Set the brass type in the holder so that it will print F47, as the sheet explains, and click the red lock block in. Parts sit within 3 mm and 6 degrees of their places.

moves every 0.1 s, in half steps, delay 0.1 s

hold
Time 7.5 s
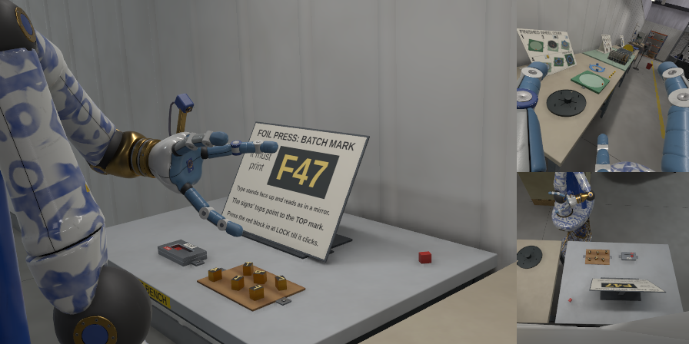C513 R491550453587508451450524417142t500418647i571541647m429541647e425499418

Re513496500
Re530492501
hold
hold
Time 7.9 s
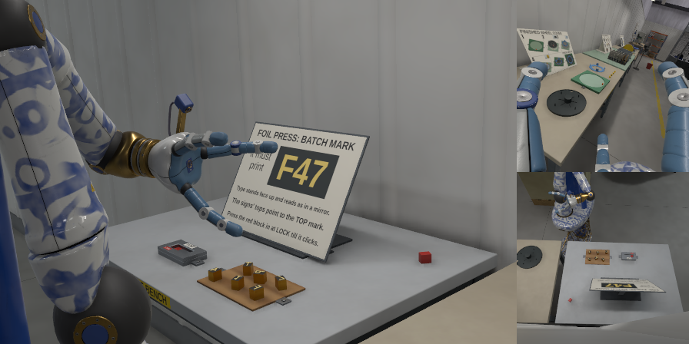C513 R491550453587508451450524417142t500418647i571541647m429541647e428498418

hold
hold
hold
B500502500
B500509500
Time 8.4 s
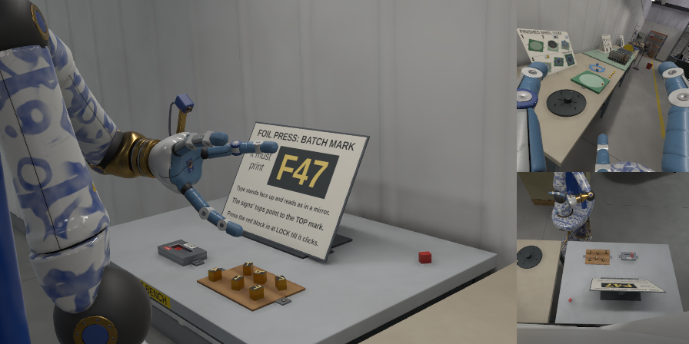C513 R491550453587508451450524417142t500418647i571541647m429541647e429498418

B501518500
B502527500
B502535500
B501540500
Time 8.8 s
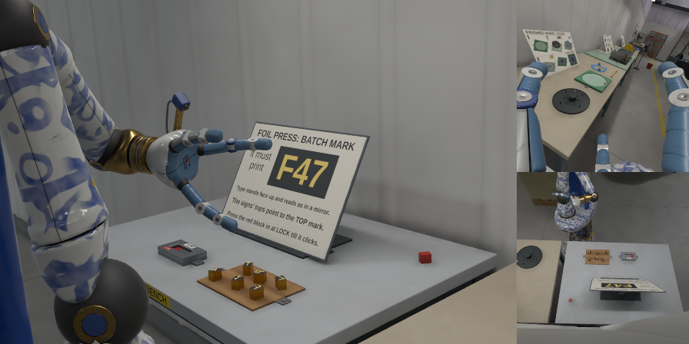C513 R489550462587508451450525417142t500418647i571541647m429541647e427498425

B502541500
B502539500
B502535500
B501528500
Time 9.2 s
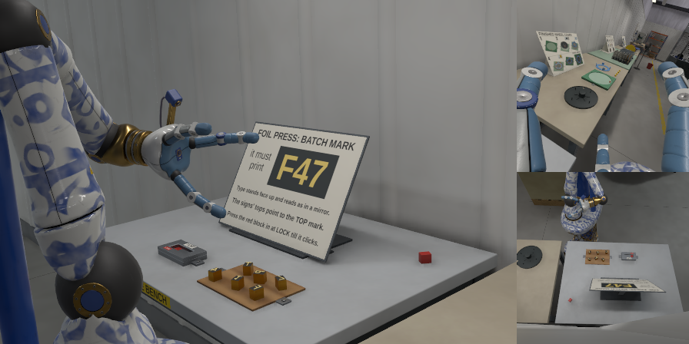C513 R483550478587508451450524417142t500418647i571541647m429541647e421498441

B501519500
B500509500
hold
hold
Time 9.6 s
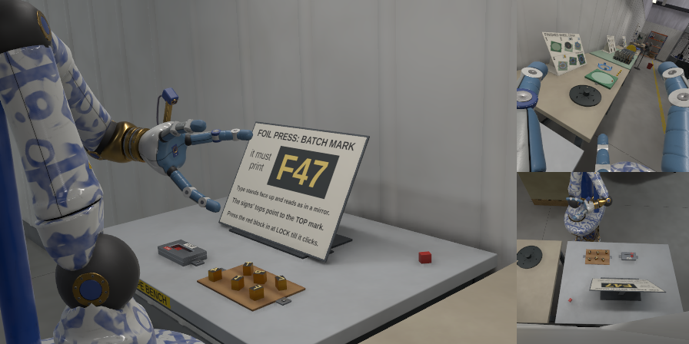C513 R481550485587508451450524417142t500418647i571541647m429541647e419498449

hold
hold
hold
Rt500502500i498499500m502499500e491502499
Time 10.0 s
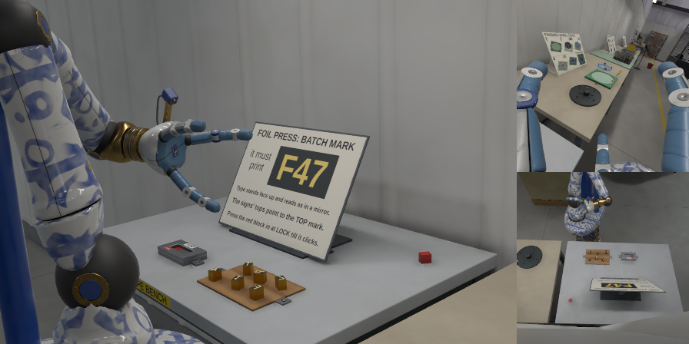C513 R481550485587508451450524417142t500418647i571541647m429541647e419498449

R500500500503500503500t500508500i493496500m507496500e484504495
R500500500508498506500t500512500i490494500m510494500e478504484
R501500502516498510500t500511500i491495500m509495500
R501500504526498517500t500509500i491495500m509495500e481504458
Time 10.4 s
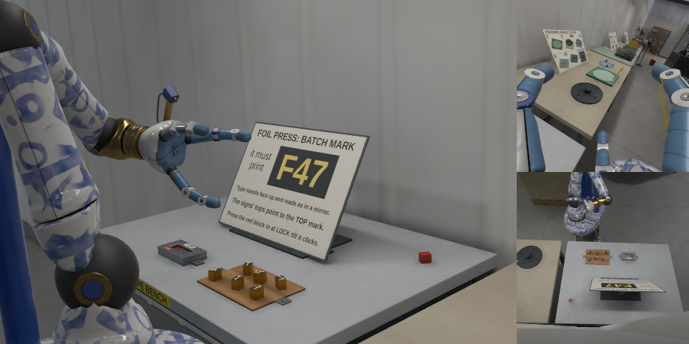C513 R481550485587512452450526417128t500428647i563536647m437536647e416499448

R502502506537496526500t500506500i491495500m509495500
R502502506548498533500t500505500i491495500m509495500
R504504507558500538500t500505500i491495500m509495500
R505508511570504543500t500506500i491495500m509495500
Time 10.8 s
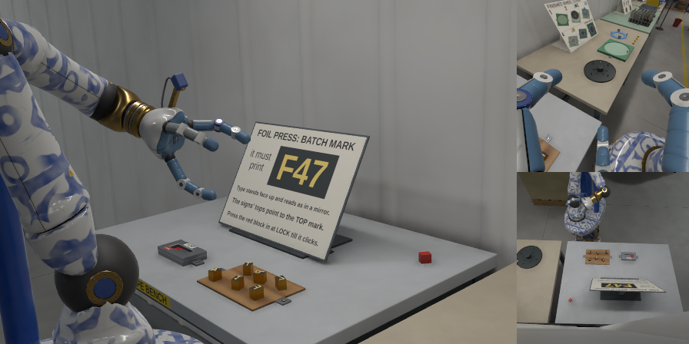C513 R481552486581543461444539427107t500436647i552530647m448530647e411500437

R506510513575508546500t500507500i491494500m509494500
R509514514577514545500t500508500i490494500m510494500
R510518518577522545500t500508500i490494500m510494500
R508522520570530543500t500508500i490494500m510494500
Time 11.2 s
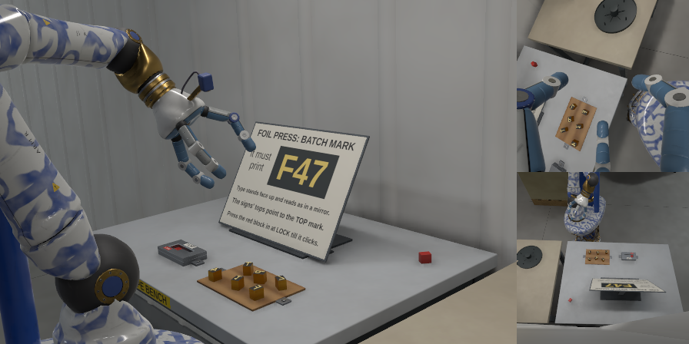C513 R482556490558581490424549458085t500444647i542524647m458524647e408503425

R508526520563534539500t500508500i489494500m511494500
R509530522553540534500t500509500i489494500m511494500e503498503
R507532523545544530500t500511500i489494500m511494500e502496514
R506534527536548527500t500512500i493496500m507496500
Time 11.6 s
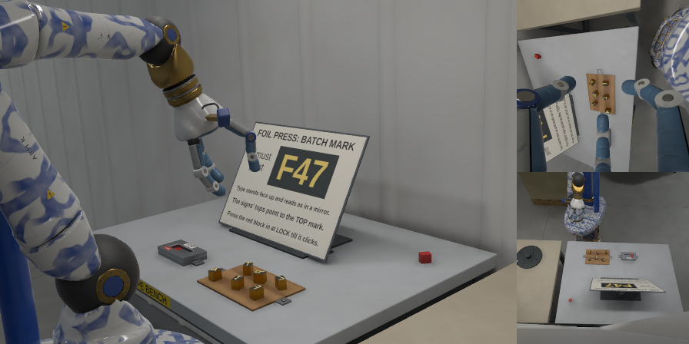C513 R483562496534593516406534502060t500455647i530517647m470517647e409503422

R506536527528550523500t500513499i495497499m505497499
R506536527522550518500t500513499i496498499m504498499
R504536526520550517500t500503499i495497498m505497498
R504536526518550517500t500509497i484491494m516491494
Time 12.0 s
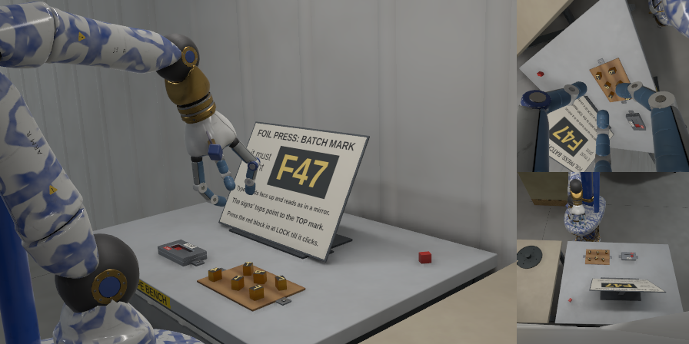C513 R484570502527593524410515542040t500470646i523513646m477513646e411502428

R506538527518552517500t500503500i499499500m501499500
R506538527516552518500t500503501
R505536528516552516500t500501502i507504503m493504503
R505536528516550516500t500505498i494497497m506497497
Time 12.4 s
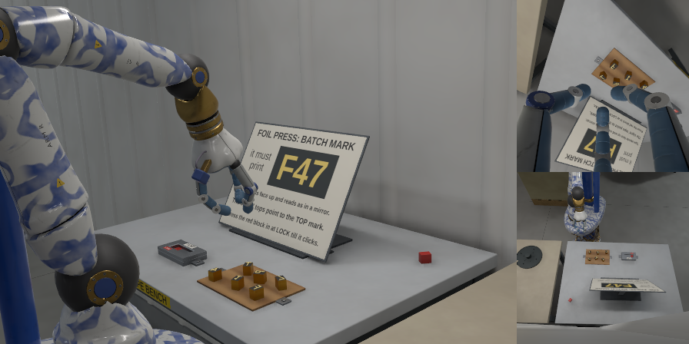C513 R485578508524594525432498574031t500473646i519511645m481511646e414500434

R505536528516550518500t500501500i502501501m498501501
R506536527516552518500m498501501e520494531
R506536527516552516500
R505536528516552516500
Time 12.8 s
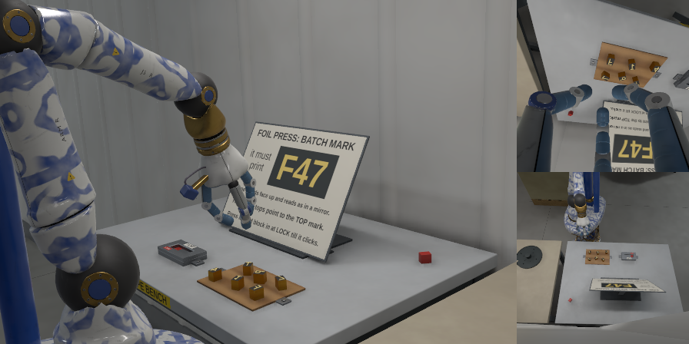C513 R486586514522594526467482593032t500475646i520512646m480512646e419498441

R505534528514552517500
R505534528511552515500
R505534528509552514500
R506532525503552516500
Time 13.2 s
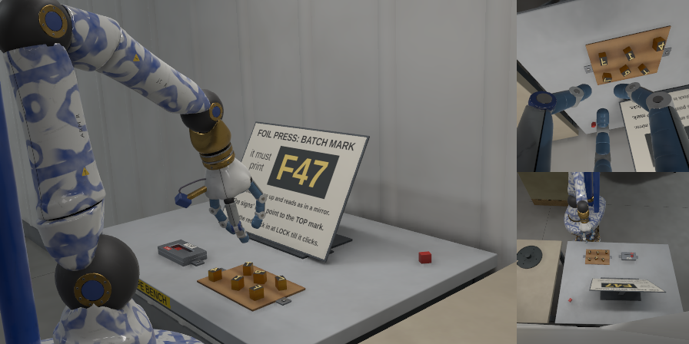C513 R487594520522594526507472596034t500475646i522512647m479512647e427497447

R506530525499552517500
R506526527497550518500
R506520527497548516500
R507518523495544516500
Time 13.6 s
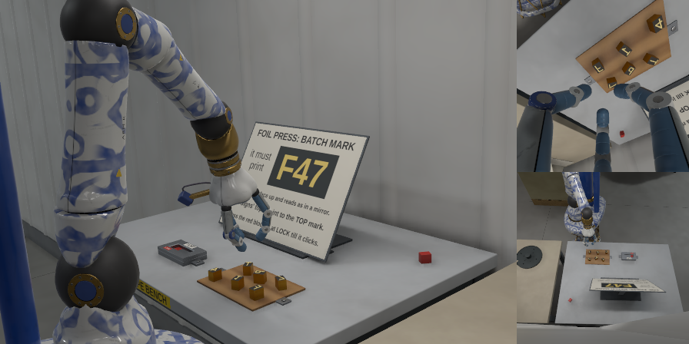C513 R488600525517597517544477587034t500475646i522512647m479512647e448496450

R504520520491538518500
R505518517489532518500
R505514515490526516500
R504508511492520513500
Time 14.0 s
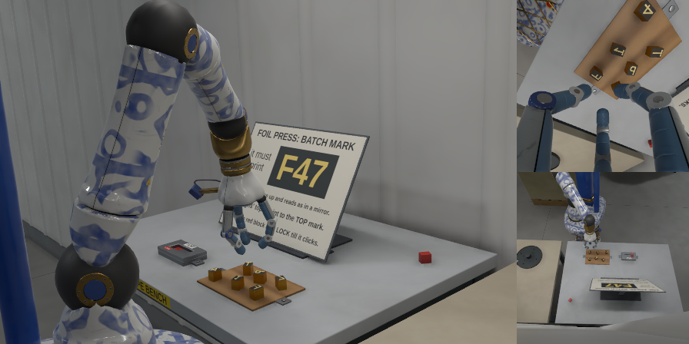C513 R489604529508600506568490573034t500475646i522512647m479512647e467501455

R500506506493516511500
R501504504494512508500
R501502504497506505500
R501500502499504503500
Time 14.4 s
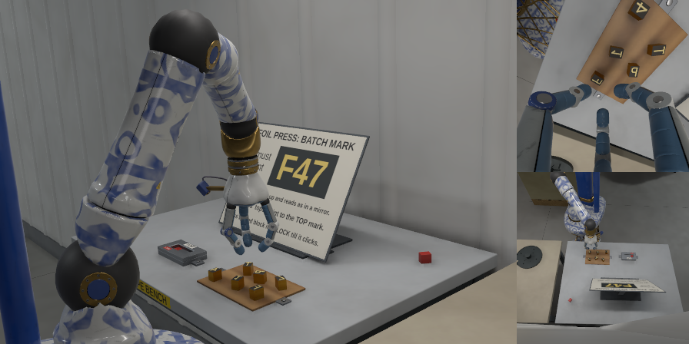C513 R489605531501600500576499565034t500475646i522512647m479512647e474505459

R500500500
hold
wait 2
R500500500500504500500t500498500i502502500m497502500
R502504499500514500500
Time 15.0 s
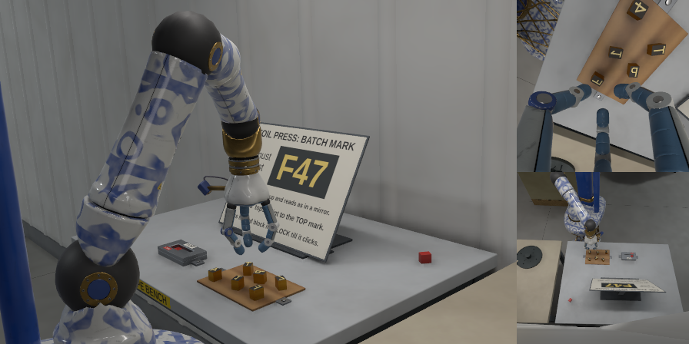C513 R489605531500600500577500564034t500475646i522512647m479512647e474505460

R501510497500536500500t500498500i502501500
R499514498501556502500
R501522497500574500500
R501528496500586500500
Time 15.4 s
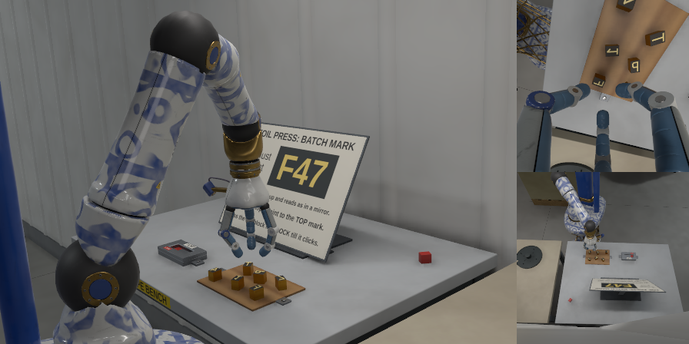C513 R489607531500600500590500543039t500473646i524514647m476514647e473505461

R501530496502592499500
R500530494502594499500e495500512
R501530496502594499500
R503530495500590500500
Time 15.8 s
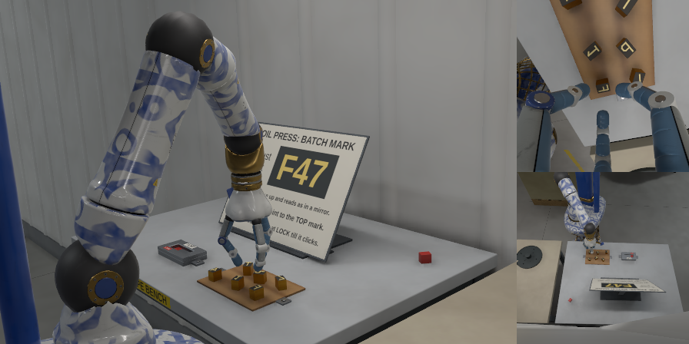C513 R489613530500600500598500479039t500473646i524513647m476514647e472505465

R501526496500580500500
R501520496502568499500
R499510498502546499500
R500504500499522498500
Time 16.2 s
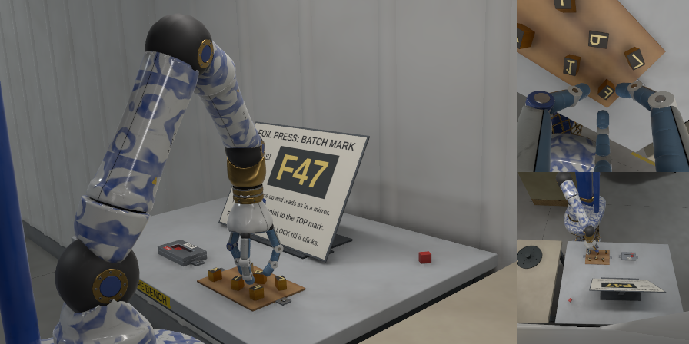C513 R489619529500600500568500427039t500473646i524513647m476514647e470506468

R500502500500508500500
R500500500500502500500
hold
hold
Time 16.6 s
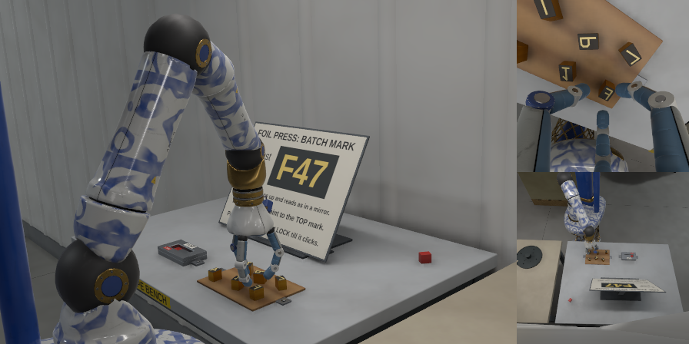C513 R490620529500600500560500420039t500473646i524513647m476514647e470506469

R499500498
R501504497
R501510497
R501512497
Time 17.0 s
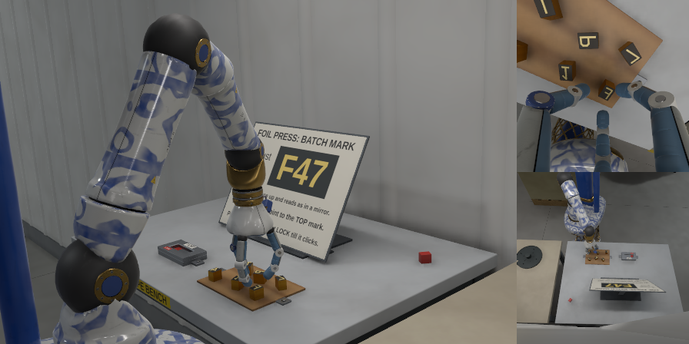C513 R490620529500600500560500420039t500473646i524513647m476514647e470506469

R501510497
R500510500
R500512500
R500512500
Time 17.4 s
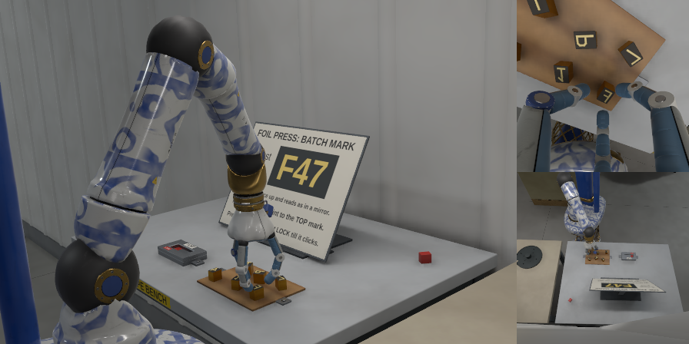C513 R490623528500600500560500420039t500473646i524513647m476514647e471506470

R500510500
R500510500
R500510500
R500508500
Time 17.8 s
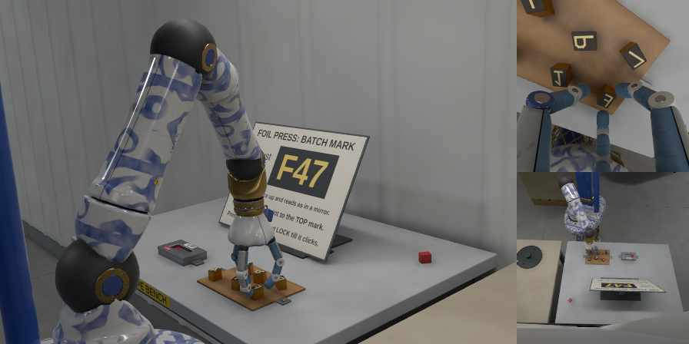C513 R490625528500600500560500420039t500473646i524513647m476514647e472507471

hold
hold
Rt500502500i498499500m502499500
Rt500505500i495497500m504497500
hold
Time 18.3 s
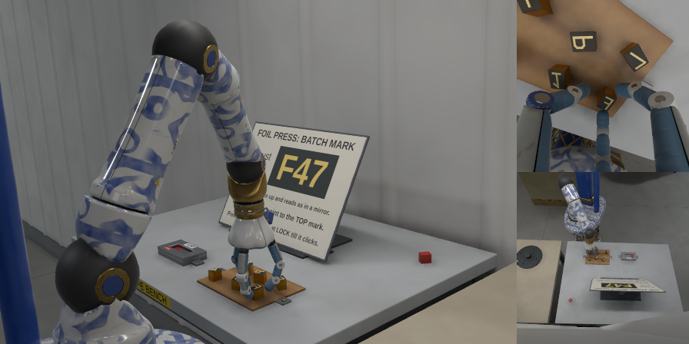C513 R490626528500600500560500420038t500473646i523513647m476514647e472508471

Rt500505500i496498500m504497500
Rt500503499i496498498m504498498
Rt500501500i499500500m502500500
Rt500502499i496498498m504498498
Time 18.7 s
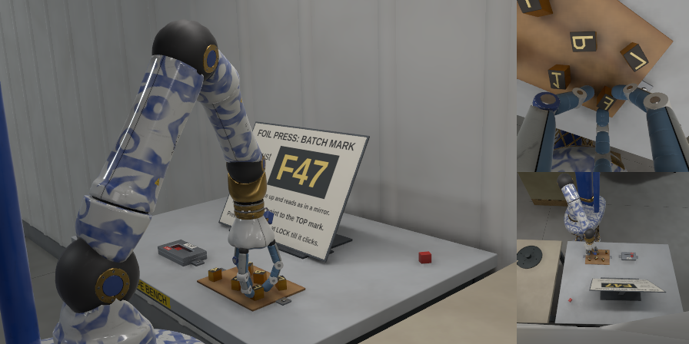C513 R490626528500600500560500420027t500479646i519510646m481511646e472508471

Rt500506498i491495496m509495497
Rt500511496i485491493m515492493
Rt500512495i482491491m517491491
Rt500508496
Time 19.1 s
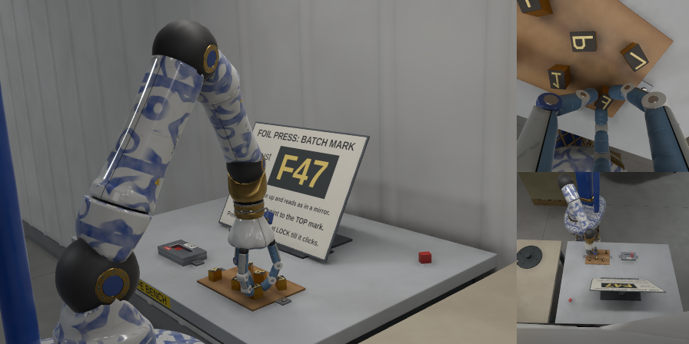C513 R490626528500600500560500420018t500486644i517506645m482507645e472508471

Rt500503499i486496494m513496494
Rt500503498i485496493m515495493
Rt500504497i484495492m516495492
Rt500505497
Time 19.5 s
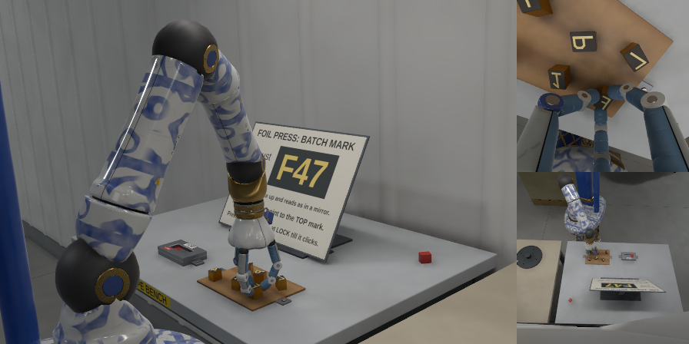C513 R490626528500600500560500420018t500486643i517506645m482507645e472508471

hold
Ri483495492
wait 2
R500492500
R499482498m517495492
R499466498
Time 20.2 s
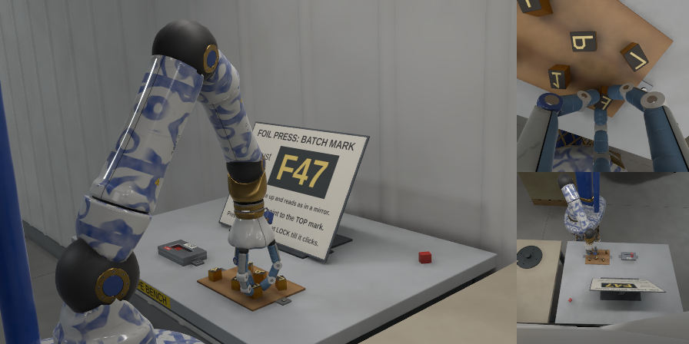C513 R490626528500600500560500420017t500487643i517506645m482507645e472508471

R499450503504500499500
R493442511513500494500
R481440521525500486500
R464448540542500481500m517496492
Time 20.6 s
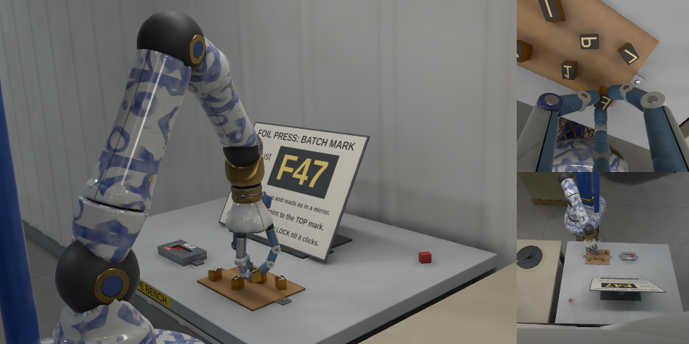C513 R489616529502600504560502420017t500487643i517506645m482507645e466503466

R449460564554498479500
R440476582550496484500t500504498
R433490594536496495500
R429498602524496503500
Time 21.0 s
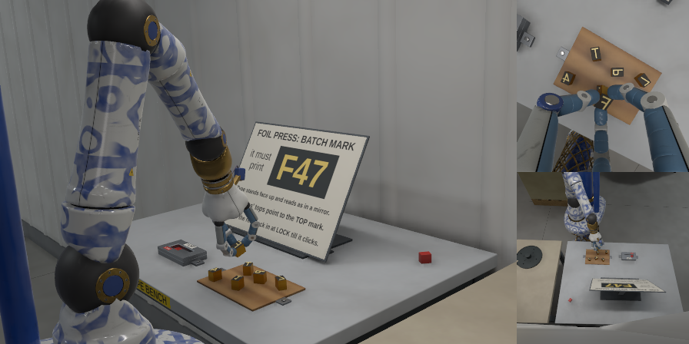C513 R480608543515592537562520424017t500487643i517506645m482507645e453498459

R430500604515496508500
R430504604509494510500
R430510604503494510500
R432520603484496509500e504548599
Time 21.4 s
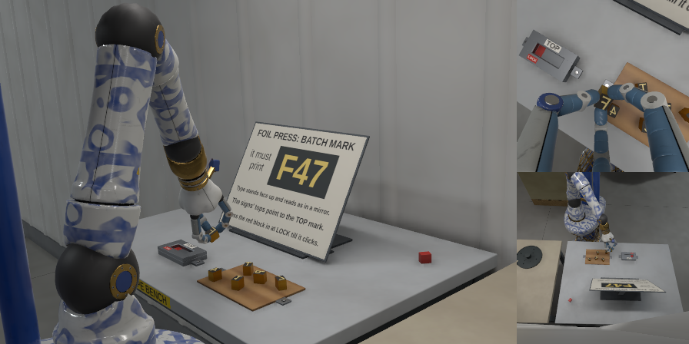C513 R465608564510587548564531429017t500487643i517506645m482507645e454502471

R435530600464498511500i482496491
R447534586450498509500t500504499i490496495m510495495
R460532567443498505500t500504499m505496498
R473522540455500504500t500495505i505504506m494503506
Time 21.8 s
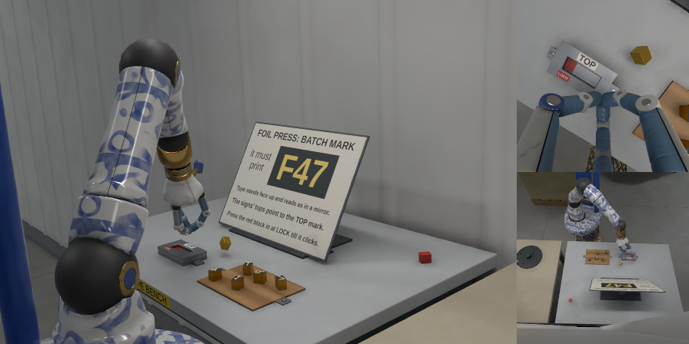C513 R451613584503597526563518425000t500490641i506502640m494504640e455516495

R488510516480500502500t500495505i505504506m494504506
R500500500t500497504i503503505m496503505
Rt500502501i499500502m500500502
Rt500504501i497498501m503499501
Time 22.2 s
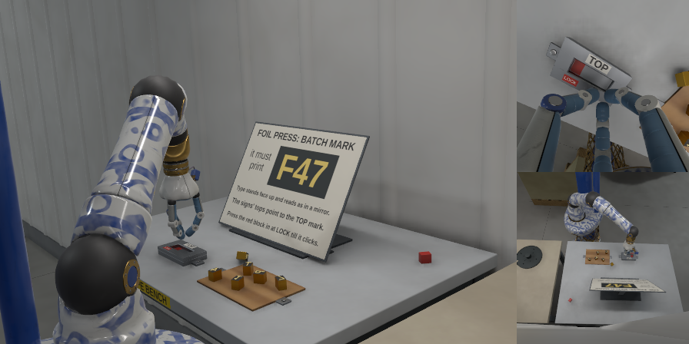C513 R448616589501600506564504423010t500486646i510506646m489506646e454529508

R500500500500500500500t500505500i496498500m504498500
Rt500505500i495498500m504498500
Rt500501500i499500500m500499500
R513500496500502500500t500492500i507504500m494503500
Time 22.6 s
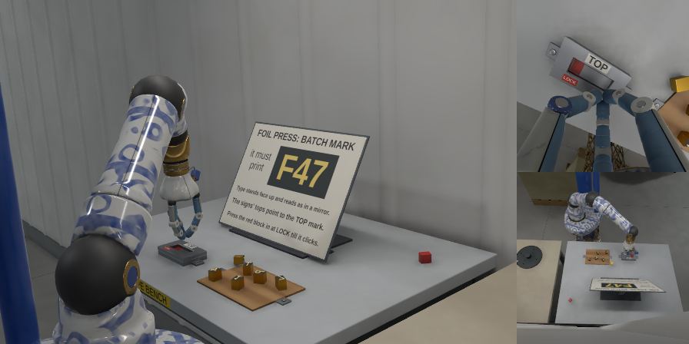C513 R448616589501600506564504423002t500491647i507504647m492505647e454529508

R530500489498506501500t500487500i513507500m489506500
R562502478496514501500t500483500i517509500m485509500
R594504466496522501500i513507500
R613506460495524504500
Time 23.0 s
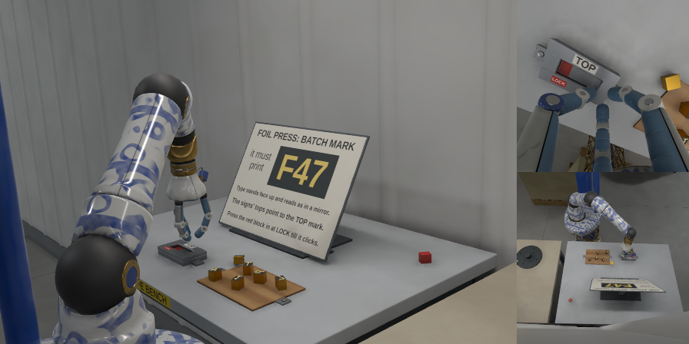C513 R455617586501600504559503420023t500480647i516509647m483509647e457528506

R615506460494524502500
R592506467494520502500
R564502476496516501500
R534500487
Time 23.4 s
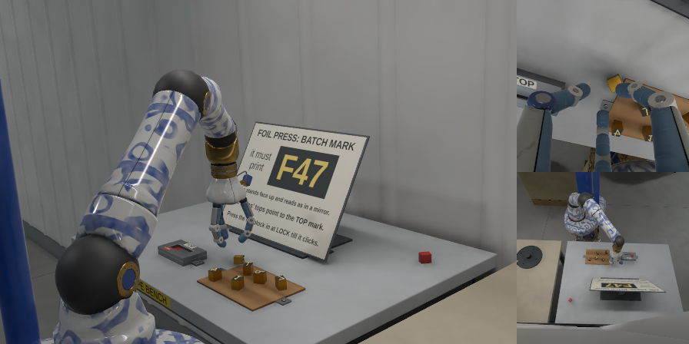C513 R477618579500600501545501411039t500473647i524514647m476514647e466527502

R511500496
R502500499
hold
hold
R499506503494502500500
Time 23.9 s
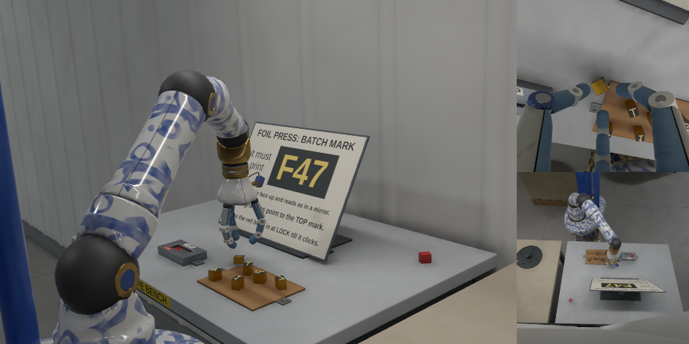C513 R482618577500600500542500409039t500473647i524514647m476514647e468527502

R499516504485502500500
R502522506480502502500
R502522506480502502500
R501522502485502500500
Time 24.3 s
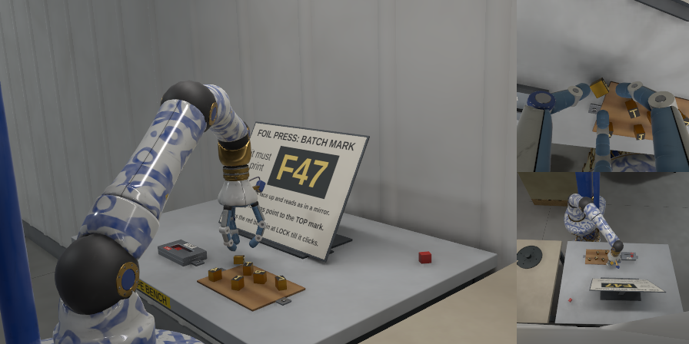C513 R482621578499600491541492409039t500473647i524514647m476514647e467534507

R497524499
R499522498
R501522497
R501518497
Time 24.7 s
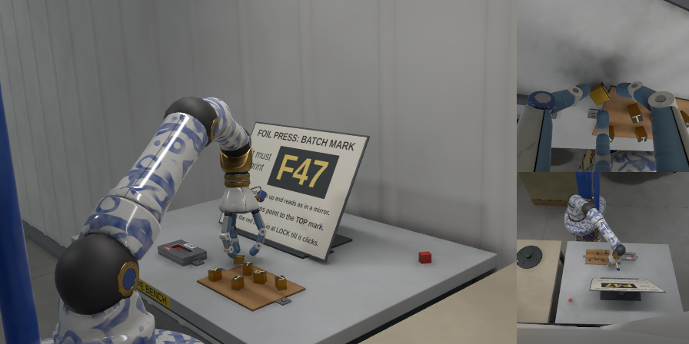C513 R482626577499599485540486409039t500473647i524514647m476514647e467540511

R501512496
hold
R500500500
Rt500502500i498499500m501499500
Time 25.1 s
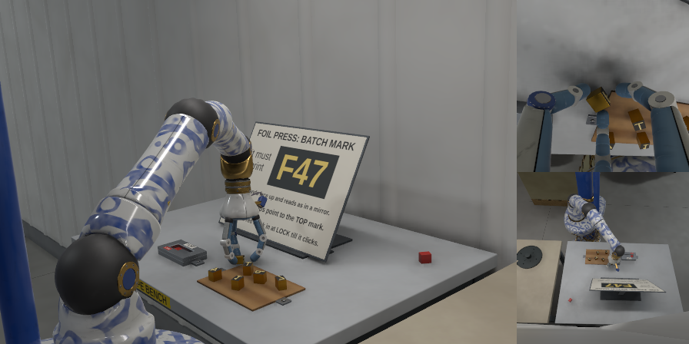C513 R482629577499599485540487409039t500473647i524514647m476514647e467540511

Rt500506500i495497500m505497500
R500500500
Ri496498500m505498500
Rt500504498i495498498m504498498
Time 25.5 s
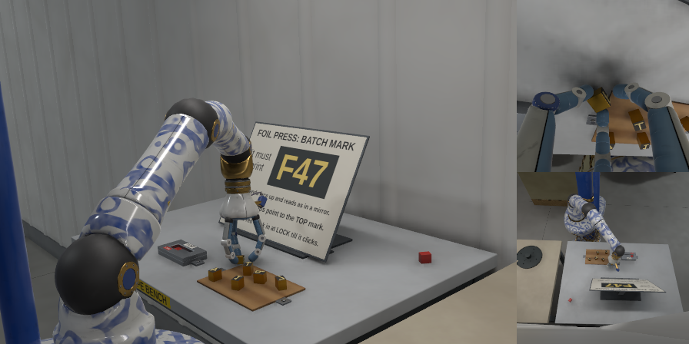C513 R482629577499599485540487409030t500478647i520511647m480512647e467540511

Rt500508497i490494496m510494496
Rt500513494i484491492m515491492
Rt500514494i485491492m517489491
Rt500514494m515488491
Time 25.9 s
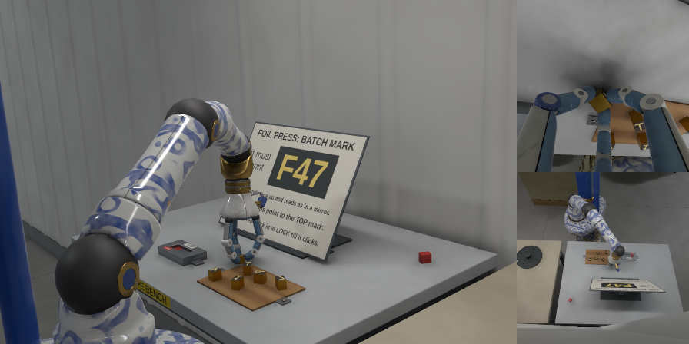C513 R482629577499599485540487409019t500481646i512507644m484512646e467540511

Rt500511496i494497497m511489494
Rt500509496i496498498m509490495
hold
Rm509489495
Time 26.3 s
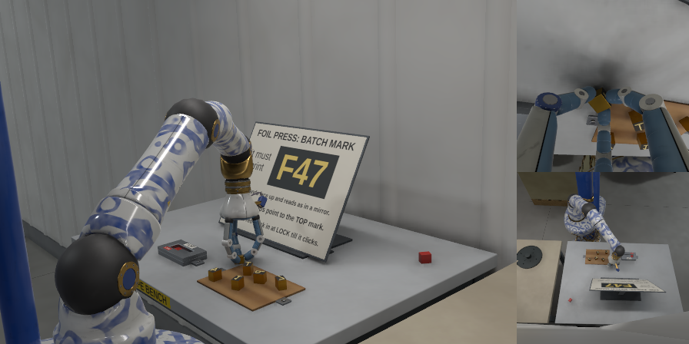C513 R482629577499599485540487409019t500481646i511507644m484512646e467540511

hold
hold
hold
Re485496505
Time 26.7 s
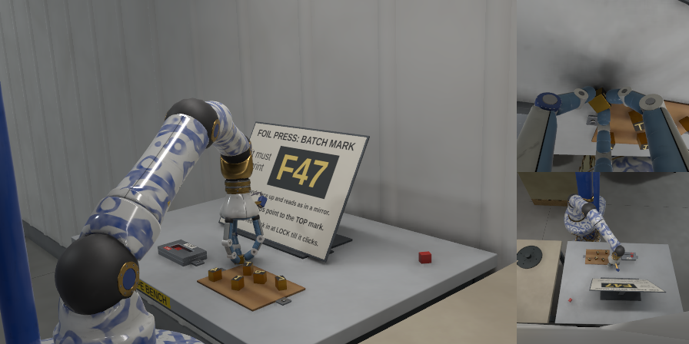C513 R482629577499599485540487409019t500481646i511507644m483511646e467540511

Rm509488494e465494509
Re454494512
R498498501e452498515
Re454502514
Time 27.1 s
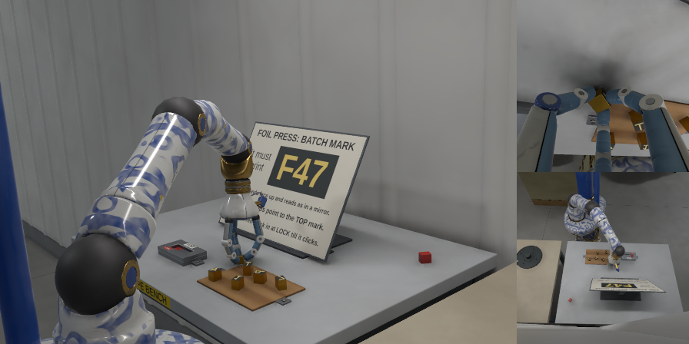C513 R482629577499599485540487409019t500481646i511507644m483511646e461539513

Re454506514
Re454510514
R497498499500500500500e454512514
R497500499e455518516
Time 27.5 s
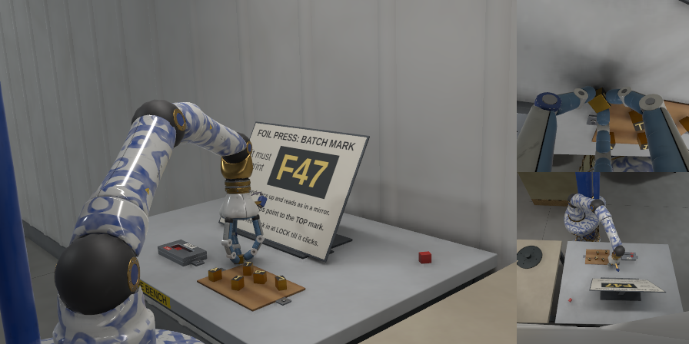C513 R482629577499599485540487409019t500480646i511507643m483511646e452540516

Re455522516
R500494500e468516512
R500488500t500510496m509488494e487506504
R500476500e497494497
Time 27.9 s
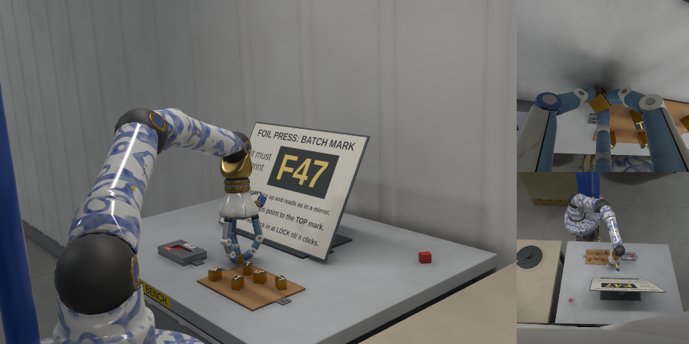C513 R482628577499599485540487409019t500480646i511507643m483511646e443544518

R499462498e500484492
R497450497504496499500e491468484
R491446492510488499500t500512495i495497498m510487493e479452473
R479448488522476495500t500513494i494496496m512485491e460422452
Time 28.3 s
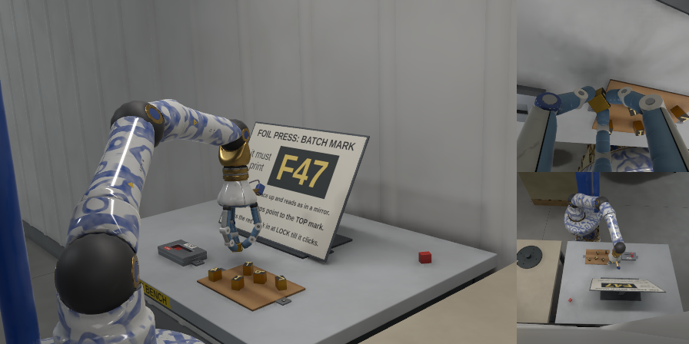C513 R481620577499599487542489410019t500480646i511507643m482510646e442540517

R466456479534462489500t500515493i492494495m514484490
R453470471544450480500
R445486465549442474500t500514493i493495496
R442496464550438466500
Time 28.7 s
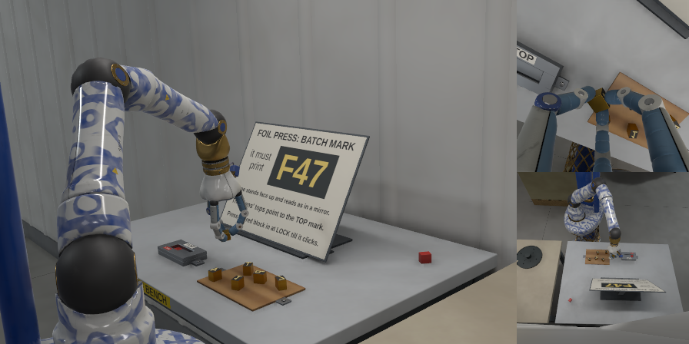C513 R473612573509598516567506426018t500480646i510506643m482509646e432520501

R442502464549440457500
R443504465547444450500
R443506465545446444500t499514494i495495497
R442512468542452441500
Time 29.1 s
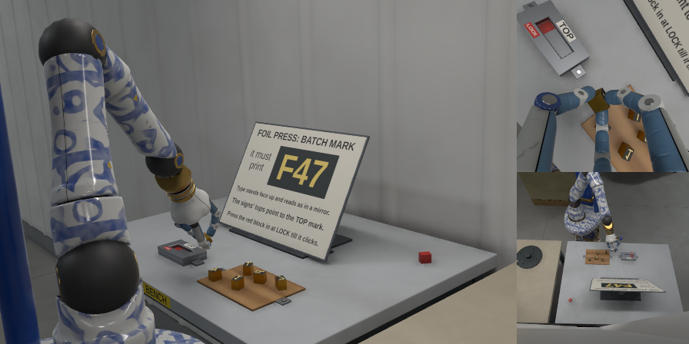C513 R462612566523580556593499464018t500480646i510506643m482509646e429504479

R442520470542458439500e451522524
R450524474536466442500
R462524478530476449500
R474520485520486464500
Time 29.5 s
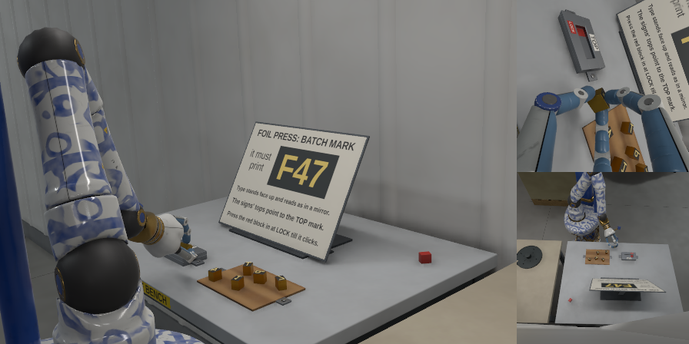C513 R451615561530548582593465487018t500480646i510506643m482509646e420507481

R487512492512492479500
R497514497t499513495i499498499m513487492
R498524501501500497500t499510495i501499500m511490493
R499530503t499511495
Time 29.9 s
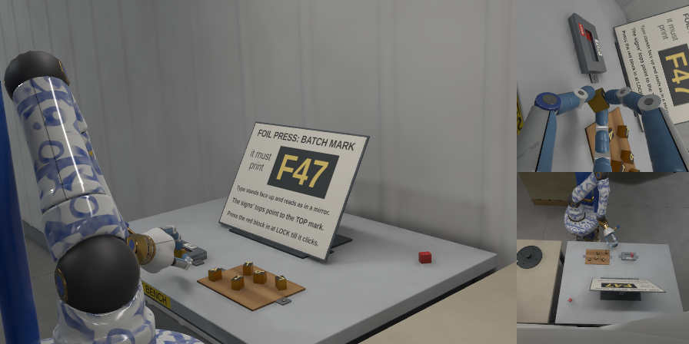C513 R448618559531538587588454489019t500480647i510506643m482509646e410516488

R502532499t499512495
R502528499t499513494i499498499m511488493
R500524500t499514494i497497498m512487492
R500516500t499515493i495496497m514486491
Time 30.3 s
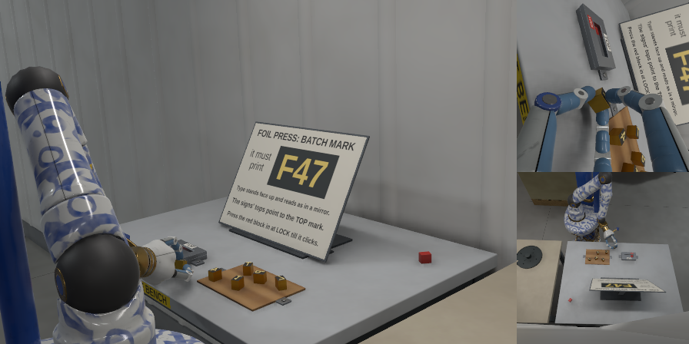C513 R448624559531538587588454489019t500480646i512506644m482510646e407522494

Rt499516493i494496497m515485490
Rt499515493
Rt499514493m514485490
hold
R500502500
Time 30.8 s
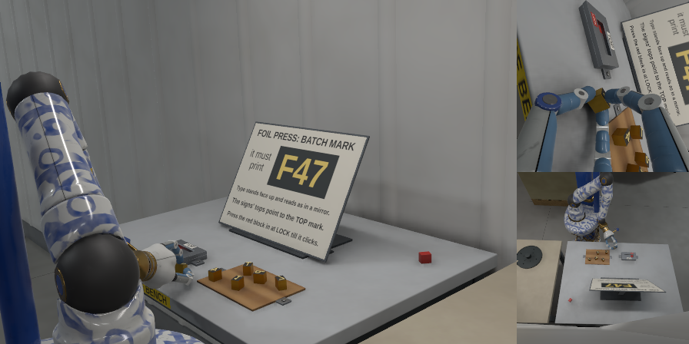C513 R448626559531538587588454489019t500480646i511505643m482510646e407524496

R500506500e490510503
R500508500
R500508500
R502508499
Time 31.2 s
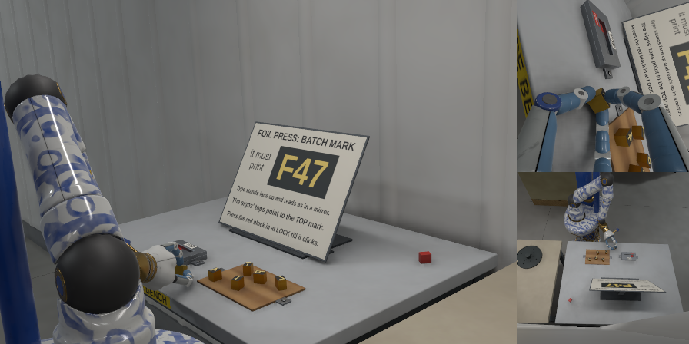C513 R448627559531538587588454489019t500480646i511505643m482509646e405525497

R500508500
R500500500t499514494i496497498m513485491
R500498500
hold
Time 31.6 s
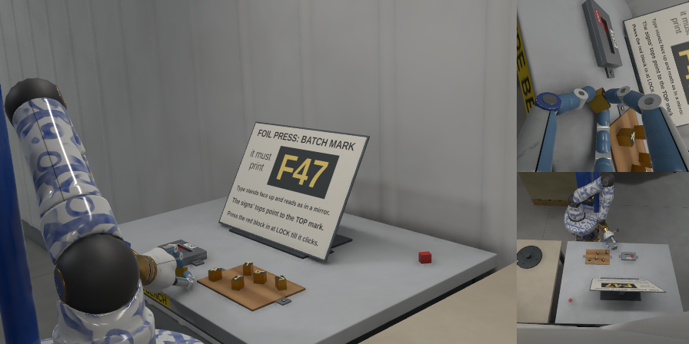C513 R448628559531538587588453489018t500481646i511505643m483510646e405526498

hold
Rt499515493i495498498m513484491
hold
Rt499514494i496498498m514486492
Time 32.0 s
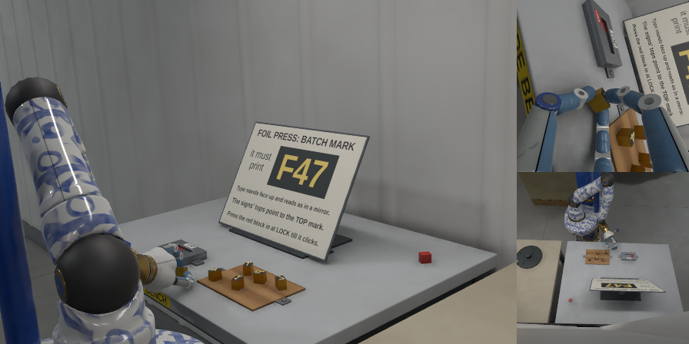C513 R448628559531538587588454489019t500480646i511505644m482510646e405526497

Rt500507497i498499499m506493496
Rt500499500i500499500m501500500
Ri501500500m499500500
Rt500498500i502501500m499500500
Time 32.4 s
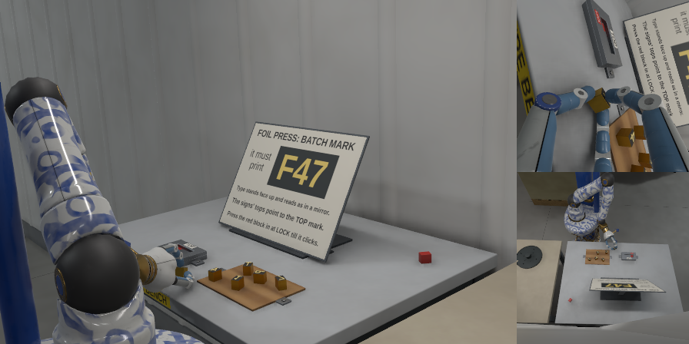C513 R448628559531538587588454489021t500479646i511506644m482511646e405526497

Rt500498500i503501500m498500499
Rt500497500i503502500m497501499
Rt500494500i508505502m494503500
Ri509506502m492504501
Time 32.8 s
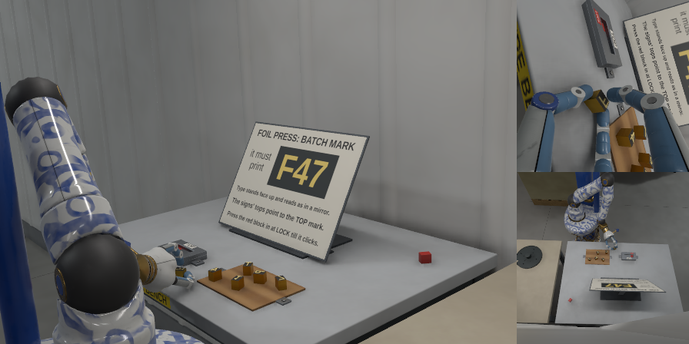C513 R448628559531538587588454489025t500476647i514507644m481511645e405526497

Rt500497500m491504501
Ri505504501m492503501
R501498496i503502501m492502501
R499492490
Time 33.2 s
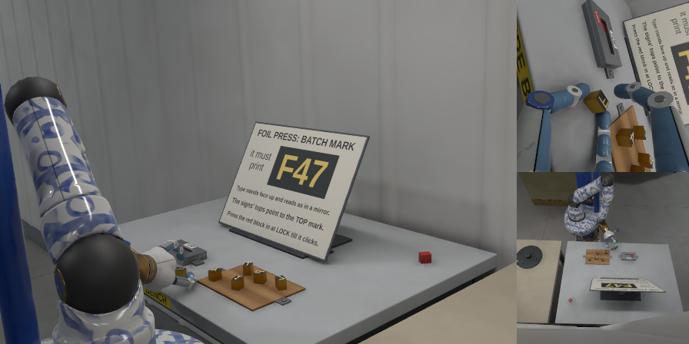C513 R448628559531538587588453489039t500472647i522513646m477516646e405526497

R493482485m493500501
R494482487m498499501
R496490493m504498500
Rm506498500
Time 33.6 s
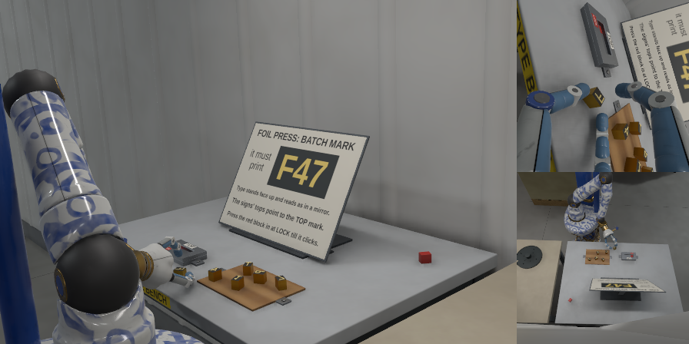C513 R447625557531538587588454489043t500472647i523513647m470516647e406523494

hold
hold
hold
Re519496507
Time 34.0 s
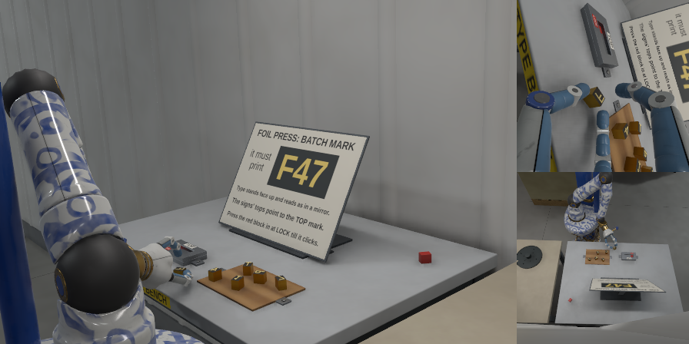C513 R447625557531538587588454489039t500472647i523513647m476514647e406523494

Re551488515
Re576484520
Re582488520
Re583492518
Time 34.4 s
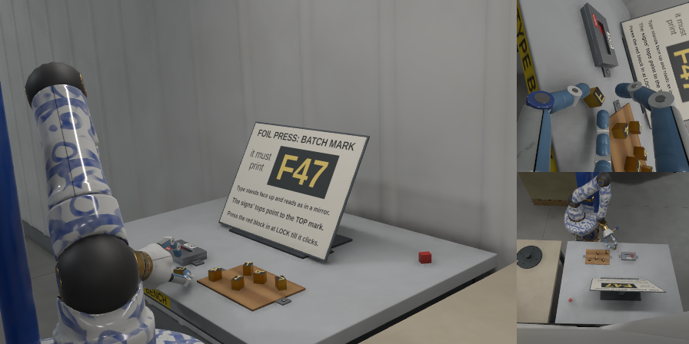C513 R447625557532538587588454488039t500472647i524513647m476514647e414521497

R503500501e583496516
Re583502516
Re584506514
Re584510514
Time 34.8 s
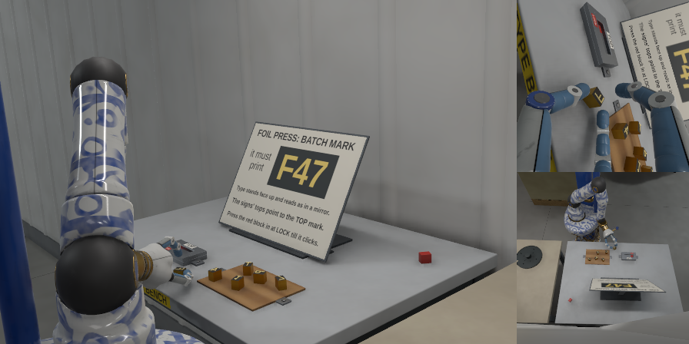C513 R447625557532538587588454488039t500472647i524513647m476514647e431520501

R502500499e585516511
Re589522510
Re590530507
Re592536507
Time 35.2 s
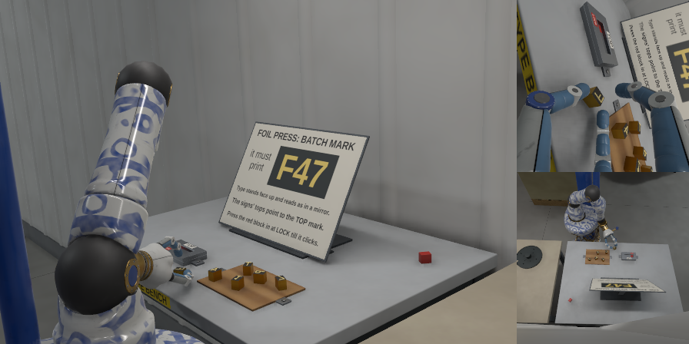C513 R447625557532538587588454488039t500472647i524513647m476514647e449523503

Re594544504
Rt500503500i498499500m502498500e589548502
R502498499498500501500t500504499i496498499m505497498e559528494
R501492502494500502500t500502500i498499500m502499500
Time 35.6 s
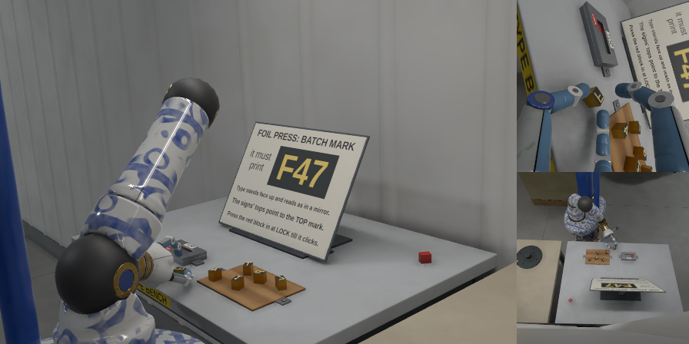C513 R447625557532538587588454488037t500473647i523513647m477513647e469531504

R499484503485498505500t500504499i495497498m505497498
R501478504472500511500t500500501i501500501m499500501
R504474505460504521500
R504474507453508529500m498501501
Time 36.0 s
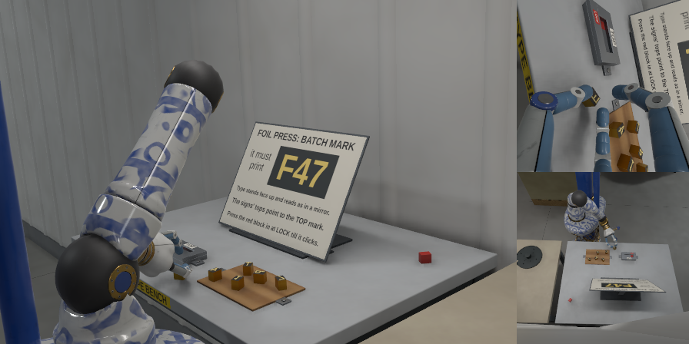C513 R447622557530553580590457494031t500476646i520511646m480511646e471523496

R502478508451514536500t500499500i501501500
R501484510452522540500e478460444
R498488515454526542500e507494481
R501494516454528540500e542526514
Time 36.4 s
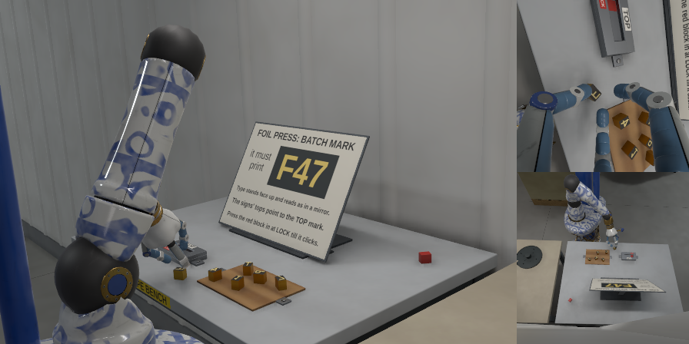C513 R448619558521582552598479493034t500475647i522512647m478512647e467509479

R503502516451532536500
R502508512449532533500
R500512508453530525500e551574557
R501512504462528518500
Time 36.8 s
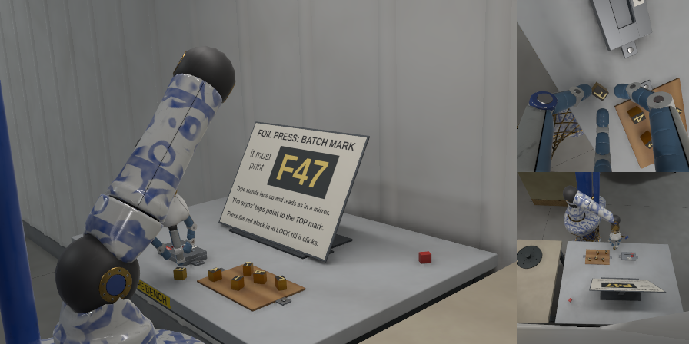C513 R447619561506598517597498474034t500475647i522513646m478512647e477518485

R501508502474520512500
R501504502487512506500
hold
R502502499497502499500
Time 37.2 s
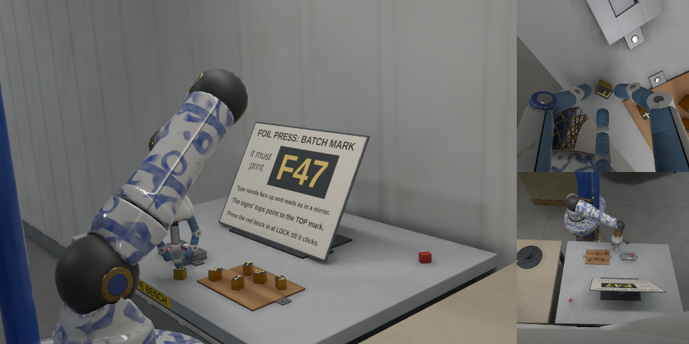C513 R447621561500600501592501462034t500475647i522512646m478512647e481527493

hold
hold
R499500498
R499504498500498500500
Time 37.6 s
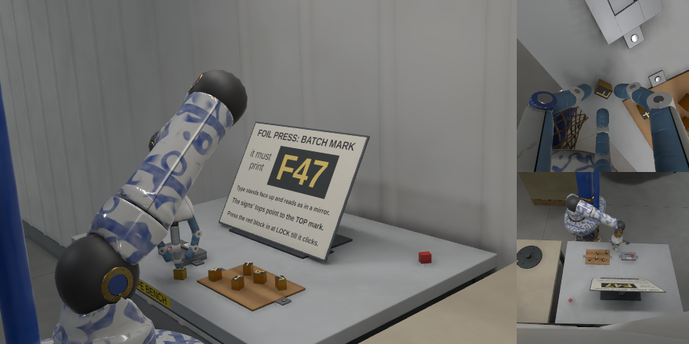C513 R447621561500600500592500462034t500475647i522512646m478512647e481528493

R498508501
R498510501500498500500
R498510501
R499512498500498500500
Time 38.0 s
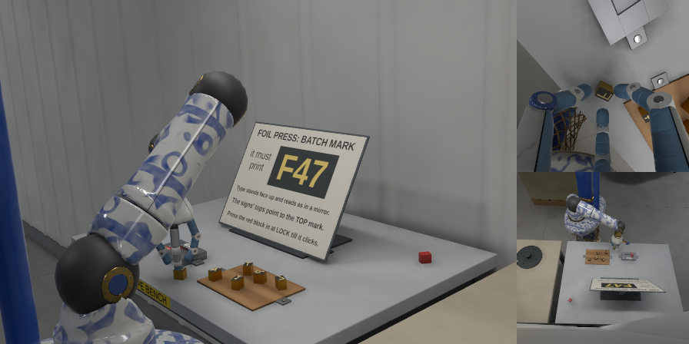C513 R447623561500600500593500463034t500475647i522512646m478512647e481528494

R499512498
R500512500
R500510500
R500510500
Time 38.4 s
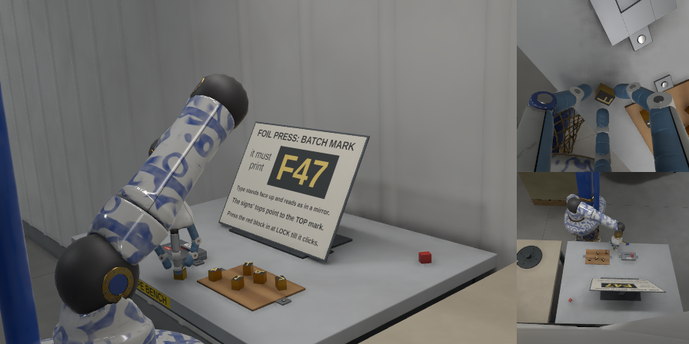C513 R447625561500600500593500464034t500475647i522512646m478512647e481529495

R500510500
R500508500
hold
hold
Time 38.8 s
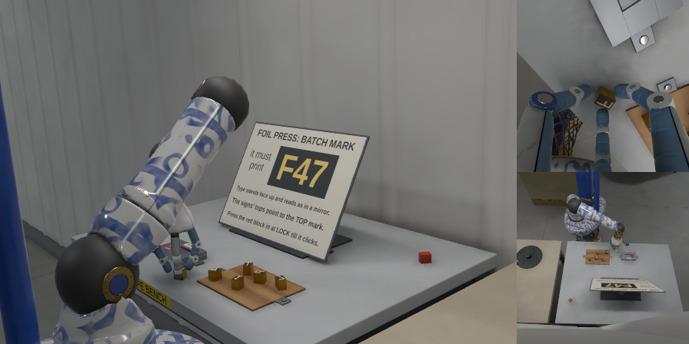C513 R447627561500600500593500464034t500475647i522512646m478512647e481530496

Rt500502500i499499500m502499500
Rt500506500i496498500m505498500
hold
Rt500506500i496498500m505497500
Rt500501500i498499500m501499500
Rt500504498i495497498m505497498
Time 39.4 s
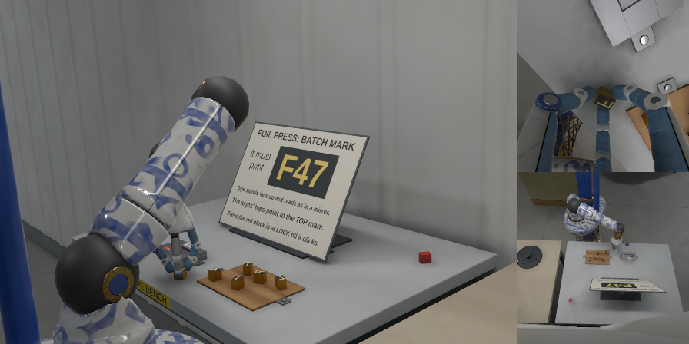C513 R447627560500600500593500464025t500481647i518511647m483510647e481530496

Rt500508496i490494495m511494494
Rt500512495i486492493m515491492
Rt500513494i484491491m517491490
Rt500511495m516492491
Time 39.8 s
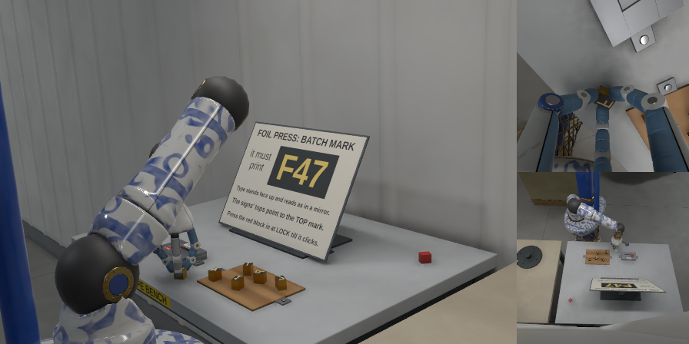C513 R447627561500600500593500464016t500485645i515508645m486507645e481530496

Rt500508496i484493492
hold
Rm516494491
Ri484495491m517494491
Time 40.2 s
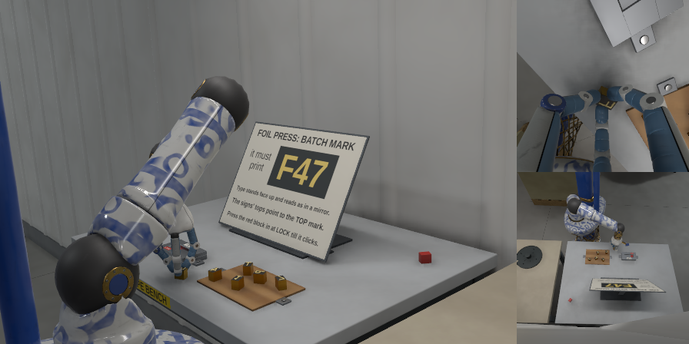C513 R447627561500600500593500464013t500488644i515506645m486506645e481530496

Ri483495491
hold
hold
R500492500
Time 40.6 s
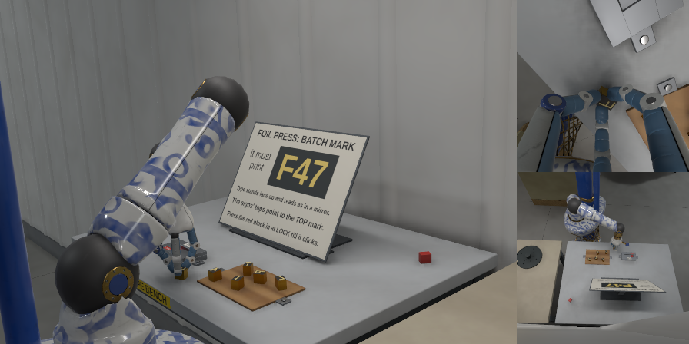C513 R447627561500600500593500464013t500488644i515507645m486506645e481530496

R500482500
R500466500502500499500
R501454502504496501500
R500448513516482497500i483496491m518495491
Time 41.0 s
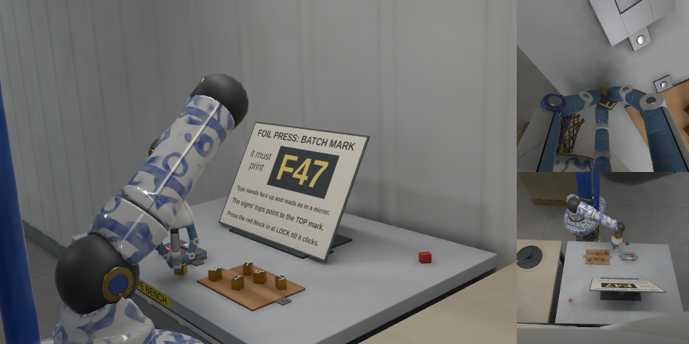C513 R447624561500600500593500464013t500488644i514507645m486506645e481529494

R498452528527464494500
R497466545526444490500
R498482559518430484500i482496491m518495491
R497496570511424482500
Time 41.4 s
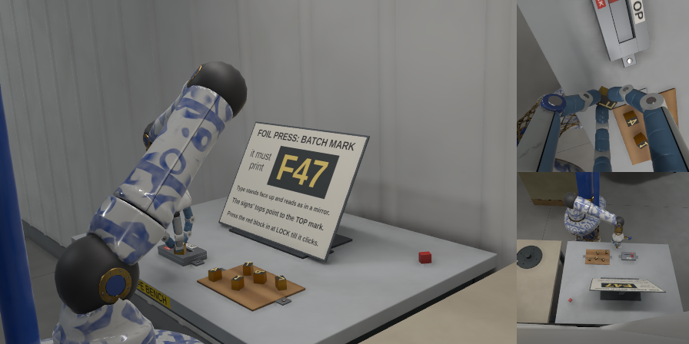C513 R447614567502599516599500488013t500488644i514507645m486507645e481524490

R497506572502422480500t500506497
R499512570490424482500
R497516564480432483500m519495490
R498514547477452488500
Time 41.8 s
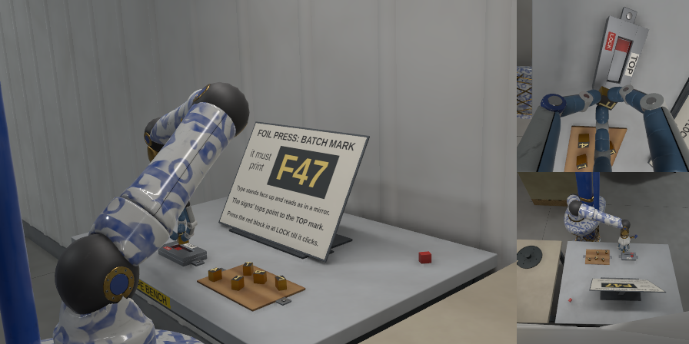C513 R446615582504598519589488544013t500488644i514507645m486507645e481535500

R498508526481474491500
R499502509490490495500i481496490m519496490
R499500503
R502498499500500500500t500505498
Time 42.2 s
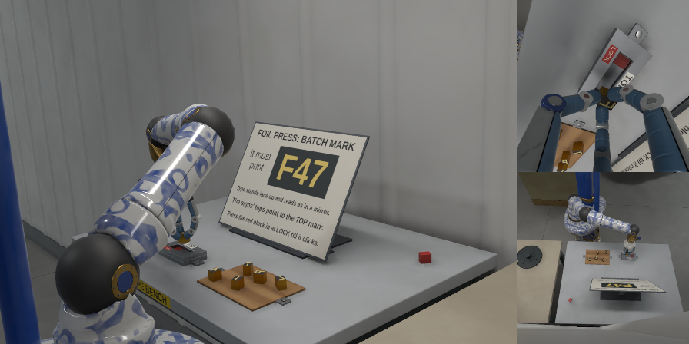C513 R446617588507600506575491565013t500488644i514507645m486507645e474544510

Ri482496491m518496491
hold
R500500500m519496491
R502504499
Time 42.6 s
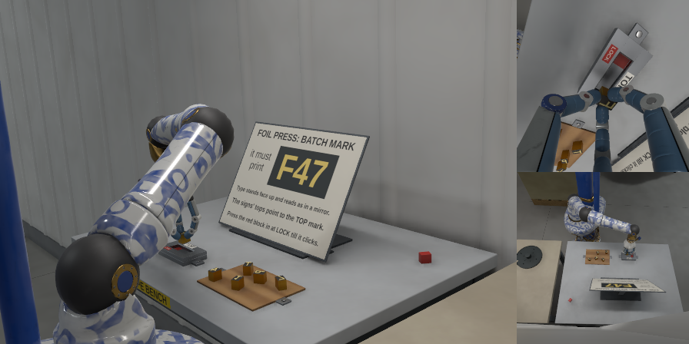C513 R446617588507600506575491565013t500488644i514508645m486507645e474544510

R503508497500502500500i481496490m519496490
R505510496500504500500t500504498m520496490
R508512498
R504516499i482496491
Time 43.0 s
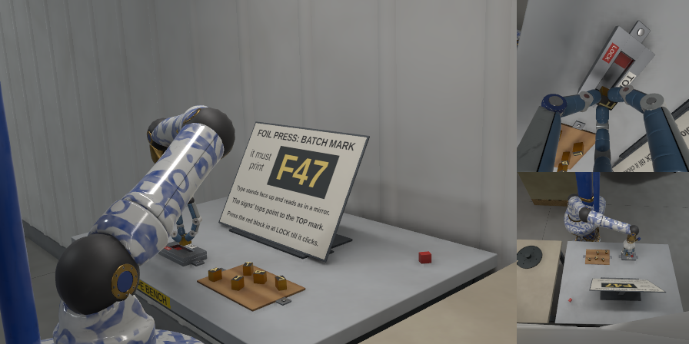C513 R447618588507600506576491564013t500489644i514508645m486507645e474545510

R502520499i482497491m519496490
R499518498
R499514498m520496490
R500512500i481496490
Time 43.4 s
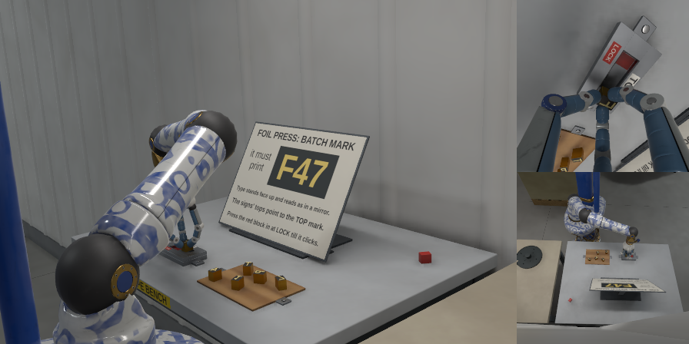C513 R447622588507600506576491564013t500489644i514508645m486508645e475546511

R500510500t500503498m520497490
R503510501i482497491m519497491
R500506500
Rt500503499
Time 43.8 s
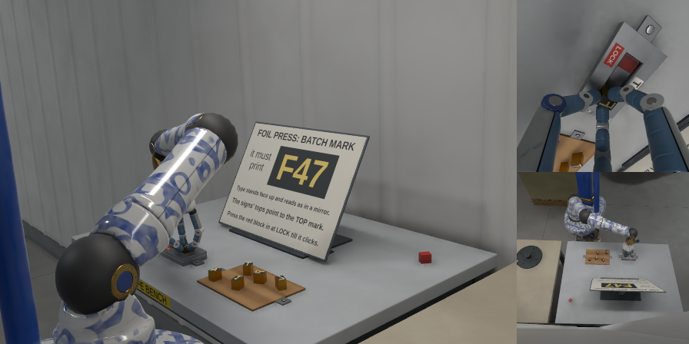C513 R447625588507600506576491564013t500488644i514508645m486507645e475547511

hold
Ri481497490
hold
Rt500502499i486496493m515498493
Rt500501500i495499498m505499498
R500500500t500499500i501500500m499500500
R500498500t500498500i501501500m499501500
Rt500498500i501501500m499501500
R500494500t500497500i501501500m499502500
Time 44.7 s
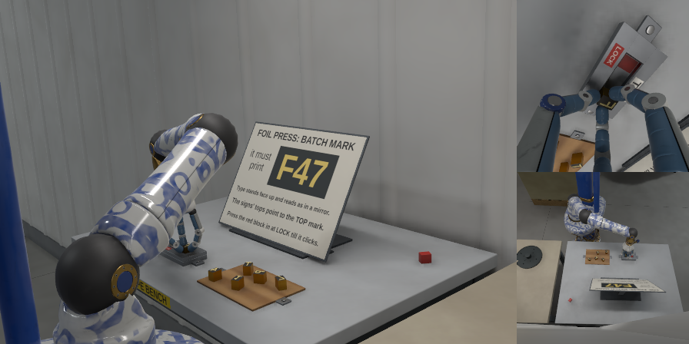C513 R447625588507600506576491564017t500487644i516509645m484508646e475547511

R500490500t500493501i505503500m495504500
R500482500t500491501i506504500m493505500
R501474497503504501500t500494502i503503501m497502501
R505470490515512502500t500492501i505503501m496503501
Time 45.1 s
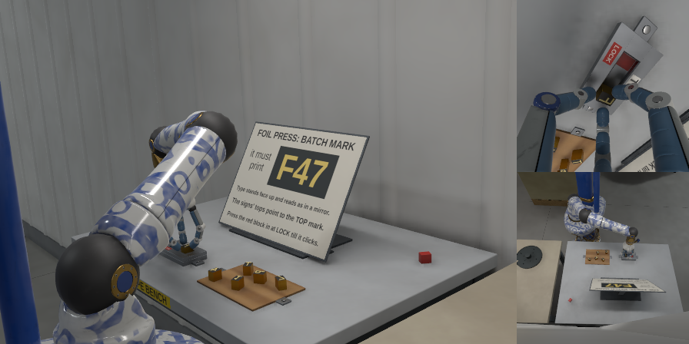C513 R447622588507600506576491564029t500480645i521511645m479512646e475546511

R512470479528522504500t500494501i503502501
R522472462539540511500
R526476448541558518500
R529486439531570524500m499500500
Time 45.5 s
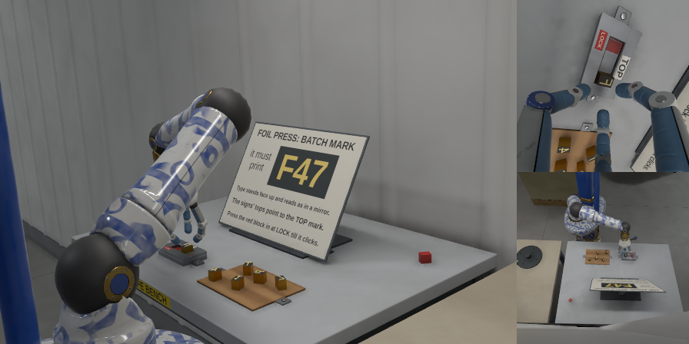C513 R451616583506596527590483541038t500473646i524514646m477514647e482535500

R532496435515576527500
R537502436505578528500
R537504438501578529500
R535510439492580528500
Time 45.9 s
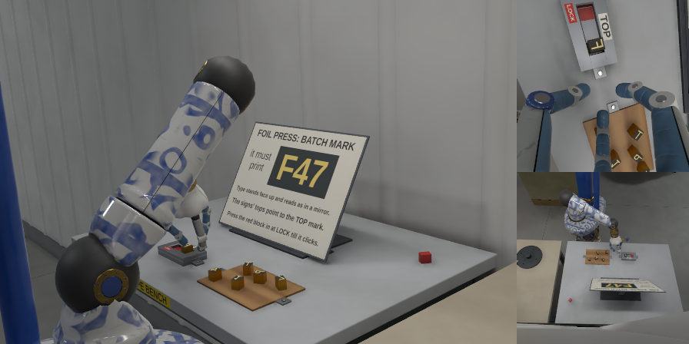C513 R458615570506594535599499485039t500473646i524514646m476514647e485522483

R535516443483578526500
R531520453467570523500
R526518463458556519500
R516514476462536514500
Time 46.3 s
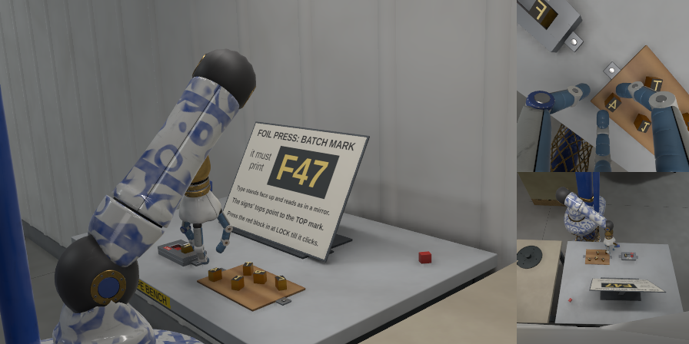C513 R465618558504599516576507435039t500473646i524514646m476514647e485519478

R505508488475518508500
R501504496489508504500
R500500500496502501500
hold
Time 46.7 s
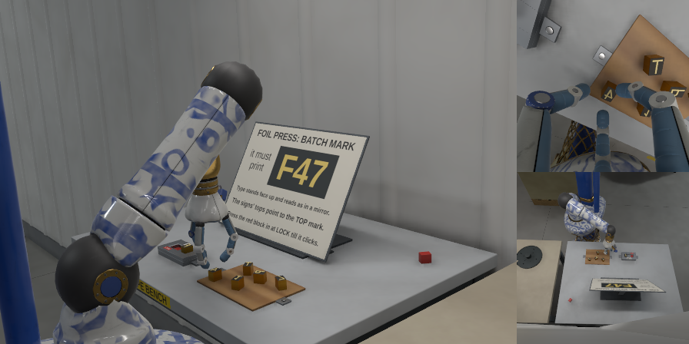C513 R466620555500600501566501425039t500473646i524514646m476514647e487524483

hold
R500500500
R501504497
R503508495500498500500
R505510494
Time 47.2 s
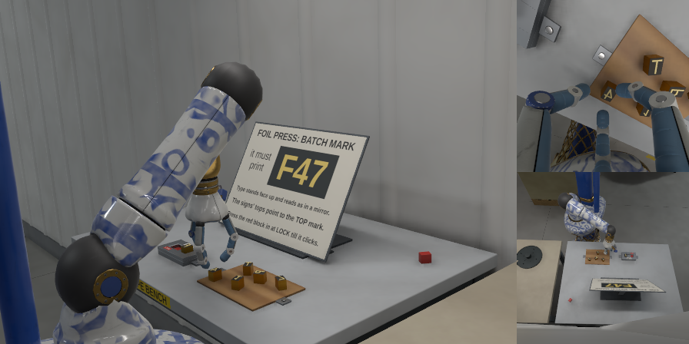C513 R466620555500600500567500425039t500473646i524514646m476514647e487524483

R505510494499498498500
R503510495
R499510498
R500512500
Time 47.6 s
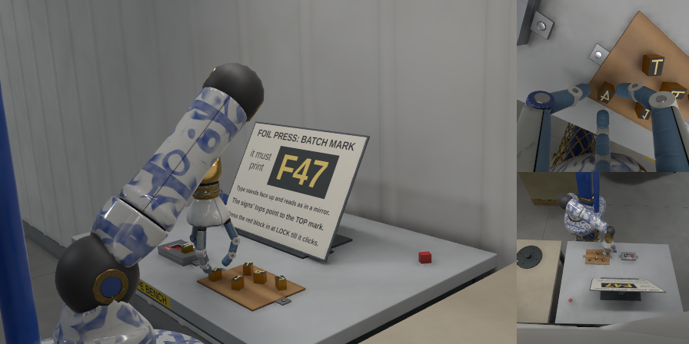C513 R467622554501600500568500426039t500473646i524514646m476514647e488525484

R500512500
R500510500
R500510500
R500508500
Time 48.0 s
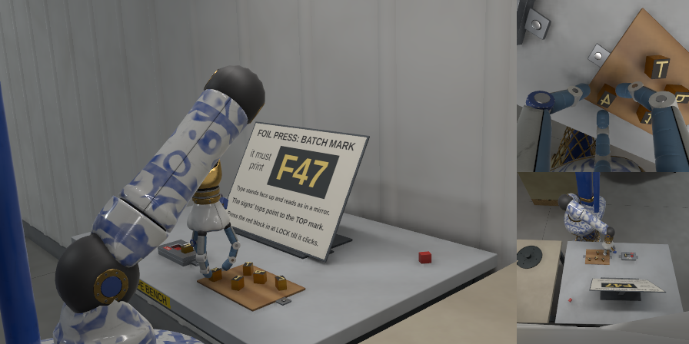C513 R467625554501600500568500426039t500473646i524514646m476514647e488526484

hold
hold
Rt500503500i497499500m503498500
Rt500505500i496498500m505497500
hold
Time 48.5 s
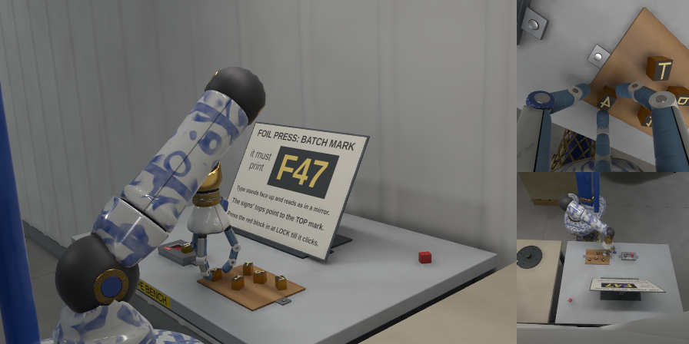C513 R467626554501600500568500426038t500473646i524514646m476514647e488526485

Rt500504500i496497500m504498500
Rt500503499i495497498m505497498
Rt500501500i498499500m501499500
Rt500502499i497498498m504498498
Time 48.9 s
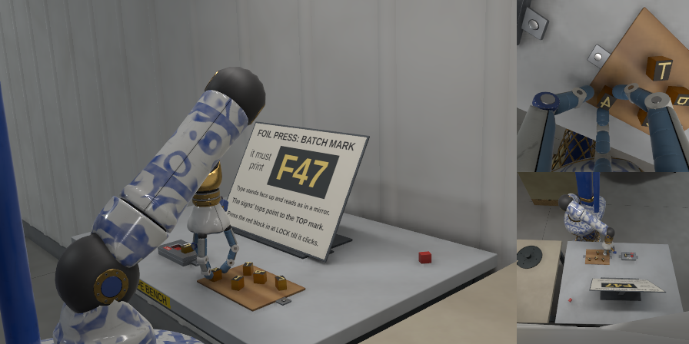C513 R467626554501600500568500426028t500479646i519511646m481511647e488526485

Rt500506498i491495497m510495496
Rt500511495i485492492m516491492
Rt500511495i483491492m517491491
hold
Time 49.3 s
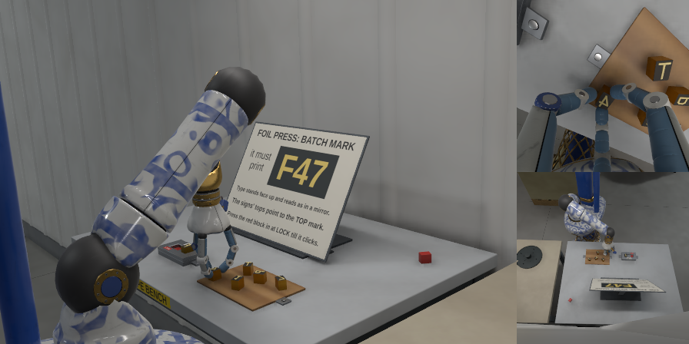C513 R467626554501600500568500426020t500484644i518508645m483507646e488526485

hold
hold
Ri484495492
hold
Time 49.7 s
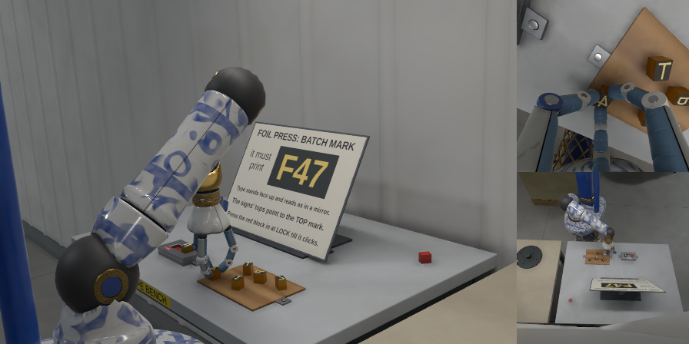C513 R467626554501600500568500426018t500486643i518507645m483506645e488526485

Rm517495492
hold
Rt500505498
hold
R500498500
R500490500
R500478500
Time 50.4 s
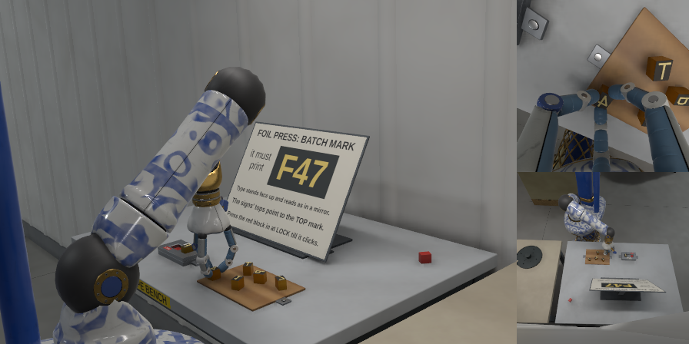C513 R467626554501600500568500426018t500486643i518507645m483506645e488526485

R499462498
R497448503510500499500
R488442521539500492500i484496492
R475446541561502487500
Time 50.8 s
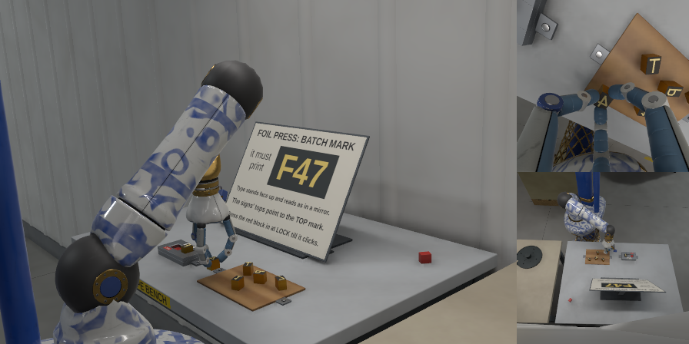C513 R467619554501600503568502426018t500486643i518507645m483506645e487523481

R458462566558502492500m517496492
R446482588544502501500
R444502601525504505500
R446514603506504506500
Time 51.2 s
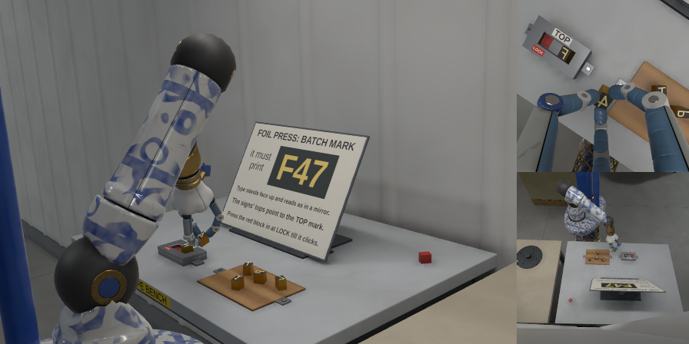C513 R459611569507591540567526430018t500486643i518507645m483506645e477513477

R453520598480504508500
R459524590454504508500
R466522567445504507500i483495492
R475516541447502504500
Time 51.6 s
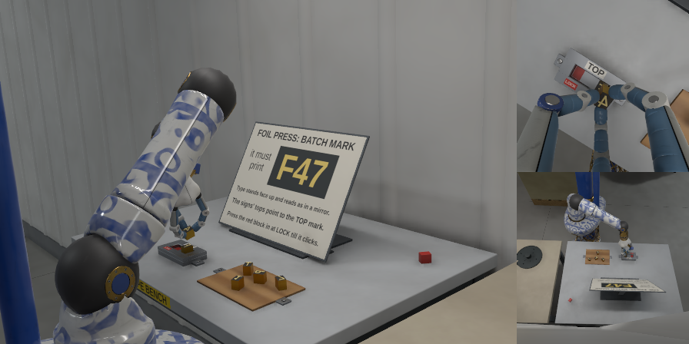C513 R449614589503596527563519425018t500487643i518507645m483506645e475530500

R486508517465502503500
R495506504485500500500
R500500500
R500498500i483496492
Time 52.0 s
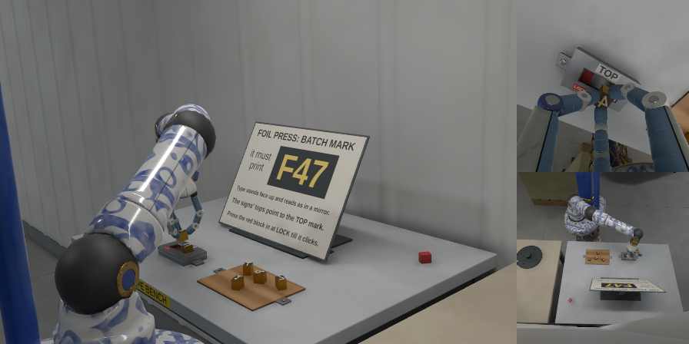C513 R445617594500600500562500422018t500487643i518507645m483506645e465546515

hold
R499502498502500499500
R499508496502498499500
R499514496
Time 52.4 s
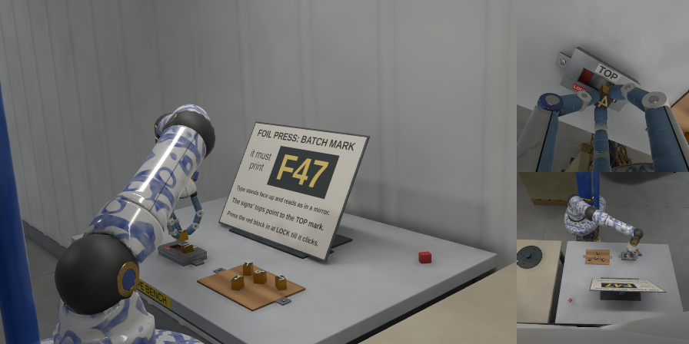C513 R445617593501600501562500422018t500487643i518507645m483506645e465546515

R499516498m518496491
R502516499
R500514500
R500514500
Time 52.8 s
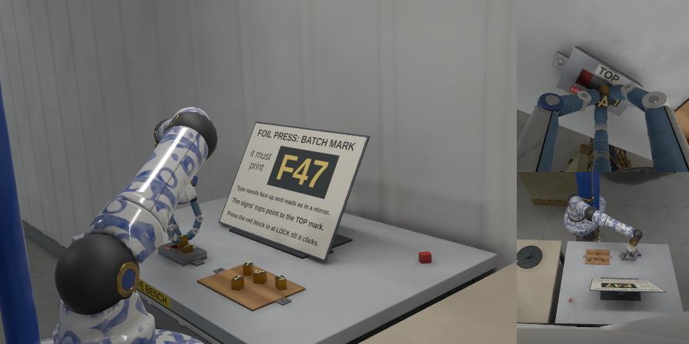C513 R445621593501600501563500422018t500487643i518507645m483506645e466547515

R500512500
R502512499
R503510497
R503508495
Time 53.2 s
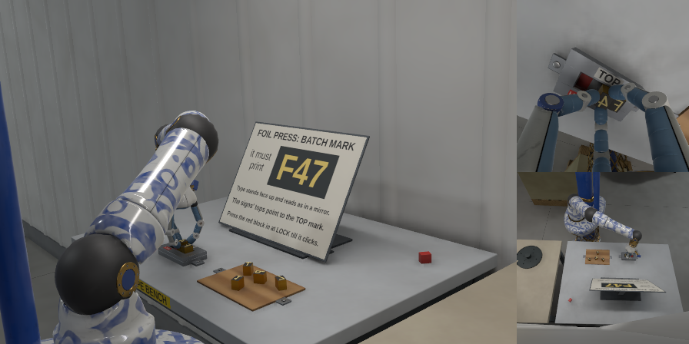C513 R445623593501600501563500422018t500487643i518507645m483506645e466548515

R503504497
R501502497
hold
hold
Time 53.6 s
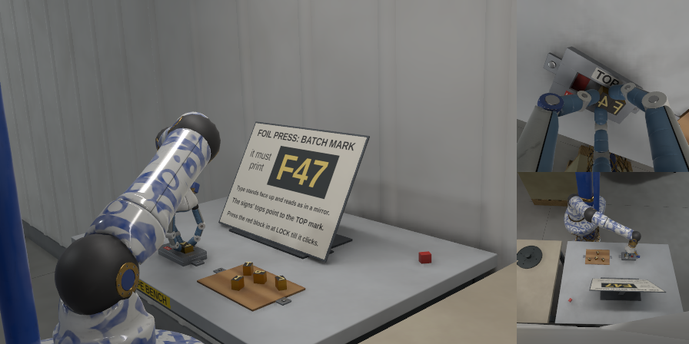C513 R446625592501600501563500422018t500487643i518507645m483506645e467548515

Rt500504498i485495493m515495492
Rt500502499i493498497m508498497
R500498500t500499500i500501500m500501500
R500496500i501501500m499501500
R500492500t500498500i501501500m499501500
R499486498t500498500i501501500m499501500
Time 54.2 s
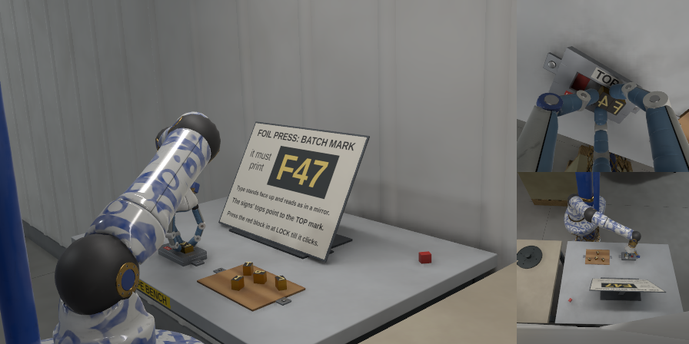C513 R446625592501600501563500422021t500485643i519508646m482507646e467548515

R499474498t500497500i502502500m498501500
R503464497504500501500i502501500
R512456490521498500500t500493501i503503500m496504500
R524456476537498497500t500492503i502503501m496505501
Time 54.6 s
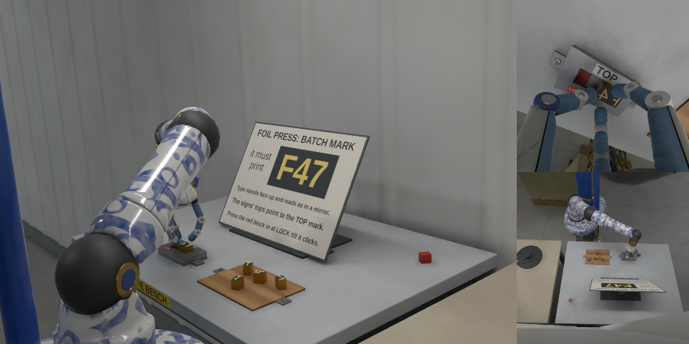C513 R446620592501600502563501422025t500483643i521509646m480508646e467545513

R542460453552498492500t500492503i502504501
R559468435560498490500t500495502e532374360
R572482417549496489500m499502500
R584494407529496487500
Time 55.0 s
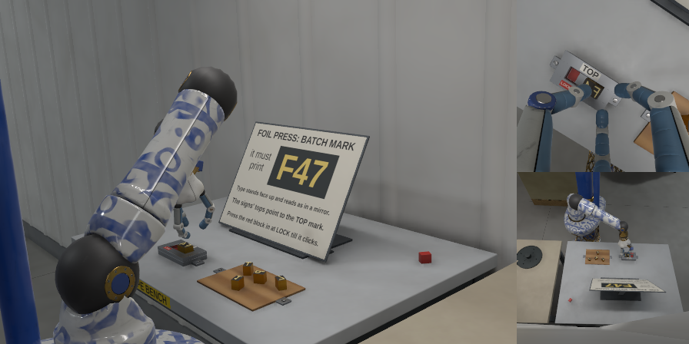C513 R455611585506593537565525428037t500474646i523513646m477513647e477523491

R590502407510496486500t500499500
R595502408496498487500
R597504407489500487500
R597508409488500487500
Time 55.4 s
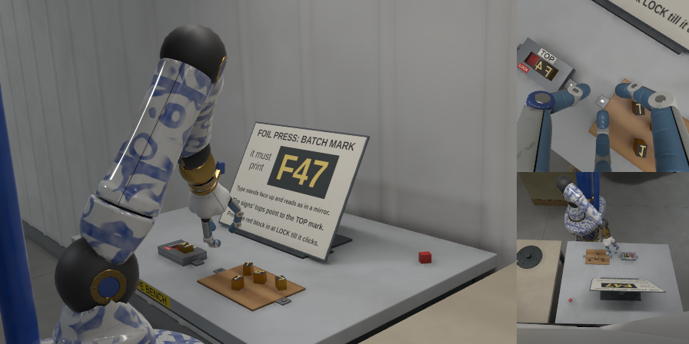C513 R474611566514586549569527433039t500473646i523513646m476514646e475509470

R596518411473500494500
R594528418457498503500
R585534431447498517500
R567534446443498526500
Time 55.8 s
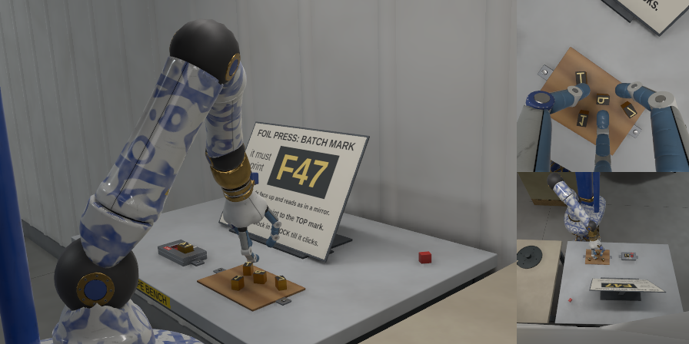C513 R494614546517593533571512430039t500473646i523513646m476514646e483510459

R539528465453498525500
R518518484470498518500
R506506494486498509500
R501502497495500504500
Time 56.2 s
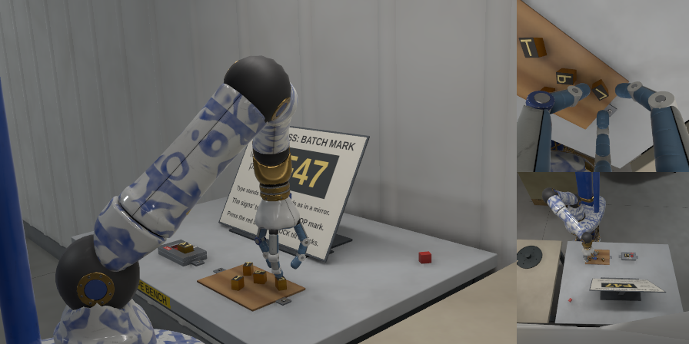C513 R504620537502600503571501429039t500473646i523513646m476514646e498522462

hold
hold
hold
R498502501
R496508501
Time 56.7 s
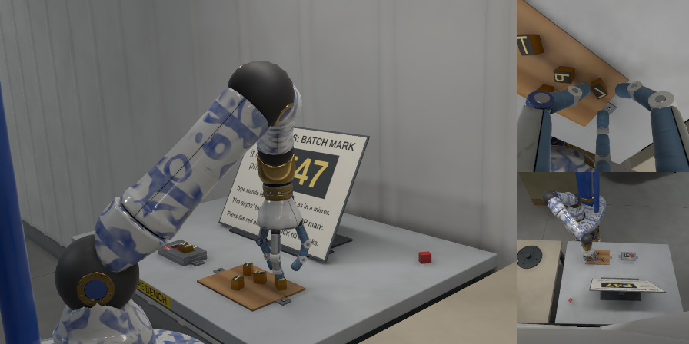C513 R504620537500600501571500429039t500473646i523513646m476514646e499524463

R497512503
R497510503
R498510501
R500512500
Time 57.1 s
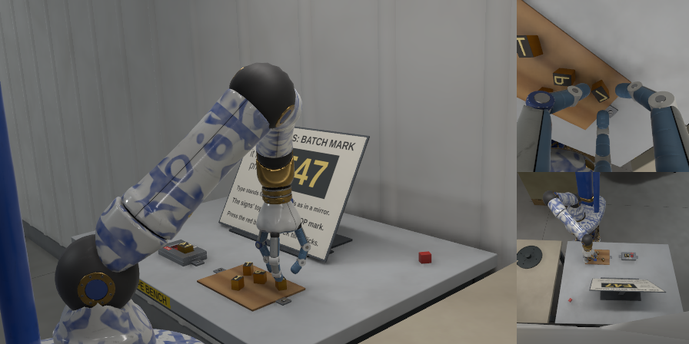C513 R504622537500600500571500429039t500473646i523513646m476514646e499524464

R500512500
R500510500
R500510500
R500510500
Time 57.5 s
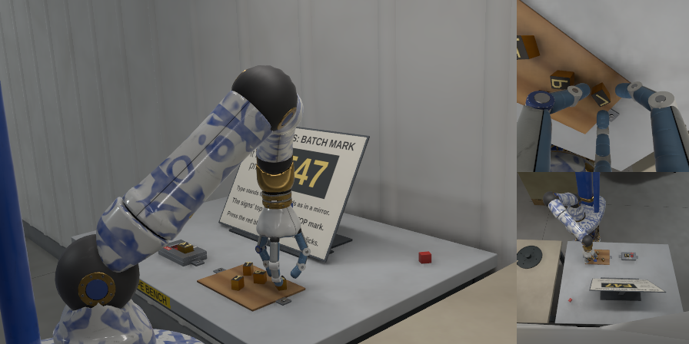C513 R504625537500600500571500429039t500473646i523513646m476514646e500525464

R500508500
hold
hold
Rt500501500i499499500m501499500
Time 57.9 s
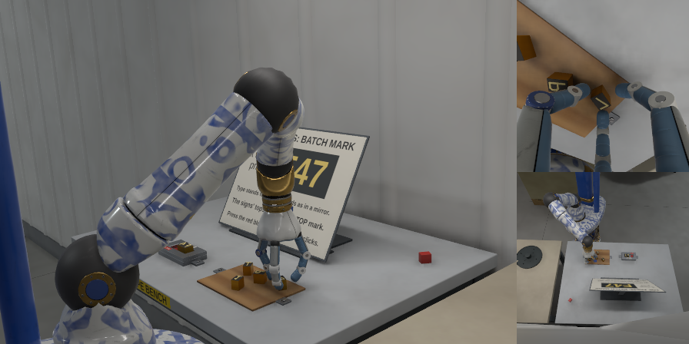C513 R504626537500600500571500430039t500473646i523513646m476514646e500526465

Rt500505500i496498500m504498500
hold
Rt500505500i496498500m504498500
Rt500505500i496498500m504498500
Rt500505500i496498500m504498500
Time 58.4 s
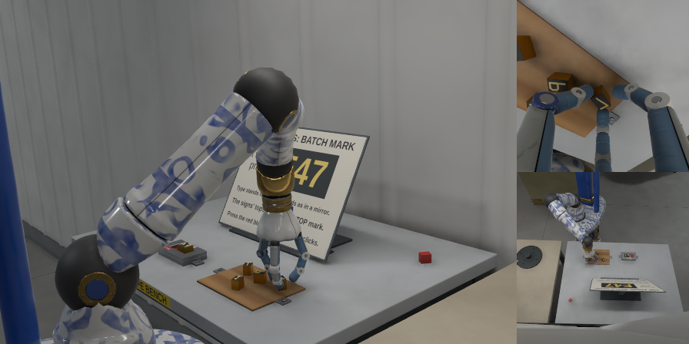C513 R504626537500600501571500429030t500478647i520511646m480512646e500526465

Rt500500499i496498500m504498500
Rt500499500i496498500m499500500
Ri496497500
Ri496497500
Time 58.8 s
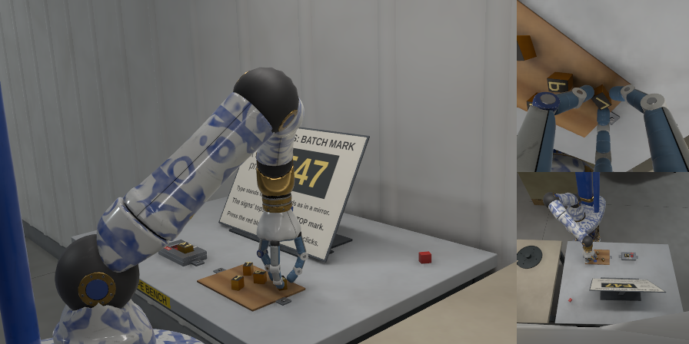C513 R504626537500600500571500429025t500478647i515509647m481512647e500526465

Ri496497500
Ri495498500
Ri495498500
Rt500502499i498499499m502498499
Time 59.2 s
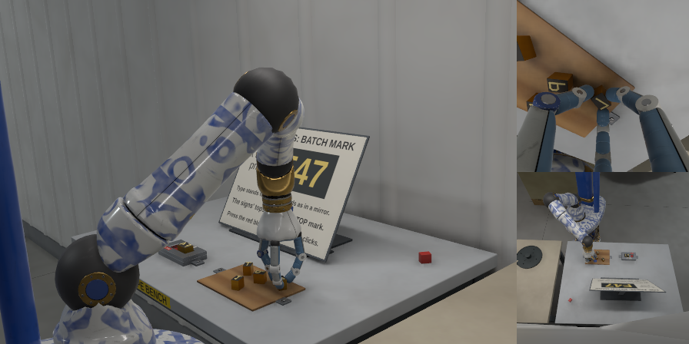C513 R504626537500600501571500429023t500478647i511506647m480512647e500526465

Rt500506498i494496496m508495497
Rt500508497i493496495m509495496
Rt500508497i492495495m510494496
Rt500509496i491495495m510493495
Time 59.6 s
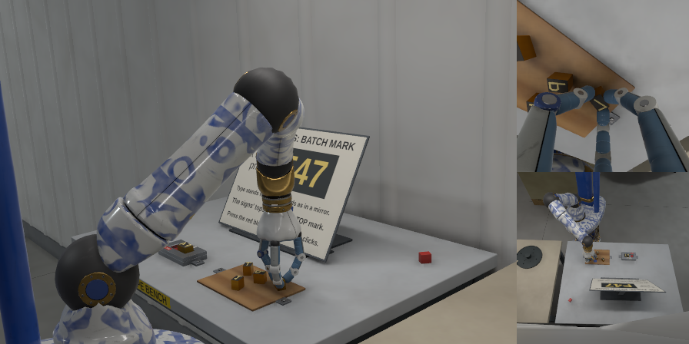C513 R504626537500600501571500429018t500480646i508505645m482511646e500526465

Rt500509496i491495494m511492494
hold
Rt500510496
Rm511491494
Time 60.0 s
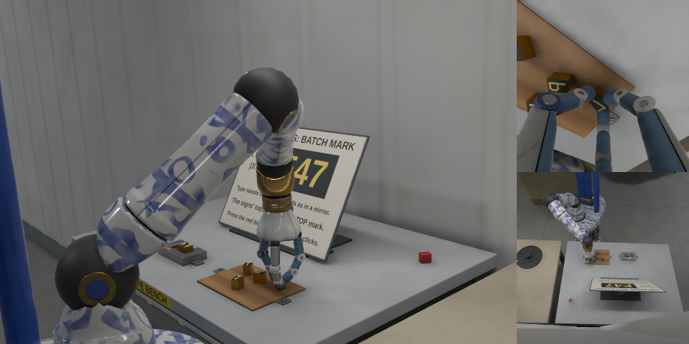C513 R504626537500600501571500429016t500480646i507504644m483511646e500526465

R500492500t500511495i492495495m512491494
R500484500
R499470498i491495495m512490493
R499452498500498500500t500511495
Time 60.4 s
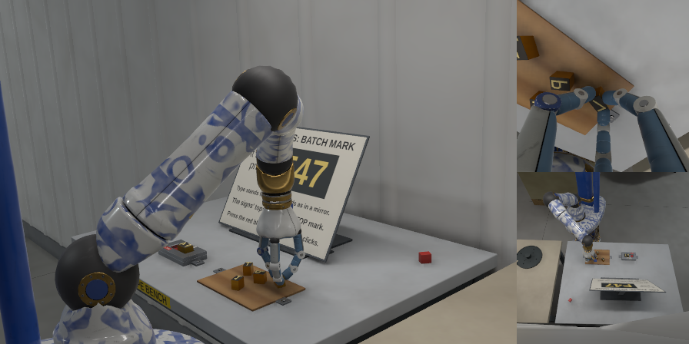C513 R504624537500600501571500429016t500481646i507504644m483511646e500526465

R495442504505494496500t500513494i489494494m514489492
R487438511513490489500i489494493m515488491
R471444522525478480500
R458454534537464472500
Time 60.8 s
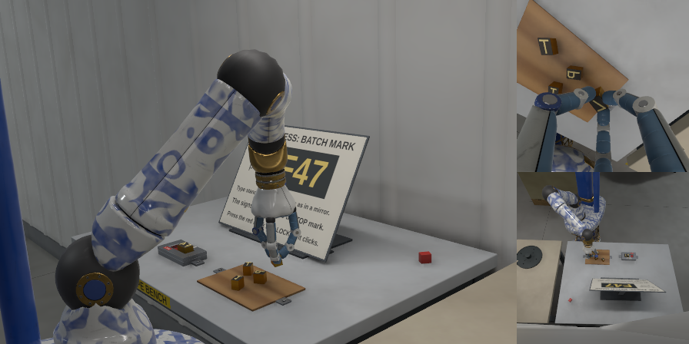C513 R502612539506600508575501434015t500481646i506504644m483511646e495519460

R440472550540450467500
R427488563537440465500
R418498574524432469500
R415500577511430474500
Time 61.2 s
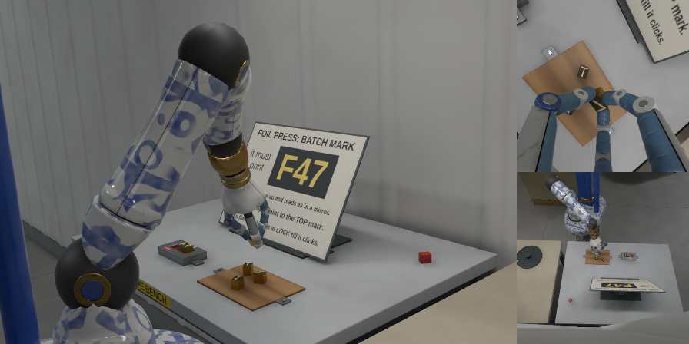C513 R489607551519590539594494467015t500481646i506504644m483511646e484510456

R416500581502430474500
R416500581499430475500i491494494m515487491
R416500581496430474500
R418500580496432474500
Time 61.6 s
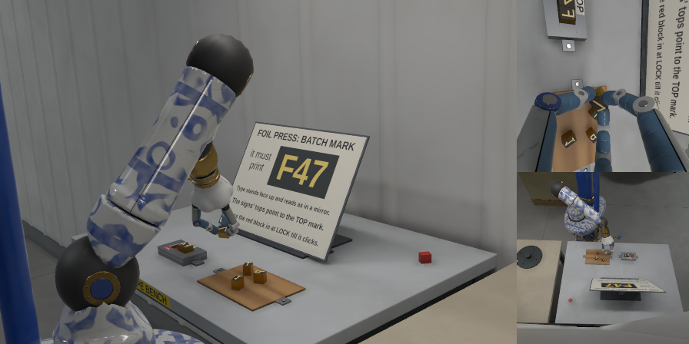C513 R471607568513587548596476517015t500481646i506504644m483511646e485514468

R419502582492432473500
R421504583481432474500
R427514582464438480500
R433528575447444485500
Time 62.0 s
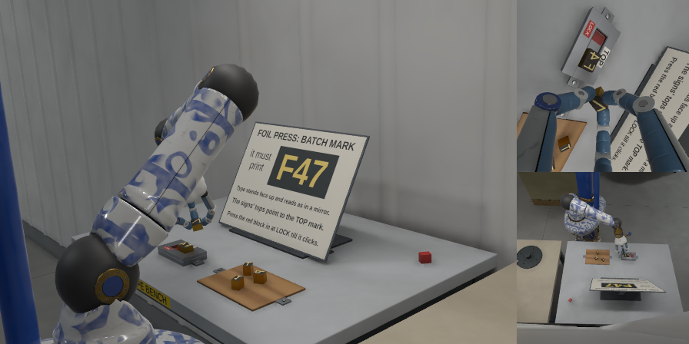C513 R454608586506590543569466563015t500481646i506504644m483510646e486525486

R445536557442454489500
R458534540446466494500
R471528528456476495500t500514493i491495495m514486491
R482520516472486496500
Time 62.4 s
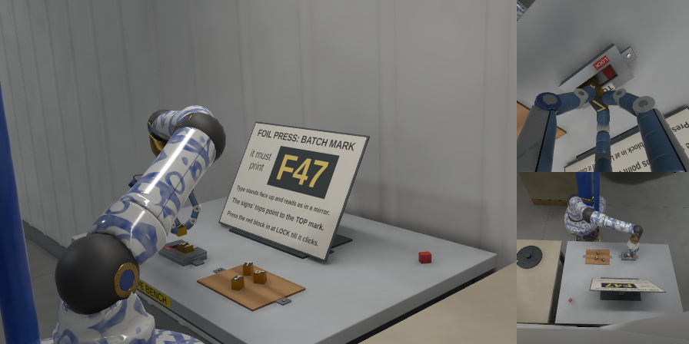C513 R443615596503600505544495590015t500481646i506504644m483510646e470547514

R492512507484494497500
hold
hold
hold
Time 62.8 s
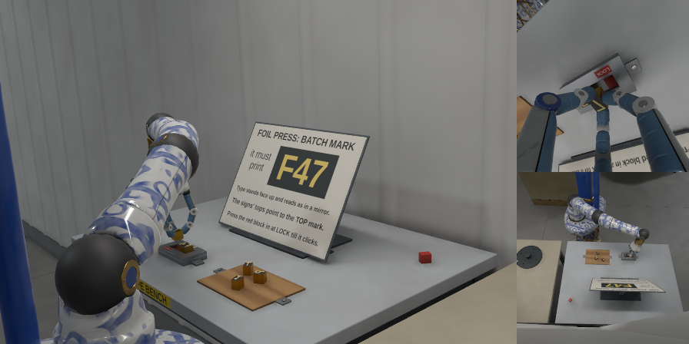C513 R441617597504600494539504592015t500481646i506504645m483510646e456557521

hold
hold
R501504502497496499500
R499510504497494499500i492495495
R499514503
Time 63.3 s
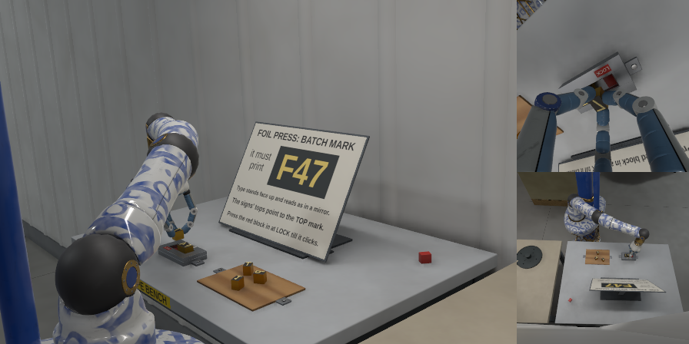C513 R442617597505600494538504592015t500481646i506504645m483510646e455557522

R500516500500498500500
R500516500
R500514500
R500512500
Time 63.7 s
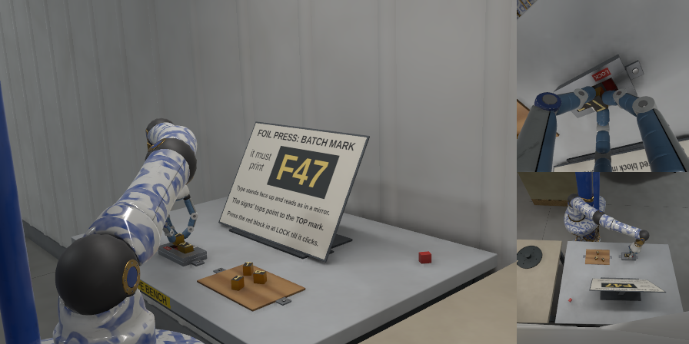C513 R441621598505600493536504593015t500481646i506504645m483510646e454559523

R502512499
R501510497i493495496m514485490
R501508497
R501506497
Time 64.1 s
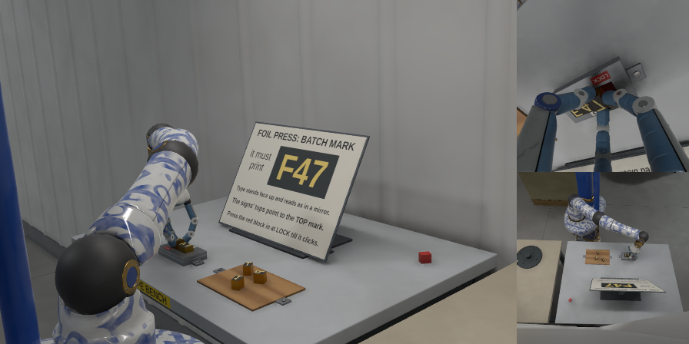C513 R441624598505600493536504593015t500481646i506504645m483510646e456560522

R501504497
hold
R501500497
hold
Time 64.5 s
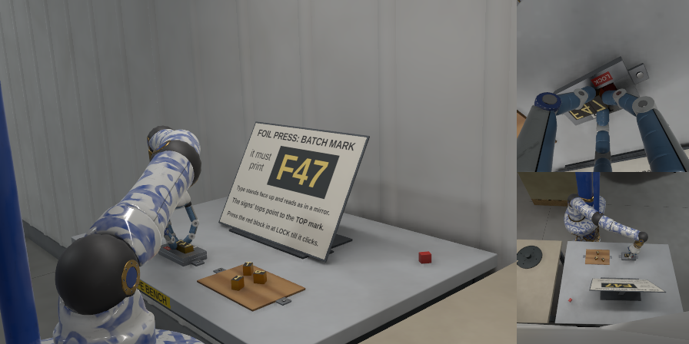C513 R442625597505600493536504593015t500481646i506504645m482510646e457560522

R500500500
hold
hold
Rt500511495i495497497m512490493
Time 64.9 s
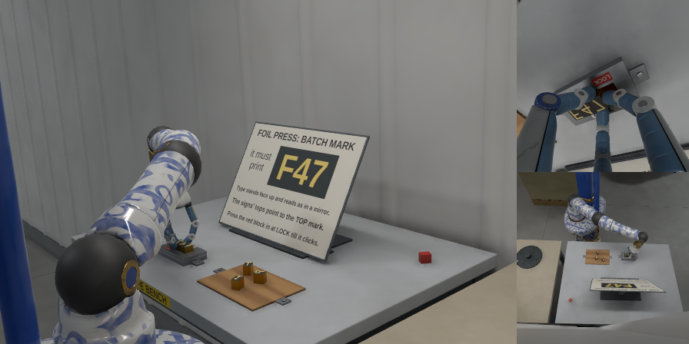C513 R442625597505600493536504593015t500481646i506504645m482510646e457560522

R500498500t500504498i498499499m504496498
R500496500t500499500i501500500m499500500
R499496498t500499500i501501500m499500500
R499492498t500498500i502501500m498500500
R500484500t500498500i502501500m498501500
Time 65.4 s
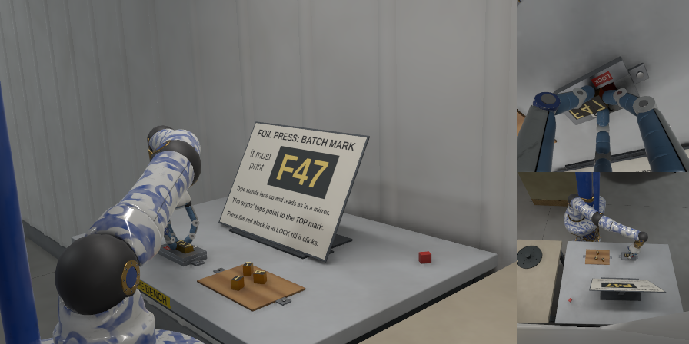C513 R442625597505600493536504593019t500479646i507504645m481511646e457560522

R500470500t500495500i506503500m496502500
R501460497i512507501m496503500
R504452492504502499500t500498500i512507501m498501500
R508450487510506499500m500500501
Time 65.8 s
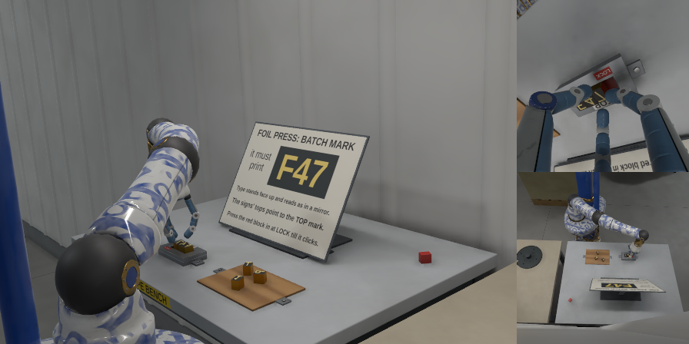C513 R442619597505600493536504593028t500475646i512507645m478513646e456558522

R521456473520512498500i505503501m501499500
R532464456531520499500
R547478437540528500500
R560490423547534502500
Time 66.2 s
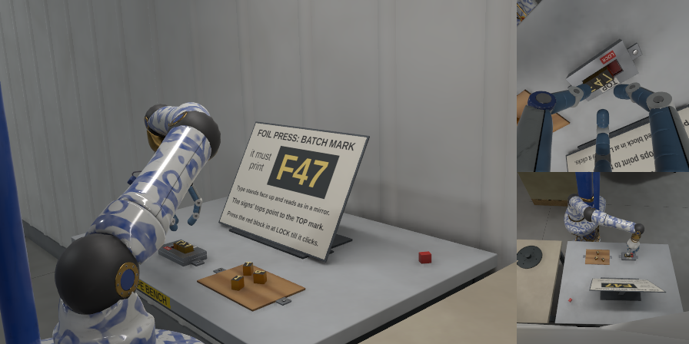C513 R446610592508599508544490589035t500474646i521512646m478513647e470544512

R574498410546540507500
R583500398543544512500
R593504395534546515500
R598504398526548515500
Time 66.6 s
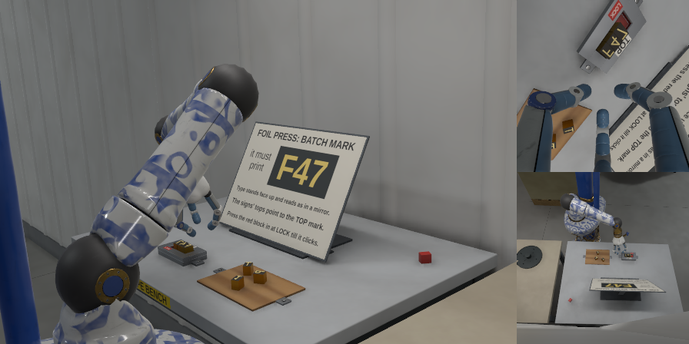C513 R461609575512592538568464564035t500475646i522513646m478513646e486523482

R604502409516550516500
R607500414509550514500
R614500422504550511500
R619500431503552510500
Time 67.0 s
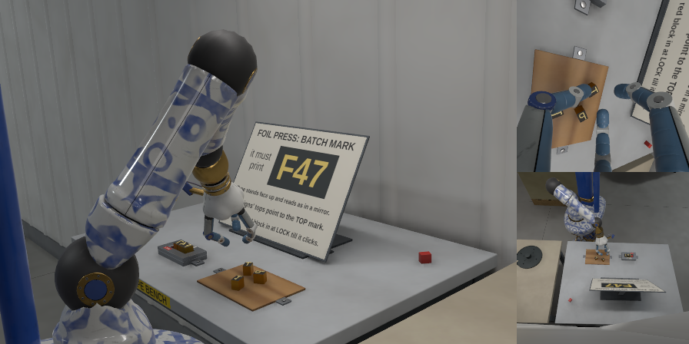C513 R483609555518587546589466530035t500475646i522513646m478513646e486511459

R625500444505552509500
R628500454506552506500
R631500470506552506500
R635498483506552506500
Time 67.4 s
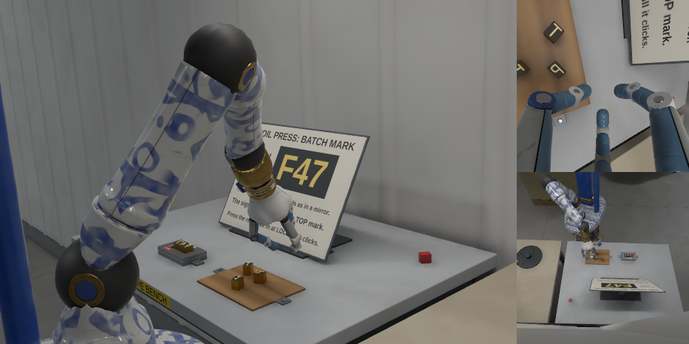C513 R510609543528587541596472493035t500475646i522513646m478513646e487510449

R637498501508552504500
R636498518507552502500
R631500537506552498500
R627502552507552496500
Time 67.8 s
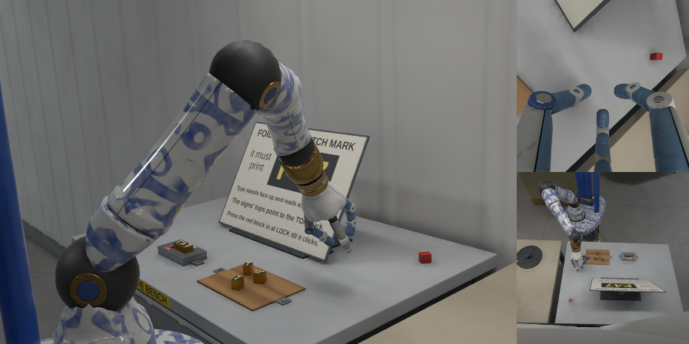C513 R539609542538587532587478456035t500475646i522513646m478513646e495518452

R616508564508552491500
R606514570507550489500
R589520569508542487500
R570526562508534485500
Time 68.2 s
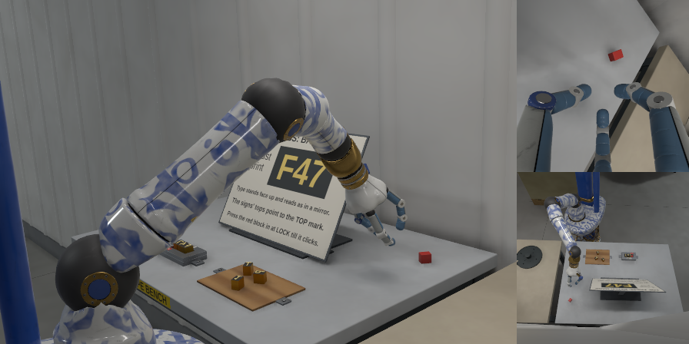C513 R565611554550585519564479426035t500475646i522513646m478513646e503533471

R549524550508526485500
R530520537507518487500
R517514522503510491500
R507508515
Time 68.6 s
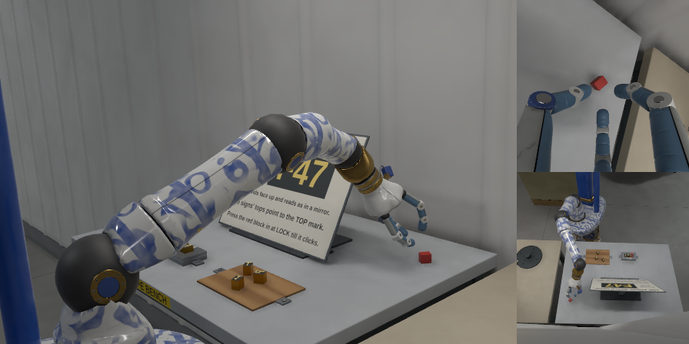C513 R577616563559580512545479413035t500475646i522513646m478513646e503547486

hold
hold
hold
R504506499
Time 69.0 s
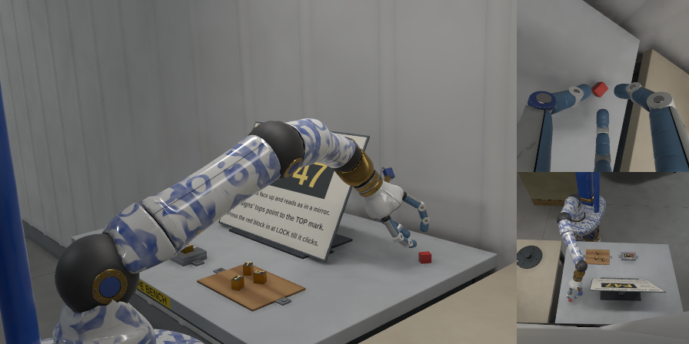C513 R578617565561578511544479413035t500475646i522513646m478513646e503549488

R510514497500498500500
R515522493498496501500
R518524492497494503500
R517522493
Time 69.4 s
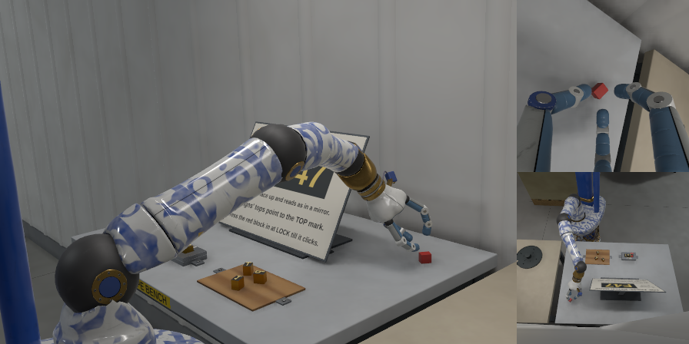C513 R580620564561579512545478413035t500475646i522513646m478513646e504551488

R513520494500498500500
R508510498
R502504499
hold
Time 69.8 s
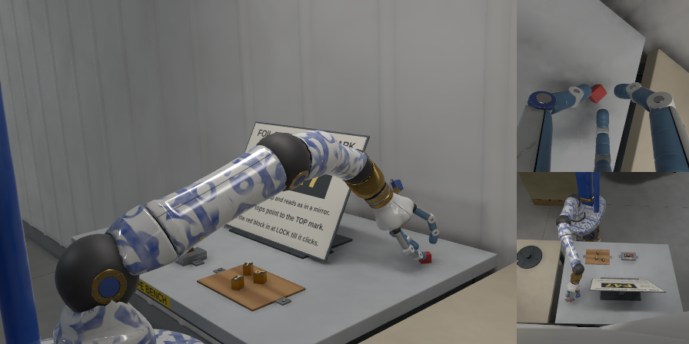C513 R583624563560579512547478414035t500475646i522513646m478513646e505554488

hold
R500500500
R503502501498500501500
R505506503496500501500
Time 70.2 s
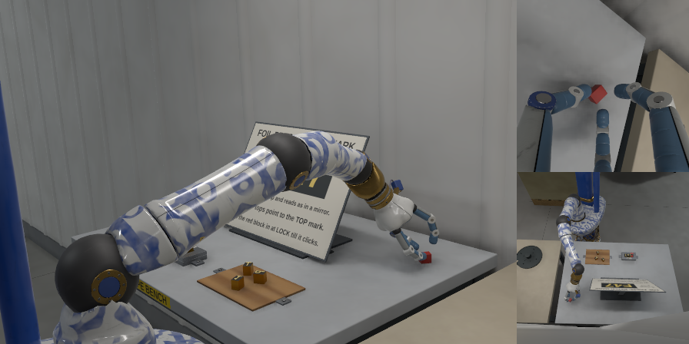C513 R583624563560579512547478415035t500475646i522513646m478513646e505554488

R508508504
R507508502
R506508500
R508508500
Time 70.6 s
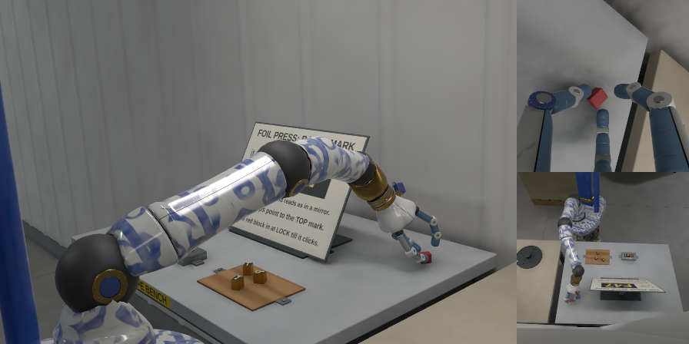C513 R584626564559580511547477415035t500475646i522513646m478513646e505557490

R509508501
R506508500
hold
hold
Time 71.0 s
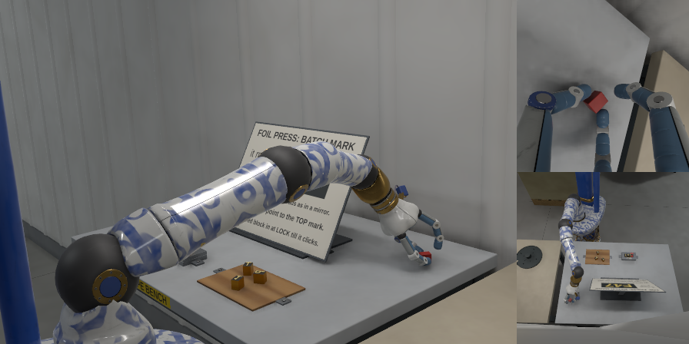C513 R586628564559580511547477415035t500475646i522513646m478513646e505560491

Ri499499500
Rt500504500i496498500m504498500
hold
Rt500504500i496498500
Rt500504500i496497500m504498500
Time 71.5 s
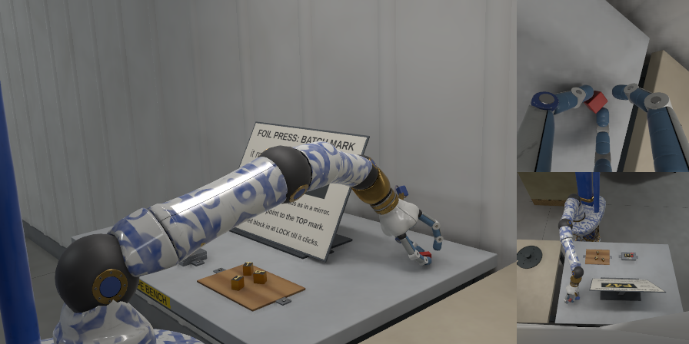C513 R586628564559580511547477415028t500478646i519511647m481511646e505560491

Rt500502500i499499500m502499500
Rt500504499i495497498m505497498
Rt500502500i499499500m502499500
Rt500504499i494497498m505497498
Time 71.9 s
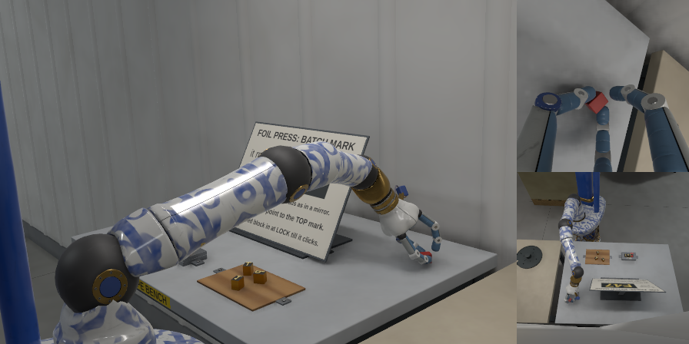C513 R586628564559580511547477415021t500481646i515509646m484509646e505560491

Rt500508497i489494495m511494495
Rt500512494i484491491m516490491
hold
Rt500513494i492495495m514488491
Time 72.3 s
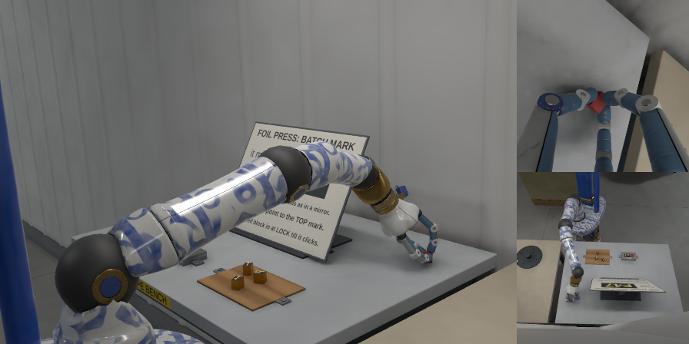C513 R586628564559580511547477415011t500484645i507504642m488510645e505560491

Rt500510496i496497498m510490494
Rt500508497i498498499m508490495
hold
Rt500509496m508489495
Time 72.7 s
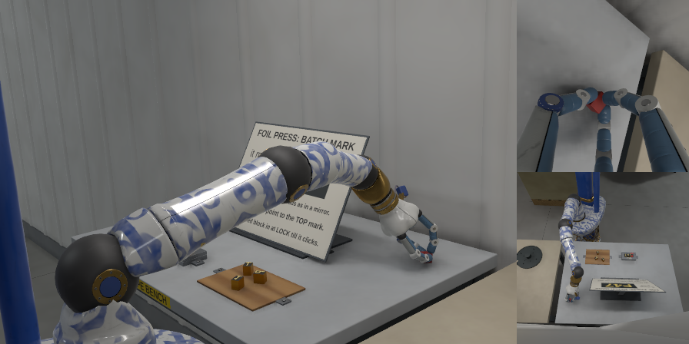C513 R586628564559580511547477415011t500483646i507504643m487510645e505560491

Ri497499499
hold
hold
R500496500i498499499m508488494
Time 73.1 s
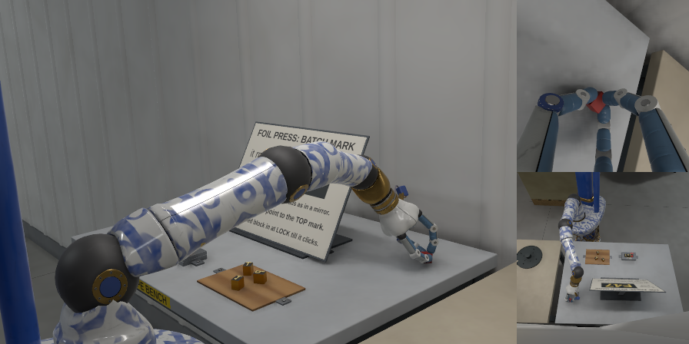C513 R586628564559580511547477415011t500483646i507504643m487509646e505560491

R500492500
R498484501
R497476499
R486468490499500498500t500510495m508487493
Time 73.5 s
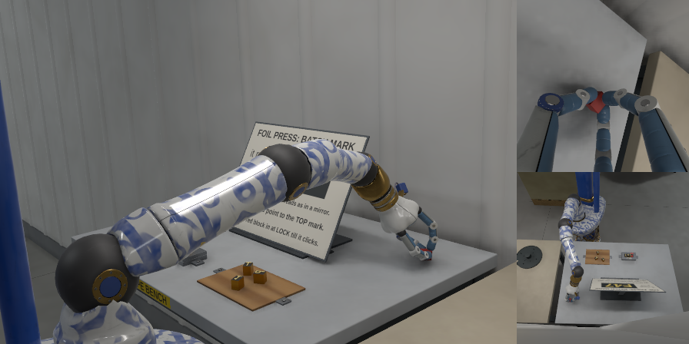C513 R586626564559580511547477415011t500483646i507504643m487509646e505559491

R468466479
R444468461499502498500t500512494i497498498m510486492
R421474449501502497500t500513493i495497497m512485490
R407484443501504496500t500514493i494497497m513485490
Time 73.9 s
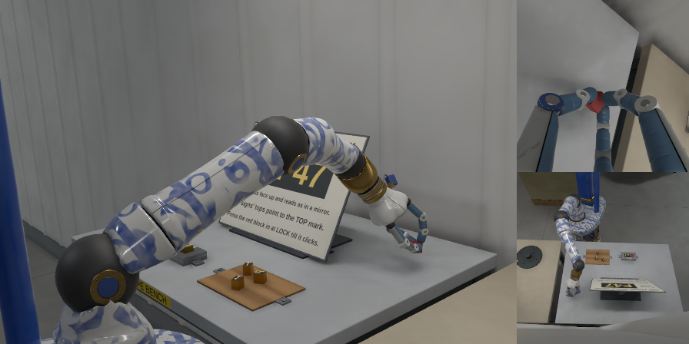C513 R577619558561578511546476415011t500483646i506504643m486508646e504546484

R401496439499504496500i495497497m513484490
R400508441499504498500
R399514444499504498500
R397518446499504498500
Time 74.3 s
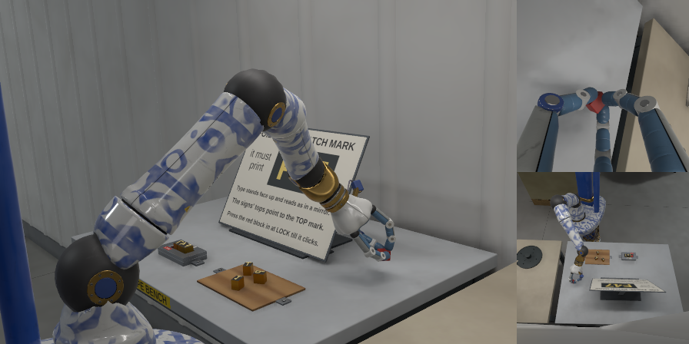C513 R557618546565575511543475413010t500483646i506504643m486508646e496527476

R394522449499504498500
R402522453499504498500
R412520460499504496500i497497498m512484490
R435514472
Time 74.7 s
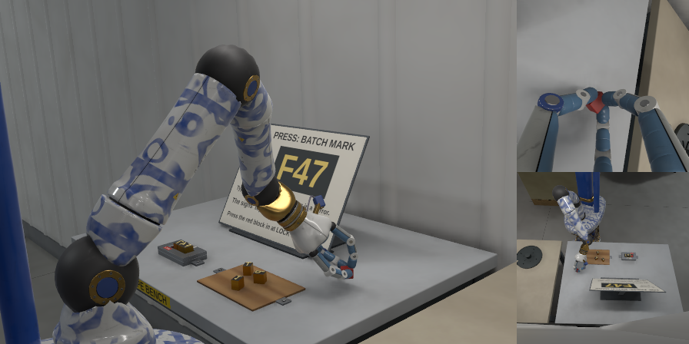C513 R536622535568573510541474413010t500483646i506504643m486508646e487518474

R462508485500502500500
R484504495
hold
R498500501t499513493i498498498
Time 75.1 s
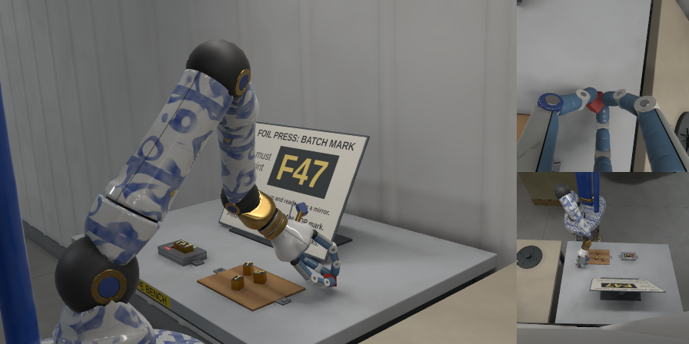C513 R529624532568573509540474412010t500483646i506504643m486508646e483515474

hold
hold
R500504500497500499500
R499508503492500496500t499513493i499498499m512484489
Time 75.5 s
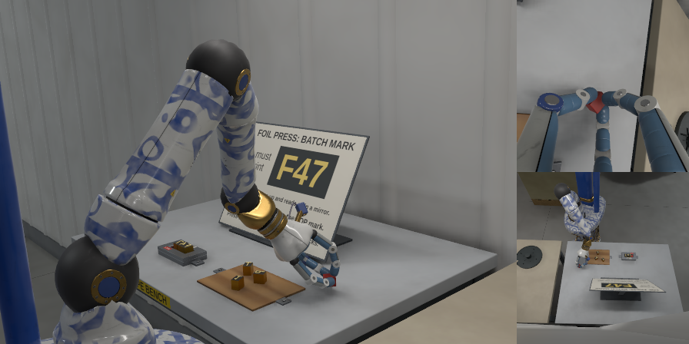C513 R528624532568573509540473412010t500483646i506504643m486508646e483515474

R499510503492500496500
R498510501497500497500
R499508498
R500508500
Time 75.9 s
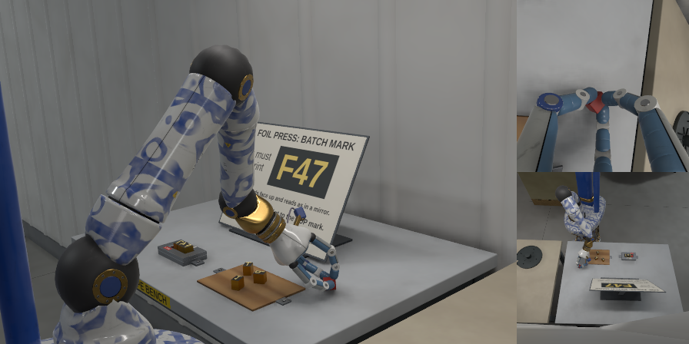C513 R528626532570571506539469413010t500483645i506503642m486508645e484518477

R500506500
R500506500t499514494i499499500m512484490
R500506500
R500506500
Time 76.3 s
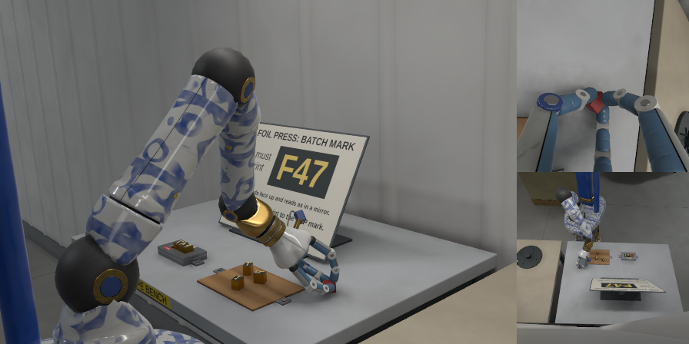C513 R528628532570571506539469413010t500483646i506503643m486508645e485519478

hold
R500500500
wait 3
Rt499514493i500499500
hold
Rt499507497m507492496
Rt500500501i499500500m501500500
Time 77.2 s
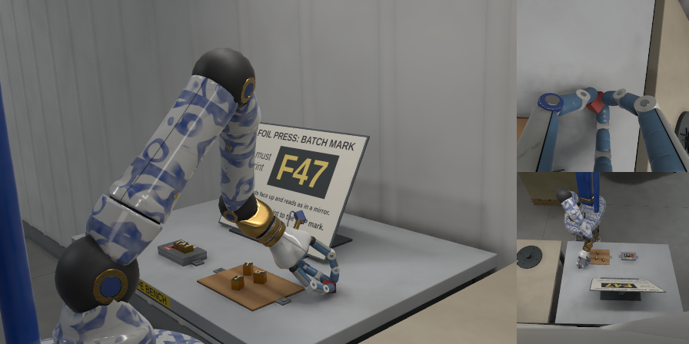C513 R528628532570571506539469413010t500483646i506504643m487508645e485519478

Rt500499500i501501500m499500500
Rt500498500i502501500m498500500
Rt500498499i503501500m498500499
Rt500497499i503502500m497500499
Rt500493500i512507502m493503500
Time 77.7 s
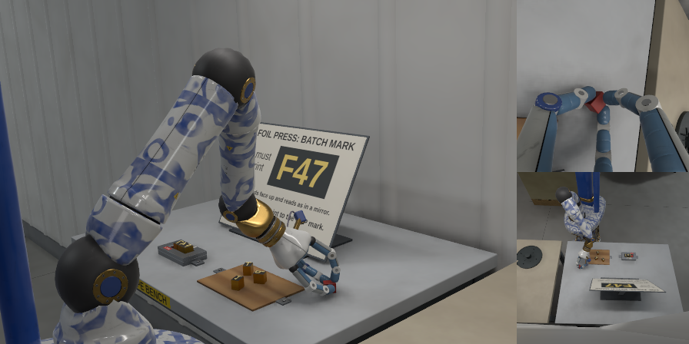C513 R528628532570571506539469413015t500480646i508505643m485510645e485519478

Ri512507503m493503501
Rt500496501
Ri506503502m498501501
R500496500i503502501
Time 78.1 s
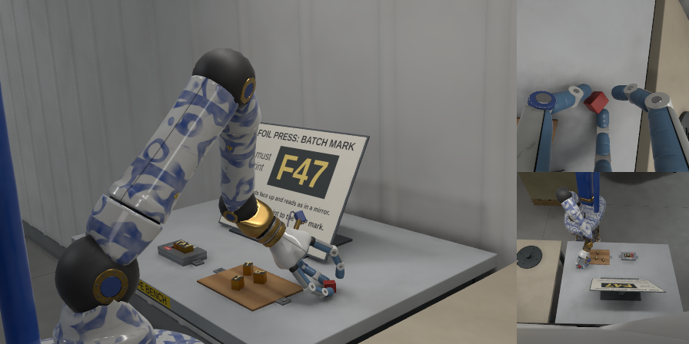C513 R528628532570571506539469413033t500474646i519511646m478512646e485519478

R500492500
R502486499498500507500
R502476499498500520500
R502470499500504534500i501500500
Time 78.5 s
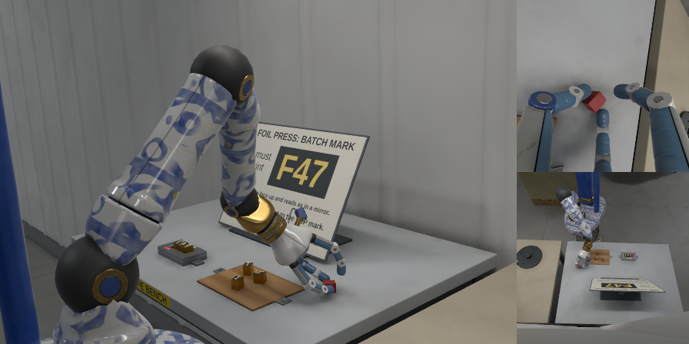C513 R528626532567574505540470413035t500474647i521513646m478513646e484518477

R503470501504512547500
R504476505509522556500
R506484506514536558500
R506494505514546558500
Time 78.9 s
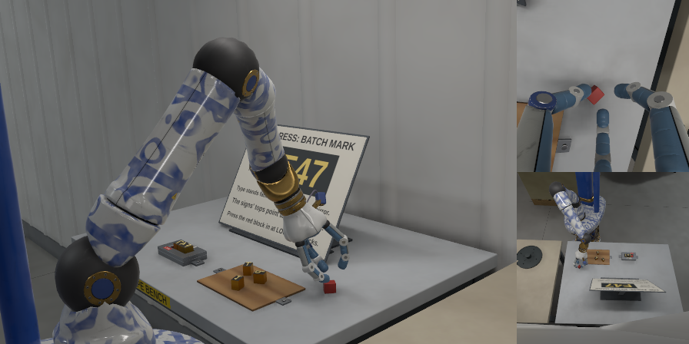C513 R528621532539592503536487408035t500474647i522513646m478513646e487515467

R506500505509550556500
R503504503504542547500
R501504502501526531500
R500502500500514515500
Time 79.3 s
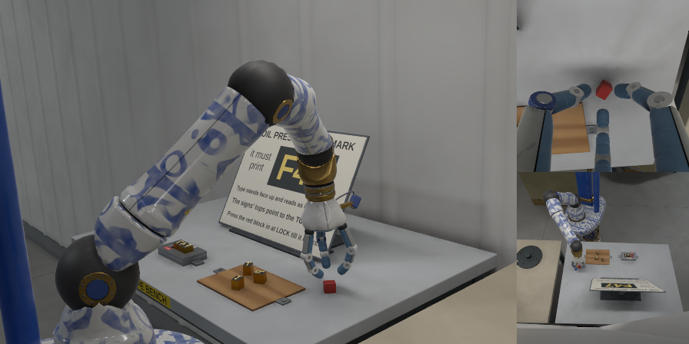C513 R527621533504600501507500400035t500474647i522513646m478513646e498523464

hold
hold
hold
R500504500t500498500i502501500m498501500
R500508500
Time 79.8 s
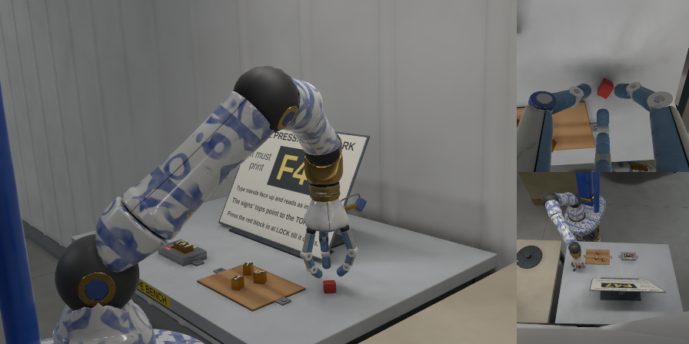C513 R527621533500600500503500400035t500474647i522513646m478513646e500526463

R498510501
R498510501498498501500
R500512500
R501512502
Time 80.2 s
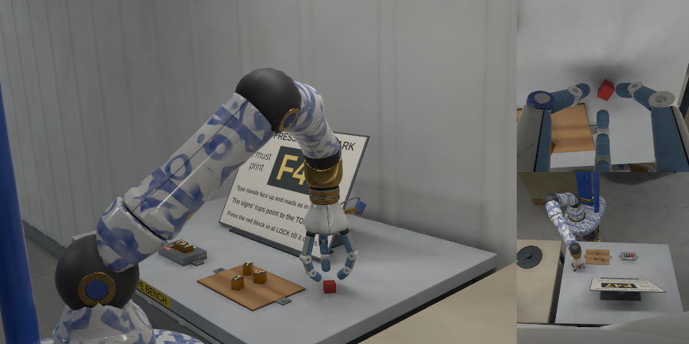C513 R527623533500600500504500400039t500472647i524513646m476514646e501527464

R500510500
R500510500
R500512500
R500512500
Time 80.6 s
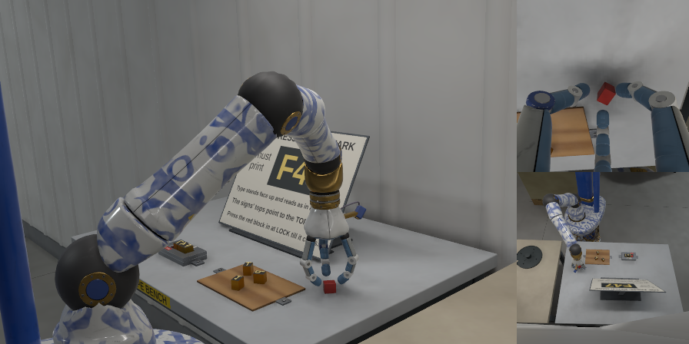C513 R527626534500600500504500400039t500472647i524514646m476514646e502528465

R500508500
R500504500
hold
Rt500501500i499500500m501500500
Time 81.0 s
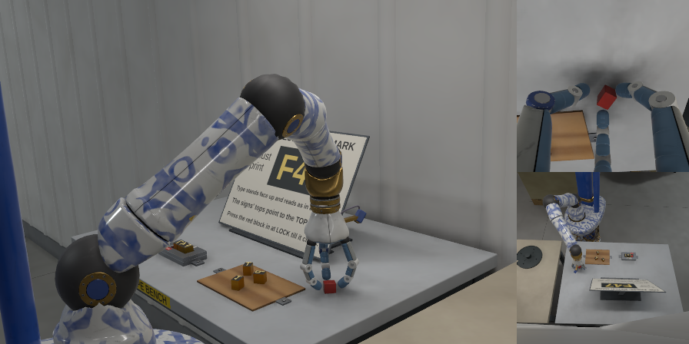C513 R527627534500600500504500400039t500472647i524514646m476514646e502529465

Rt500505500i496498500m504498500
hold
Rt500505500i496498500m504498500
Rt500502499i498499499m502499499
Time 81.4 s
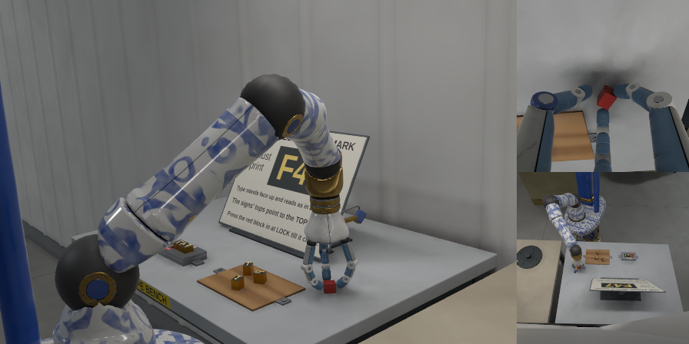C513 R527628534500600500504500400032t500477647i521512646m479512647e502529465

Rt500506498i493496497m507496497
Rt500502500i497499500m502498500
Rt500501500i499499500m501499500
Rt500503499i494497498m506497498
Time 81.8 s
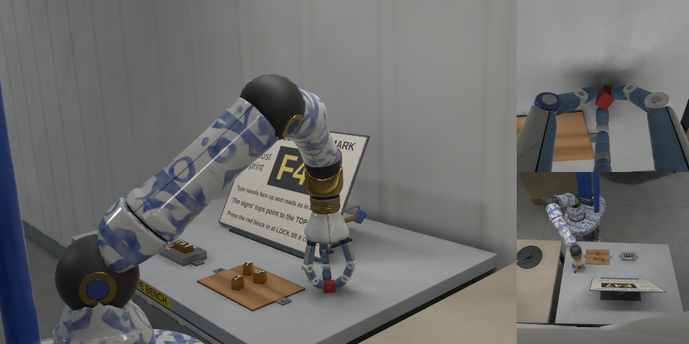C513 R527628534500600500504500400025t500481646i519510646m481510646e502529465

Rt500509495i487493493m513493493
Rt500511494i484491491m516491491
Rt500508496
Ri485495493m515495493
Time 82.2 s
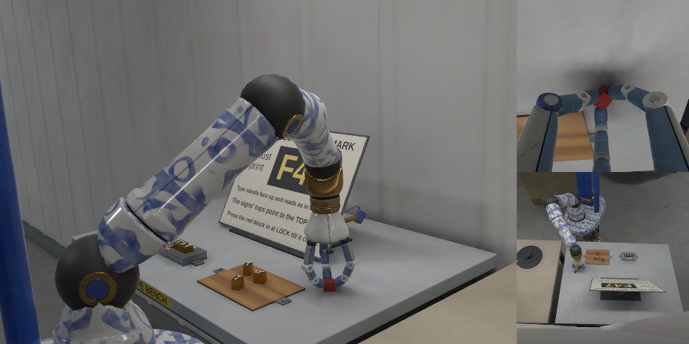C513 R527628534500600500504500400018t500486643i518507644m483507645e502529465

Rt500505498
hold
hold
R500494500t500508496i482494491m518494491
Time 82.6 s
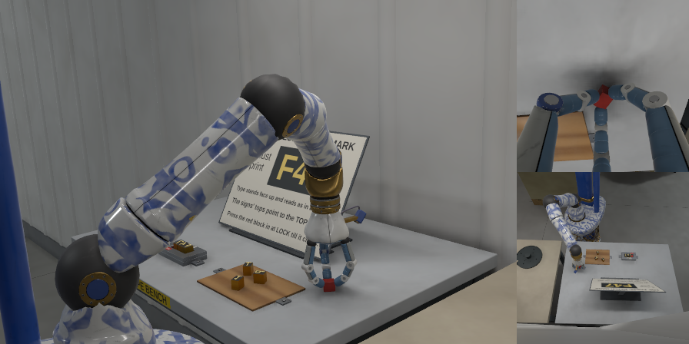C513 R527628534500600500504500400018t500486643i518507644m483507645e502529465

R500484500t500510495i479492488m522492488
R499466498t500511494i478491487m522491487
R498452501502500499500
R493444504507498496500
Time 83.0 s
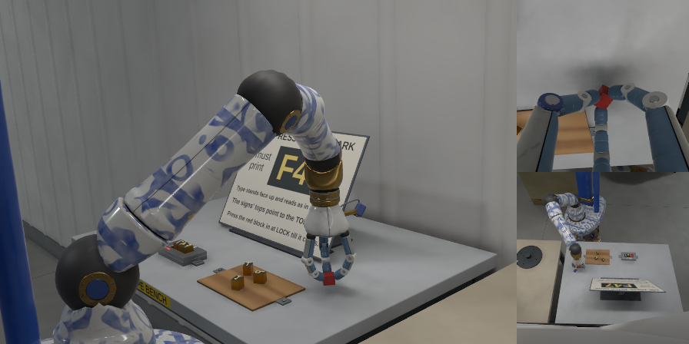C513 R527623534500600500504500400017t500487643i517507644m483507644e501527464

R484444509513496488500t500510495
R467450521523494478500m522491487
R448460535533490471500
R428476550539486471500
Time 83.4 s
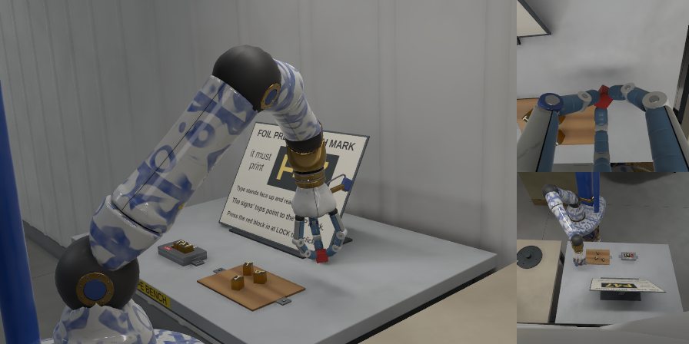C513 R522612537512598513508512401017t500487643i517507644m483507644e494518460

R410490562540482473500
R399498573534478481500
R393500580524476490500
R393500582514476498500i477492487
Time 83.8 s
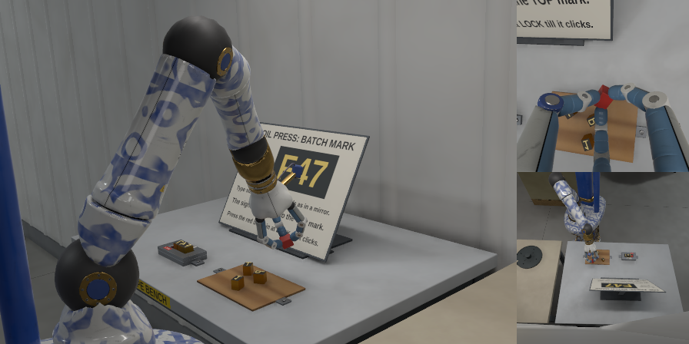C513 R504609552525588540525534409017t500487643i517507644m483507644e478507460

R393500582507476502500
R393500582505476503500
R394500583505476503500
R394500583503476501500
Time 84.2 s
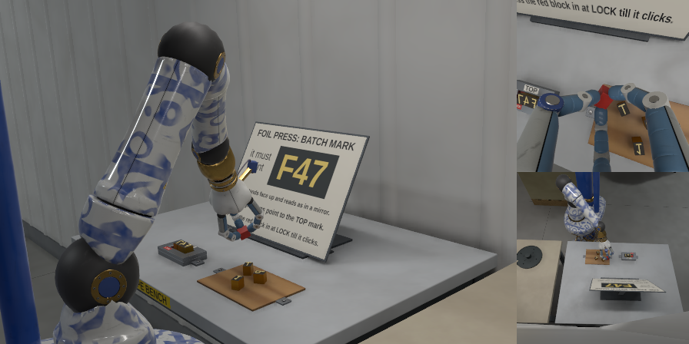C513 R481609569516586548540539417017t500487643i517507644m483507644e474509471

R394500583499476503500m523492487
R398500584489478504500
R402502583474480504500
R411512578459482504500
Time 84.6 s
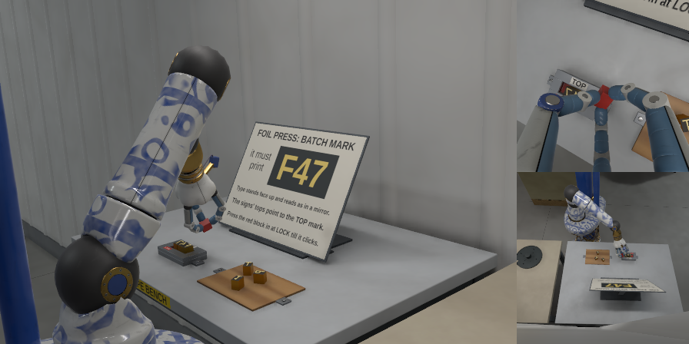C513 R458610587507589544553534423017t500487643i517507644m483507644e475517486

R420524567449484503500
R438528551451486503500
R457528537456492501500
R476520522470496499500
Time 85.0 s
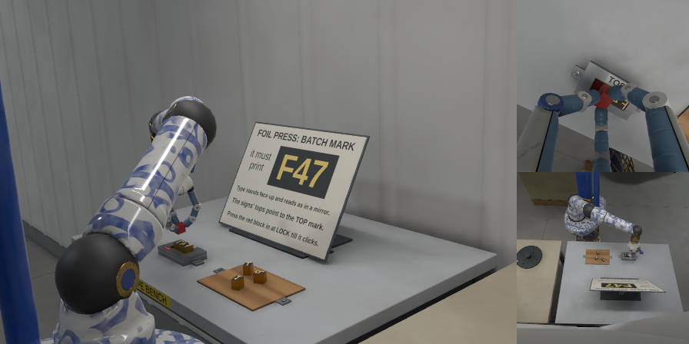C513 R442615599501599510562508422017t500487643i517507644m483507644e466541512

R487512512483498499500
R499504503493500498500
hold
hold
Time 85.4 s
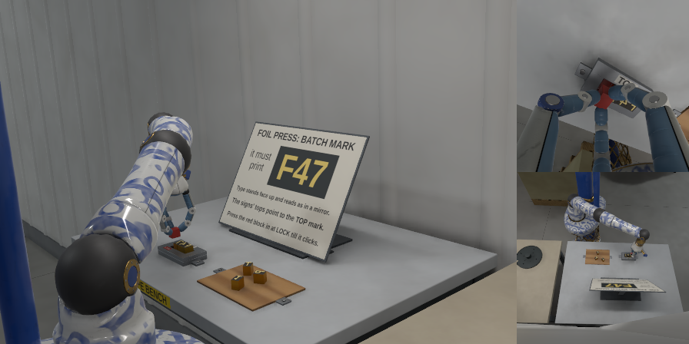C513 R440618601501600498563498422017t500487643i517507644m483507644e452555522

hold
R501498502t500509495i476493487m524492487
Rt500510495m524492486
R499502498t500513493i472490483m528490482
R499506496t500513492i471489482m529489481
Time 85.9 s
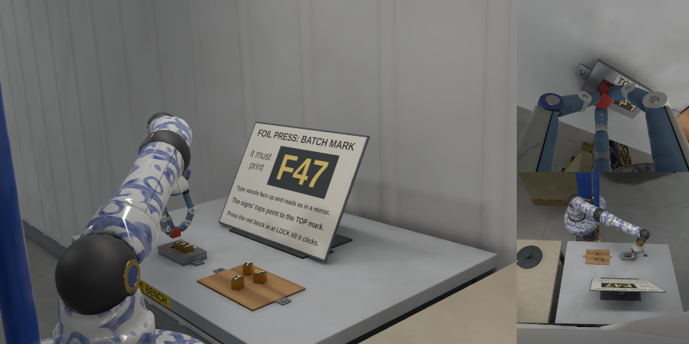C513 R440617601501600498563498422017t500488643i517507644m483507644e452555522

R499508496
R501510497
R502510499
R501512497t500512493
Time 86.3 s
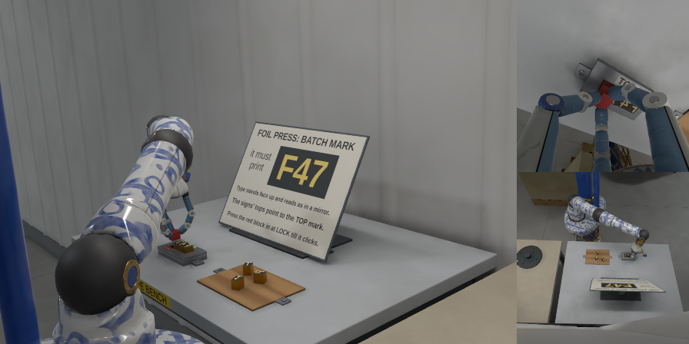C513 R440619600502600498563498422016t500488642i517507644m483507644e453555521

R501510497
R501510497
R502510499
R500510500
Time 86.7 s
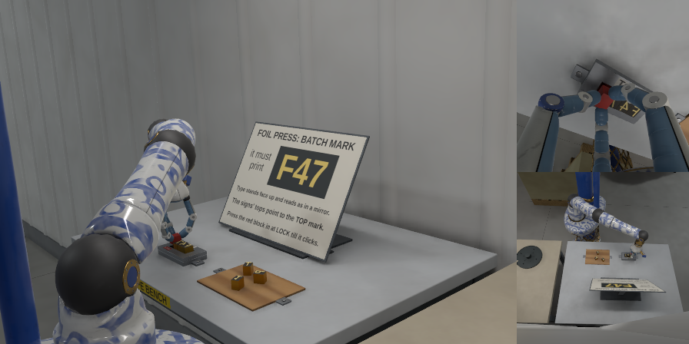C513 R440622600502600498563498422016t500488642i517507644m483507644e455555521

R500508500
R499510498
R500510500
R500510500i471490481m530490480
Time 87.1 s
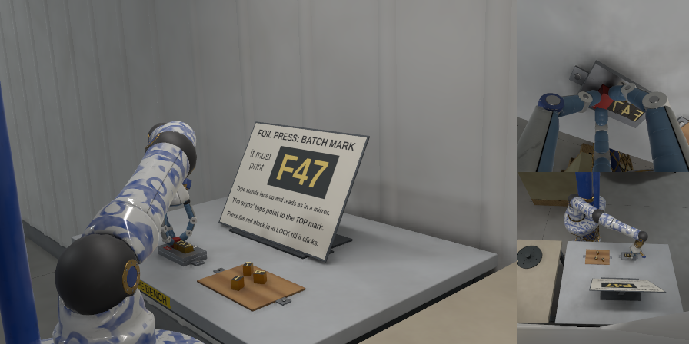C513 R440624600502600498563498422016t500488642i517507644m483507644e455556521

R500508500
R502508499
R502512499
R500516500
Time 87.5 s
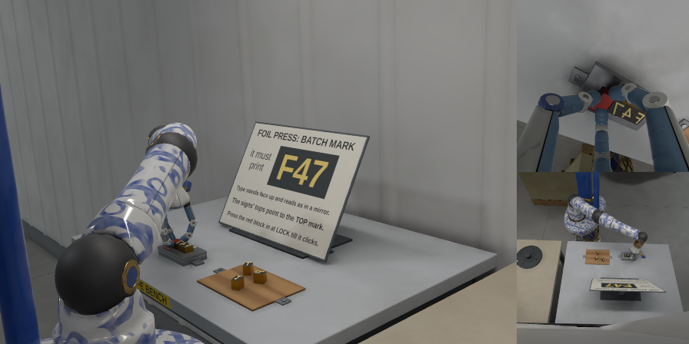C513 R440625600502600499563498422016t500488642i517507644m484507644e455556521

R500520500
R501522502t500511494m529490482
R503524501t500513492i473487483m526487483
R503528501
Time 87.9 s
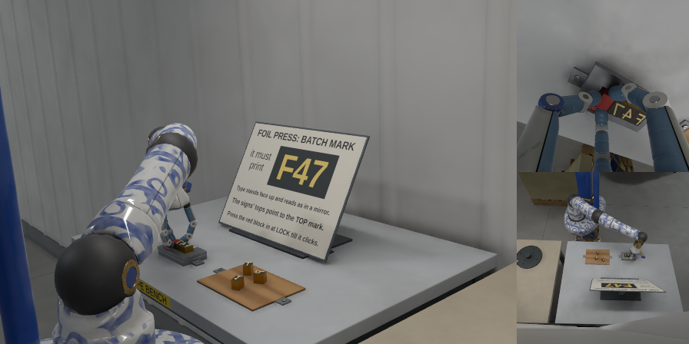C513 R440626600502600499563498422016t500489642i517507644m483507644e455557522

R501502502
hold
hold
hold
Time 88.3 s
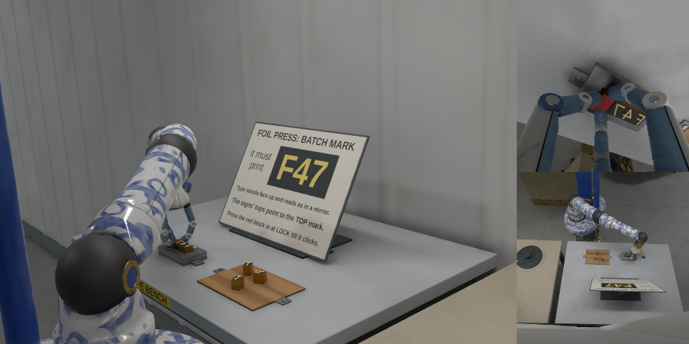C513 R440626600502600498563498422015t500489641i517506644m483506644e455557522

hold
hold
R502498499
R502494499
R502492499
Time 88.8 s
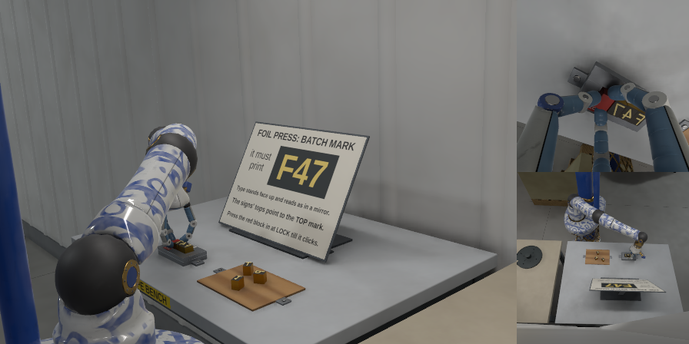C513 R440626600502600498563498422016t500489641i517506644m483506644e455557522

R502490499
hold
R500490500500500500500
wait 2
R502494499t500510495i480491488m522491488
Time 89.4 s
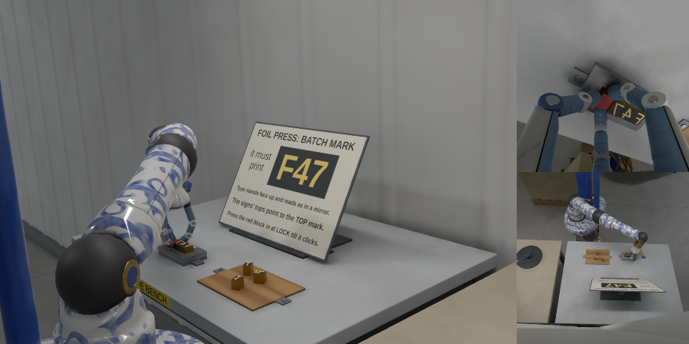C513 R440625600502600498563497422016t500488642i517506644m483506644e455557522

Rt500504499i493497497m508497497
Rt500499500i501500500m499500500
R500492500i501501500m499501500
R500476500t500498499i501501499m499501499
R499458498i501502499m500501499
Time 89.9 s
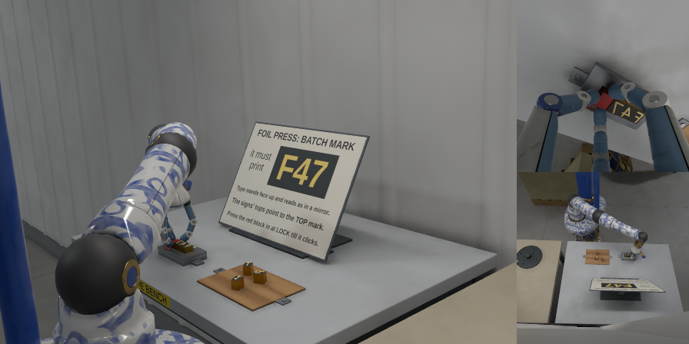C513 R440624600502600498563498422020t500487642i518507645m480507645e455556522

R499430496t500496501i502502500m499502500
R499406496502500499500t500492503i503504502m498504502
R500404487513500500500t500485504i508507502m492507502
R501420477523500501500t500481503i513510502m488509502
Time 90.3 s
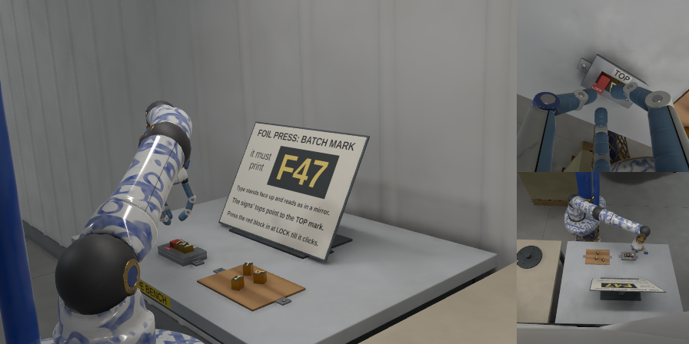C513 R440608600502600500563499422027t500481644i520509645m480510645e453551520

R502454468534500500500t500479502i516511501m484511501
R499484463542498500500t500479501i517511501m483511501
R498502459544498501500t500480500i517510500m483511500
R500506458541498504500t500485500i514508500m486508500
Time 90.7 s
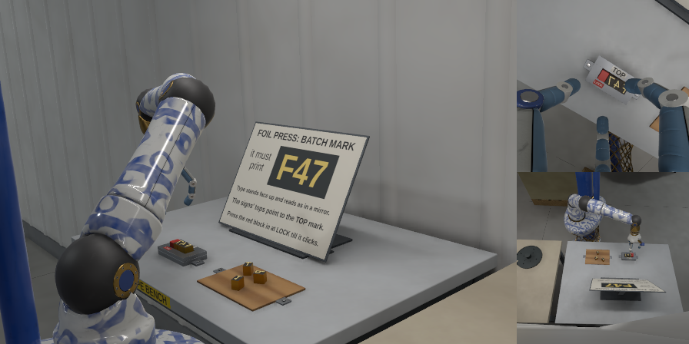C513 R440599594503596527563519425071t500456647i537521647m463521647e467531505

R499508469530500503500
R498506480520500502500
R499504490
hold
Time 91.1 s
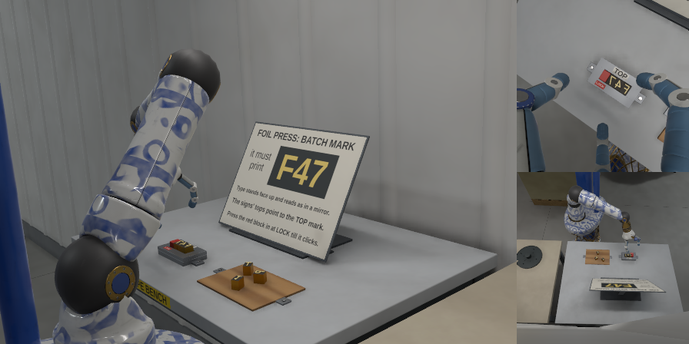C513 R440601589501589546563535431095t500445647i548528647m452527647e471518491

hold
hold
hold
hold
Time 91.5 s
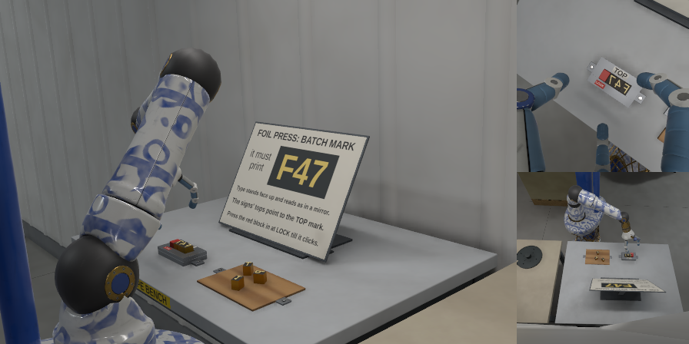C513 R440601589501589546563535431095t500445647i548528647m452528647e471518490

hold
hold
hold
hold
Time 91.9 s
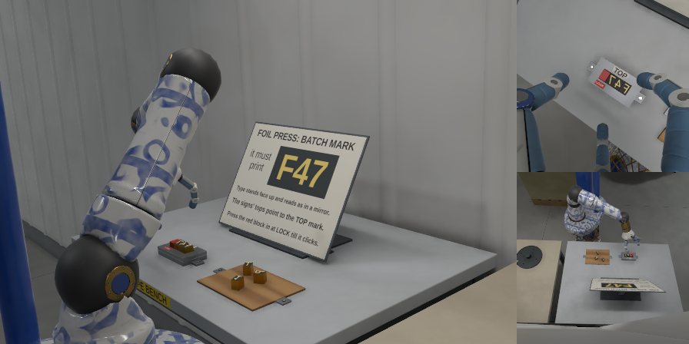C513 R440601589501589546563535431095t500445647i548528647m452528647e471518490

hold
hold
hold
hold
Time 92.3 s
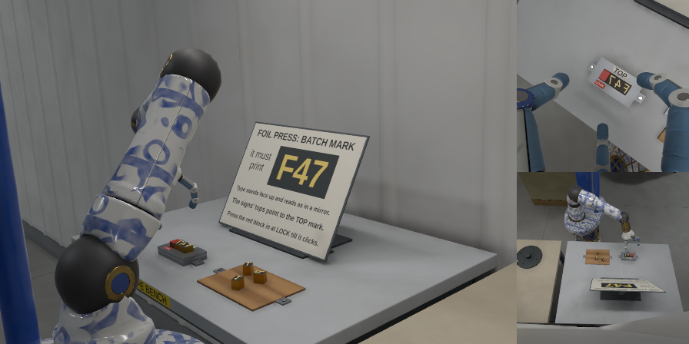C513 R440601589501589546563535431095t500445647i548528647m452528647e471518490

done
